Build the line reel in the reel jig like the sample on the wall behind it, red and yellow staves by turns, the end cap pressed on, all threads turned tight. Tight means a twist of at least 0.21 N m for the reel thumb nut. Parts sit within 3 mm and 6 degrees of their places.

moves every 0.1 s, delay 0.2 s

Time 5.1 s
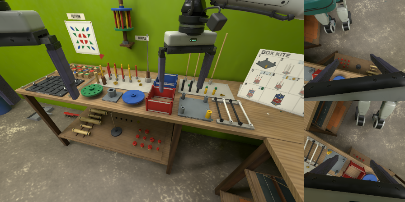C538 R526554341500600500401500485128e586499299 L435542311500600500401500483128e391488251 E492539

hold
R500497500 L500497500
R500491500e500491500 L500491500e500491500
R500482500e500482500 L500483500e500482500
R500476500e500478500 L500477500e500478500
R500475500e499478500 L500474500e501478500
R500477500e499479500 L500477500e501479500
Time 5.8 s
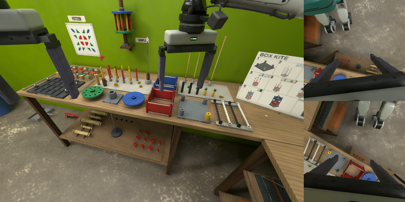C538 R526552341500600500401500485128e586500299 L435541311500600500401500483128e392489251 E492539

R500480500e500480500 L500481500e500480500
R500484500e501481500 L500484500e499481500
R500492500e502486501 L500491500e498486500
hold
hold
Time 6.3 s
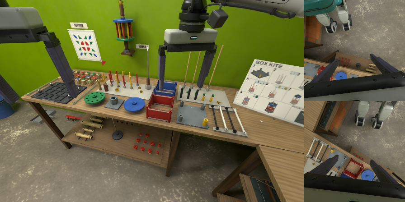C538 R526554341500600500401500485128e586499299 L435543311500600500401500483128e392488251 E492539

hold
hold
hold
B500500504
B500500513
B500500525
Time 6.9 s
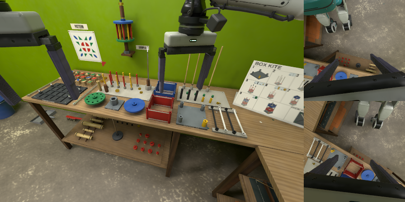C538 R526554341500600500401500485128e586499299 L435542311500600500401500483128e391488251 E492539

R499499500 L499500499 B500500538
B500500550
R499500500 B500500559
R499500500 L499500500 B500500565
R499500500 B500500570
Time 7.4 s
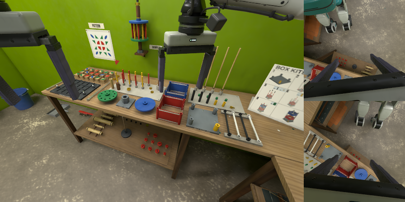C538 R525554341500600500401500485128e584499301 L434542311500600500401500483128e390488248 E492539

B500500574
B500500575
B500500572
L500499499 B500500568
B500500562
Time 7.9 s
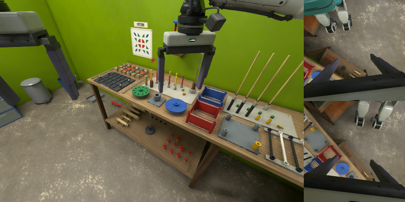C538 R525554341500600500401500485128e584499302 L434542311501600500401501483128e390488247 E492539

L500500500 B500500554
B500500544
R501500500 L501500501 B500500533
B500500521
R501500500
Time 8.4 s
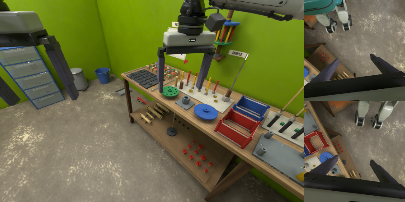C538 R525554341500600500401500485128e585499300 L434542311501600500401501483128e391488249 E492539

R502500500 L501500500 B504500501
B512500499
B521500500
B529500500
B536500500
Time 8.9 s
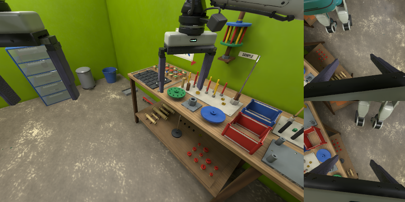C538 R526554341500600500401500485128e587499299 L434542311500600500401500483128e391488251 E492539

L500500501 B543500500
B550500500
B555500500
B560500500
B563500500
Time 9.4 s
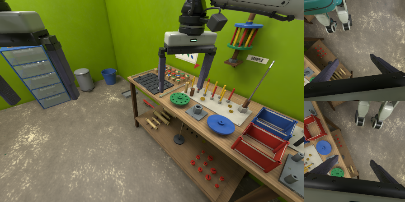C538 R526554341500600500401500485128e586499303 L434542311500600500401500483128e391488254 E492539

B566500500
B568500500
B569500500
B568500500
B567500500
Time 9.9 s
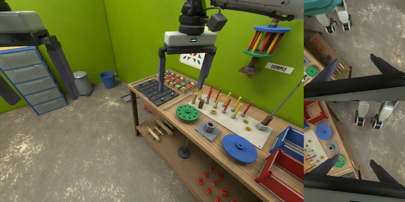C538 R526554341500600500401500485128e586499303 L434542311500600500401500483128e391488255 E492539

B564500500
B561500500
B557500500
B552500501
B545500501
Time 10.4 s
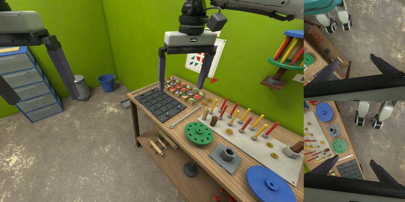C538 R526554341500600500401500485128e586499302 L434542311500600500401500483128e391488254 E492539

B539500500
B532500499
B524500500
B515500500
B507500500
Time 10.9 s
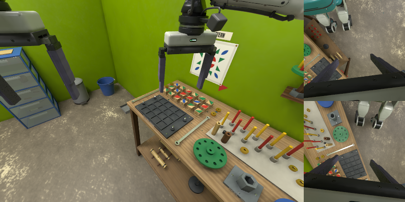C538 R526554341500600500401500485128e586499300 L434542311500600500401500483128e391488251 E492539

B501500497
B499500490
B500500480
L501500501 B501500471
B501500462
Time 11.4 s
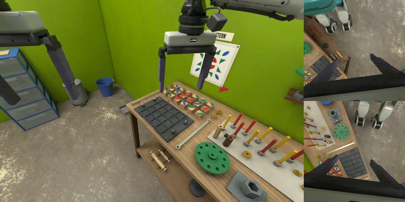C538 R526554341500600500401500485128e588499299 L434542311500600500401500483128e392488252 E492539

R501500500 B500500454
B500500446
L501500500 B500500440
B500500434
R501500500 B500500429
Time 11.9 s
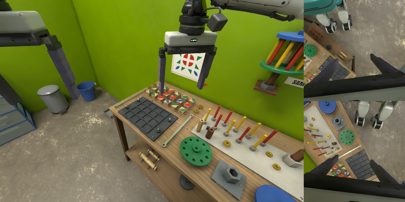C538 R526554341500600500401500485128e589499297 L435542311500600500401500483128e393488254 E492539

B500500426
B500500423
B500500421
B500500421
B500500422
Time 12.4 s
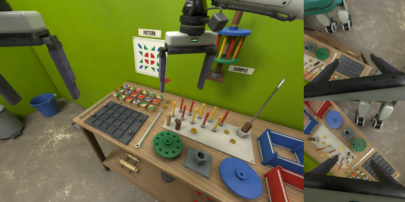C538 R526554341500600500401500485128e590499296 L435542311500600500401500483128e393488254 E492539

B500500423
B500500426
B500500430
B500500435
B500500441
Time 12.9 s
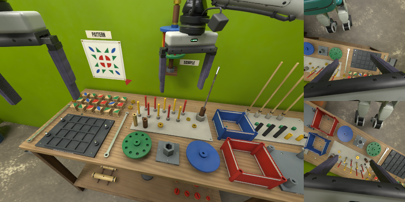C538 R526554341500600500401500485128e587499299 L435542311500600500401500483128e392488251 E492539

B500500448
R499500500 B500500456
B500500464
B500500472
B500500481
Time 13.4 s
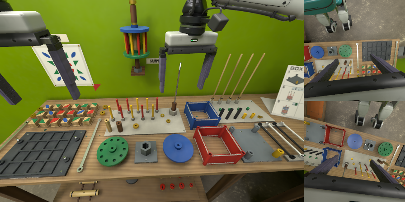C538 R526554341500600500401500485128e588499298 L435542311500600500401500483128e392488252 E492539

R499500500 L499500499 B500500491
hold
hold
hold
R500500500
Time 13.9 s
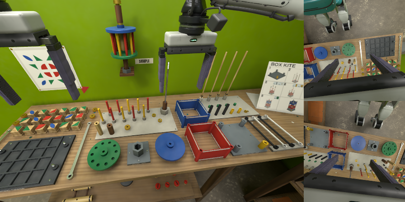C538 R526554341500600500401500485128e587499299 L435542311500600500401500483128e391488251 E492539

hold
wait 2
E507506
E523517
E536527
E533525
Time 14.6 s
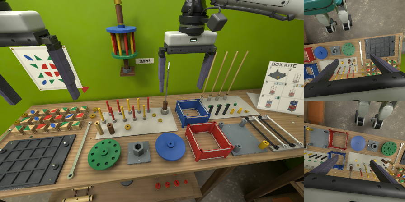C539 R527554341500600500401500486128e588499298 L436542312500600500401500485128e392488253 E492539

hold
hold
hold
hold
hold
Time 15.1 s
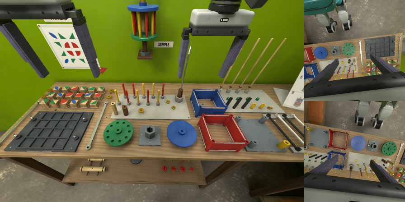C544 R542552338500600500400500499128e596497287 L447540321500600500400500498128e395486268 E500545

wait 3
L500501503501500500500
L501504507503501500500
L501506511505502499500
L501508516506502499500
L502509520508503499500
L503510524511504499500e494510504
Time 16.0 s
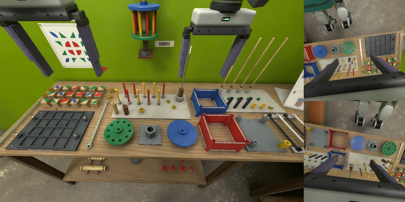C544 R542552338500600500400500499128e596497287 L447543326501600506400501500128e395487269 E500545

L504510528513504499500e493512505
L505510532514505499500e494512505
L507509535516507498500e493513504
L509507536518509498500e491515504
L512504537520510498500e491516504
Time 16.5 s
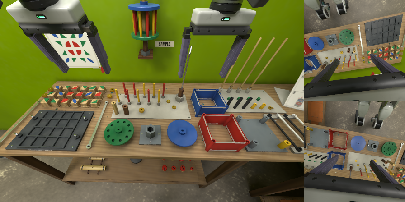C544 R542552338500600500400500499128e596497287 L450548342505595530401502510128e392493272 E500545

L515500537521512497500e491517503
L518495536523513497500e490519502
L522490533525515497500e490520502
L527486528526517498500e489521501
L531481521527519498500e489522500
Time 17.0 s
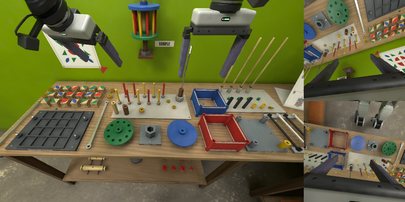C544 R542552338500600500400500499128e596497287 L457548361518578560405498530128e387503273 E500545

L534475513528520498500e487523498
L534469505529521498500e488523497
L532462498531521500500e489522496
L529455492534521502500
L526452485535520504500
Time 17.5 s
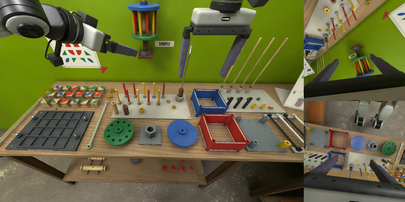C544 R542552338500600500400500499128e596497287 L475534369546539580422476557128e381515273 E500545

L524455476536520507500
L522461467536520509500
L520470460536519510500
L518480456535517512500
L516491455534516515500
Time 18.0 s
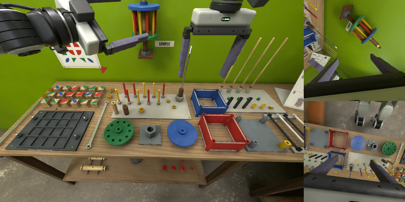C544 R542552338500600500400500499128e596497287 L490510353576493564454424546128e376524269 E500545

L514501456533515516500
L512512457531514518500e494514493
L508522459529513519500e495512492
L505533460531513523500e494512491
L501538467529511523500e495511492
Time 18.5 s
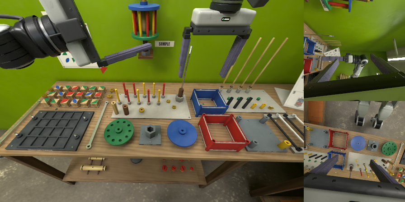C544 R542552338500600500400500499128e596497287 L497512329594491534491400499128e373530264 E500545

L497543474526510523500e495507492
L492546479524509524500e495506492
Re500500500 L487547486522508524500e496506492
Re500499500 L483548492520506524500e496506492
L480547496518505524500e498505493
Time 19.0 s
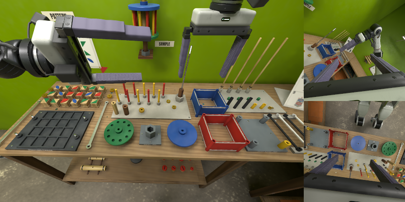C544 R542552338500600500400500499128e596497287 L494536316595523520530418450128e370534259 E500545

L476545501516504524500e497504493
L473541505515503523500e497502493
L471536507514502521500e498503492
L470532509512501520500e498503494
L470528510510501519500e498500495
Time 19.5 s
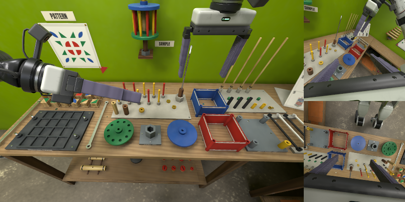C544 R542552338500600500400500499128e596496287 L482558316581553525552453429128e368536254 E500545

L472523510509500517500e499502495
L473518509508499516500e499502496
L476516508506499514500
L479512508505499511500
L482508507504499509500
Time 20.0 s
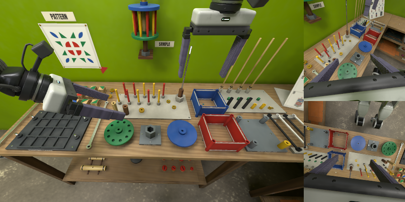C544 R542552338500600500400500499128e596497288 L465573321559572536562488423128e367538252 E500545

L486506504503500507500
L491504503502500505500
L495503502
L499501501501500501500
L500500500
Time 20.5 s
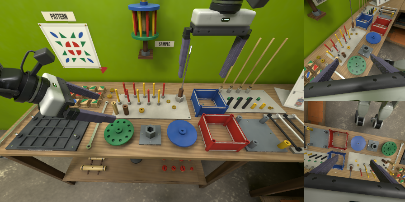C544 R542552338500600500400500499128e596497287 L458576324550577541564499423128e367538250 E500545

hold
hold
R500500500500513500460 L500511499500500500460
R500500500500527500460 L501524498500500500460
R500500500500538500460 L501536498500499500460
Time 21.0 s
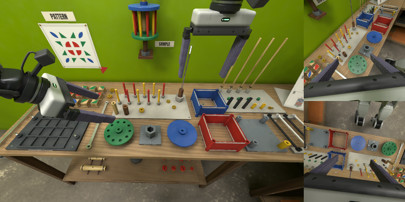C544 R542552338500600500400500507128e596497287 L458578324549577541564500423128e367538250 E500545

R500500500500545500500 L501544498
R500500500500548500460e497490495 L502547497500500500460
R500500500500550500460 L502545497500500499460
R500500500500550500460 L501536498500499500470
R500500500500549500460e496491495 L500525498
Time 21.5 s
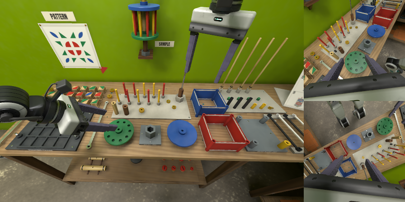C544 R542552338500600500440500580088e594493285 L459601323550576541564500423052e367543248 E500545

R500500500500549500460 L500512499500500500500
R500499500500550500477 L500504499
R500500500500550500500e495490494
R500500500500548500500
R500500500501541500500
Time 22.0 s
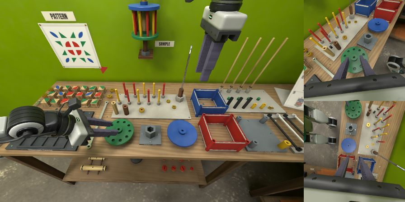C544 R542552338500600500530500595042e592487283 L459608322549576542564500424044e367546248 E500545

R500501501501532500500
R499507505502521503500
R499514511504512505500e506502499
R499522518507510506500
R498527522509511507500
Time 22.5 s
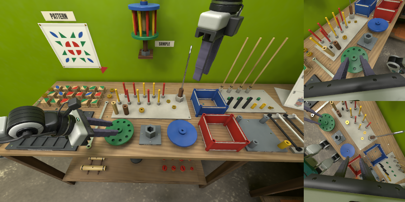C544 R541555341497600503574500567042e592486281 L459607322549576542564500424044e367545249 E500545

R498529524511512507500e517516503
R498529525511512507500e517518504
R498529524511512507500e513516503
R499529524512513506500e512517504
R500528525512513505500e510518505
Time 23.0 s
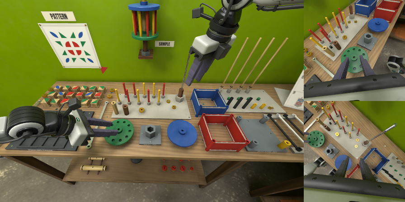C544 R540569352487597522586500550042e599494283 L459608322549576542564500424044e367546249 E500545

R500528525512512505500e507520507
R500528525513512505500e506523509
R501527524513513504500e502521510
R501527524513513503500e499523512
R501528525513513502500e495525514
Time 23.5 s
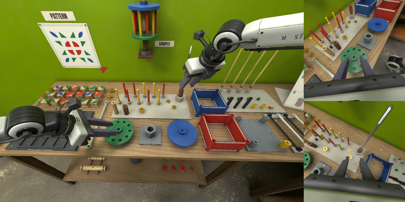C544 R540587367487587549597500525042e602505288 L459607322549576542564500424044e367545249 E500545

R502527525513513502500
R502525523513512501500
R502519518511510501500
R501513513508507501500
R501506507
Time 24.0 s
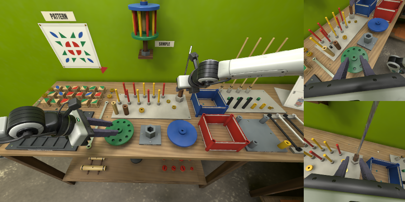C544 R541600378497574567600500505042e597518295 L459608322549576542565500424044e367546249 E500545

hold
hold
hold
R503506504500501499500
R505512508500502499500
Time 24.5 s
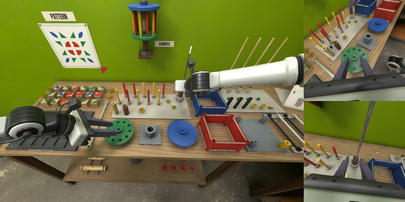C544 R541603381500571571600500500042e597520296 L459608322549576542564500424044e367546249 E500545

R504513509
R503511509
R501510509e493505504
R500509508
R500504505
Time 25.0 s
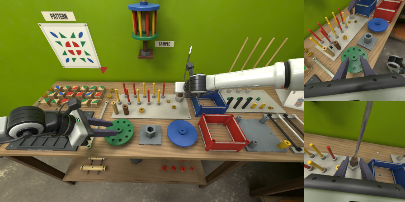C544 R542609386501571571600499499042e594524298 L459607322549576542564500424044e367545249 E500545

hold
hold
R500500500500501500460
R500500500500501500460
R500500500500500500460
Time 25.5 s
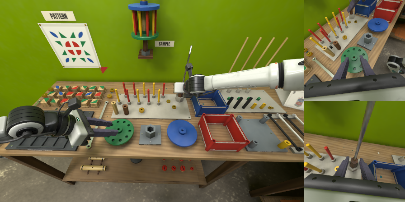C544 R543610387502571571600499498042e593525299 L459607322549576542564500424044e367545249 E500545

hold
hold
R500500500500500500476
R500499500
R500489500
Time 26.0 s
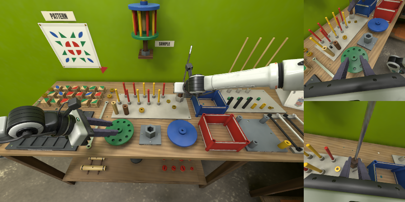C544 R542610387501571571600500498024e593525299 L459607322549576542564500424044e367545249 E500545

R500478500
R500471499
R497471496500498500500e505481494
R491477488500494500500e507483493
R483484480500490500500e511487491
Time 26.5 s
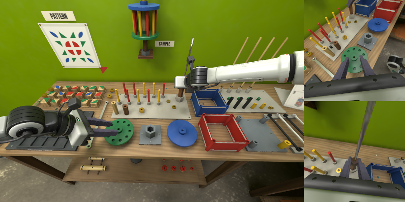C544 R541598386500571571600500501023e595519297 L459607322549576542564500424044e367546248 E500545

R477491473500486500500e512491491
R473496469500483500500e512493491
R472498466500482500500e511496492
R471498465500482500500e509496493
R471498465499482500500e507496494
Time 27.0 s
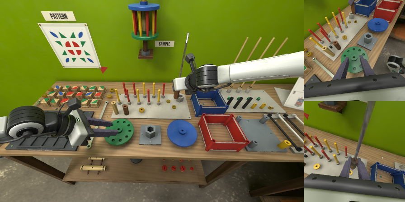C544 R529594371482571568596499526023e601514292 L459607322549576541564500424044e367545249 E500545

R472499465499482500500e507496494
R472498465500482501500e507499495
R472498465500482501500e508505496
R472498464499482500500
R472499464499483500500
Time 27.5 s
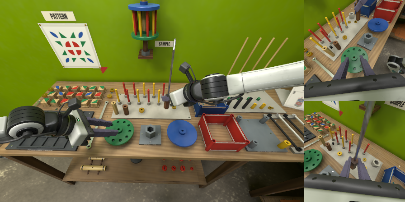C544 R512593349458571557580500560023e605513289 L459608322549576542564500424044e367545249 E500545

R472498464500483500500
R473499464500482500500e495493501
R475500468500483500500e494491502
R479503473500486500500e492496504
R487508482499492500500e495503505
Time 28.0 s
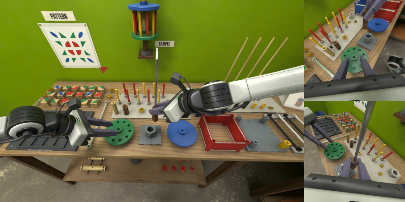C544 R498593331442571540557499582023e603511290 L459607322549576542564500424044e367545249 E500545

R494512490499496501500e499509504
R498509496500498501500
hold
hold
hold
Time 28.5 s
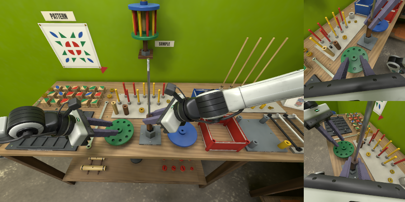C544 R495597327439571536551500586023e602514292 L459607322549576542564500424044e367545249 E500545

R500503501
R500506501
R501507500
R501507500
hold
hold
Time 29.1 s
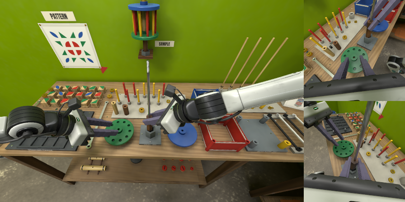C544 R495599327439571536551500586024e602516292 L459607322549576542564500424044e367546249 E500545

hold
R499499501
R499500501
R499508501
R499517501
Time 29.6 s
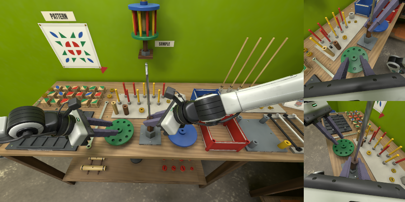C544 R496601327440571536551500586023e602517292 L459607322549576542564500424044e367545249 E500545

R499518501e504525502
R499516500e501522502
R500515500e500515502
R499513500
R499509500
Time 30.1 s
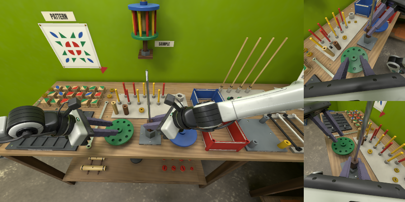C544 R495607327439570537551500586024e604527293 L459608322549576542564500424044e367546249 E500545

R499506501
hold
hold
R500504500
R501504500500500499518
hold
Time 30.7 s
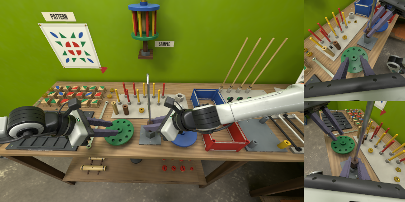C544 R496608327439570537551500586023e604528293 L459608322549576542564500424044e367546249 E500545

hold
hold
hold
hold
R501499499
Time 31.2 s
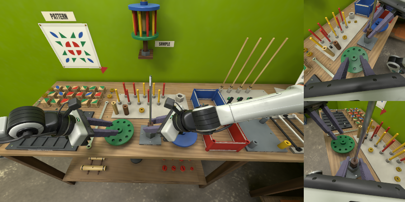C544 R496609327439570537551500586041e604529293 L459608322549576542564500424044e367545249 E500545

R506493495
R513485492e516491488
R518481491499501500500e521492483
R520481494499503500493e521490482
R521488502500507499500
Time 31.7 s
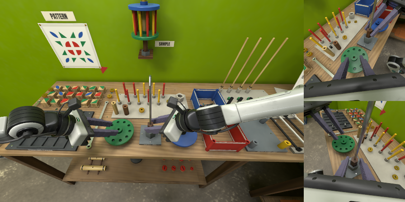C544 R500605324440571537552500586041e610526289 L459607322549576542564500424044e367545249 E500545

R521497510499511499500
R521504518499515499500
R521508524499517498500
R521509527499518498500e497507504
R521510528499518499500e495506505
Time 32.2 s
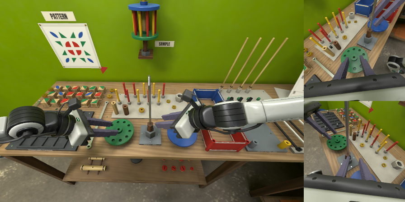C544 R512602329449572547568500574034e615527284 L459607322549576542564500424044e367545249 E500545

R520510529499518499500
R520511530499518499500
R519512531499518499500
R519513532499518499500e488505511
R519513533499518499500
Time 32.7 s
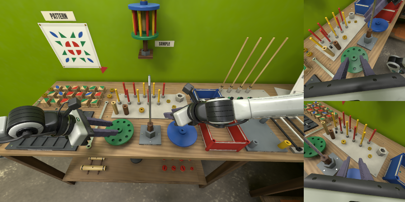C544 R524608347471575560590500543034e611532288 L459607322549576542564500424044e367545249 E500545

R517513532498517499500
R513510526498514499500
R509507518499509500500
R505503510500505500500
hold
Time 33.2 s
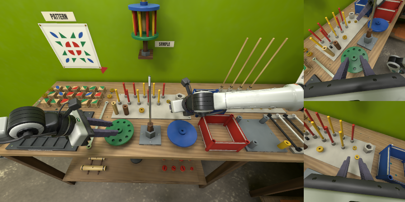C544 R532615362489577563599500517034e604535293 L459608322549576542565500424044e367546249 E500545

hold
hold
R501506504501499500500
R501512509
R500514511
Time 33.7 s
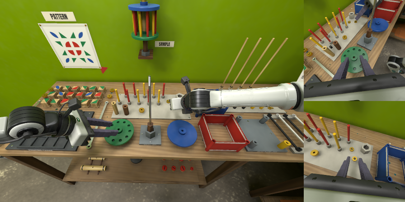C544 R532615363490577563599500515034e603536294 L459608322549576542564500424044e367546249 E500545

R499512510
R499511509e493504504
R499509508e493503504
R499505505e496503502
Re500500500
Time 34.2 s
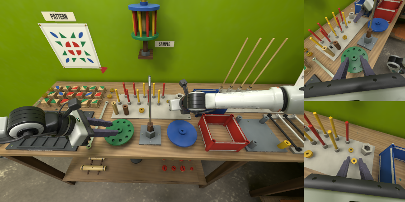C544 R532622369490576564599499516034e600539296 L459607322549576542564500424044e367545249 E500545

R500500500 L500500500
hold
R500500500500500500466
hold
hold
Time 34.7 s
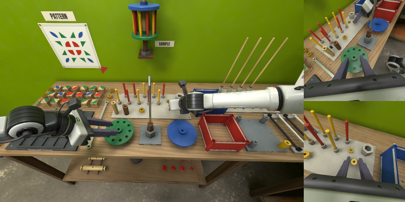C544 R532623370490576564599500516034e600539296 L459607322549576542564500424044e367545249 E500545

hold
hold
hold
R500498500
R500489499
R499477497
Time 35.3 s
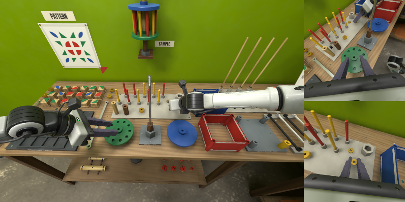C544 R532622370490576564599500516021e600539296 L459607322549576542564500424044e367545249 E500545

R498469490500499500500
R495466482500497500500e511478493
R494463474500496500500
R492461468499495500500
R491460466499494500500
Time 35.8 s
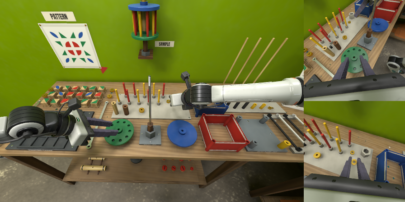C544 R530606362487576564598500520021e605530293 L459608322549576542564500424044e367546249 E500545

R490458467500494500500e509477489
R488458467500494500500e508474489
R487458468499493500500e504476490
R487458469499493499500e505476490
R485458470500492500500e502476490
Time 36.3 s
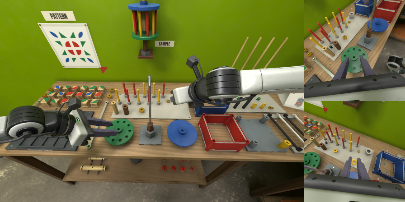C544 R524580342479576561595500533021e610517286 L459607322549576542564500424044e367545249 E500545

R483457471500492500500
R482456472499491500500
R479456475499490500500
R476456478500490500500
R473457481500489500500e489478497
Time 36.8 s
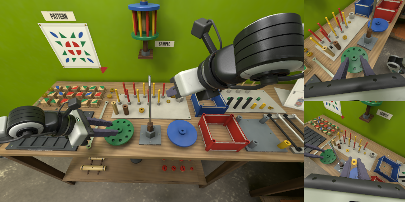C544 R516559328471577557589500546021e610505281 L459607322549576542564500424044e367545249 E500545

R472459485500488500500e487480498
R475467491500490501500
R481477496500492501500
R489488499
hold
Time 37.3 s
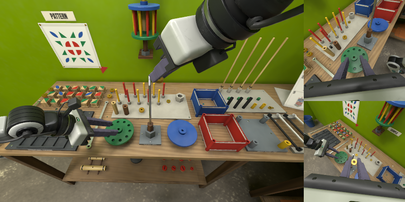C544 R502539320460577550578500562021e604496281 L459607322549576542564500424044e367545249 E500545

hold
hold
hold
R495501509
R490501516
R490503515
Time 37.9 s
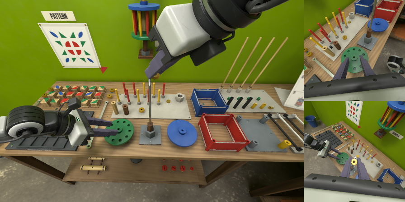C544 R500538323460576550578500563021e602496283 L459607322549576542565500424044e367545249 E500545

R494504509500500500500
R498505504
R499506501
R500507500
R500507500
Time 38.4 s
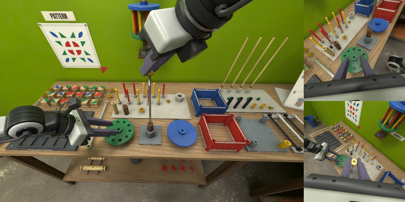C544 R497541326460577550578500563021e599497285 L459607322549576542564500424044e367545249 E500545

R500505500
hold
hold
hold
R500513500 L504506504500501500500
R500528500 L507512507
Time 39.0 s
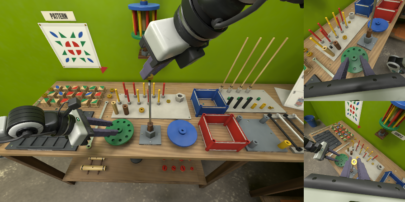C544 R497543326460577550578500563021e599498286 L459607322549576542564500424044e367545249 E500545

R500540501e502512506 L508513508499501500500
R500546500 L508512506
R500548500 L507512505
R500549500 L506510505501500500460
R499549500 L504505503501500500460
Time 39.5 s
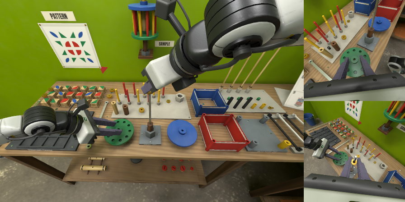C544 R497562326460577550578500563021e599506290 L463613325550577540563499423044e370550255 E500545

R499549500e496525511 L502502501500500500460
R499549499e496525510
R500547500e496528509 L500500499500500500490
R500537500 L500500499500500500490
R499526500 L500500499500500500490
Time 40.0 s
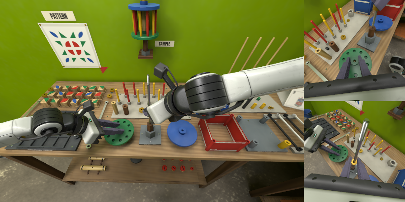C544 R497589326459577550578500563021e597521296 L464615327550577541563500423031e371551256 E500545

R499516500
R499510500
hold
hold
hold
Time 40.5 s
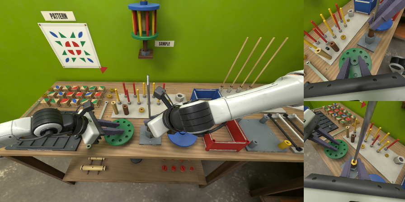C544 R497600326460577550578500563021e596527297 L464615327550576541563500423031e371551255 E500545

hold
R500500500
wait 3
R500500500500500500512 L500489500
L500478499
L501471499
L502467498
L505461495
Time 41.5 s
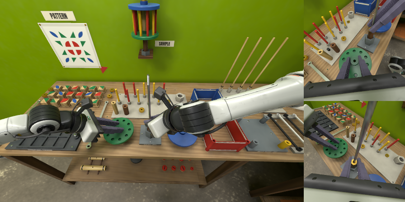C544 R497600326460577550578500563021e596527297 L464609326550577540563500423031e370549255 E500545

L508456491
L510453489
R500498499 L511452489
R504491494 L511452489e505484513
R509483490 L512452489e505483515
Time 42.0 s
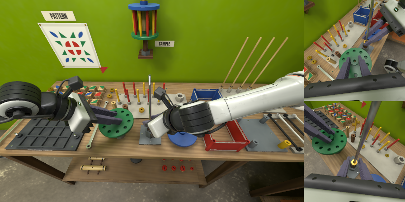C544 R497600326460577550578500563033e596527297 L469583321550577541563500423031e370543258 E500545

R514479488 L512451489500500500500
R518477489 L513452490
R526475496499500499500 L514452491500499500500
R535476503498500499490e534481469 L515452491
R541476509498500499500 L517453492500499500500
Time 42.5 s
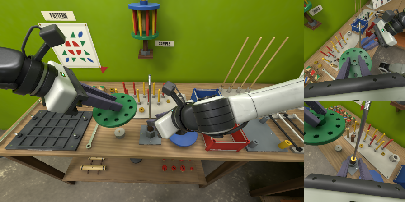C544 R506588321460577550578500563033e607520290 L476556315549577541564500423031e376533269 E500545

R545476512498500498500 L518456494500498500500
R546476514497500498500 L517466496
R546476514497500498500 L514478499500499500500
R546477514498500498500 L507489501500499499500
R544478513498500498500 L502497501
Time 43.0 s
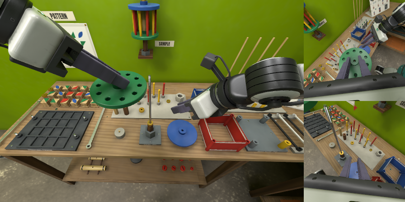C544 R531575328462580546578501563023e626517268 L484536312548577542566500425031e387520281 E500545

R535482510e510501479
R525487507499500498500
R513494504
hold
R500500500
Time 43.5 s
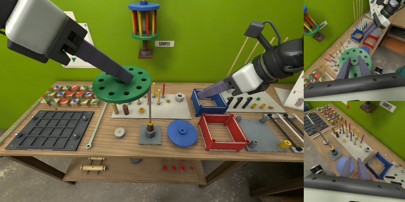C544 R547566333464582544578500563023e632518258 L485535313548577542566499425031e387520281 E500545

hold
L501500501
L508500507
L515500513
L520500517
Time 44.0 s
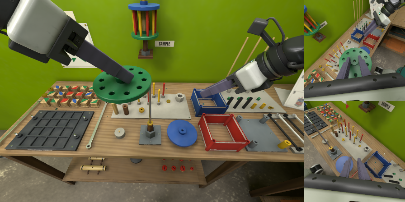C544 R548566333464582544578500563023e632518258 L487535315548577542566499425031e388520283 E500545

L521500518
L522500518e519495513
L521500517501500500500e518494511
L516501513
L510503509
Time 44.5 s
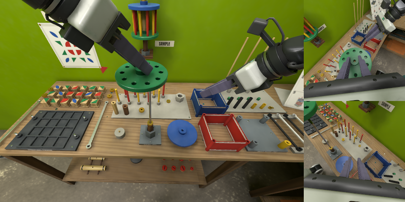C544 R547566333464582544578500563023e631518258 L498535324548577542566500425031e399517290 E500545

L504506504
L501507501
L500507500
L500507500
hold
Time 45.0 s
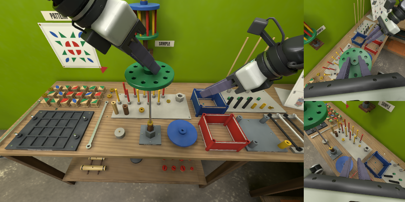C544 R547566333464582544578500563023e631518258 L500539326548577542566500425031e400519292 E500545

hold
hold
L500512499
L500527500
L499539500
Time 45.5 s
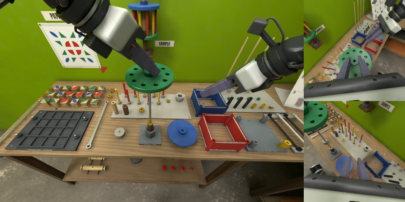C544 R547566333464582544578500563023e631518258 L501543326548577542566500425031e400520292 E500545

L499544500
L500547499
L500548499
L500548500
L499547500e496523495
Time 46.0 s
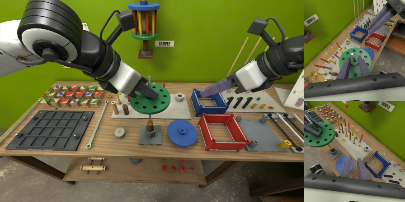C544 R547566333464582544578500563023e632518258 L500569326548577542566500425031e396534291 E500545

L499547500e495522494
L500545499e496524494
L500536499e500518496
L500524500
L500515500
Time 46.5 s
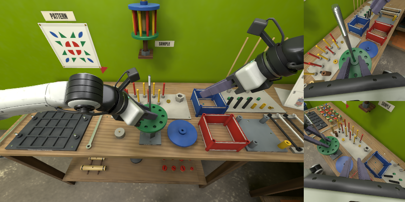C544 R547566333464582544578500563023e632518258 L500592326548577542566500425031e394547288 E500545

L499509500
L499504500
hold
hold
L500500500500500500512
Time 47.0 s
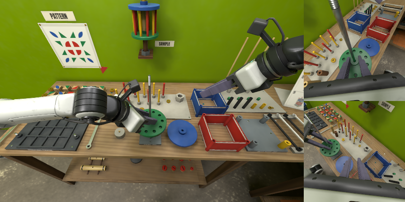C544 R547566333464582544578500563023e632518258 L500595326548577542566500425031e394549287 E500545

hold
hold
hold
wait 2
L498496497
L493488493
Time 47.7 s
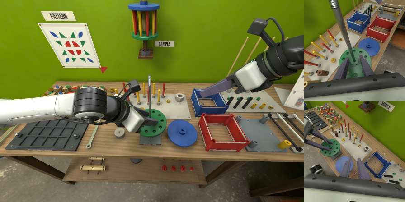C544 R547566333464582544578500563023e632518258 L500595326548577542566500425043e394549287 E500545

L487482491
L484480490
L480486495
L474494505500499500500
L468504514500499500490
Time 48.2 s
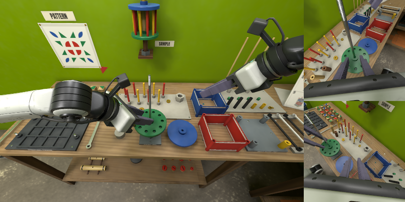C544 R547566333464582544578500563023e631518258 L493587322548576543566500425043e387545282 E500545

L463511522
L461514527
L460514528500499500500
L460513529500498500500e489497482
L461513530e491496486
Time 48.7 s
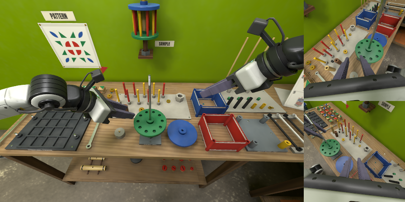C544 R547566333464582544578500563023e632518258 L473592334548576543567500426033e375544267 E500545

L462512530500498500500
L462511530
L467509526500499501500
L475507520500499501500
L485504512
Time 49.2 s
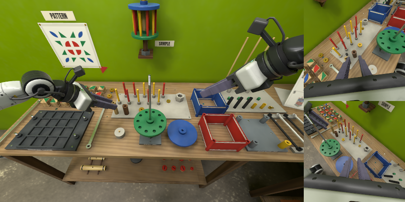C544 R547566333464582544578500563023e632518258 L452598350547577544569499428033e372543262 E500545

hold
L499500501
hold
hold
L504506503
L508512507
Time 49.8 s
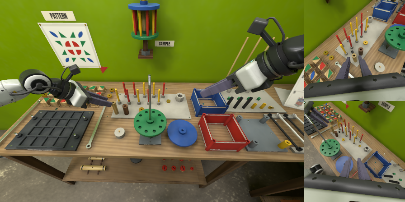C544 R547566333464582544578500563023e632518258 L448599353546577545570500428033e372544263 E500545

L508514508
L507512507501499500500
L506511507
L507510506
L504506503
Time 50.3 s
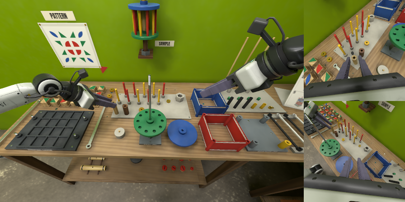C544 R547566333464582544578500563023e632518258 L452606357546577545570500429033e376547267 E500545

hold
hold
L500500500500501500467
hold
L500500500500500500500
hold
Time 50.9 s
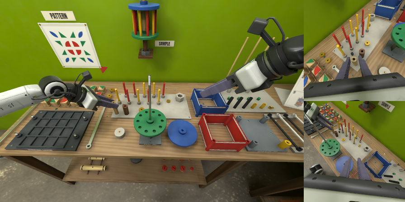C544 R547566333464582544578500563023e631518258 L453607358546577545569500428033e376548268 E500545

hold
hold
L500498500
L500489500
L501478500
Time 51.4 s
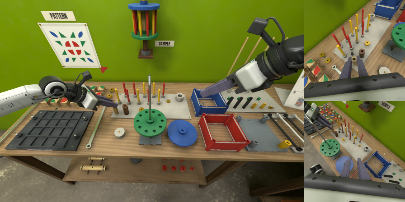C544 R547566333464582544578500563023e632518258 L453607358546577545570500428020e376548268 E500545

L503472498500501500500
L506469495500504500500
L511465490500507500500
L516460485500510500500e500485503
L520457482500512500500
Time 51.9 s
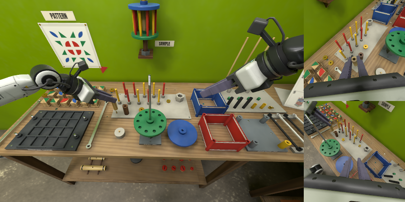C544 R547566333464582544578500563023e632518258 L456592355548576543566501425020e376543268 E500545

L522457481499513500500
L523458481499514500500
L523457481500514500500
L522456481500514500500
L522456480500514500500
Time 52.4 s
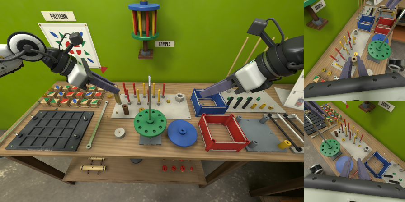C544 R547566333464582544578500563023e632518258 L467568345557577529545501411020e378536273 E500545

L522457480500513500500
L522457480499513499500e515480515
L522457480499514499500
L521457481500514500500
L521457481500513500500
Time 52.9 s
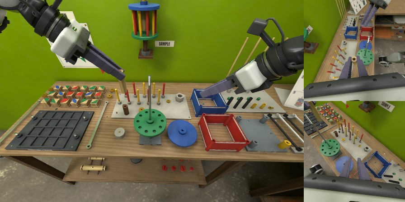C544 R547566333464582544578500563023e632518258 L480543334563577513520500402020e386526282 E500545

L520459481500512500500
L516467485500510500500
L511477490500507500500
L506489495
hold
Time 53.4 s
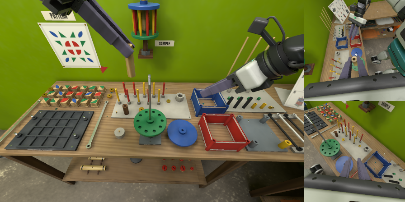C544 R547566333464582544578500563023e631518258 L489523325564577500500500400020e397516289 E500545

L500500500
hold
L501500500
L509501500500501500500
L517501500
L521502500
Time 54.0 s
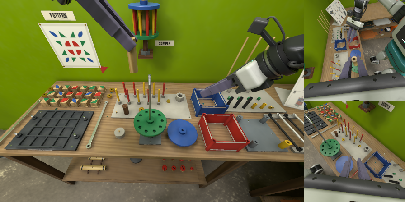C544 R548566333464582544578500563023e632518258 L491523325564577499499500400020e399515290 E500545

L521502500
L515502500
L508504500500500499500
L502505500
L500506501
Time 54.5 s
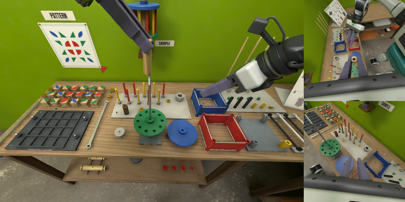C544 R547566333464582544578500563023e631518258 L500524324564577499498500400020e404514293 E500545

L500507500
L500507500
hold
L500501500
hold
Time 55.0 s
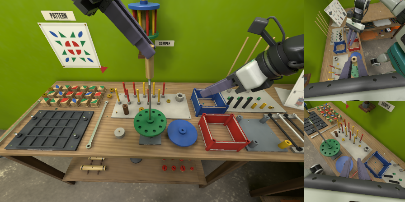C544 R547566333464582544578500563023e631518258 L500527325564576499498500400020e403516293 E500545

hold
L500513500
L500527500
L500538500
L500544500e486520495
L500547500e489521496
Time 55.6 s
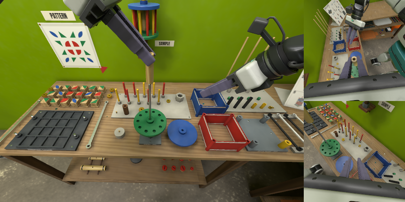C544 R547566333464582544578500563023e632518258 L500538325564576499498500400020e400522292 E500545

L499548500e491522496
L500548500
L500547500
L500543500
L500536500
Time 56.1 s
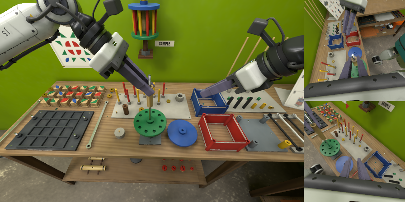C544 R547566333464582544578500563023e632518258 L500562325564576499498500400020e395535290 E500545

L500525500
L500514500
L499509500
L499507500
L500507500
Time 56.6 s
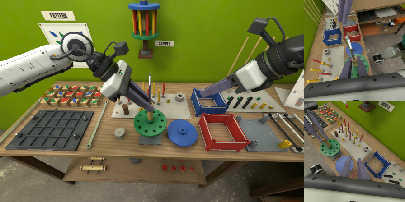C544 R547566333464582544578500563023e631518258 L500577325564576499498500400020e394541288 E500545

L500510500
hold
hold
R491504509
R480508517501500501500
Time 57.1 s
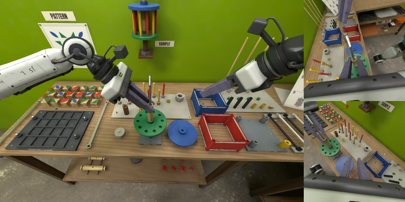C544 R547566333464582545578500563023e632518258 L500577325566576499498501400020e393542288 E500545

R470512524 L499510500
R464513528501500501500
R461514530502500502500e471492538
R461515531502500502500
R461514531502500501500
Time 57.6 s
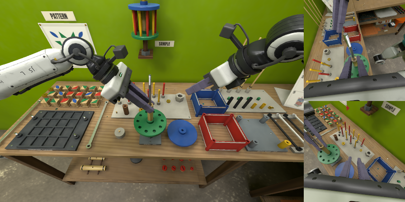C544 R533571344463581545578500563023e620514276 L500577325566575499498501400020e393542288 E500545

R460515531502500501500
R460514531502500502500
R461514531503500502500
R461514531503500502500e461508525
R460514531502500502500e460508522
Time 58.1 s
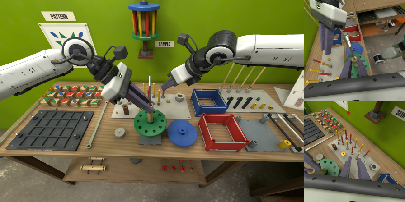C544 R509581362461578548577500563023e600517294 L500578325566575499498501400020e393542288 E500545

R460514531502500502500e458511520
R461515531
R462515531502501501500
R463513530503501502500
R470510524
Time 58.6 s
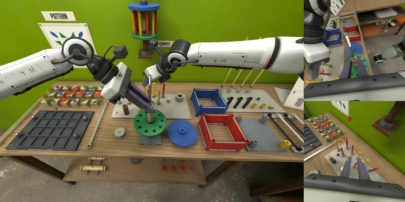C544 R487588378459576550577500563023e576523304 L500577325566575499498501400020e393542288 E500545

R480507517
R490504510
hold
hold
hold
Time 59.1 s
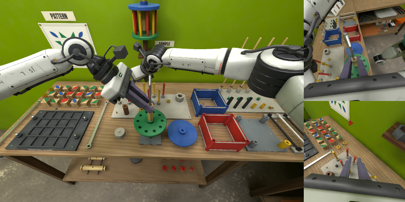C544 R477592386458575551578500563023e564529306 L500577325566575499498501400020e393542288 E500545

hold
hold
R500501502
hold
R500501501
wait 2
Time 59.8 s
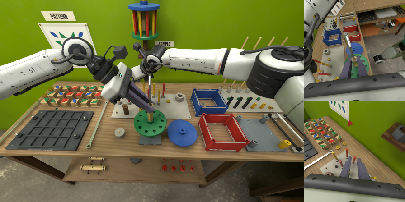C544 R477592386458574552578500563023e564529306 L500577325566575499498501400020e393542288 E500545

R498507505
R497513509
R495514510
R495512509501500500500
R494512507
R495510507
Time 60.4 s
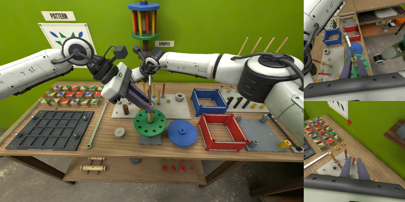C544 R475597390458574552578500563023e559534306 L500577325566575499498501400020e393542288 E500545

R497506505
hold
hold
R500501500500500500477
hold
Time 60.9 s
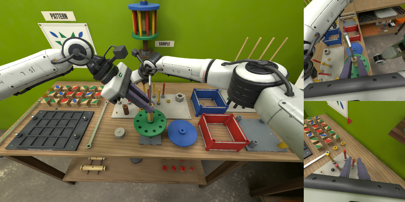C544 R474600391458574552578500563023e556536306 L500577325566575499498501400020e393542288 E500545

hold
hold
hold
hold
R500499501
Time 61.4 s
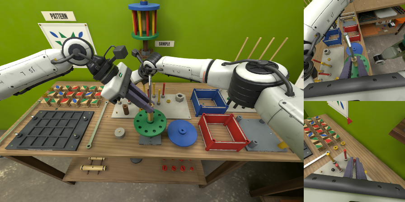C544 R474600391458574552578500563010e556536306 L500577325566575499498501400020e393542288 E500545

R500490502
R500479501
R503473499500499500500
R506471496
R512468490500497500500
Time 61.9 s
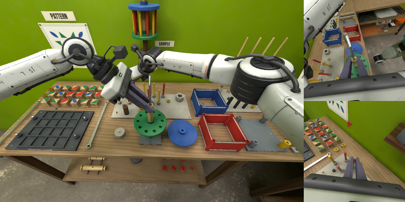C544 R474592391458574552577500563010e558532306 L501577325566575499498501400020e393542288 E500545

R518466483500496500500
R524467477499495500500
R526469473499494500500
R527472470499493500500e543480487
R527475466499493500500
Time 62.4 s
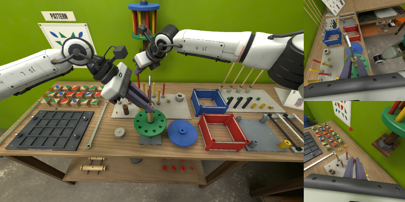C544 R486571379453573549572499570010e576520304 L500577325566575499498501400020e393542288 E500545

R526481462499493499500
R525487458499493499500
R523495455499493500500
R521501454499493500500
R518506453499493500500
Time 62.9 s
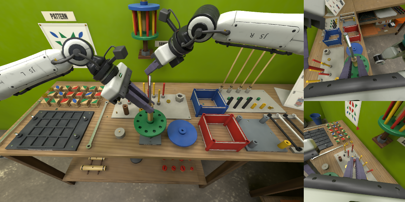C544 R499563359448574543563499577010e599515294 L500578325566575499498501400020e393542288 E500545

R516510452499494500500
R513511451499495499500e527502478
R510511451e521499480
R503509452498500500500e514498485
R497505455499503500500
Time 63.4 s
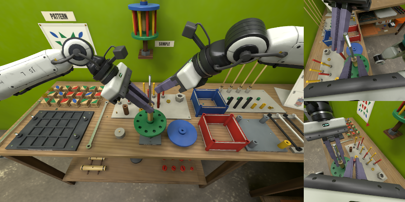C544 R507567332445574539556499583010e615516282 L500578325566575499498501400020e393542288 E500545

R489503464499506500500
R484502475499508500500
R487507486499506500500
R493512494499503500500
R498509499
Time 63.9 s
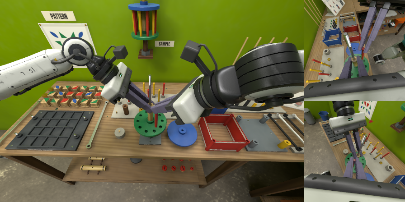C544 R502569315449574544564499577010e612512284 L501577325566575499498501400020e393542288 E500545

hold
R500501500
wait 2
R501502500500501500500
R502504499
R502505499
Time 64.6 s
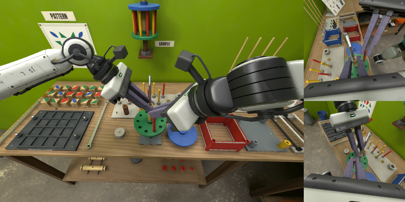C544 R502571314449574544565500576010e611513285 L500577325566575499498501400020e393542288 E500545

R501505500
R500505501
R500506501
L499510500
hold
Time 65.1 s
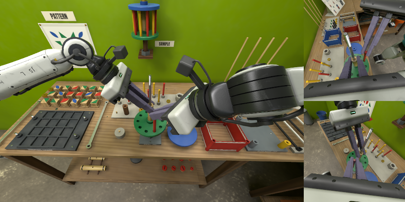C544 R502574314449574544566500575010e611515285 L501577325566575499498501400020e393542288 E500545

hold
R500500500500500500510
R500500500500500500509
hold
R500501501
hold
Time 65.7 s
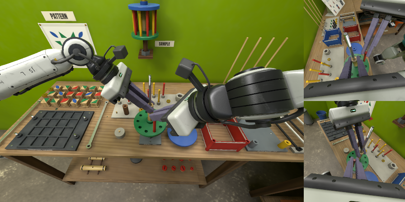C544 R502574314449574544566500575010e611515285 L500577325566575499498501400020e393542288 E500545

hold
R500494501
R500483501e500486495
R502478504
R505480509500499499500
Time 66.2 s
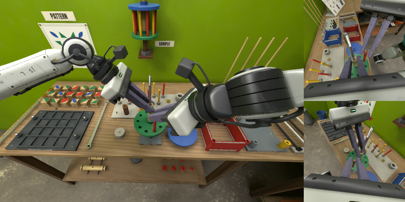C544 R502571314449574544566500575019e611513284 L500578325566575499498501400020e393542288 E500545

R510490518499498499504
R515505530498497498500
R517516540498496498500
R516521545498495498500
R514522548498495498500e497513507
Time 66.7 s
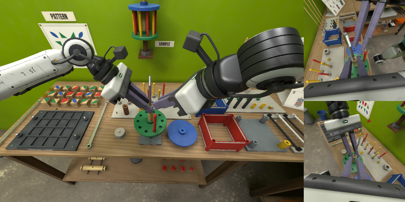C544 R508569326450576540562500578023e615515281 L500578325566575499498501400020e393542288 E500545

R510523548499496497500e491510512
R507524548499496497500e486512516
R505525549499496498500e483514518
R503524549499497498500
R501524548499497498500
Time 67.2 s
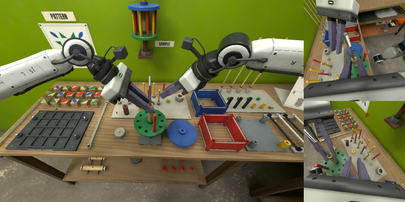C544 R513582353450580533555500583023e609522289 L501578325566575499498501400020e393542288 E500545

R500521542500497498500
R499516533500498498500
R499510521
R499504509
hold
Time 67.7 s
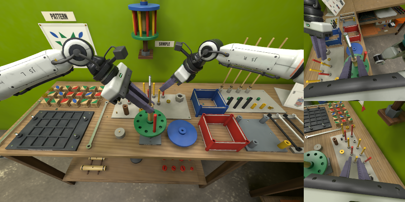C544 R514591372451582529551501586023e597530297 L500578325566575499498501400020e393542288 E500545

hold
hold
R498507504
R495514506
R493516506
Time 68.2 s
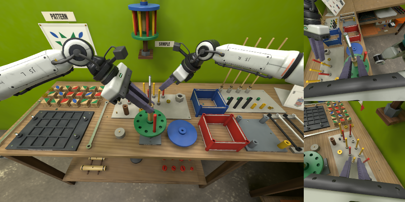C544 R513592373451582530552500586023e596531298 L500578325566575499498501400020e393542288 E500545

R493514505
R494513505
R494511505
R497506503
R498502501
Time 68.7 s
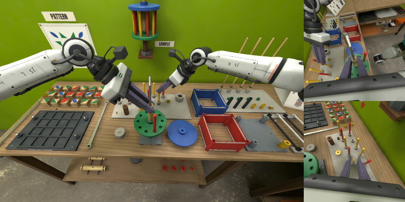C544 R510600376451582530552500586023e592535300 L501578325566575499498501400020e393542288 E500545

hold
R500501501500500500478
hold
hold
hold
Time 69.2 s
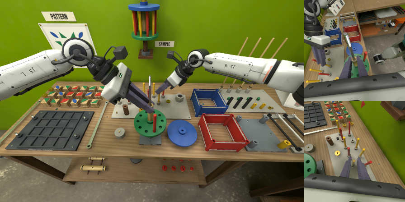C544 R509600376451582530551500586023e591535300 L501578325566575499498501400020e393542288 E500545

hold
hold
R500499501
R500489501
R500478500
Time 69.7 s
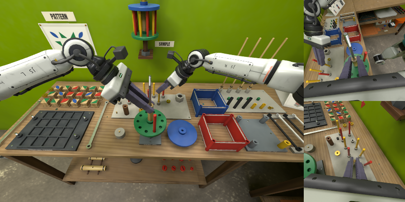C544 R509600376451582530552500586010e591535300 L501578325566575499498501400020e393542288 E500545

R501472496500498500500
R501471489500495500500
R501470476500491500500
R501470464500487500500
R501472457499484500500e519486488
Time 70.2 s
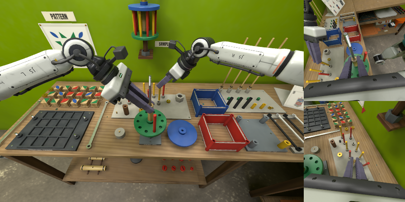C544 R509585370449582527545499589010e596528298 L501578325566575499498501400020e393542288 E500545

R501474452499482500500
R500477449499481500500
R499480448499481500500
R497485447499481499500
R496489446499481500500
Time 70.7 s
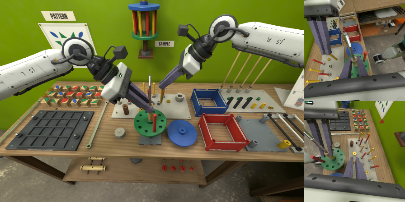C544 R510570344443582509514499599010e607523291 L500578325566575499498501400020e393542288 E500545

R495496449499482500500
R495504455499485500500
R496510471499490500500e504502497
R498514486499495500500
R499510496
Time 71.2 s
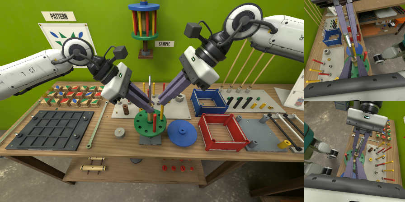C544 R508569320443582494487498599010e611523287 L501578325566575499498501400020e393542288 E500545

hold
hold
hold
R501503502499500500500
R501505502
R500505502
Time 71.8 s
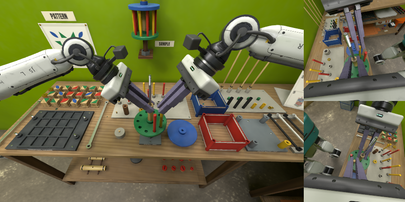C544 R508572318443582492484499599010e611524287 L500577325566575499498501400020e393542288 E500545

R500505501
R500505501
R501505501
hold
hold
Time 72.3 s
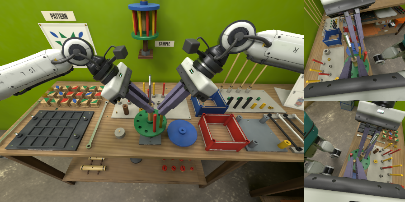C544 R508574318443582491484500599010e611526287 L501577325566575499498501400020e393542288 E500545

R500501501
hold
R500501501500500500510
R500500501500500500508
R500500501
hold
R500499501
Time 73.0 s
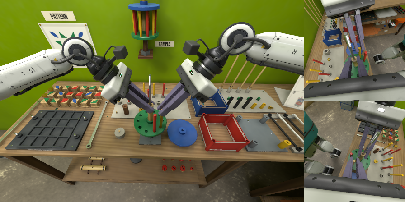C544 R508575318443582491484500599019e611526287 L501577325566575499498501400020e393542288 E500545

R500490501
R500480501
R500478505500502500500
R499482511500505500505
R499493519499509500500
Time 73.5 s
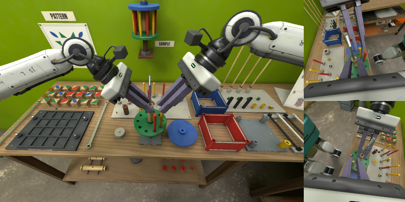C544 R508568319443582492486500599018e611523287 L501577325566575499498501400020e393542288 E500545

R499504527499514500500
R498511531500516500500
R497514533501517500500
R496516534500518500500e493497505
R495516534500518500500
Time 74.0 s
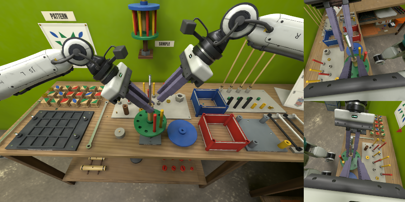C544 R507569333443582506511500599023e609522289 L501577325566575499498501400020e393542288 E500545

R495516534501518500500
R495517533501518500500
R494518532500518500500
R493518532500518500500
R493519531500518500500
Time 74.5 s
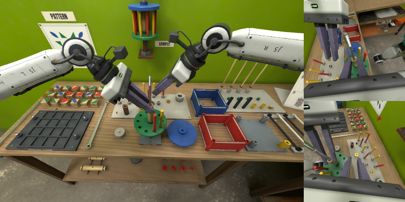C544 R504578351448582525544501590023e602521294 L501578325566575499498501400020e393542288 E500545

R493519531501518500500
R492520530501518500500
R491519528500517500500
R493515523500514500500e477499509
R496511517501510500500
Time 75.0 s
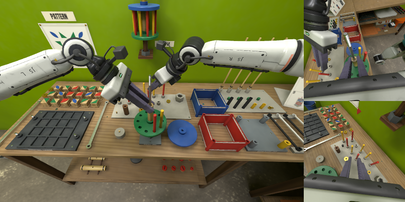C544 R499589367460582540571501570023e589523300 L501578325566575499498501400020e393542288 E500545

R498505509501505500500
hold
R500501501
hold
R500502501
R499507504
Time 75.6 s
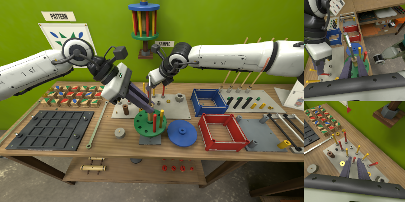C544 R498592372464582545577500563023e584522302 L501578325566575499498501400020e393542288 E500545

R497513507
R496515508
R496514508
R495513507
R496512506
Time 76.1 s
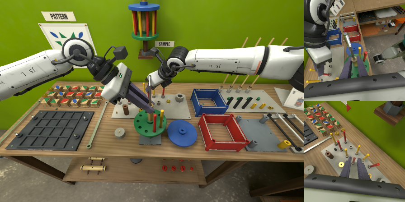C544 R496597375464582544577500563023e581526303 L501578325566575499498501400020e393542288 E500545

R497507504
hold
hold
R501500501500501500477
hold
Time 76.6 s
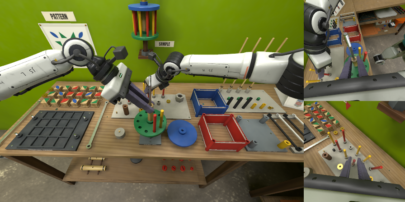C544 R495600376464582545577500563023e579528304 L501578325566575499498501400020e393542288 E500545

hold
hold
hold
hold
R500499501
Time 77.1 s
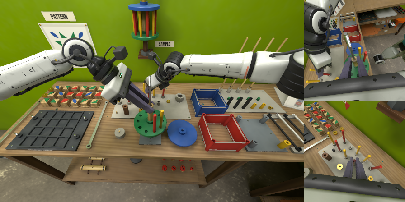C544 R495600376464582545578500563010e579528304 L501578325566575499498501400020e393542288 E500545

R500490501
R500480500
R502474497499498500500
R503471493500496500500
R507471482500494500500
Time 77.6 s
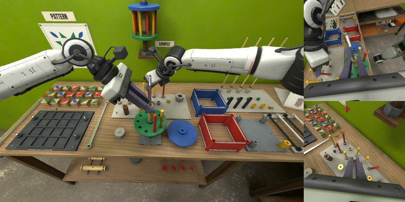C544 R495592376463582544577500563010e581525303 L501578325566575499498501400020e393542288 E500545

R511471471499491500500
R514472464499488500500
R515474460499486500500e533487482
R515477457499485500500
R514480454499485499500
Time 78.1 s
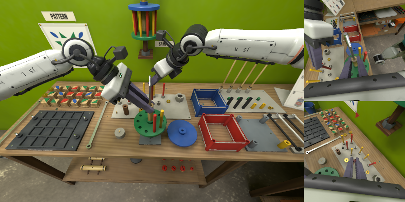C544 R502576359456582537564500577010e596517296 L500578325566575499498501400020e393542288 E500545

R512484452499486500500
R511489452499486500500
R510495455499487500500
R507502460499489500500
R504509474499492500500
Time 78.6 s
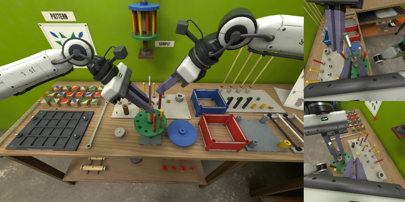C544 R509568332447582524541500591010e612516285 L500578325566575499498501400020e393542288 E500545

R502513489
R500510497
hold
hold
hold
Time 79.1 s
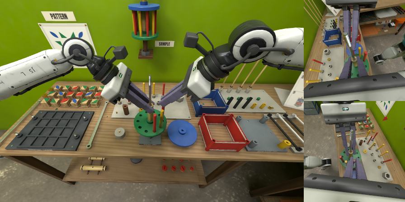C544 R510572326446582521536500593010e615519283 L501578325566575499498501400020e393542288 E500545

R501503500500499499500
R502505500e501499499
R502506500e502499498
R501505500
R500505501
R500506501
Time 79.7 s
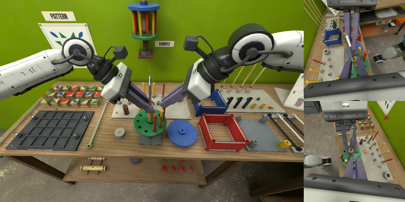C544 R510573326447582520535500594010e615519282 L501578325566575499498501400020e393542288 E500545

hold
hold
hold
hold
hold
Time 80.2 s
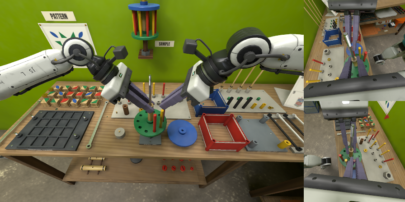C544 R510575326447582520535500594010e615519283 L501578325566575499498501400020e393542288 E500545

hold
R500500501500500500510
R500501501500500500508
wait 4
R500494500
R500484500
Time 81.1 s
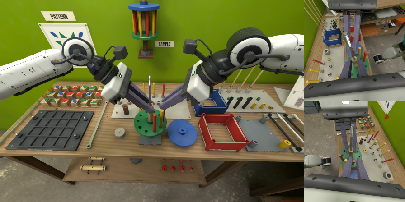C544 R510575326447582520535500594018e615519283 L501578325566575499498501400020e393542288 E500545

R500479504500501500500
R499482510500503500500
R498492521500506500505
R496505533500511500500
R495515543500514500500e483499515
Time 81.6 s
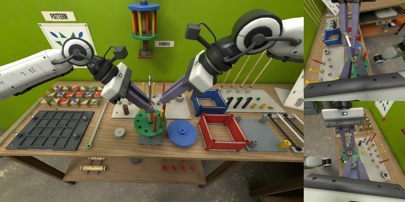C544 R510567330448582523540499592018e613516284 L501578325566575499498501400020e393542288 E500545

R496521548500515500500e479500517
R496523549500516500500
R496524549501517501500
R496524550501517500500
R496523550501517500500
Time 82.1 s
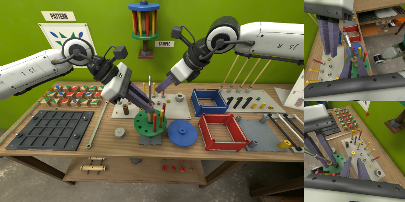C544 R507577355456582537564500576023e601517293 L501578325566575499498501400020e393542288 E500545

R496524549501516500500
R496523548501516500500e466510516
R497520543501515500500e467508513
R497516532501511500500e473509510
R499510520501507500500e484505505
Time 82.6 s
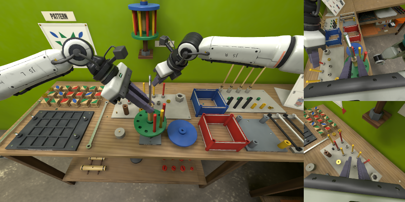C544 R505588379468582547583500556023e583523302 L501578325566575499498501400020e393542288 E500545

R500505509
R500501503
hold
hold
R500507504
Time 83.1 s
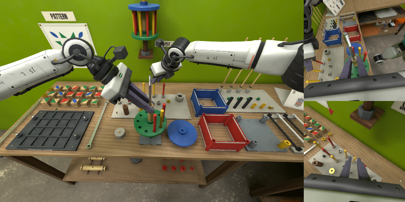C544 R504592386472582550587500549023e579524304 L501578325566575499498501400020e393542288 E500545

R499514508
R497516509
R496514508
R496512508
R497511507
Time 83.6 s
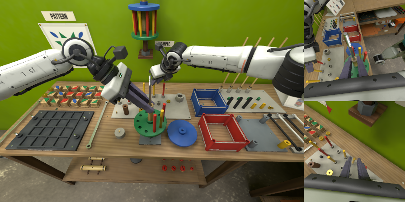C544 R504597389472582550587500549023e576528305 L501578325566575499498501400020e393542288 E500545

R498507504
hold
hold
R500501501500500500477
hold
hold
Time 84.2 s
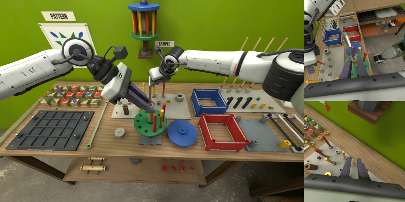C544 R503600391472582550587499549023e573530305 L501578325566575499498501400020e393542288 E500545

hold
hold
hold
R500499500
R500489500
R501478500
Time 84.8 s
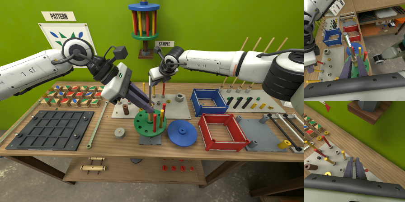C544 R503600391472582550587499549010e573530305 L501578325566575499498501400020e393542288 E500545

R502473495
R503472488499499500500
R507475474499497500500
R510478461499495500500
R511480454500494500500
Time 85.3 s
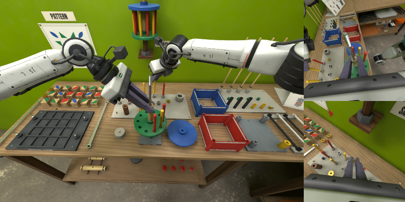C544 R504586385471582550586500550010e581522303 L501578325566575499498501400020e393542288 E500545

R510481451499495500500e534481482
R508482450499495500500e531483481
R506483450499495500500e527485481
R504483450499495500500
R501485450498496500500
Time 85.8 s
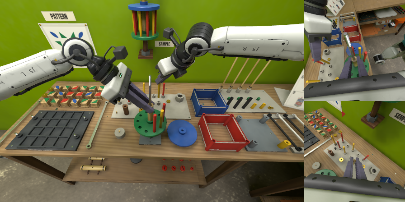C544 R509575358466581548581499559010e599512293 L500578325566575499498501400020e393542288 E500545

R496488454498497500500
R493494461499497499500
R495503475
R497510488
R499509496
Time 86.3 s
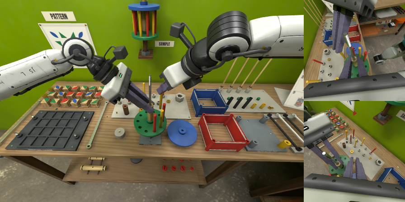C544 R508569335464582545578499563010e605508288 L501578325566575499498501400020e393542288 E500545

hold
R500501501
hold
R500501501
R501503500500500501500e501498498
R501505499
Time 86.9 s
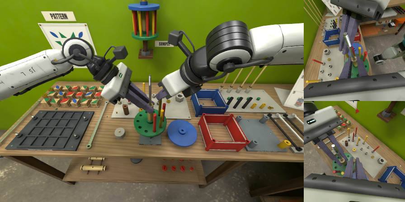C544 R508572334464582545578500563010e605509288 L501578325566575499498501400020e393542288 E500545

R501505499
R500505500
R500505501
R500505501
R500504500
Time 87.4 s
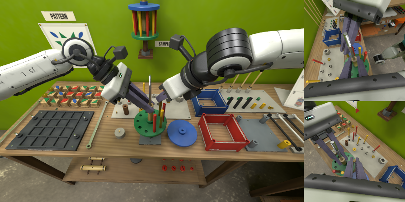C544 R508574334464582545578500563010e605509288 L501578325566575499498501400020e393542288 E500545

hold
hold
hold
R500500501499500500510
R500500501499500500508
hold
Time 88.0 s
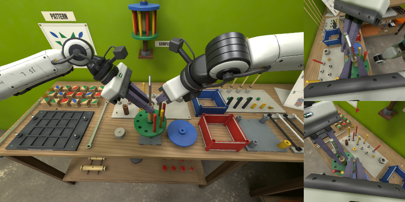C544 R508575333464582545578500563010e605509288 L501578325566575499498501400020e393542288 E500545

hold
R500501501
hold
R500495501
R500485501
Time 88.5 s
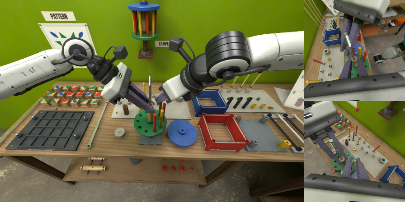C544 R508575334464582544578500563018e605509288 L501578325566575499498501400020e393542288 E500545

R501480503
R502482507
R503490517500500500505
R506504528
R508515537
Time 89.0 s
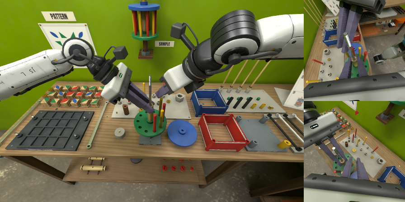C544 R509566337464582544578500563018e606507287 L501578325566575499498501400020e393542288 E500545

R509521542e496513508
R510523543e494513509
R509523543e493516510
R509524544e491517511
R510524545
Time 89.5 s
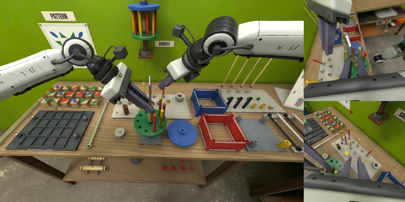C544 R514577359464582544577501563023e603515292 L501578325566575499498501400020e393542288 E500545

R510523544
R509523543
R508520538
R506515529
R503509517
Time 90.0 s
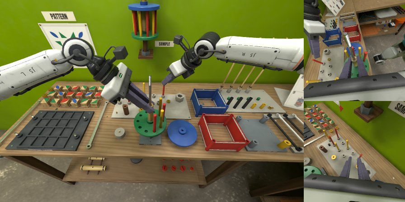C544 R519589382464582544577501563023e594525298 L501578325566575499498501400020e393542288 E500545

R501504507
hold
R500501501
hold
hold
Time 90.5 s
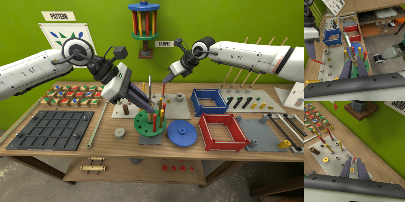C544 R520592386464582544577500563023e592528300 L501578325566575499498501400020e393542288 E500545

R498507504
R497513508
R496515509
R496514508
R495513506
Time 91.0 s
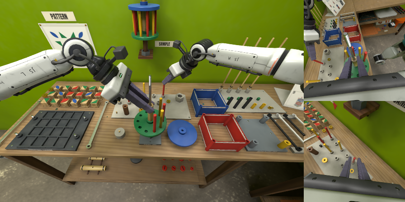C544 R519596389464582544578500563023e589530301 L501578325566575499498501400020e393542288 E500545

R496511506
R498507504
hold
R500500501
R500500501500500500477
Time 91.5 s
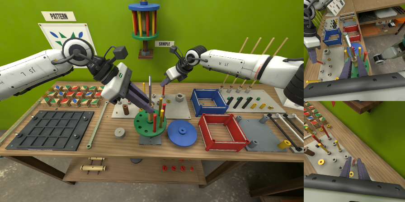C544 R517600391464582544578500563023e586533302 L501578325566575499498501400020e393542288 E500545

hold
hold
hold
hold
hold
R500499501
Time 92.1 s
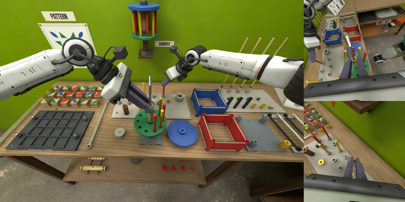C544 R517600391464582544578500563010e586533302 L501578325566575499498501400020e393542288 E500545

R500490501
R500480500
R499475495500499500500
R496474488500497500500
R492476476500493500500
R489478464500489500500e519483490
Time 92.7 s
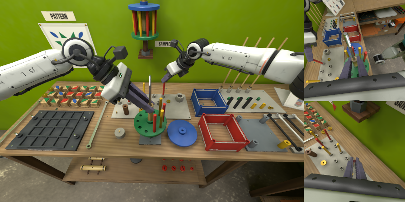C544 R516589388463582544576500565010e589528301 L501578325566575499498501400020e393542288 E500545

R486480456499487500500
R485482453499486500500
R485483453499486500500
R486483452499486500500
R486482452499486500500
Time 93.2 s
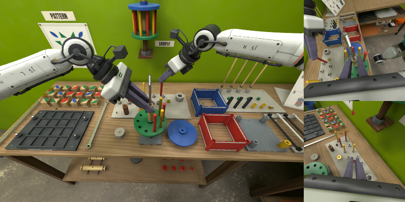C544 R509577365454581535559499580010e599520295 L500577325566575499498501400020e393542288 E500545

R485483453499486500500
R487487457499487500500
R489492464499489500500
R493502478499493500500
R496509490e502500499
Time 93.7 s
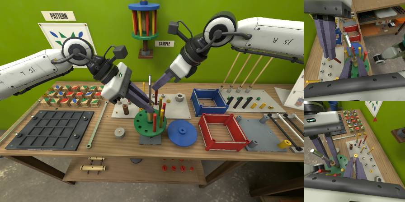C544 R503569342448582524540499592010e605517291 L501577325566575499498501400020e393542288 E500545

R498508497499499500500
hold
hold
hold
R500492501
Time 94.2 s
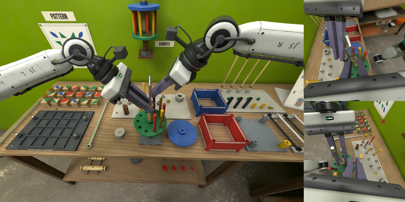C544 R501572337447582521536500593010e605518291 L501578325566575499498501400020e393542288 E500545

R500483501
R500477501
R500474501
R500474500
R500473501
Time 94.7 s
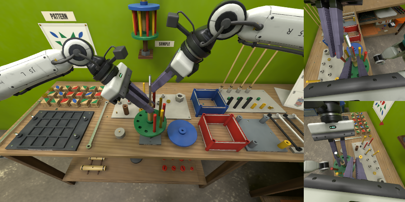C544 R501562338447582521536500593010e604514290 L501578325566575499498501400020e393542288 E500545

R500474501
R500474501
R500478501
R500482501
R500491501
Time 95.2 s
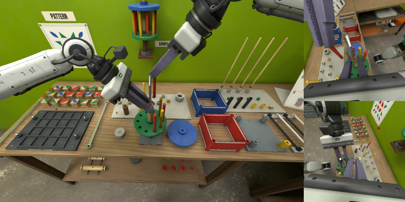C544 R501548338447582521536500593010e602509290 L501578325566575499498501400020e393542288 E500545

hold
hold
hold
R501510500
R501521500e507506498
R502531501500500501500e508511499
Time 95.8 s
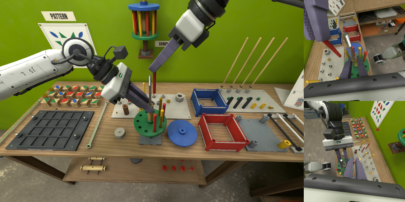C544 R501548337447582521536500593010e602508290 L501578325566575499498501400020e393542288 E500545

R502537500500499501500e508515500
R502535500
R501529500
R501523500
R501517500
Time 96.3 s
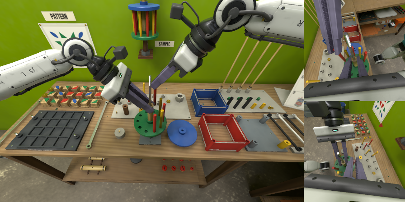C544 R502565337446581520535500594010e606515290 L501578325566575499498501400020e393542288 E500545

R501510501
hold
hold
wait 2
R497502502
R495504503
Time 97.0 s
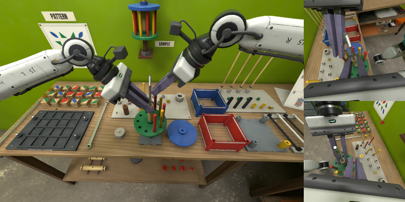C544 R502569337446581520535500594010e606517290 L501578325566575499498501400020e393542288 E500545

R497505502500501500500
R499505501
R500506501
R500506501
hold
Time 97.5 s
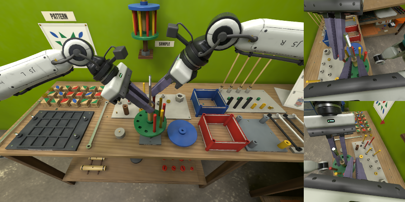C544 R501571338446581521536500593010e605518291 L501578325566575499498501400020e393542288 E500545

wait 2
L499507500
L499505500
L499502500
L499500499500500502512
hold
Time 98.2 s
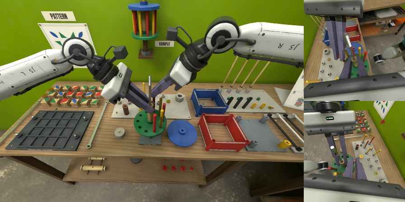C544 R501572337446581521536500593010e605518291 L500578325565576499498500400020e393542288 E500545

L500500500
hold
hold
hold
hold
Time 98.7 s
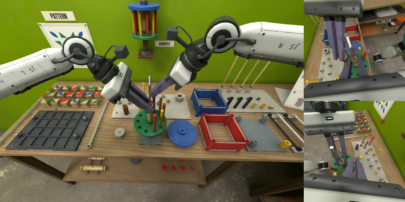C544 R501572337446581521536500593010e605518291 L500578325565576499498500400027e393541288 E500545

hold
L499499500
L493491500
L486483501
L481480502500499500500
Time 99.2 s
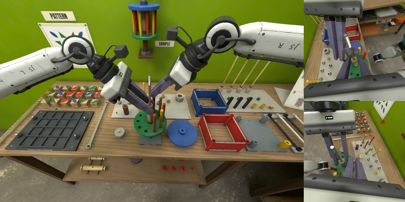C544 R501572337446581521536500593010e605518291 L499576325564577499498500400032e393541288 E500545

L478482506500496500491
L477492513500492500500
L476503520500488499500
L476511525500484499500
L476514527500482499500
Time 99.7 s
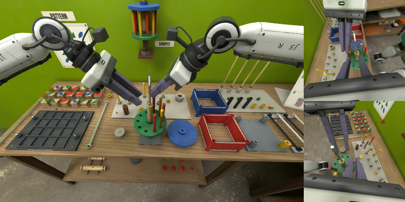C544 R501572337446581521536500593010e605518291 L487570330564576507510501400031e386538282 E500545

L476515528500482500500
L476515528500482500500
L475516528500481500500
L474516528501481500500
L475515528501482499500
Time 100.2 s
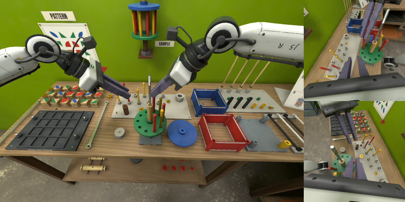C544 R501572337446581521536500593010e605518291 L472579347558576530547500412023e380540275 E500545

L475515528500482499500e495499494
L474515528500482500500e497500496
L474514527501482500500e499502498
L474515527501481500500
L475515526501482500500
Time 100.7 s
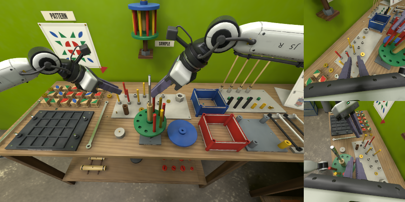C544 R501572337446581521536500593010e605518291 L459587361547575547571499430023e378542273 E500545

L480512521501486500500
L486508514501490500500
L492504507
L498501502500498500500
L500500500
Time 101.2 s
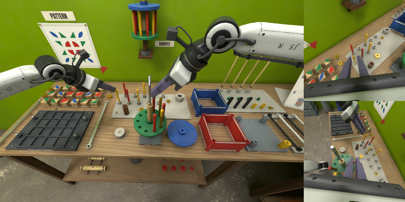C544 R501572337446581521536500593010e605518291 L449592370535574557586500448023e379543273 E500545

hold
hold
R500500500500500500510
R500500500500500500508
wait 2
R500499500
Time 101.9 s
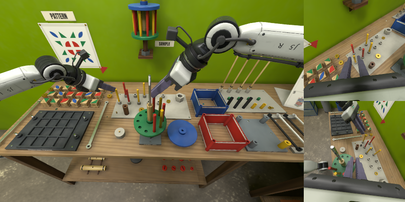C544 R501572337446581521536500593018e605518291 L449592370535574558586500449023e379543273 E500545

R500490500
R500480500
R502478499500499500500
R504483498500497500515
R508495496501494501500
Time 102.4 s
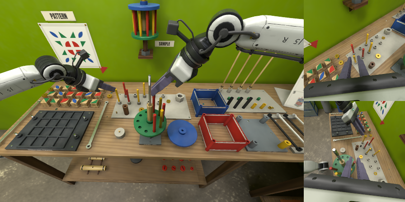C544 R501565337446581520535500594018e605516290 L449592370535574558586500449023e379543273 E500545

R511505494501491502500
R511506491500489503500
R509503488501488503500
R502504484501488503500
R495507481500488503500
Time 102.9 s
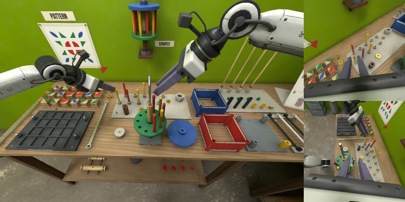C544 R506565334440579513521500598033e611521287 L449592370535574558586500449023e379543273 E500545

R492511482500489502500
R492512485500492502500
R494507491500496501500e499502501
R498502498e498497501
hold
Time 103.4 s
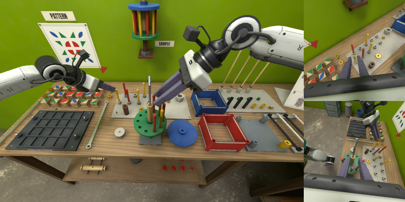C544 R503569325435576502502500600033e612525287 L449592370535574558586500449023e379543273 E500545

hold
hold
hold
hold
hold
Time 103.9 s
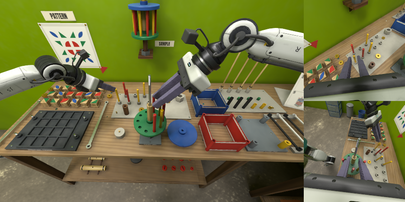C544 R503569325436577502502499600033e612525287 L449592370535574558586500449023e379543273 E500545

R496506500500499500500 L503506504
R493512500 L505511509
R491514501499500500500 L506513510500501501500
R491512500 L505512509
R491511500 L505511508500500500500
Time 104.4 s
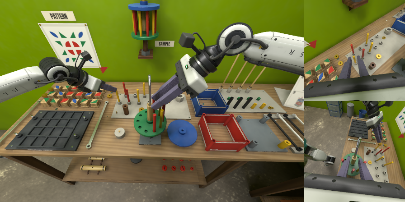C544 R501573325436577501501500600033e610526289 L450595373534574558586500449023e381545276 E500545

R492510500 L505510507
L503505505
R499502500
L500499500
R500500500500500500467 L500500500500500500477
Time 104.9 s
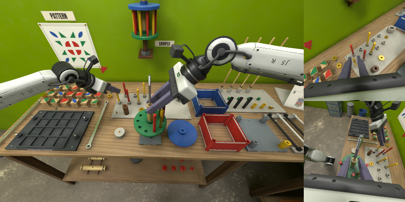C544 R497577325436577501501500600033e608528290 L453600376535574557586500448023e384547278 E500545

hold
hold
hold
hold
hold
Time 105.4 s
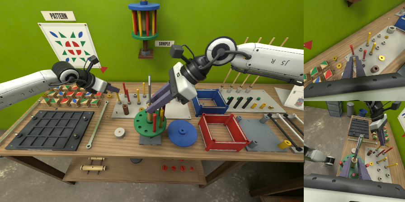C544 R497578325436577501501500600020e608528290 L453600376535574557586500448010e384547278 E500545

hold
R500502500
R500505500
R500507500
R500509500
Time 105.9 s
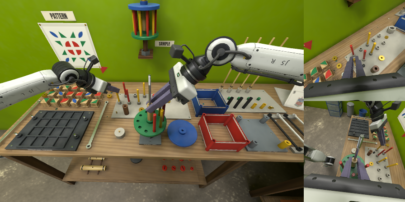C544 R497578325436576501501500600020e608528291 L453600377534574557586500448010e384547279 E500545

R500510500
hold
R501510500
hold
hold
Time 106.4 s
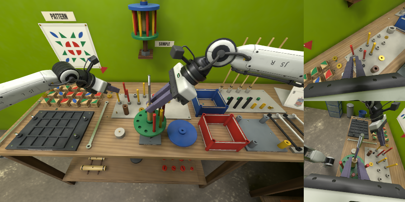C544 R497578325435576501501500600020e608529291 L453600377534574558586500448010e384547279 E500545

hold
hold
L500501501
hold
hold
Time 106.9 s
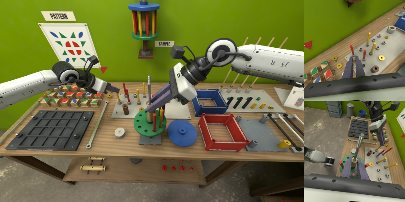C544 R497578325435576501502500600020e608529290 L453600377534574557586500448010e384547279 E500545

hold
hold
hold
hold
L500490501
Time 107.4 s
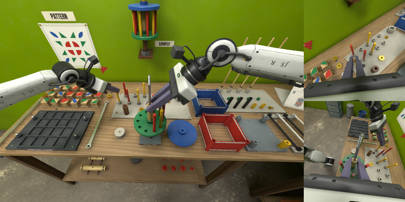C544 R497578325435576501502500600020e608529290 L453600377534574557586500448010e384547279 E500545

L500479500
L501473497
L504473491500502500500
L511474480500505500500
L516477469499507500500
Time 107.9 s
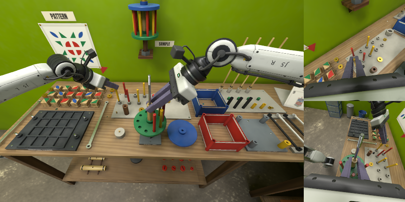C544 R497578325435576501502500600020e608529290 L454589375535574557585500447010e383543278 E500545

L520479462499508500500e490487490
L522480459499509500500e491489490
L524482458499510500500e494494492
L525484458499510499500e494493493
Re499502501 L526486459499510499500
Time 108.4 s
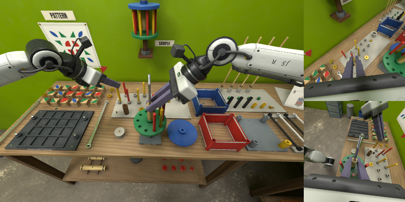C544 R497578325434576501502500600020e608529290 L465577354543574551576501435010e378539273 E500545

L528486459499510500500e501495501
L530487460500510500500e504497505
L532491460500510500500
L533491461499511500500
L534494462499511500500
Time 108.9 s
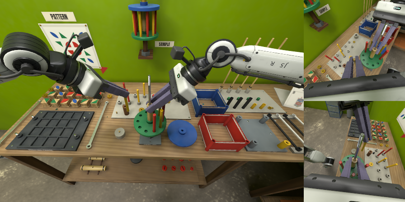C544 R497577325434575501502500600020e608529290 L481569331552574542563501422010e379534274 E500545

L531499466499509499500
L527503473500508499500
L518509483500506500500
L509513493
L502509498
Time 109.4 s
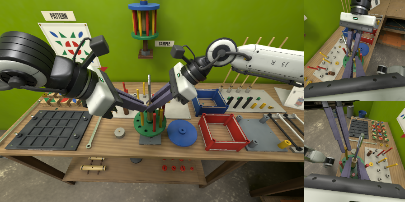C544 R497577325434575501502500600020e608529290 L496568315558574534550501413010e385534281 E500545

L500503500
hold
hold
L498503501
L497505501
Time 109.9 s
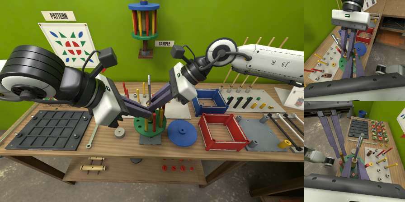C544 R497577325434575501502500600020e608529290 L497571314558574533549500413010e385535281 E500545

L498505501500501499500
L499505501
L500505501
L500505501
hold
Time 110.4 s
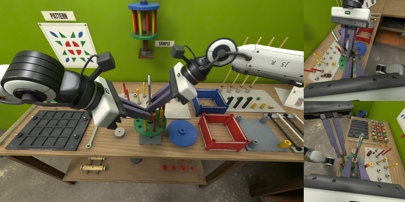C544 R497577325434575501502500600020e608529290 L496573314559574533548500412010e384537280 E500545

hold
hold
L500501500499500500510
L500501501499500500508
hold
hold
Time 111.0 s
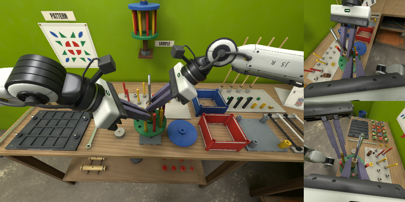C544 R497577325434575501502500600020e608529290 L496574314559574532548500412017e384537280 E500545

L500494500
L500484500e502487502
L499479503
L496481508500500501500
L491490517500500501505
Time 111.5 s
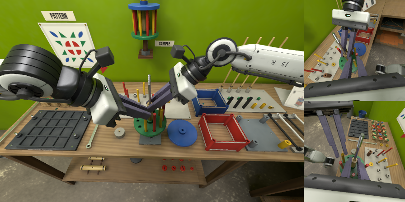C544 R497577325434575501502500600020e608529290 L496568314559574532548500412018e384533280 E500545

L486502528499500501500
L481512536499500502500
L478518540499500502500
L477521542499499502500
L477521542499499502500
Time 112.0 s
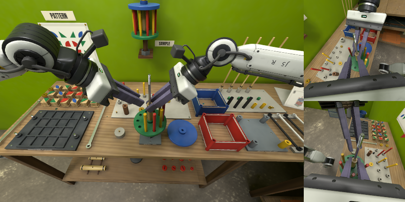C544 R497577325434575501502500600020e608529290 L486571332557577531548500412023e383535279 E500545

L477520541499500502500
L477520542499500502500
L477520542499500503500e508503508
L478520542
L478519542500499502500
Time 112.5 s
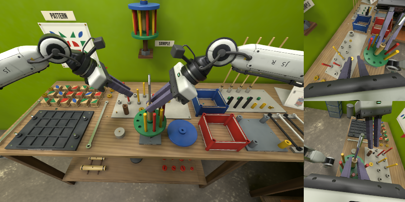C544 R497578325434575501502500600020e608529290 L475581352554579528548499412023e385540281 E500545

L477520541499499503500
L480518536
L486513527
L491508517500499501500
hold
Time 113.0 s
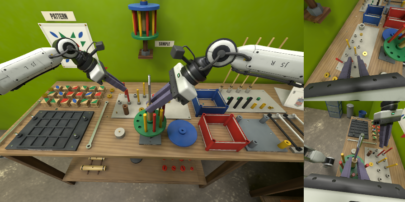C544 R497578325434575501502500600020e608529290 L463591372551581527548499412023e393543288 E500545

L499501502
hold
hold
hold
L504507503500500501500
L507513506
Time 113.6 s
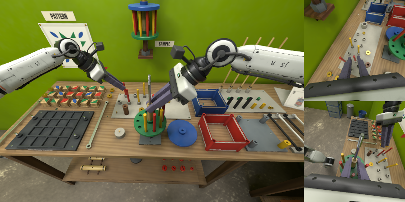C544 R497578325434575501502500600020e608529290 L463591373551582528549500413023e394543289 E500545

L508515506
L508514505
L508513505
L506511504
L503507502
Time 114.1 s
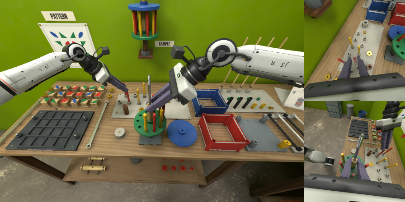C544 R497578325434575501502500600020e608529290 L467598376550582528549500413023e398546291 E500545

hold
hold
L500501501500500500477
hold
hold
hold
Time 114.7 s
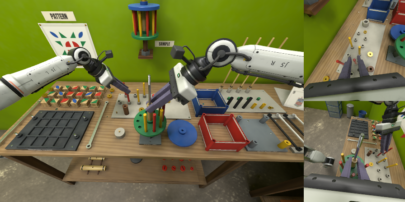C544 R497578325434575501502500600020e608529290 L468600376550582528549500413023e399546292 E500545

hold
hold
L500499501
L500490501
L500480500
L501474497500501500500
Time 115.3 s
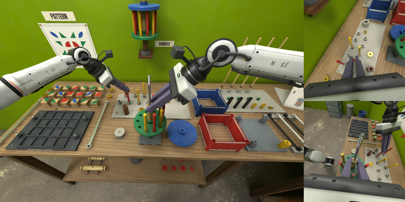C544 R497578325434575501502500600020e608529290 L468597376550582528549500413010e399546292 E500545

L503473492500503500500
L507473482500507500500
L511474471499510500500
L514475463499513500500
L515477459499515500500
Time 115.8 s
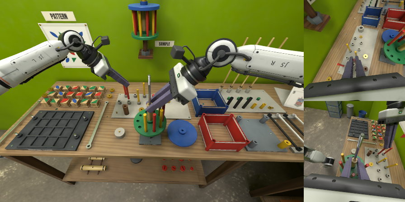C544 R497578325434575501502500600020e608529290 L471583368552582524540501409010e396540290 E500545

L516480456499515500500
L516482455499515500500
L517484455499516499500e494492496
Re499499501 L518486454499517499500e495492497
L518489453499517500500e499498499
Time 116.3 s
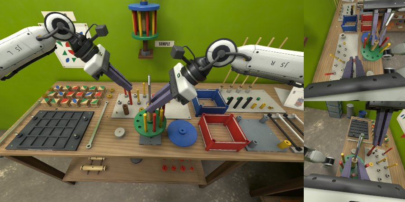C544 R497577325434575501502500600020e608528290 L481570341557582506510501400010e391535287 E500545

L518493454499517500500e501499501
L517499458499515500500e501500501
L514502465499512500500e501503501
L508508479499508500500
L504512491499504500500
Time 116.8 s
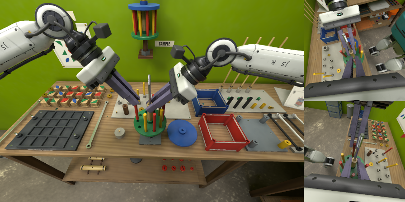C544 R497577325434575501502500600020e608528290 L490568319556582491483500401010e391535287 E500545

L501509498
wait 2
L500500501
L500501501
L499502501501500499500
L499504502
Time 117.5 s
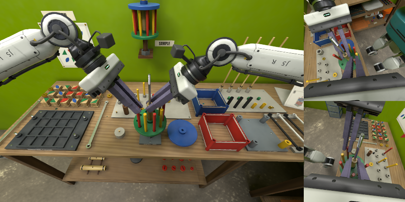C544 R497577325434575501502500600020e608528290 L490571317556582489481500402010e391537287 E500545

L499505502
L500505501
L500505500
L500505501
L500504501
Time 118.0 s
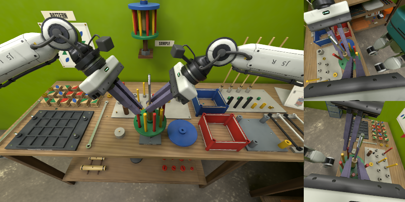C544 R497577325434575501502500600020e608528290 L490573317557582490481501402010e390538286 E500545

hold
hold
hold
L500500501500500500510
L500500501500500500508
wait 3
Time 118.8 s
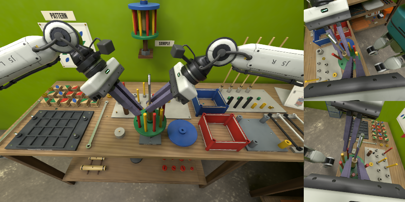C544 R497577325434575501502500600020e608528290 L490574317557582490481501402010e390538286 E500545

hold
L500495501
L500484501
L499479503499499500500
L499481507499496500500
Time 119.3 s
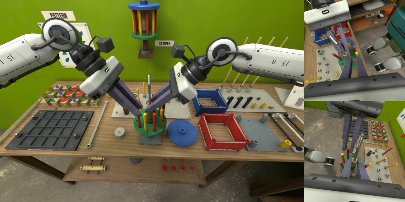C544 R497577325434575501502500600020e608528290 L490571318557582490481501402018e391537287 E500545

L498489514500492500505
L496501522500488500500
L495511529500485500500
L494516532500483500500
L494517533500482500500
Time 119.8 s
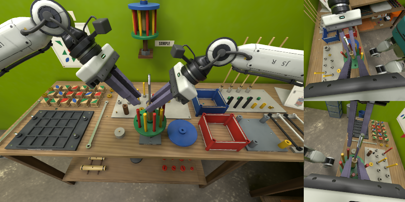C544 R497577325434575501502500600020e608528290 L488567327558582499499500400023e391535287 E500545

L494517533500482500500
L493517533500482500500
L493517533501482500500
L493517533501482500500
L493517533500482500500
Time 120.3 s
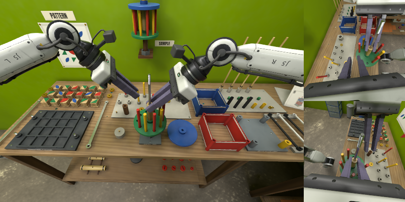C544 R497577325434575501502500600020e608528290 L484576344554582519532500405023e390537286 E500545

L493518533500483500500e505499504
L493517533500483500500e507501505
L493516532501482500500e508502506
L493518531501482500500e510505507
L493514528500484500500e509505506
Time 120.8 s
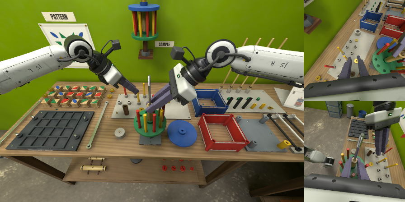C544 R497578325434575501502500600020e608528290 L480587364544582537565500424023e394539289 E500545

L494511521500488500500e509503506
L496508513500493500500e504500503
L499503506e501499501
Le500500500
hold
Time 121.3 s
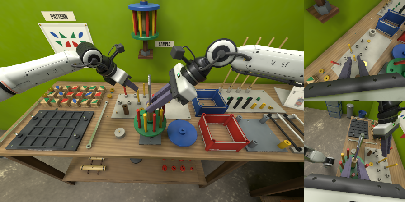C544 R497577325434575501502500600020e608528290 L478591372538582543576499434023e398540292 E500545

hold
hold
hold
L502508504
L505514507500499501500
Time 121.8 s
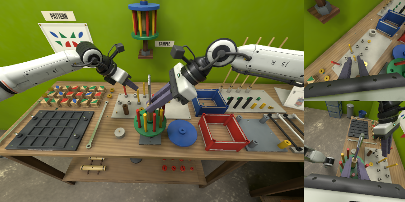C544 R497578325434575501502500600020e608528290 L478591372538582543575500434023e398540292 E500545

L507516508
L507514507500500500500
L505513507
L505511506
L503507504
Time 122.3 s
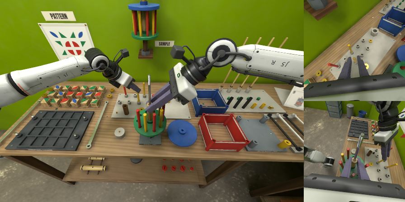C544 R497578325434575501502500600020e608528290 L481599376537582543576500435023e402543294 E500545

hold
hold
L500501501500500500477
hold
hold
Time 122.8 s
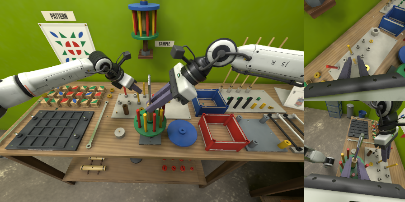C544 R497578325434575501502500600020e608528290 L482600376537582544576500435023e403544295 E500545

hold
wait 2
L500499500
L500490500
L500480500
L500474497500501500500
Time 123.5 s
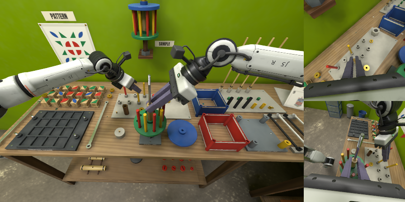C544 R497578325434575501502500600020e608528290 L482599376537582544576500435010e403543295 E500545

L500472492500503500500
L500473481499506500500
L501473470499509500500
L501474462500511500500
L502475457500512500500
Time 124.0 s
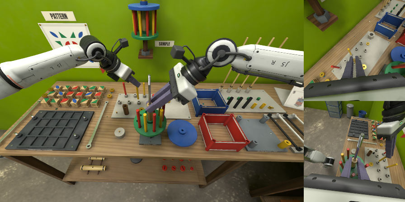C544 R497578325434575501502500600020e608528290 L482584370540582541571500430010e398537292 E500545

L504479454499513500500
L505481454499514500500
L506483452499515500500
L507487452499516500500e490494490
L507494456499515500500e491494491
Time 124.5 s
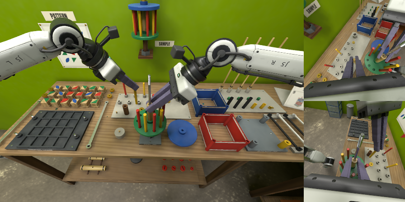C544 R497578325434575501502500600020e608528290 L484571345549581532553501415010e389534285 E500545

L507499463499512500500e494499494
L506507476499508500500
L503512490499504500500
L501509498
hold
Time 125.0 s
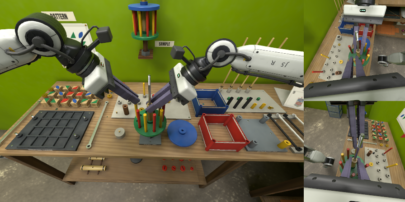C544 R497578325434575501502500600020e608529290 L487570326554582520534501406010e385534282 E500545

hold
hold
L499502500
L497504499499501500500
L498505499
L499505501
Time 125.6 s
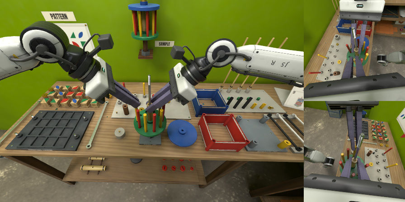C544 R497578325434575501502500600020e608528290 L487573325554582519533500405010e385535281 E500545

L500505501
L499506501
hold
hold
hold
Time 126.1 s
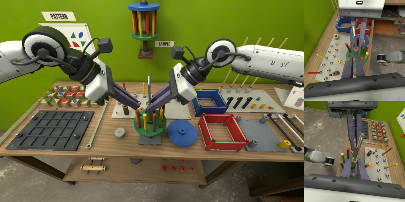C544 R497578325434575501501500600020e608528290 L487575325554582518532500405010e384536281 E500545

L500501500500500500510
L500501500500500500509
hold
hold
hold
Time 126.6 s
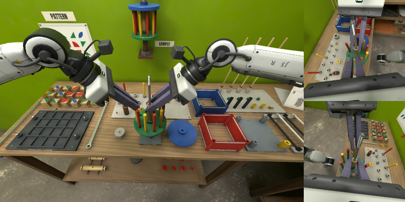C544 R497578325434575501501500600020e608529290 L487575325554582519532500405017e384536281 E500545

hold
L500499501
L500490501
L500481502
L498480506500498500500
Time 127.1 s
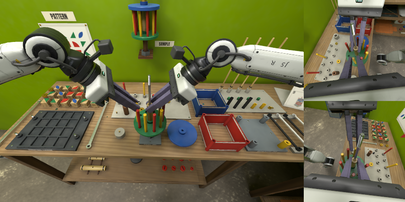C544 R497578325434575501502500600020e608529290 L487573325554582519532500405019e385535281 E500545

L496484511500497500504
L490495522500493500500
L486506532500490500500
L482515539500488500500
L481519543500486500500
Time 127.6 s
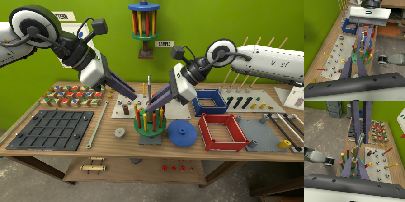C544 R497578325434575501502500600020e608529290 L483567334552582524542500409021e385533282 E500545

L480521544500485500500
L480521544500486500500e503504503
L479520544500486500500
L479520544501486500500
L480521543501486500500
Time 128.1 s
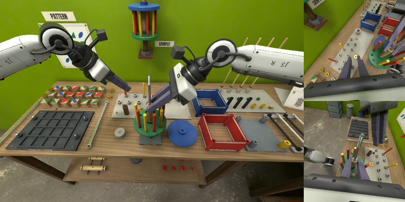C544 R497578325434575501502500600020e608529290 L471578358544582536564499423023e387536284 E500545

L480520543501486500500
L480519543501486501500
L480519541500486501500
L485515532500489500500
L490511522501492500500
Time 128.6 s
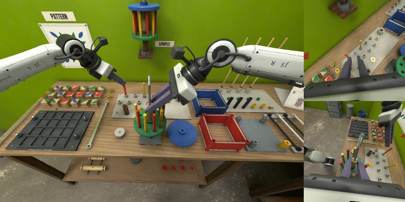C544 R497578325434575501502500600020e608529290 L460589381533582546582500443023e394540289 E500545

L495505512
hold
L500500501
hold
hold
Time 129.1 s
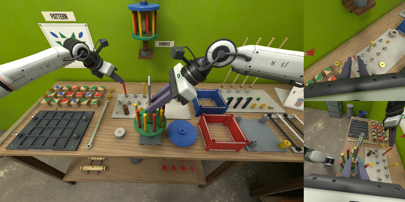C544 R497578325434575501502500600020e608529290 L457591387529582549586500448023e396541291 E500545

hold
hold
L502507505
L504513508
L506516509
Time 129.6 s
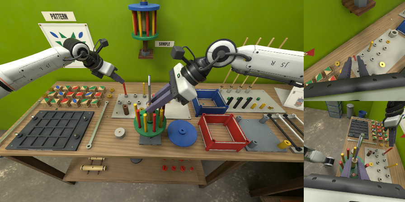C544 R497578325434575501502500600020e608529290 L458593388529582549586500448023e397541291 E500545

L505514509
L504513508
L503511507
L503507504
hold
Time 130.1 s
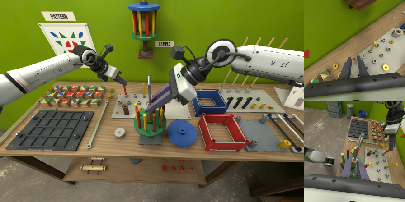C544 R497578325434575501502500600020e608529290 L460600392530582549586500448023e402544294 E500545

hold
L499501501500499500477
hold
hold
hold
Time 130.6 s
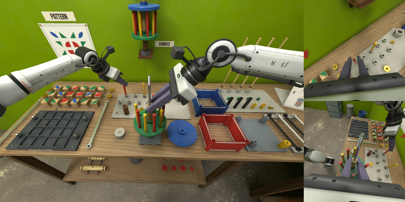C544 R497578325434575501502500600020e608529290 L460600392529582550586500449020e402545294 E500545

hold
hold
L500499501
L500490501
L501480500
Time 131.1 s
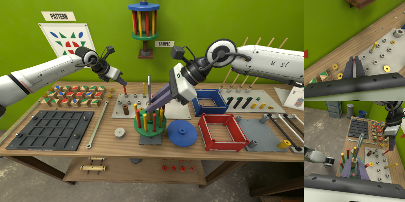C544 R497578325434575501502500600020e608529290 L460599392529582550586500449010e402545294 E500545

L503475496
L505474490
L510476478
L516481466e485486492
L519484460499501500500e486488491
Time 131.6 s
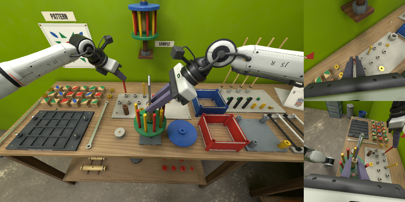C544 R497578325434575501502500600020e608529290 L463587386529582550586501449010e399539293 E500545

L521485458e488491492
L522485457
L522487456
L521485457
L521485456
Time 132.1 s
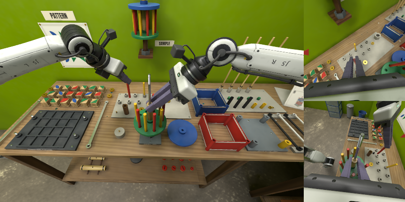C544 R497577325434575501501500600020e608528290 L474577363529582550586501449010e393533288 E500545

L522485457
L522486458
L519490462499500500500
L516495468
L510503480
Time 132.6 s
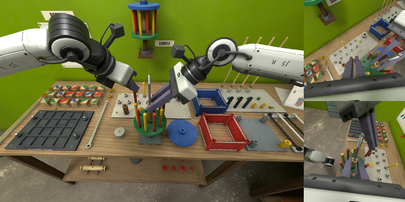C544 R497577325434575501502500600020e608528290 L486569339529582550586500449010e394528289 E500545

L505509491
L502508497
hold
L500501501
hold
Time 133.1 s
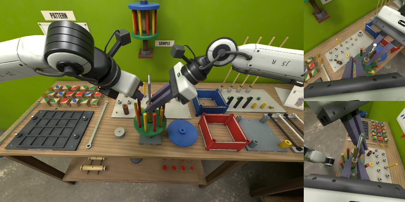C544 R497577325434575501502500600020e608528290 L489571333529582549586500449010e396528291 E500545

hold
hold
hold
L499501502
hold
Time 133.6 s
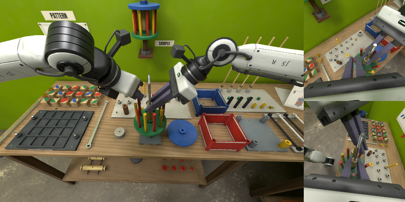C544 R497577325434575501502500600020e608528290 L489571333529582549586500449010e396528291 E500545

L500501501
hold
hold
hold
L501503501
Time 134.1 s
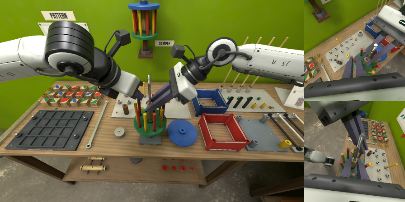C544 R497577325434575501502500600020e608528290 L489571334529582549586500449010e396528290 E500545

L502505501
L501505501
L500505500
L500505500
L500504501
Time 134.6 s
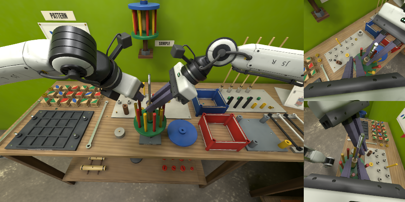C544 R497577325434575501502500600020e608528290 L489573334529582549586500449010e396529291 E500545

L500503501
hold
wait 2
L500500501500500500510
L500500501500500500508e498495499
Le498495499
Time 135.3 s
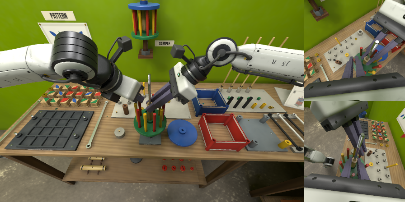C544 R497577325434575501502500600020e608528290 L489574334529582549586500449010e396530291 E500545

hold
hold
hold
L500495501
L500485500
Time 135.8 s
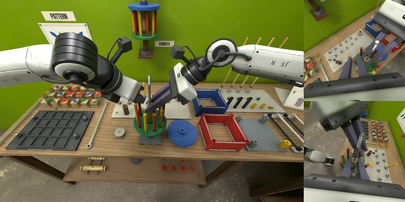C544 R497578325434575501502500600020e608528290 L489574334529582549586500449020e396529291 E500545

L500479503
L499480507500501500500
L496490516500502500505
L493504526500503500500
L492514536500505500500
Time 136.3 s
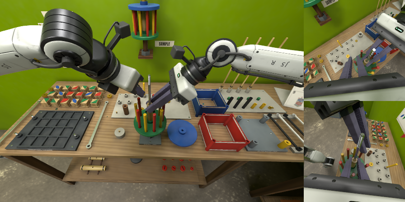C544 R497578325434575501502500600020e608528290 L489566335530582549585500448018e396526290 E500545

L492521542500505500500
L494524544500505500500
L497524544500505500500
L498524545500504499500
L500524545501503499500
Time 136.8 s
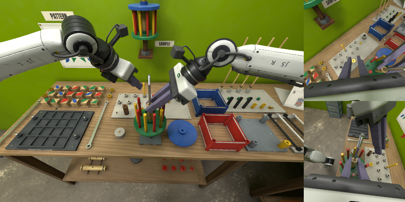C544 R497578325434575501502500600020e608528290 L485575356534582546580500440023e397533292 E500545

L501524545501503500500
L503524544501503500500
L504521538501502500500
L503516529501501500500
L502509518
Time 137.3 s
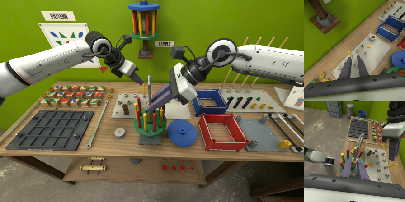C544 R497578325434575501502500600020e608528290 L485589382537582543576500435023e409540298 E500545

L501504508
L501501502
L501501501500500500500
L500501501
hold
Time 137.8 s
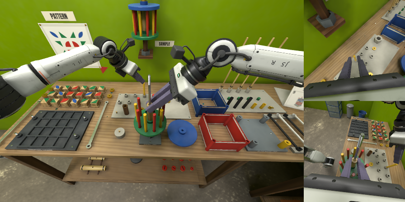C544 R497578325434575501502500600020e608528290 L485591387538582543576500435023e413541300 E500545

hold
hold
hold
L503507504
L506513507
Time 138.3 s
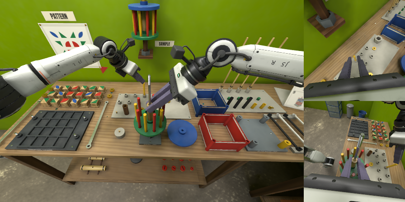C544 R497578325434575501502500600020e608528290 L485591387538582543576500435023e413541300 E500545

L507515508
L506513508
L506513507
L505512506
L503507503
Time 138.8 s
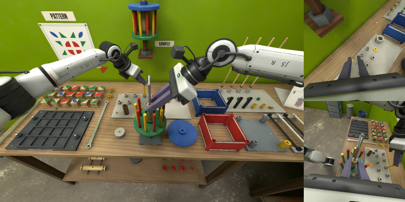C544 R497578325434575501502500600020e608528290 L488597390538582543576500435023e419544301 E500545

hold
hold
L499501501500500500477
hold
L500501501
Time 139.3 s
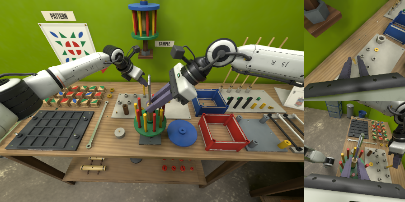C544 R497578325434575501502500600020e608528290 L489600391538582543576500435023e420545301 E500545

hold
hold
hold
L500499501
L500490501
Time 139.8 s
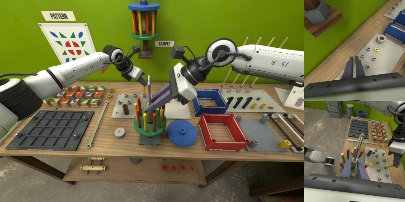C544 R497578325434575501502500600020e608528290 L489600391538582543576500435010e420545301 E500545

L500480500
L501474496500502500500
L501474489500504500500
L503476476500507500500e481486495
L505478464499510500500e476487492
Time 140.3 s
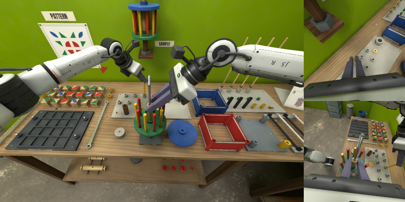C544 R497578325434575501502500600020e608528290 L489590390538582543574500433010e417540301 E500545

L506480456499513500500e475494490
L506482452499514500500e475495489
L506484451499514500500e479496490
L506483451499514500500e481496490
L506482451499514500500
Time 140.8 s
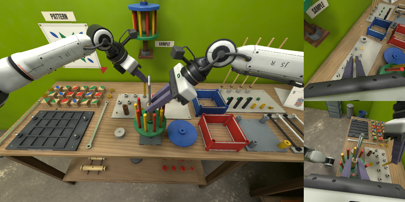C544 R497578325434575501502500600020e608528290 L493577365547582534557501418010e404536296 E500545

L506483452498514500500
L506486457498513500500
L504493463499511500500
L503502477499507500500
L501509490499504500500
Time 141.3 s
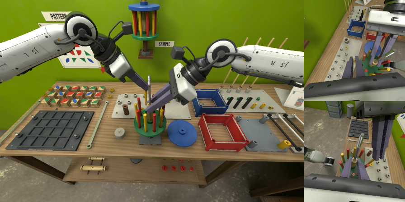C544 R497578325434575501502500600020e608529290 L496569340553582521536501407010e396534291 E500545

L501508497
hold
hold
hold
hold
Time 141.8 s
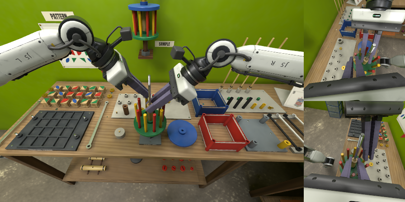C544 R497578325434575501502500600020e608529290 L496572337554582519533500405010e396535291 E500545

hold
hold
L498502501
L497505501
L498506501
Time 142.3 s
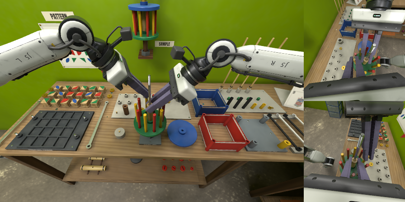C544 R497578325434575501502500600020e608529290 L496572337554582519533500405010e396535291 E500545

L499505501
L500505501
L499506501
hold
L500501501
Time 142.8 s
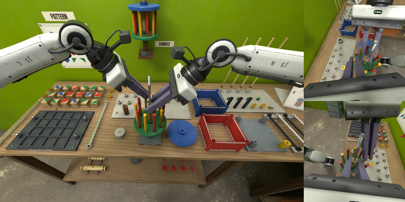C544 R497578325434575501502500600020e608529290 L495574337554582519533500405010e395537290 E500545

hold
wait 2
L500500501500500500510
L500500501500500500508
hold
hold
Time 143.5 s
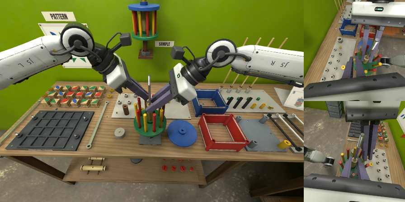C544 R497578325434575501502500600020e608529290 L495575337554582519533500405010e395537290 E500545

L500495501
L500486501
R501508500 L499480502500499500500
R501506500 L496481505500498500500
R501504500 L490489511500495500520
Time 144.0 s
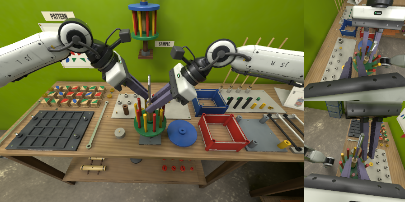C544 R497578325434575501502500600020e608529290 L495569338554582519533500406018e395534290 E500545

R501501500 L481503519500490500500
R501500500500500498512 L475515524500487501500
L472524524499485501500
L472530522499483500500
L472533518500483501500
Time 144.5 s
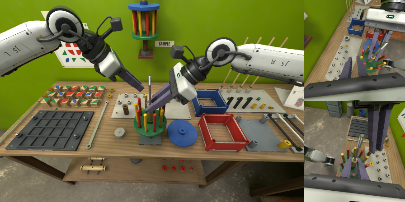C544 R497578325435576501502500600020e608528290 L485572347549582529551500414038e392535287 E500545

L474535513500483501500e487508488
L475538509500483501500
L476540505500484501500
L478541502499484500500
R504496499 L482535500499485500500
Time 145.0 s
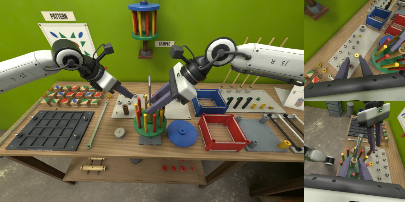C544 R497578325436577501502500600032e608528290 L471590354538583541574500432038e386541281 E500545

R510488499 L486527499500489501500
R517481499 L492517498500494501500
R521478499500501500500
R522482499500505499512 L500501500500499500500
R521490497500509499500 L500500500
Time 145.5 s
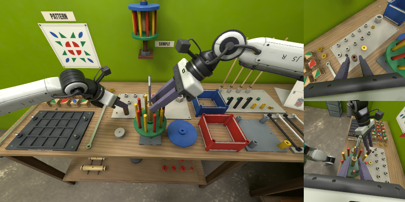C544 R503572325436577501502500600032e612526286 L464605354528584547586500448038e384546278 E500545

R521500496499513498500
R522508496499516497500
R522514496499517497500
R522520497499518498500
R522525498499518498500
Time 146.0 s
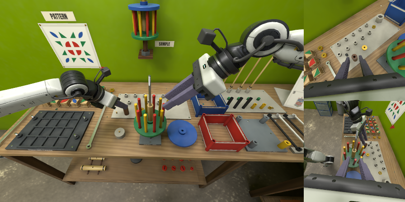C544 R515570323440579515525500597044e622524276 L464605354528584547586500449038e384546278 E500545

R522530498499518497500
R521534498499518497500
R520537498498518498500e506507491
R520540499498518498500
R520542500499517498500
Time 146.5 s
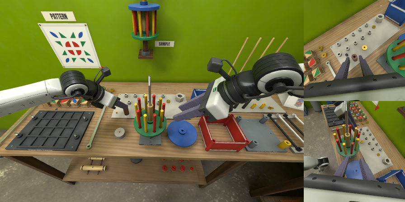C544 R527586322452582532556500583044e628527268 L464605354528584547586500449038e384546278 E500545

R518540499499515498500
R514531500499512499500
R508519500499508499500
R503508500
hold
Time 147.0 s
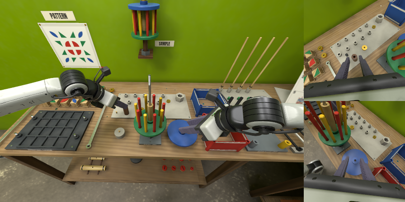C544 R536606322464584542577500564044e629534267 L464605354528584547586500449038e384546278 E500545

R500500500
hold
hold
hold
L501500499
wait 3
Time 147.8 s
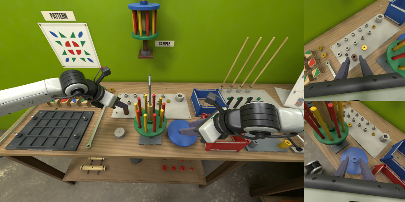C544 R536607322466584542578500563044e628535268 L464605353528584547586500449038e384546278 E500545

R499506503
R498513506
R496515507
R496513507
R496512506e495503508
R496510505e494502508
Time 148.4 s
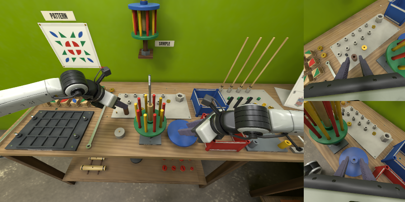C544 R535613324466584542577500563044e626537271 L464605353528584547586500449038e384546278 E500545

R497506503
hold
hold
R501500500500500500460
R500500500500500500460
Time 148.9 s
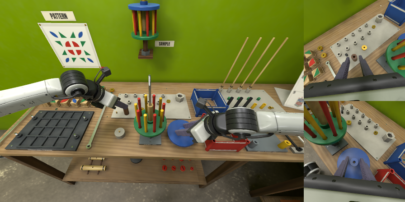C544 R534616326466584542577500563044e625538273 L464605353528584547586500449038e384546278 E500545

R500500500500500500460
hold
R500500500500500500490
R500500500500500500490
R500498500500500500490
R500489500
R500478500
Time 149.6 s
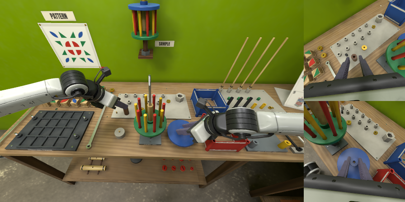C544 R534615326466584542577500563031e625538273 L464605353528584547586500449038e384546278 E500545

R501471498
R501466495
R503460490500499500500e507481488
R503455485500498500500e510480484
R501452484500497500500e508482485
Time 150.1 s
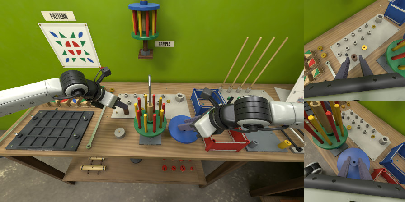C544 R534601324466584542577500563031e627531269 L464605353528584547586500449038e384546278 E500545

R498451484500497500500e504480489
R493451486500497500500
R489450488500496500500
R485451491499496500500
R481452494499496500500
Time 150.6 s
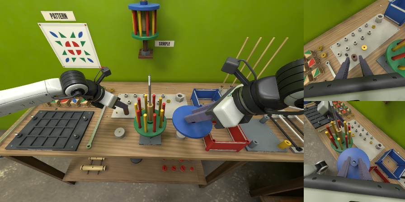C544 R533574316463584541574500567031e629520265 L464605353528584547586500449038e384546278 E500545

R477452496500496500500
R474453497501496501500e480471514
R472456498500496501500
R472459500500496500500
R476468501
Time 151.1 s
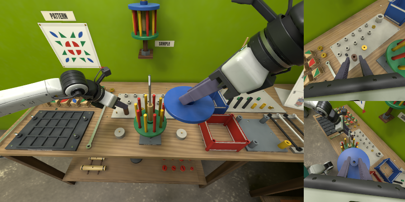C544 R521548312460584537568500573031e619505273 L464605353528584547586500449038e384546278 E500545

R482478501501498501500
R491489501 L500499500
hold
hold
R500500500
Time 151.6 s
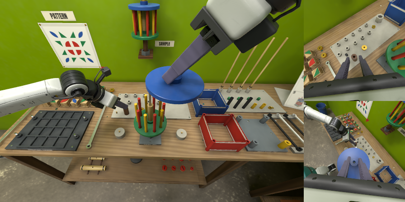C544 R512535313459584536565500576031e611499277 L464605353528584547586500449038e384546278 E500545

R499500501
R493500507
R486500513
R481501517
R479501519
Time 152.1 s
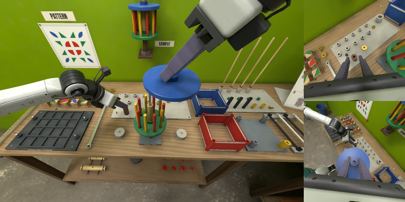C544 R508535317459584536565500576031e608498279 L464605353528584547586500449038e384546278 E500545

R479500519500500500500
R480500517
R485502513
R491503508
R496505504
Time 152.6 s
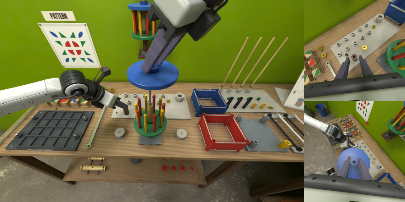C544 R498536325459584535565500576031e597497287 L464605353528584547586500449038e384546278 E500545

R499506501e501499499
R500507500
R501506499
R501505499
R500501500
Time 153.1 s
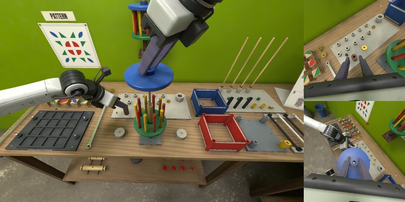C544 R497540326459584536565500576031e597498287 L464605353528584547586500449038e384546278 E500545

hold
hold
hold
hold
R500500500
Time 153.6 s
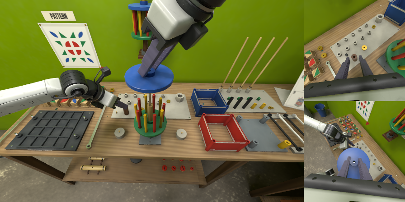C544 R497540326459584535565500576031e597498287 L464605353528584547586500449038e384546278 E500545

hold
hold
hold
hold
hold
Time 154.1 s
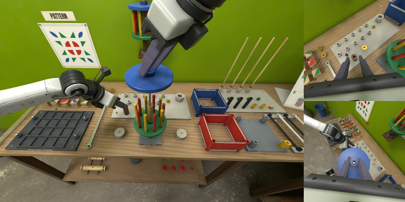C544 R497540326459584535565500576031e597498287 L464605353528584547586500449038e384546278 E500545

hold
hold
hold
hold
R500510500
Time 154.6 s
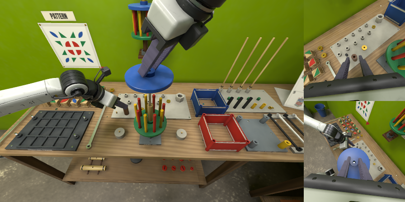C544 R497540326459584535565500576031e597498287 L464605353528584547586500449038e384546278 E500545

R499522500
R499533500
R499539500
R499542500
R499538500
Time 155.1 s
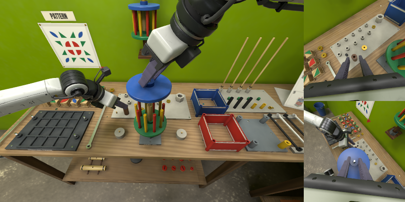C544 R497554326459584536565500576031e598503289 L464605353528584547586500449038e384546278 E500545

R499528500
R500518500e500505502
R500511500e499502501
R500507500e500500500
Re500501500
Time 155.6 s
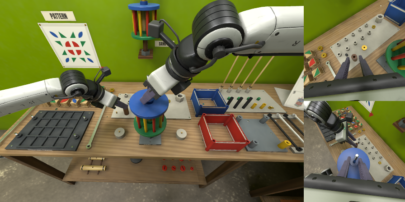C544 R496568326459584536565500576031e598508292 L464605353528584547586500449038e384546278 E500545

hold
hold
R500500500
hold
hold
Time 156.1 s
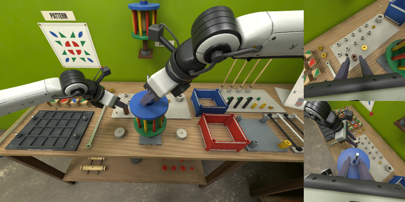C544 R496568326459584536565500576031e598508292 L464604353528584547586500449038e384546278 E500545

hold
hold
hold
hold
hold
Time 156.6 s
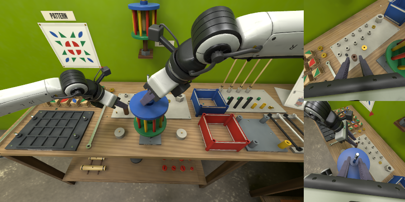C544 R496568326459584536565500576031e598508292 L464604353528584547586500449038e384546278 E500545

hold
hold
hold
hold
R500500500500500500512
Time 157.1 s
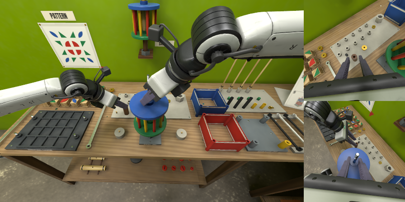C544 R496568326459584536565500576031e598508292 L464604353528584547586500449038e384546278 E500545

hold
hold
hold
hold
hold
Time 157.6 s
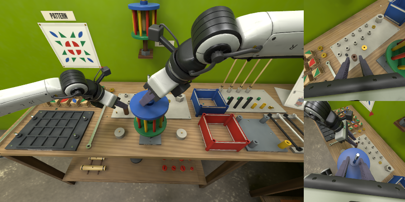C544 R496568326459584536565500576043e598508292 L464604353528584547586500449038e384546278 E500545

hold
R503493497
R508484493
R513479490
R516478490
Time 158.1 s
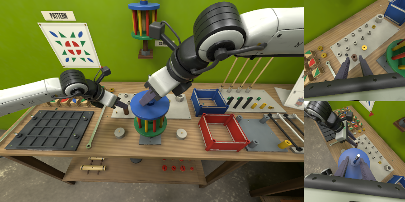C544 R499564324459584536565500576043e600507290 L464604353528584547586500449038e384546278 E500545

R525484493500501500500
R535493496500502500491
R541506503500503500500
R542517511500505501500e531517476
R536526520500507500500
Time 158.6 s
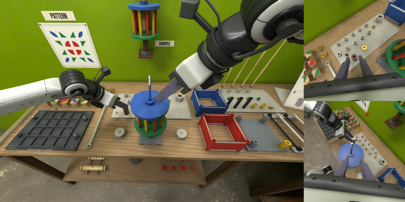C544 R516560323459583538568500573043e614509280 L464604353528584547586500449038e384546278 E500545

R527531528501508500500
R519534533501509500500
R514536535500510500500
R508536535501510500500
R504536536501510500500
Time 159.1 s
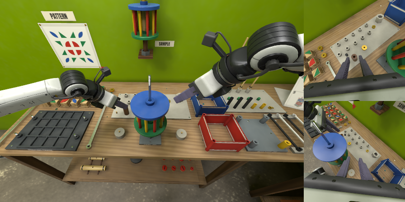C544 R528577338465583543578501562034e620519277 L464605353528584547586500449038e384546278 E500545

R501536537501509500500e483511520
R500536537501509500500
R498535537501510500500
R496535537501510500500
R495534536501509501500
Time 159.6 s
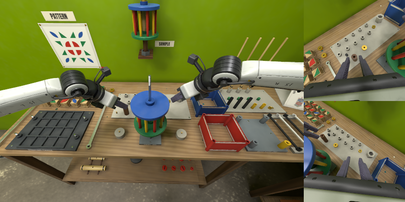C544 R529599360474583550589500546034e611527288 L464605353528584547586500449038e384546278 E500545

R494533535501509501500
R494527530501508500500e476514515
R495519522501506500500e479509512
R496509512
R498503504501501500500
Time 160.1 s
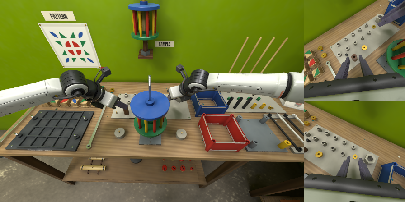C544 R526614375481582554594500533034e598536297 L464605353528584547586500449038e384546278 E500545

hold
hold
hold
R500506504
R500512509
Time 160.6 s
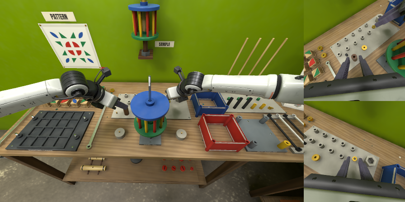C544 R526615376481582554594500533034e597537297 L464605353528584547586500449038e384546278 E500545

R498514510
R498513509
R498512508
R497510507
R499506504
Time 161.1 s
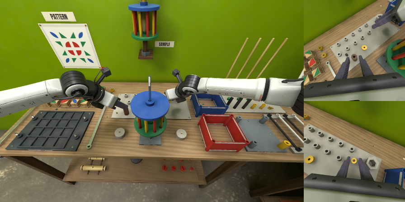C544 R525622381481582554594500533034e592541299 L464605353528584547586500449038e384546278 E500545

R500502501
hold
hold
R500500500500500500466
hold
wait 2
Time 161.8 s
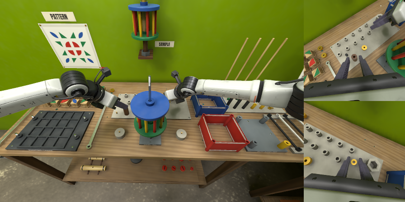C544 R525623381481582554594500533024e591542299 L464605353528584547586500449038e384546278 E500545

hold
hold
R500494500
R500483499
R500473495
R500469489
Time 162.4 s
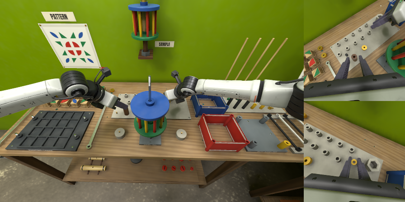C544 R525620381481582554594500533023e592541299 L464605353528584547586500449038e384546278 E500545

R501464483499499500500e515478494
R501460476499498500500e517473491
R500459472500497500500
R500459470500497500500
R499458470499498500500
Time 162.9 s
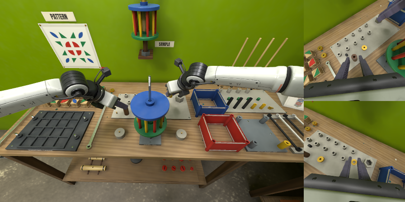C544 R525599371480582554593500535023e601528295 L464605353528584547586500449038e384546278 E500545

R497458470499497500500
R496458470499497500500
R496458469500497500500e509478488
R494459469500496500500e507477488
R492459469499495500500
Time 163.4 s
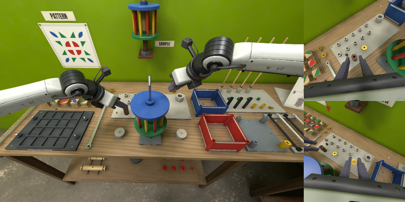C544 R524578356477582553592500540023e608517288 L464605353528584547586500449038e384546278 E500545

R489460469499495500500
R487461469499495500500
R484462468499494500500
R480463468500493500500
R475466469500492500500
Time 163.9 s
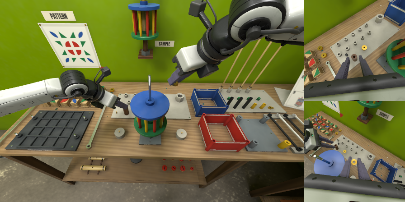C544 R519555338472582550588500548023e609507283 L464605353528584547586500449038e384546278 E500545

R471470471499491500500e483478501
R471476476500492500500
R475485482500493500500
R483493490500495500500
R493497496
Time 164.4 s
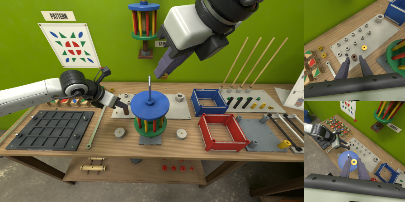C544 R503539322465582545579499561023e601497284 L464605353528584547586500449038e384546278 E500545

hold
R500500500500500501500
hold
hold
R495501508
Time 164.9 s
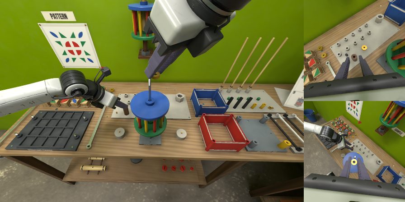C544 R501538321464582545578500563023e600496285 L464605353528584547586500449038e384546278 E500545

R491502515
R491504514
R494504508
R497505504
R499507501500500500500
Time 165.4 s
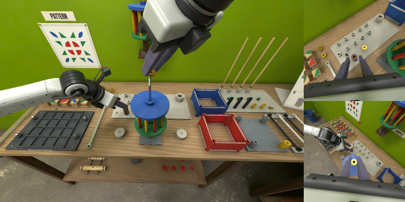C544 R498540326464582545578500563023e596497287 L464605353528584547586500449038e384546278 E500545

R500508500
R500506500
R500504500
hold
hold
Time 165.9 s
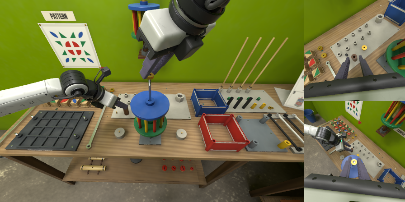C544 R498543326464582545578500563023e596499288 L464605353528584547586500449038e384546278 E500545

hold
R500512500 L502507503
R499525500 L504513507
R498536501 L505515508
R499541501e500513506 L504513508
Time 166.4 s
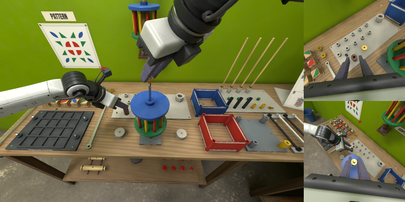C544 R497548326464582545578500563023e596501289 L465608355528584547586500449038e385548279 E500545

R499535500 L504512507
R499524500 L503511506500500500462
R500515500 L502506503
R500508500
R500504500 L500500500
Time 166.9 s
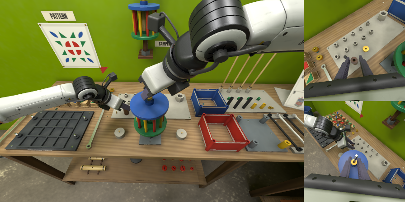C544 R497564326464582544578500563023e596507292 L467613358528584547586500449038e388550282 E500545

hold
hold
hold
hold
hold
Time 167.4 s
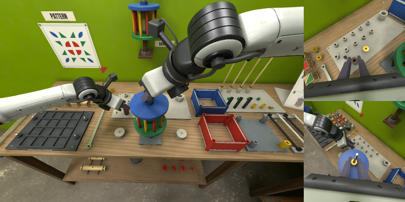C544 R497565327464582545578500563023e596507292 L467613358528584547586500449026e388550282 E500545

hold
hold
hold
hold
hold
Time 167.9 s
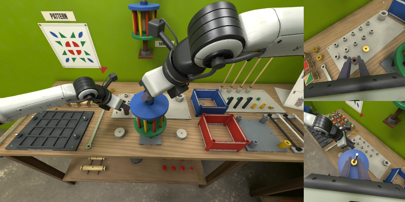C544 R497565327464582545578500563023e596507292 L467613358528584547586500449026e388550282 E500545

hold
R500501500500500500510 L500498500
L500489500e499493501
L500478500e498486502
L501472498500501500500e499487502
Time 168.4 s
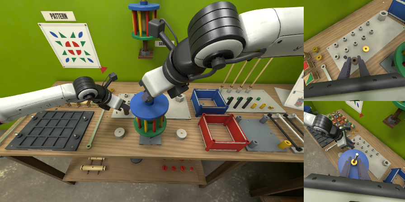C544 R497565327464582545578500563023e596507292 L467611358528584547586500449026e388549282 E500545

L503469496e498487501
L506462491500503500500
L509457485500504500500
L511455482500505500500
R500498499 L512454481499505500500
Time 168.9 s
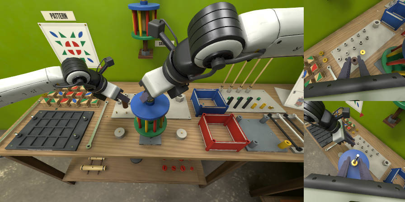C544 R497565327464582545578500563033e596507292 L470590353530584546583500445026e386541282 E500545

R503491495 L513454480499506500500
R507483491 L514455479500506500500
R511479489 L514456479500506500500
R513480488500499500500 L515456478500506500500e506477504
R514490491500497500500 L516457477500506500500
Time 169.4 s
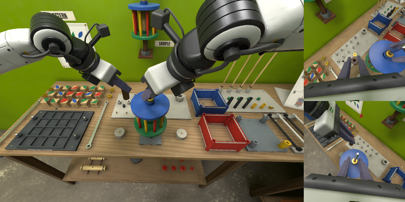C544 R500559323464582545578500563033e599505289 L476567343535584542577500437026e388530284 E500545

R517501495500495499507 L517458476499506500500
R523508501499496499500 L518458476499506500500
R530510506499498500500 L518458476500507500500
R538511510e532518477 L518460475500507500500
R544510512500501500500e533516471 L518463475500506500500
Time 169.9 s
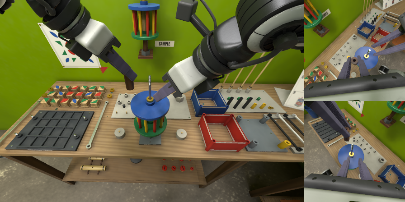C544 R514560322461582542574500568038e612510282 L487541328540584537568500427026e393518287 E500545

R546509513500502500500 L515471479500505500500
R546509514500503500500 L511480485500504500500
R546509515500503499500 L506490493
R544508514500503499500
R534506510 L500500500
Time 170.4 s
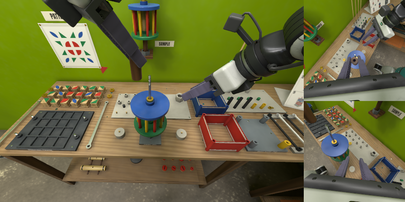C544 R536564329462582543576500565040e628520266 L493529320542584535563500422026e400509288 E500545

R524504507500502500500
R512501504
hold
R500500501
hold
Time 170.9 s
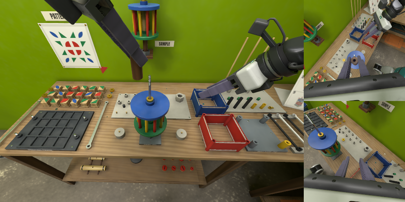C544 R548566333464582544578500563040e632524259 L493529320543584534563500422026e400509288 E500545

R500500500 L501500501
L509500507
L516501513
L517502514
L514503511
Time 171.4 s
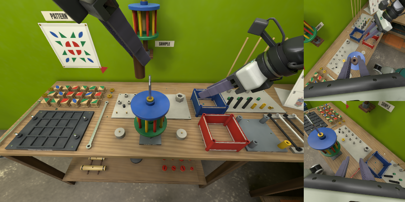C544 R548566333464582544578500563040e632523259 L497529324542584534563500422026e403509290 E500545

L508505506
L502507502
L500508500
L500508500
L500505500
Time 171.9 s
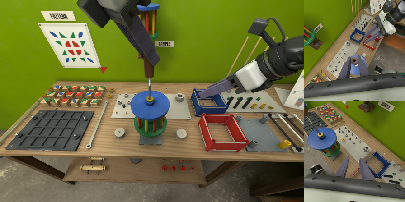C544 R548566333464582544578500563040e632523259 L500532326543584535563500422026e406510292 E500545

hold
L500500500
hold
hold
L500511500
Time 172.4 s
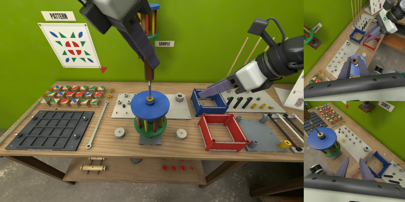C544 R548566333464582544578500563040e632523259 L500534326543584534563500422026e406511292 E500545

L500524500
L499534500
L500537500e490516499
L500531500
L500521500
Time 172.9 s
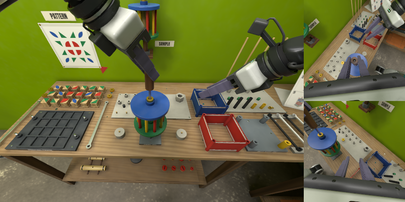C544 R548566333464582544578500563040e632523259 L500549326543584535563500422026e402517293 E500545

L500513500
L500508500
hold
L500501500
hold
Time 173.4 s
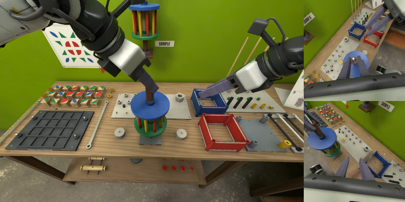C544 R548566333464582544578500563040e632523259 L500554326543584535563500422026e401520293 E500545

hold
hold
hold
L500501500500500501511
hold
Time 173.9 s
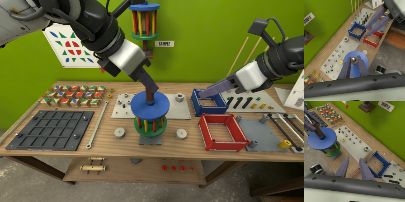C544 R548566333464582544578500563040e632523259 L500554326543584535563500422026e401520293 E500545

L500501500500500500500
hold
hold
hold
L497494498
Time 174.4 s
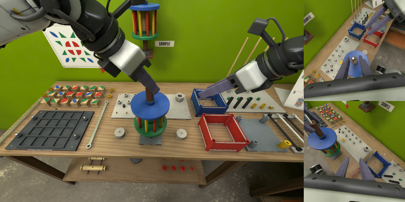C544 R548566333464582544578500563040e632523259 L500554326542584534563500422037e401520293 E500545

L493485494
L489480491
L486480490500501500500
L481489490500504500500
L476504490499507500500
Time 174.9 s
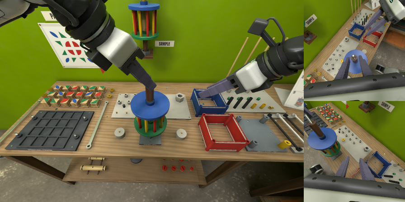C544 R548566333464582544578500563040e632523259 L496547322542584534563500422037e398518290 E500545

L472520491499510501503
L469531493499513501500
L470539497499513501500
L473543503499512501500
L479545510500511501500
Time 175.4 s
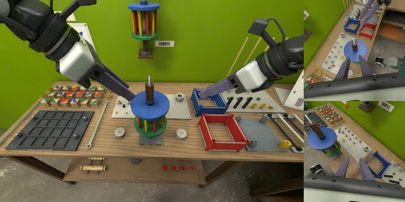C544 R548566333464582544578500563040e632524259 L479561319548585524544500410040e383529279 E500545

L485545517500509501500
L491544523499507501500e501516500
L497543527500505502500e508514508
L502541531500503502500e512515513
L506539533e516516516
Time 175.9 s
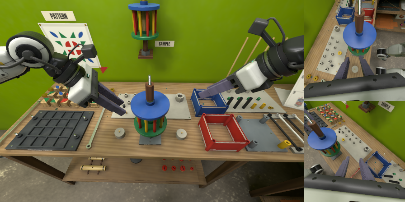C544 R548566333464582544578500563040e632524259 L473586330549586516531500405040e380541275 E500545

L509536535e519514518
L512534536501500501500
L514532538501499501500
L516531538
L515526534501498500500
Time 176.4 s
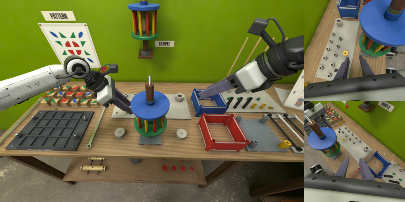C544 R548566333464582545578500563040e632523259 L478604348548586515530499405040e392549286 E500545

L512519526501498501500
L508510516501498501500
L504503507
hold
hold
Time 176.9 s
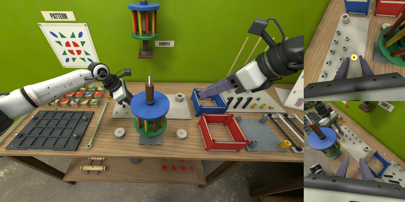C544 R548566333464582544578500563040e632523259 L483613360547587516532500405040e402553292 E500545

hold
hold
L500499500
hold
L500499500
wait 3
L504506502
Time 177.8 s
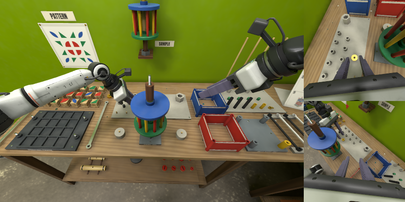C544 R548566333464582544578500563040e632523259 L483612360547587516533500405040e402552292 E500545

L507513503
L508516502
L507515502
L508513502
L506511502
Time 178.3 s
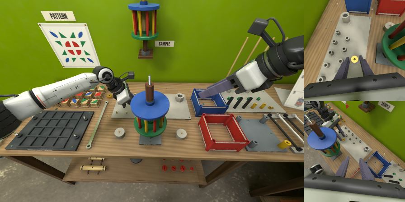C544 R548566333464582544578500563040e632523259 L486618361547587516532500405040e406555293 E500545

L503507501
hold
hold
hold
L500500500500500500460
hold
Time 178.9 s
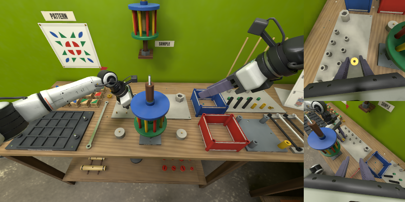C544 R548566333464582544578500563040e632523259 L488622361547587516533500405040e408557294 E500545

hold
hold
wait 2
L500494500
L500483500
L497472498
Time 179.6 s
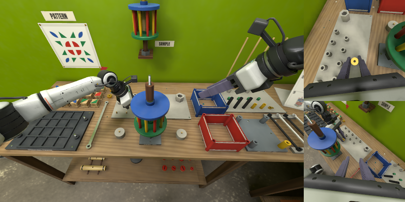C544 R548566333464582544578500563040e632523259 L488622361547587516532500405029e408556294 E500545

L493466494499499500500
L490461490
L487457485500499499500
L486455482500498500500
L487453481499498500500
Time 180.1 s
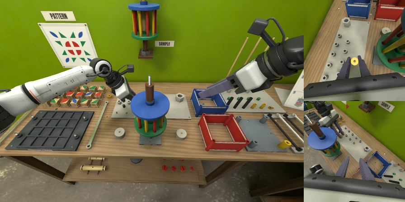C544 R548566333464582544578500563040e632523259 L485604358547587517534500406029e400548292 E500545

L489453481499498500500
L491453480499497500500
L494453479500496500500
L497453478500496500500
L501454477499495500500e494476495
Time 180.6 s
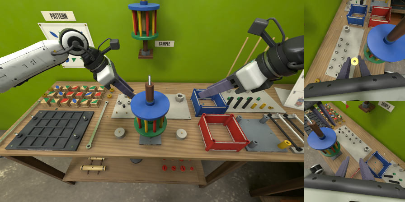C544 R548566333464582544578500563040e632523259 L479578347546587520539500408029e391537287 E500545

L506455476499494500500
L511457475499493500500
L515458474500492500500
L520461474500491500500
L525465475500490500500
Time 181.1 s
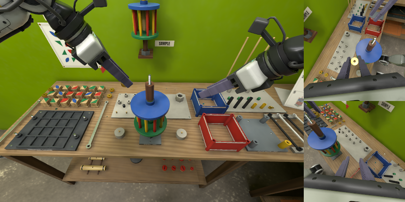C544 R548566333464582544578500563040e632523259 L483550332543587526551500414029e392523286 E500545

L526472478500492500500
L522481483500494500500
L514489490499496499500
L505496496499498499500
hold
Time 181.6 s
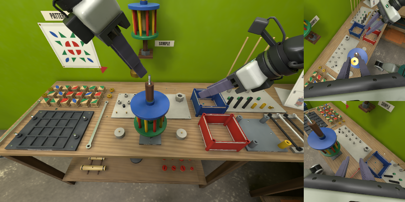C544 R548566333464582544578500563040e632523259 L494537322539587531563500422029e401511290 E500545

hold
hold
hold
L508500507501500500500
L515501513
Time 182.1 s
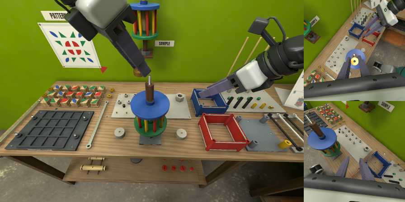C544 R548566333464582544578500563040e632523259 L495537322539587531563499422029e401511290 E500545

L515503512
L510504508
L505506504
L502507501
L500507500
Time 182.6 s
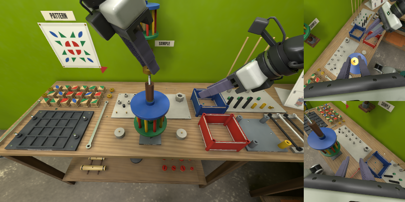C544 R548566333464582544578500563040e632523259 L500539327539586532563500422029e407511293 E500545

L500507500
hold
hold
hold
L499503500
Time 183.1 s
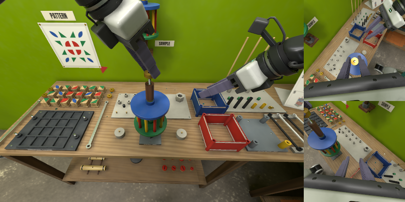C544 R548566333464582544578500563040e632523259 L501541327539586532563500422029e406513294 E500545

L499506500
L500507500
L500506500
L500506500
L500506500
L500504500
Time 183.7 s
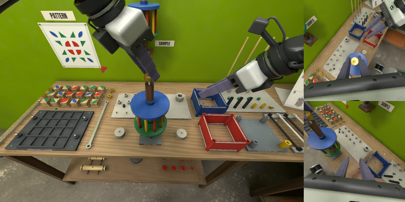C544 R548566333464582544578500563040e632523259 L500544327539586532563500422029e405515294 E500545

hold
hold
hold
hold
hold
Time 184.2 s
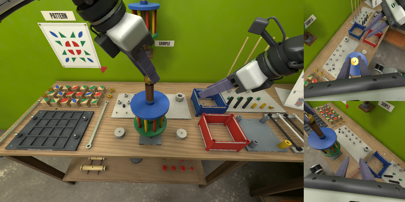C544 R548566333464582544578500563040e632523259 L500546326539586532563500422029e405515294 E500545

L500500500500500500510
hold
hold
hold
hold
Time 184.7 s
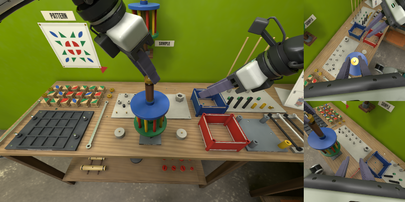C544 R548566333464582544578500563040e632523259 L500546326539586532563500422039e405515294 E500545

hold
R497499499499498499500 L498495498
R491496498498495498500 L493485494
R483492497496491496500e490487518 L489479493
R477488495495487495500e483482525 L486479494
R475487495494485494500 L482487501500499500500
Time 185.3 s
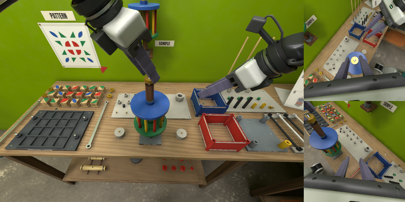C544 R544564332463584539573500569040e629521264 L498540324539586532563500422039e404513292 E500545

R474487495494485493500 L478502511501498500500
R474486495495485493500 L475517521501497499487
R474484495496485493500 L473528526501497499500
R475483496496485493500 L474535528501497499500
R475482496496485492500 L475539527501497499500e479523488
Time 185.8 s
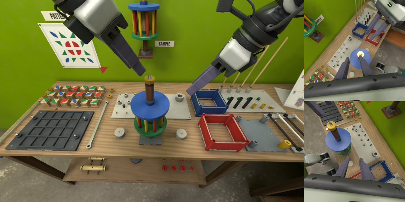C544 R531557329466591521552500585040e616511279 L487542330539586534566500425039e395518288 E500545

R475482496497485492500 L477542526501497499500
R476482496497485492500 L479543524501497499500
R477484496497485491500 L480544523501497499500
R476487497498485491500 L481545523501497499500
R475489497499485492500 L482545522502497499500
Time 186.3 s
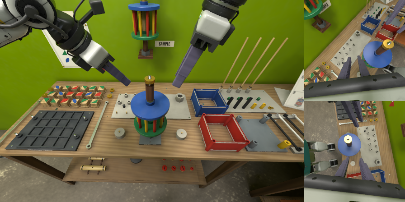C544 R516547327478597505523500597040e595502291 L473568346539584538570500428026e386532282 E500545

R476490498500485492500 L483546521502497499500
R477491498500486491500 L484546520501497499500
R476493498500486491500 L485547520501498499500
R479495499501487493500 L485547520501498499500e500516497
R485497499501490495500 L486547519501497500500e502514499
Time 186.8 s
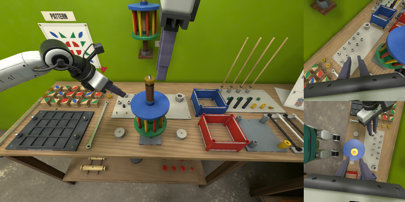C544 R504542325493600499497500600040e571496295 L464591356538583541573500432026e383543278 E500545

R492498499501494496500 L489541516
R497499500 L492532512501498500500
L494519507
L498508503
R500500500 L500501501
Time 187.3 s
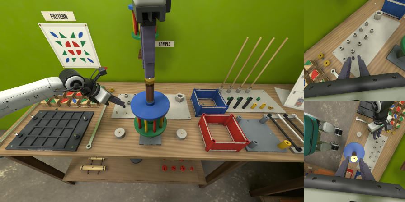C544 R498540325501600500484500599040e563495295 L458613365537582543576500435026e385550278 E500545

hold
hold
R500506500
R501512500
R502514501
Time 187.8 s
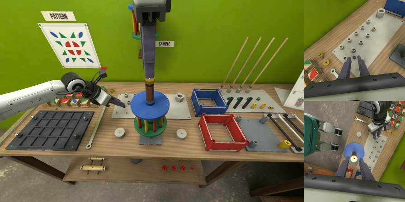C544 R498541325501600500484500599040e564495296 L458614365537582544576500435026e385551279 E500545

R502514501
R501514500499500501500
R501512499e505503501
R501507499
hold
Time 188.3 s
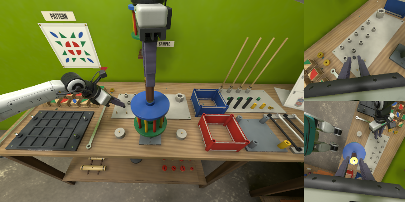C544 R499549325500600500484500599040e566498297 L457614365537582544576500435026e385550278 E500545

hold
R500500501500500500460
hold
R500500500
hold
hold
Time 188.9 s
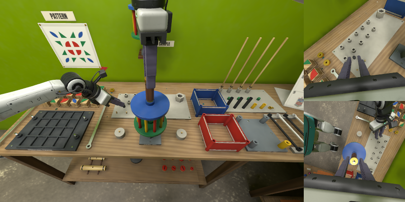C544 R499549325500600500484500599040e567498297 L458613365537582544576500435026e385550278 E500545

hold
hold
hold
hold
hold
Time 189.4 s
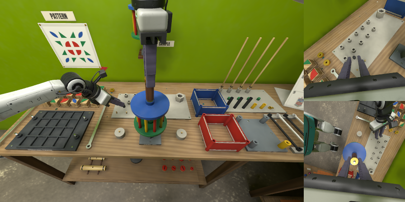C544 R499549325500600500484500599029e567498297 L458613365537582544576500435026e385550278 E500545

R500500500500513500500
R500500500500528500500
R500500500500539500500
R500500500500547500500
R500500500500550500500
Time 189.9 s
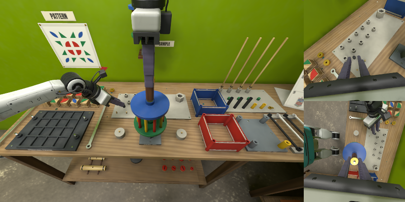C544 R499549325500600500521500598029e567496296 L458613365537582544576500435026e385550279 E500545

R500501500500551500500
R500501500500551500500e498487492
R500501500500551500500
R500501500500551500500
R500501500500551500500
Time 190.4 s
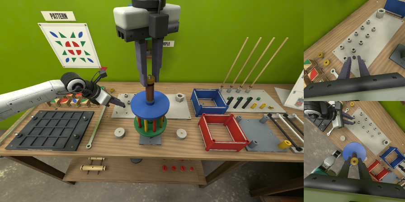C544 R499549325500600500593500538029e566490293 L458613365537582544576500435026e385550279 E500545

R500501500500550500500
R500501500500550500500
R499501500500551500500
R499501500500551500500
R500501501500551500500e494487490
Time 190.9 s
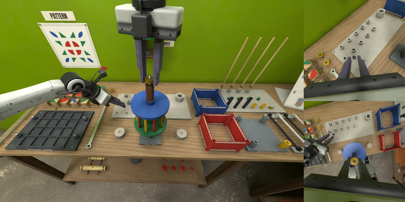C544 R499549325500600500584500445029e565485289 L458613365537582544576500435026e385550279 E500545

R500502501500551500500
R500502500500551500500
R500502500500550500500
R500502501500542500500
R500502501500532500510 L500500500
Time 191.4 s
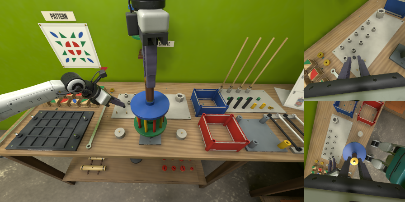C544 R499549325500600500502500400029e561479283 L457613365537582544576500435026e385550279 E500545

R500502500500519500500
hold
hold
hold
hold
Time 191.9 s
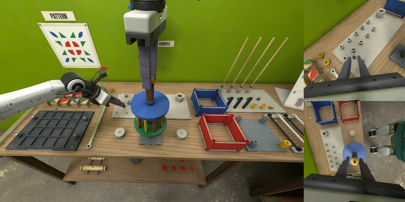C544 R499550325500600500471500404039e560477281 L458613365537582544576500435026e385550278 E500545

hold
hold
R500500500500482500500
R500500500500464500500
R500499501500453500500
R500499500500448500500
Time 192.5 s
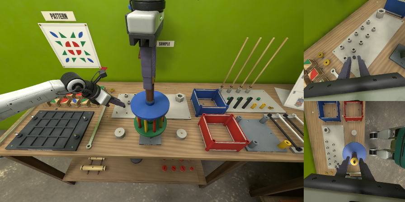C544 R499550325500600500507500400039e561479283 L457613365537582544576500435026e385550278 E500545

R500500500500446500500e505510509
R500500500500446500500
R500500500500446500500
R500500500500446500500
R500500500500445500500
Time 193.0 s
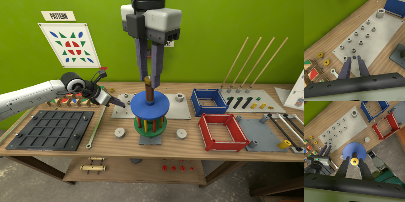C544 R499550325500600500584500446039e565485289 L457613365537582544576500435026e385550278 E500545

R500500500500445500500
R500500500500446500500
R500500500500446500500e503510506
R500500500500446501500
R500500500500446500500
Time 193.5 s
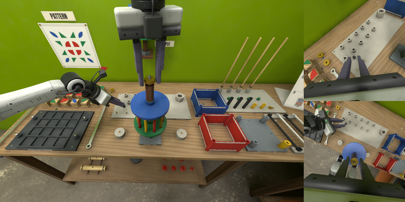C544 R499550325500600500589500545039e566492293 L457613365537582544576500435026e385550278 E500545

R500500500500445500500
R499500500500445500500e500508504
R500500500500446500500
R500500500500446500500
R500500500500446500500
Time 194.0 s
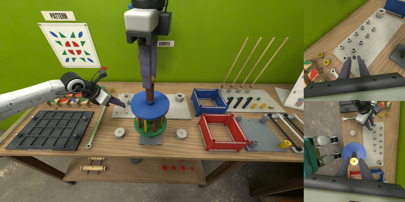C544 R499549325500600500496500600039e567497296 L458613365537582544576500435026e385550279 E500545

R500500500500445500500
R500500500500445500500e500505503
R500500500500446500500e500497499
R500500500500446500500
R500499500500445500500e499499500
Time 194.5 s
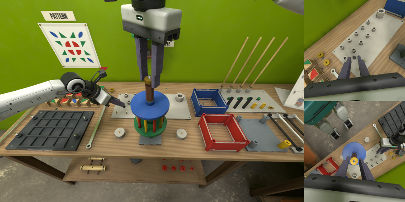C544 R499550325500600500417500555039e567500298 L457613365537582544576500435026e385550278 E500545

R500500500500445500500e500497499
R500500500500446500500
R500500500500446500500
R500500500500446500500
R500500499500451500500
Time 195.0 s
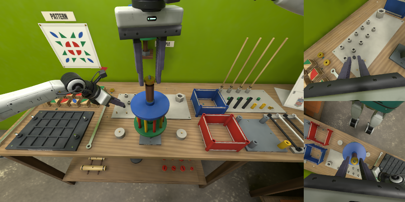C544 R499549325499600500410499456039e567502299 L457614365537582544576500435026e385550278 E500545

R500500500500459500461
R500500500500475500500e499500500
R500500500501491500500
hold
hold
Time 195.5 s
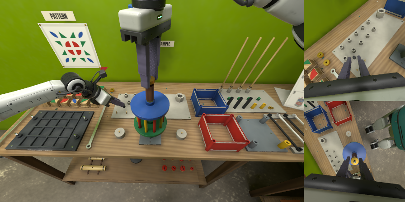C544 R499549325500600500452500412029e566504300 L458613365537582544576500435026e385550279 E500545

hold
hold
hold
hold
hold
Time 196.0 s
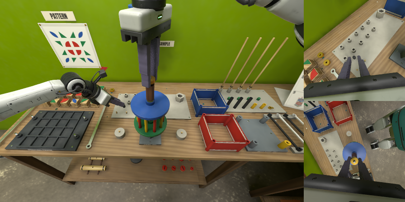C544 R499549325499600500451500413029e566504300 L457613365537582544576500435026e385550278 E500545

R500500501500518500500
R500500501500536500500
R500500500500546499500e500486494
R500500500500552499500e501480490
R500500500500554500500
R500500500500555500500
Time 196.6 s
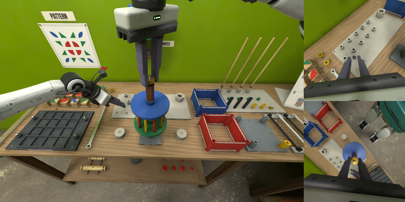C544 R499549325500600500408500461029e567499298 L457613365537582544576500435026e385550279 E500545

R500500500500555500500
R500500500500554500500e500488493
R500500500500554500500
R500500500500555500500
R500500500500555500500
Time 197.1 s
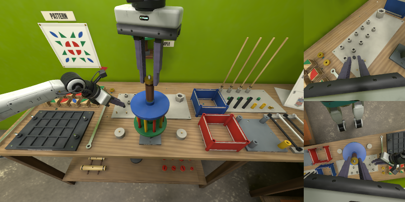C544 R499549325500600500420500560029e567493294 L457613365537582544576500435026e385550279 E500545

R500500500500554500500e498487492
R500500500500554500500
R499500500500555500500
R499500500500555500500
R500500500500554500500
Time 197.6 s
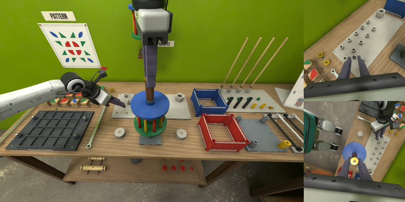C544 R499549325500600500501500600029e565487290 L457613365537582544576500435026e385550279 E500545

R500500500500554500500
R500500500500554499500
R500500500500554499500
R500500500500555500500
R500500501500555500500
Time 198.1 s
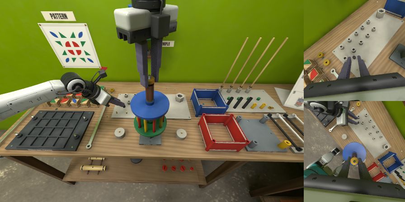C544 R499549325500600500592500540029e563482286 L457613365537582544576500435026e385550278 E500545

R500500501500554500500e490487487
R500500500500554500500
R500500500500555499500
R500500500500555499500
R500500500500554500500e495495494
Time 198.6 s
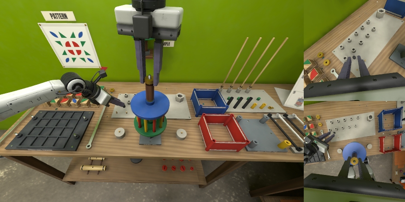C544 R499549325500600499581500441029e558475279 L457613365537582544576500435026e385550279 E500545

R500500500500554500500e499498498
R500500500500554500500e499499499
R500500500500549500500
R500500500500541500510
R500500500500525500500
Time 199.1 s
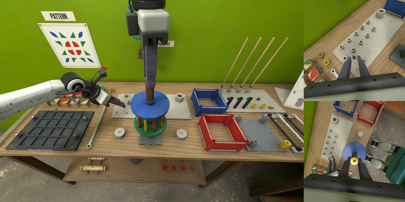C544 R499550325500600500501500400029e556473277 L457613365537582544576500435026e385550278 E500545

R500500500500509500500
hold
hold
hold
hold
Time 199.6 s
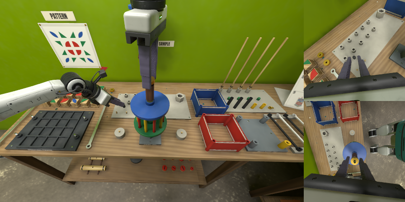C544 R499550325499600500471500404039e554472275 L457613365537582544576500435026e385550278 E500545

R500500500500482500500
R500500500500464500500
R500500500500453500500
R500500500500448500500
R500500500500446500500
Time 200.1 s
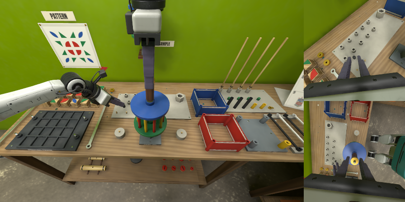C544 R499549325500600500527500404039e558475279 L457613365537582544576500435026e385550278 E500545

R500500501500446500500
R500500500500446500500
R500500500500446500500
R500500500500445500500e507510509
R500500500500445500500
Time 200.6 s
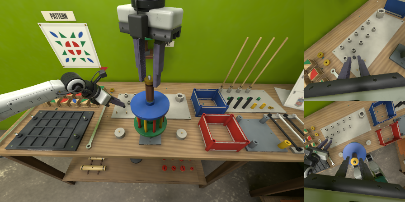C544 R499549325500600500593500464039e563482286 L457613365537582544576500435026e385550278 E500545

R500500499500446500500
R500500500500446501500
R500500500500446501500
R500500500500446500500e502510506
R500500500500446500500
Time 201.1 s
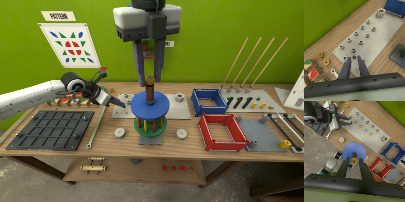C544 R499549325500600500571500570039e566488291 L457614365537582544576500435026e385550278 E500545

R500500500500445500500
R500500500500445500500
R500500500500446500500
R500500500500446500500e501508505
R500500500500446500500
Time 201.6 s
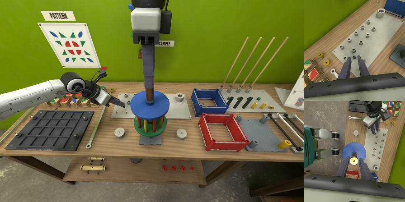C544 R499549325500600500475500597039e567494295 L458613365537582544576500435026e385550278 E500545

R500500500500446500500
R500500500500445500500
R500500500500445500500
R500501500500446500500e498507504
R500500500500446500500
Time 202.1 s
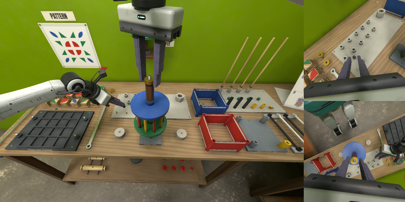C544 R499549325500600500407500537039e567500298 L457613365537582544576500435026e385550278 E500545

R500500500500446500500e500498499
R500500500500445500500
R500499500501446500500
R500500500500451500500
R500500500500459500461
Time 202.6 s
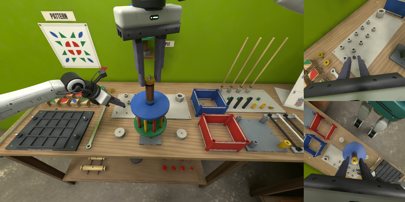C544 R499549325500600500421500439039e567502299 L457613365537582544576500435026e385550278 E500545

R500500500500475500500e500501500
R500500500500491500500
R500500500
hold
hold
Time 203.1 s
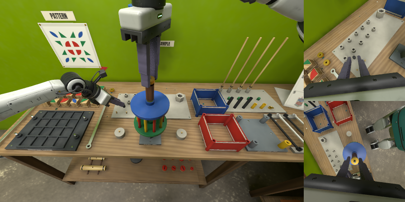C544 R499549325500600500452499413029e566503299 L458613365537582544576500435026e385550278 E500545

hold
hold
hold
hold
hold
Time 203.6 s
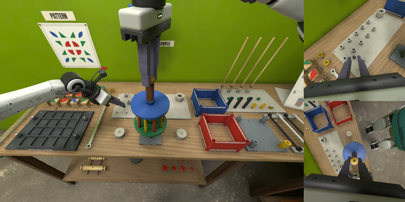C544 R499549325500600500451500413029e566503299 L457613365537582544576500435026e385550278 E500545

R500500500500518500500
R500500500500536500500
R500500500500546500500
R500500500500552500500
R500500500500554500500e501489495
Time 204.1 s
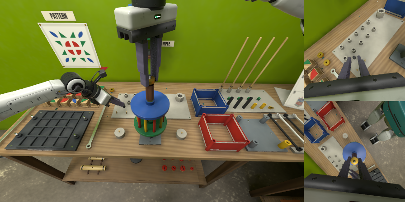C544 R499549325500600500412500452029e567501299 L457613365537582544576500435026e385550278 E500545

R500500500500555500500
R500500500500555500500
R500500500500554500500
R500500500500554500500e500489494
R500500500500555500500
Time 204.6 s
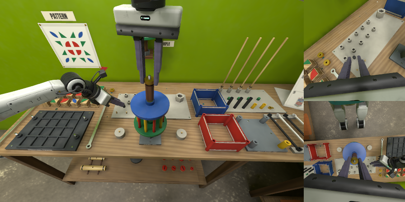C544 R499549325500600500409500542029e567497296 L457613365537582544576500435026e385550278 E500545

R500500501500555500500
R500500501500554500500
R500500500500554500500e498487492
R500500500500555500500
R500500500501555500500
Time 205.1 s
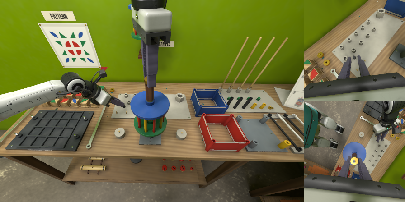C544 R499549325500600500491500600029e566491293 L457614365537582544576500435026e385550278 E500545

R500500500500554500500
R500500500500554500500e495487490
R500500500500555500500
R500500500500555500500
R500500500500554499500
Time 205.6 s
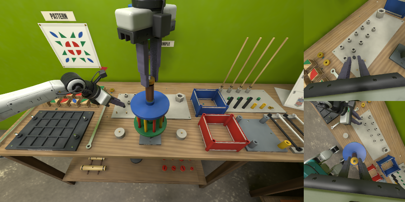C544 R499549325500600500582500558029e564484288 L458613365537582544576500435026e385550279 E500545

R500500500500554499500
R500500500500554500500e491487488
R500500500500555500500
R500500500500555499500
R500500501500554499500
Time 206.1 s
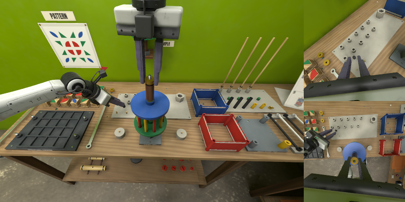C544 R499549325499600499591500459029e560477282 L457613365537582544576500435026e385550279 E500545

R500500501500554499500
R500500500500554500500e493493492
R500500500500554500500
R500500500500549500500
R500500500500541499510
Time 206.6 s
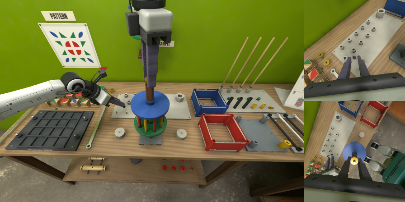C544 R499549325499600500501500400029e555473276 L457613365537582544576500435026e385550278 E500545

R500500500500525499500
R500500500500509500500
hold
hold
hold
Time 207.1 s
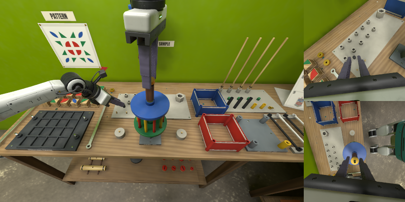C544 R499549325500600500471500404039e552471273 L457613365537582544576500435026e385550278 E500545

hold
hold
R500500500500482500500
R500500500500464500500
R501500500500453500500
R500500500500448500500
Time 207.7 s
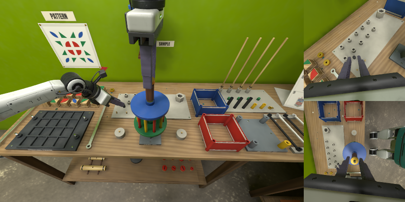C544 R499549325500600500498500400039e555473276 L458613365537582544576500435026e385550278 E500545

R500500500500446500500
R500500500500446500500
R500500500500446500500
R500501500500446500500e508510510
R500500500500446500500
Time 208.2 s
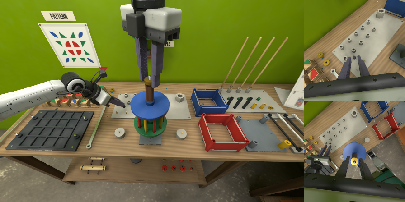C544 R499549325500600500589500455039e561479283 L457613365537582544576500435026e385550278 E500545

R500500500500445500500
R500500501500445501500
R500500500500446500500e506511508
R500500499500446500500
R500500499500446500500
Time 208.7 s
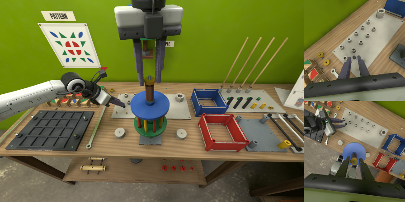C544 R499549325500600500584500554039e565485289 L457613365537582544576500435026e385550278 E500545

R500500501500446500500
R500500500500446500500e501510507
R500500500500445500500
R500500500500445500500
R500501500500446500500
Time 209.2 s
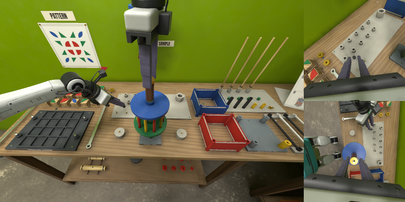C544 R499549325500600500495500600039e567491293 L457613365537582544576500435026e385550279 E500545

R500500500500446500500e500507505
R500500500500446500500
R500500500500446500500
R500500500500445499500
R500500500500445500500
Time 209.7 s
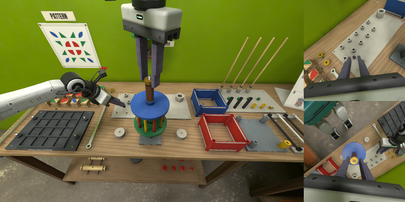C544 R499549325500600500412500547039e567497296 L457613365537582544576500435026e385550278 E500545

R500500499500446500500
R500500500500446500500e499504502
R499500500500445500500e499496498
R500500500500446500500
R500500500500451500500
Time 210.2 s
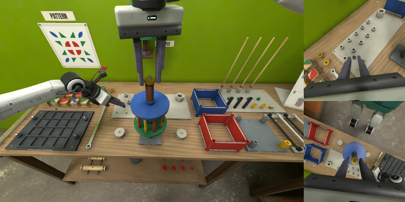C544 R499549325499600500415499447039e567500298 L458613365537582544576500435026e385550278 E500545

R500500500500459500462
R500500500501475500500
hold
R500500500500499500500
hold
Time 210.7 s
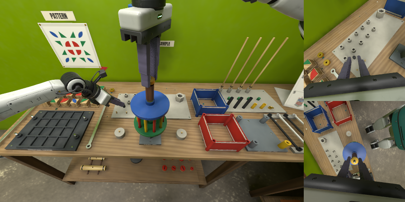C544 R499549325499600500451500413029e567503299 L457613365537582544576500435026e385550279 E500545

hold
hold
hold
R500500500500518500500
R500500500500536500500e500491496
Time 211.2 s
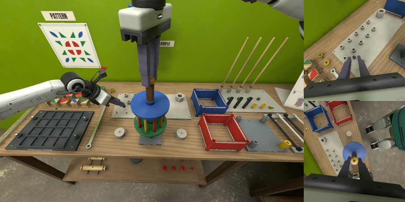C544 R499549325500600500451500413029e567503299 L457613365537582544576500435026e385550278 E500545

R500500500500547500500
R500500500500552500500
R500500500500554500500
R500500500500554500500
R500500500500554500500e500488494
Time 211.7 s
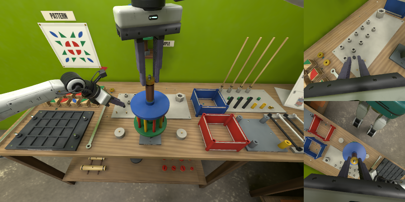C544 R499549325500600500402500481029e567498297 L457613365537582544576500435026e385550278 E500545

R500500500500555500500
R500500500500555500500
R500500500500554500500
R500500501500554500500e499488492
R500500500500555500500
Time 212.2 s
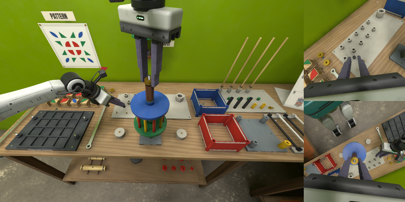C544 R499549325500600500434500575029e566493294 L457613365537582544576500435026e385550278 E500545

R500500500500555500500
R500500500500554500500
R500500500500554500500e497487491
R500500500500555500500
R500500500500555500500
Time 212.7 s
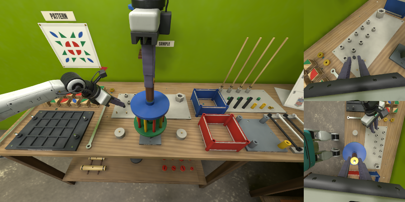C544 R499549325500600500542500591029e565487290 L457613365537582544576500435026e385550279 E500545

R500500501500554500500
R500500501500554500500e492487488
R500500500500555499500
R499500500501555499500
R500500500501554499500
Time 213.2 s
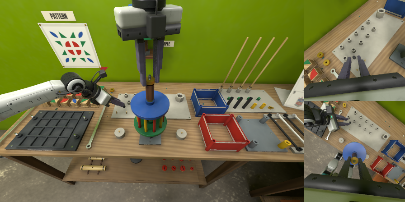C544 R499549325500600499600500509029e562480284 L458613365537582544576500435026e385550279 E500545

R500500500500554500500
R500500500500554500500
R500500501500554500500
R500500501500555500500e494495494
R500500500500555500500e497498498
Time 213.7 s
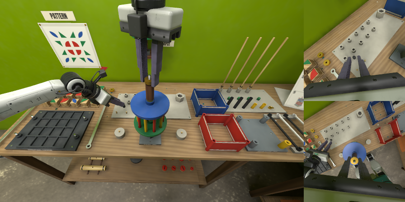C544 R499549325500600500559500419029e557474278 L458613365537582544576500435026e385550279 E500545

R500500500500553500500
R500500500500549500500
R500500500500542500510
R500500500500525499500
hold
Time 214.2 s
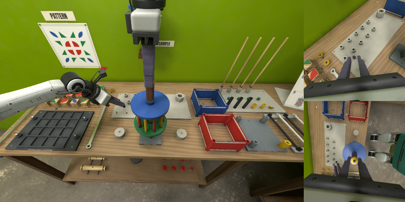C544 R499549325499600500478500402029e553472274 L457613365537582544576500435026e385550278 E500545

R500500500500501500500
hold
hold
hold
hold
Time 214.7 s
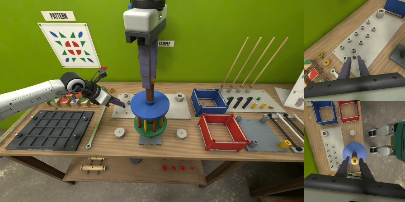C544 R499549325500600500471500404039e553471274 L457613365537582544576500435026e385550278 E500545

hold
R500500500500484500500
R500500500500466500500
R501500500500455500500
R501500500500449500500
R500500500500446500500
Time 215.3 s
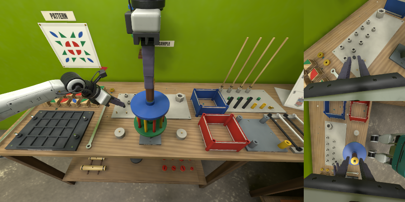C544 R499549325500600500524500403039e556473277 L457613365537582544576500435026e385550278 E500545

R500500500500446500500
R500500500500446500500
R500500500500446500500e507510510
R500500500500446500500
R499500500500445500500
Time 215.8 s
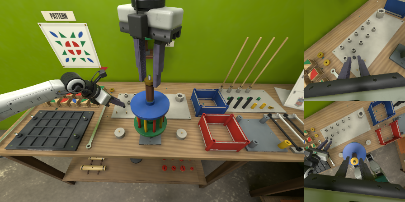C544 R499549325500600500592500462039e562480284 L457613365537582544576500435026e385550278 E500545

R500500500500445500500
R500500500500446500500
R500500500500446500500e505510508
R500500500500446500500
R500500500500446500500
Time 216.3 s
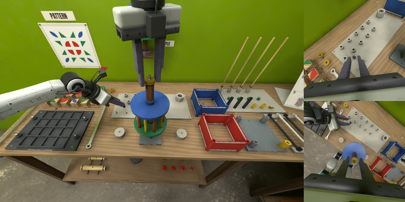C544 R499549325500600500579500561039e565486290 L457613365537582544576500435026e385550278 E500545

R500501500499446500500
R500500500499445500500e502510506
R500500500500445500500
R500500500500446500500
R500500500500446500500
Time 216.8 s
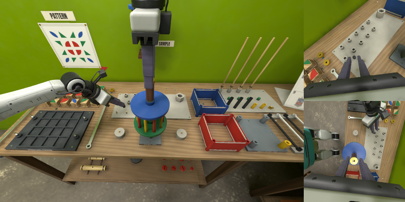C544 R499549325500600500477500597039e566492294 L457613365537582544576500435026e385550279 E500545

R500500500500446500500
R500500499500446500500e500508505
R500500500500445500500
R500500500500445500500
R500500500500446500500
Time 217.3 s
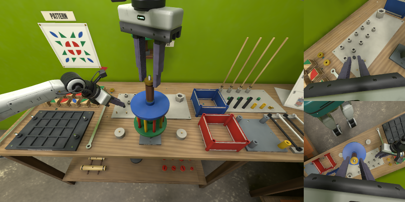C544 R499549325500600500404500529039e567498297 L457613365537582544576500435026e385550279 E500545

R500500500500446500500e499504502
R500500500500446500500e500496498
R500500500500447500500
R500500500500452500500
R499500500500461500461
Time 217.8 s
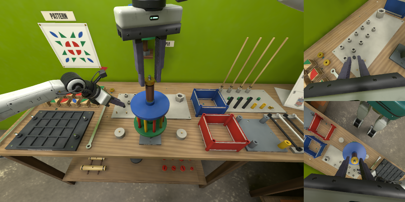C544 R499549325499600500425499434039e567501298 L457613365537582544576500435026e385550279 E500545

R500500500500477500500
R500500500500492499500
hold
R500500500501500500500
hold
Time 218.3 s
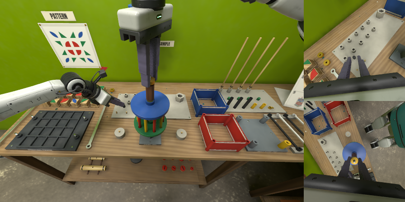C544 R499549325500600499447499415029e566503299 L457613365537582544576500435026e385550278 E500545

hold
hold
hold
R500500500500513500500
R500500500500527500500e500493497
R500500500500538500500
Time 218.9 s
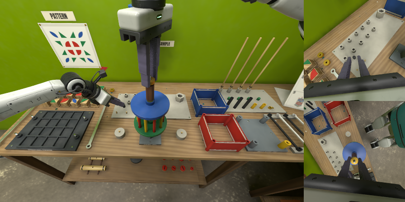C544 R499549325500600500440500420028e566502299 L457613365537582544576500435026e385550278 E500545

R500500500500546500500
R500500501500550500500
R500500500500551500500
R500500500500551500500e500489494
R500500500500550500500
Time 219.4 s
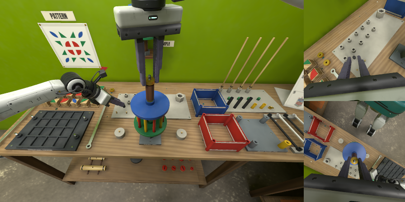C544 R499549325500600500401500483028e567498297 L457613365537582544576500435026e385550279 E500545

R500500500500550500500
R500500500500550500500
R500500500500551500500e499488494
R500500500500551500500
R500500500500550500500
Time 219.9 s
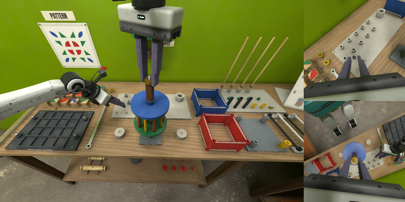C544 R499549325500600500430500571028e566492294 L457613365537582544576500435026e385550278 E500545

R500500500500549500500
R500500500500542500500
R500500500500532500500e497491493
R500500501500518500500
R499500501500507500500
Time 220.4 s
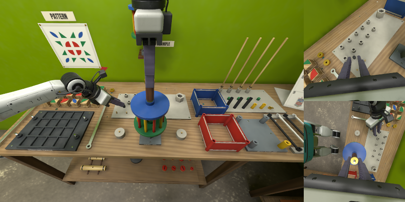C544 R499549325500600500515500599028e566488291 L457613365537582544576500435026e385550278 E500545

hold
R500500500
hold
hold
R500500500500503500500
R500500500500506500500
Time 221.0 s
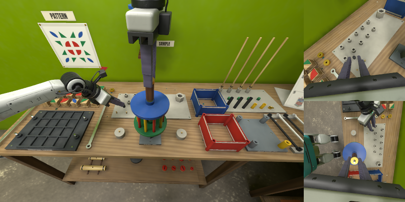C544 R499549325500600500521500598028e565487290 L457613365537582544576500435026e385550278 E500545

R500500500500509500500
R500500500500512500500
R500500500500514500500
R500500500500514500500
R500500500500514500500
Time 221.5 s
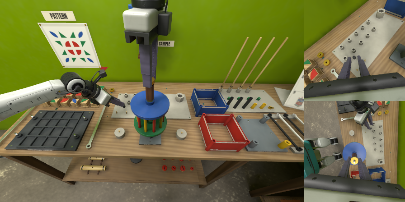C544 R499549325500600500536500593028e565486289 L457613365537582544576500435026e385550278 E500545

R500500501500513500500
R500500501500510500500
R500500500500506500500
R500500500500505500500
R500500500500505500500
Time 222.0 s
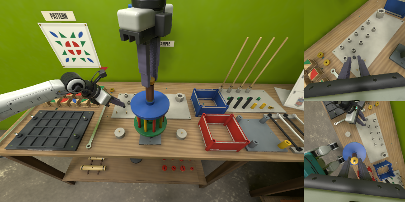C544 R499549325500600500556500583028e565485289 L457613365537582544576500435026e385550279 E500545

R500500500500505500500
R500500500500505500500
R500500500500504500500
R500500501500504500500
R500500501500505500500
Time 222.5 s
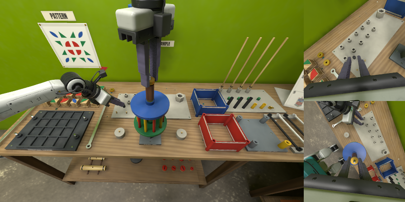C544 R499549325500600500564500577028e564484288 L457613365537582544576500435026e385550278 E500545

R500500500500505500500
R500500500500505500500
R500500500500506500500
R500500501500509500500
R500500501500512500500
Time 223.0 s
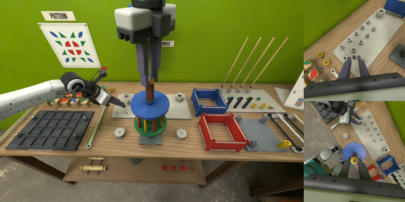C544 R499549325500600500570500572028e564484288 L457613365537582544576500435026e385550278 E500545

R500500500500513500500
R500500500500513500500
R500500500500510500500
R500500500500507500500
R500500500500505500500
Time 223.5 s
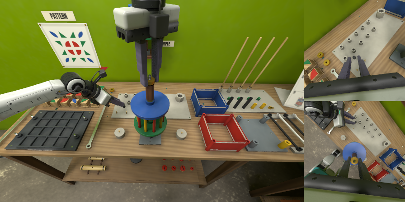C544 R499549325500600500583500555028e564483287 L457613365537582544576500435026e385550279 E500545

R500500500500505500500
R500500501500505500500
R500500501500505500500
R500500500500505500500e498496497
R500500500500505500500
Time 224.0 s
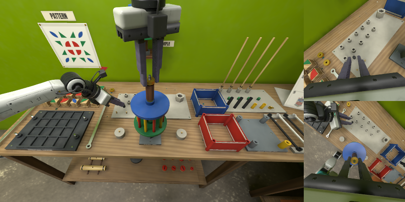C544 R499549325500600500588500547028e563482287 L457613365537582544576500435026e385550279 E500545

R500500500500499500500
hold
hold
hold
hold
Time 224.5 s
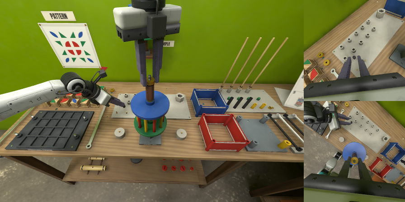C544 R499549325500600500589500546028e563482286 L457613365537582544576500435026e385550278 E500545

R500500500500503500500
R500500500500506500500
R500500500500508500500
R500500500500509500500
R500500500500508500500
R500500501500507500500
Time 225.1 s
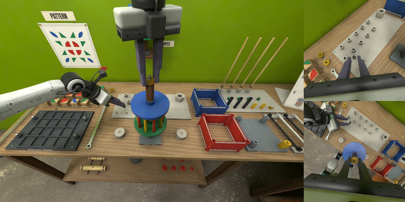C544 R499549325500600500593500536028e563481285 L457613365537582544576500435026e385550279 E500545

R500500501500505500500
hold
hold
R500500501500501500511
hold
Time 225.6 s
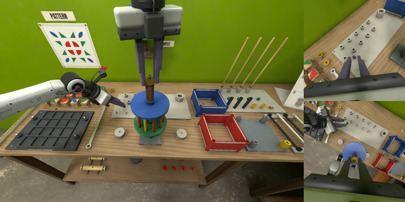C544 R499549325500600500595500530028e562481285 L457613365537582544576500435026e385550279 E500545

hold
R500500500
hold
hold
hold
hold
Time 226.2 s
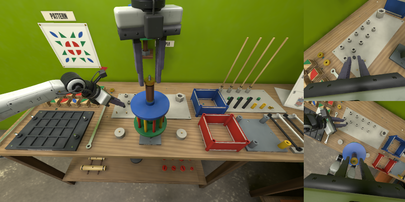C544 R499549325500600500596500529039e562481285 L457613365537582544576500435026e385550278 E500545

hold
hold
hold
hold
R500500500500500500461
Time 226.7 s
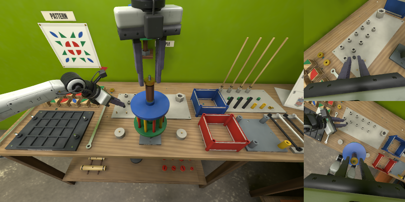C544 R499549325500600500596500529039e562481285 L457613365537582544576500435026e385550278 E500545

hold
hold
hold
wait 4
R500500500500503500500
R500500500500506500500
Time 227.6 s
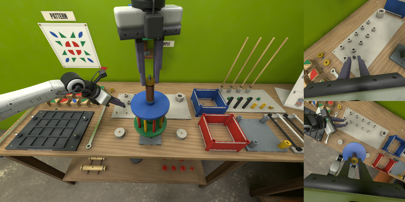C544 R499549325500600500596500529028e562481285 L457613365537582544576500435026e385550278 E500545

R500500500500508500500
R500500500500509500500
R500500500500510500500
R500500500500510500500
R500500500500509500500
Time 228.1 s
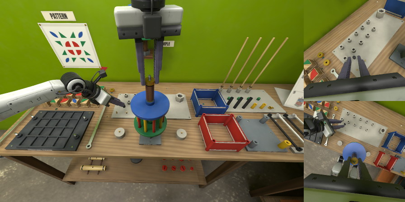C544 R499549325500600500598500518028e562480284 L457613365537582544576500435026e385550278 E500545

R500500500500507500500
R500500500500504500500
hold
hold
R500500500500501500510
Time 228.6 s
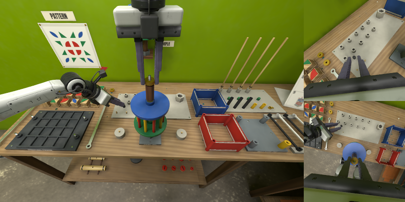C544 R499549325500600500600500507028e562479284 L457613365537582544576500435026e385550278 E500545

hold
hold
hold
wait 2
L503506504
L505513507
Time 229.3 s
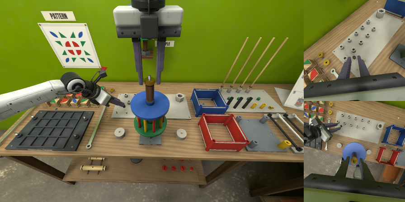C544 R499549325500600500600500506038e561479284 L457613365537582544576500435026e385550278 E500545

L506515508
L506513508
L506512506
L505511505
L503506503
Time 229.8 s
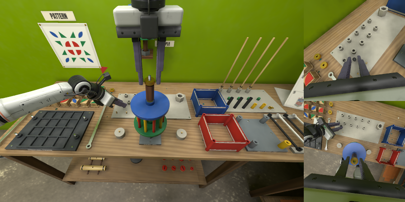C544 R499549325500600500600500506038e561479284 L460620369537582543576500435026e390554282 E500545

L501502501
hold
hold
hold
R500489500 L500500500500500499474
R500478500
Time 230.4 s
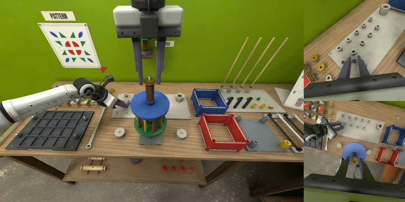C544 R499549325500600500600500506038e561479284 L461622370537582544576500435026e391555283 E500545

R501473500500499500500
R503475501501498500500
R505482503504494501500
R508490505506490501500
R511497507508487501500
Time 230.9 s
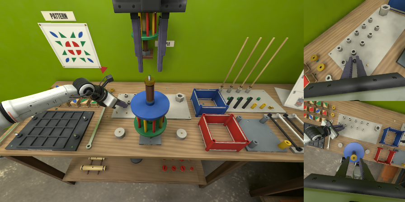C544 R501537326499600504599501513038e562477281 L461622370538582544576500435014e391555282 E500545

R512502508509486502500 L500498500
R512504508509485502500 L500488499
R511504508509485503500 L501477498
R511506508509485504500 L503468494500501500500
R512507507509485504500 L506463488
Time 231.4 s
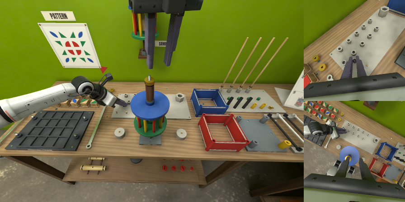C544 R506538330493598518593500537038e575476279 L462617370538582544576500435014e389553282 E500545

R511509507508485504500 L509458482499502501500
R510510507508485505500 L511455478
R510512506507485506500e532514496 L513454476500502500500
R511515506507485506500 L514454475500502499500
R510517506507485506500 L514453475499502499500e497479500
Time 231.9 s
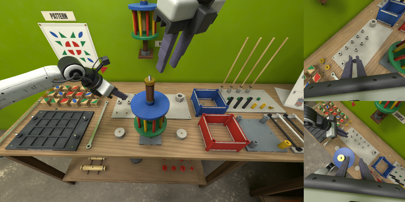C544 R513544334475592529576500565038e593482277 L467591358539582543574501432014e385544281 E500545

R510520505507486507500 L515454476499503500500e501478503
R511522505506486507500 L515455475e501479503
R511524505505485507500 L516456474500503500500
R510524505505485508500 L517456474500503500500
R509521504505485508500 L519456473499503500500
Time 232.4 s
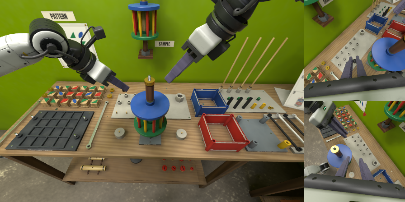C544 R518556337454584530555500584038e611497276 L476565344541582541571500429014e385532281 E500545

R510520503505485508500 L520458472499503500500
R510519504504485508500 L522460471500504500500
R510518504503485509500 L524463470500504500500
R510517503503485509500 L525467470500504500500
R511516502503485509500 L523476475500504500500
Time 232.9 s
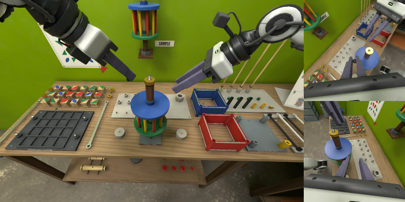C544 R523565339436574521532501595038e622516274 L487545330543582539567500425014e392520286 E500545

R511515502502484509500 L518485482499503499500
R511515503502484509500 L510493491499502499500
R510514503501485510500
R510513502501485510500
R510512501501486509500
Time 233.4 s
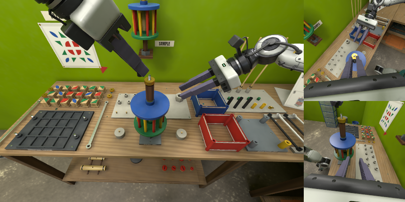C544 R530574340420560502503501600038e623530275 L494537321545582536563500422014e397515289 E500545

R508510501500488507500
R506507501500492505500e491505511
R503504500500496502500e495500506
hold
R500500500
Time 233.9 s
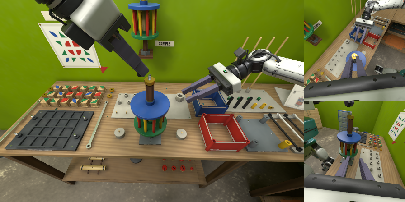C544 R533578341414550486484500599038e619536281 L494537321545582536563500422014e397515289 E500545

hold
L502500501e500496499
L508501506
L514501511
L514503511
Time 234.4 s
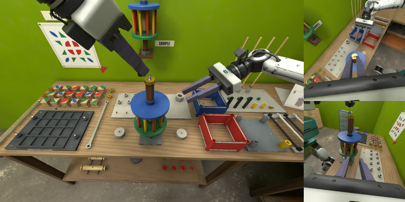C544 R534578341415550486484500599038e619535281 L496537323545582536563500422014e398514289 E500545

L510504508
L505505504501500500500
L501507501
L500508500
L500507500
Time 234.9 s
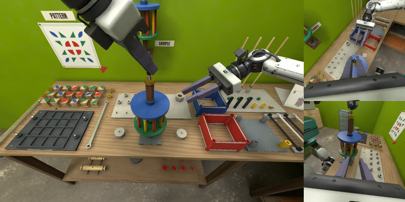C544 R533578341415550486484500599038e619535281 L500540326545582536563500422014e402514292 E500545

L500505500
hold
hold
L500502500
L500505500
L500508500
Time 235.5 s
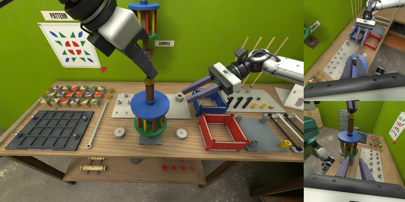C544 R533578341415550486484500599038e619535281 L500542326545582537563500422014e402516292 E500545

L499510500
L499513500
L500514500
hold
L499514500
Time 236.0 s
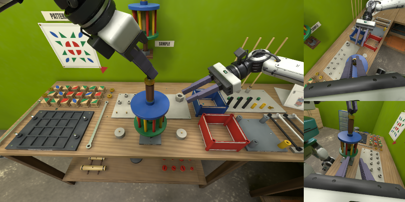C544 R534578341415550486484500599038e619536281 L501543327546580538563501422014e401517292 E500545

L499513500
hold
hold
L500509500
L500506500
L500503500
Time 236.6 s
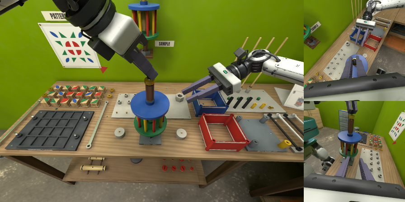C544 R533578341415550486484500599038e619536281 L500543326546580538563500422014e401517292 E500545

L499500500
L499498500
L500495500
hold
hold
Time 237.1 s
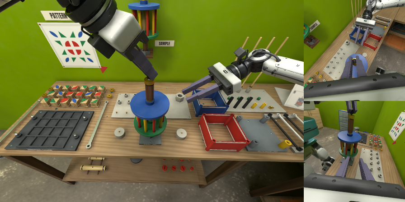C544 R533578341415550486484500599038e619535281 L500542326545582536563500422014e402516292 E500545

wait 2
L500500500
L500503499500500500511
L499503499
L499500500
hold
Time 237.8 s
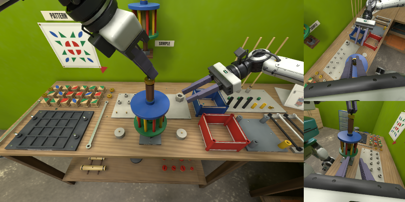C544 R533578341415550486484500599038e619535281 L500543326545582536563500422014e402516292 E500545

hold
hold
L499499499
L495492496
L491484493
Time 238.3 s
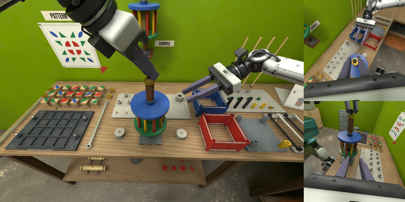C544 R534578341415550486484500599038e619535281 L500543326545582536563500422025e402516292 E500545

L488480491500501500500
L486483492501502499500
L484494498502505498500
L483507504502509497515
L483519509503513495500
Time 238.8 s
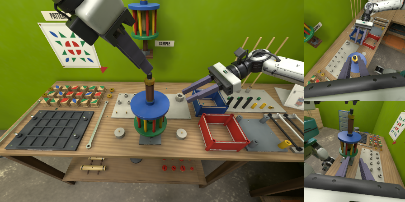C544 R533578341415550486484500599038e619535281 L493535323547580536560501420025e396515288 E500545

L483526513504515493500
L482529514503516493500
L482529513503516493500
L482529513503515493500
L482529513502515492500
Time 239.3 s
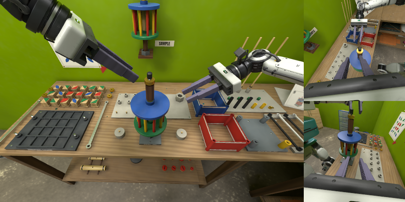C544 R534578341415550486484500599038e619535281 L485547328563573526538500408040e382534278 E500545

L482529513502516492500
L481529512502516493500
L481529512501516493500
L481529512501516492500
L481529512500516493500
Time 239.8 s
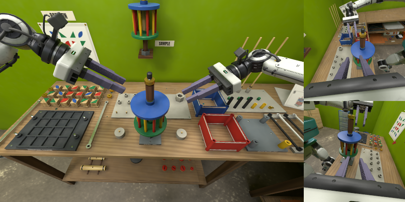C544 R534578341415550486484500599038e619535281 L473564336580560505507500400040e380547274 E500545

L482527511500515494500
L486521508500512494500
L490515506500508496500
L494508503
L498503501500501500500
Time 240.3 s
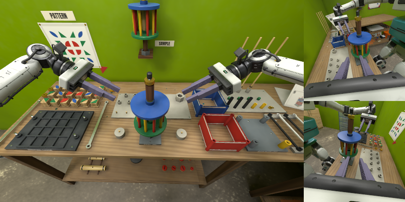C544 R533578341415550486484500599038e619535281 L465577341585550485483500401040e388555280 E500545

hold
hold
hold
hold
hold
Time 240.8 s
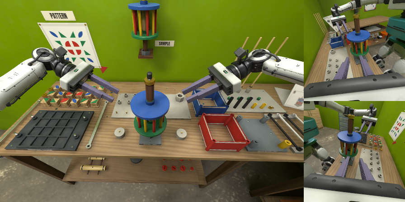C544 R533578341415550486484500599038e619535281 L464578341585549483481500402040e389555280 E500545

hold
hold
hold
hold
hold
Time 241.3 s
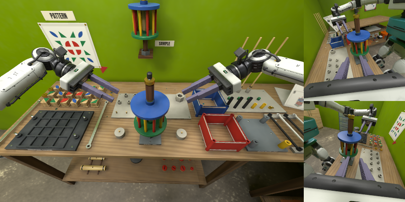C544 R533578341415550486484500599038e619535281 L464578341585550483481500402040e389555280 E500545

hold
hold
hold
hold
hold
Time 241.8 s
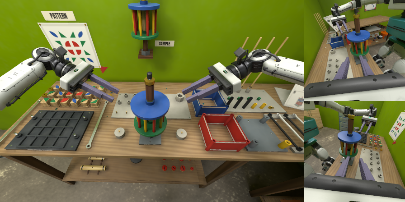C544 R533578341415550486484500599038e619535281 L464578341585550483481500402040e389555280 E500545

done
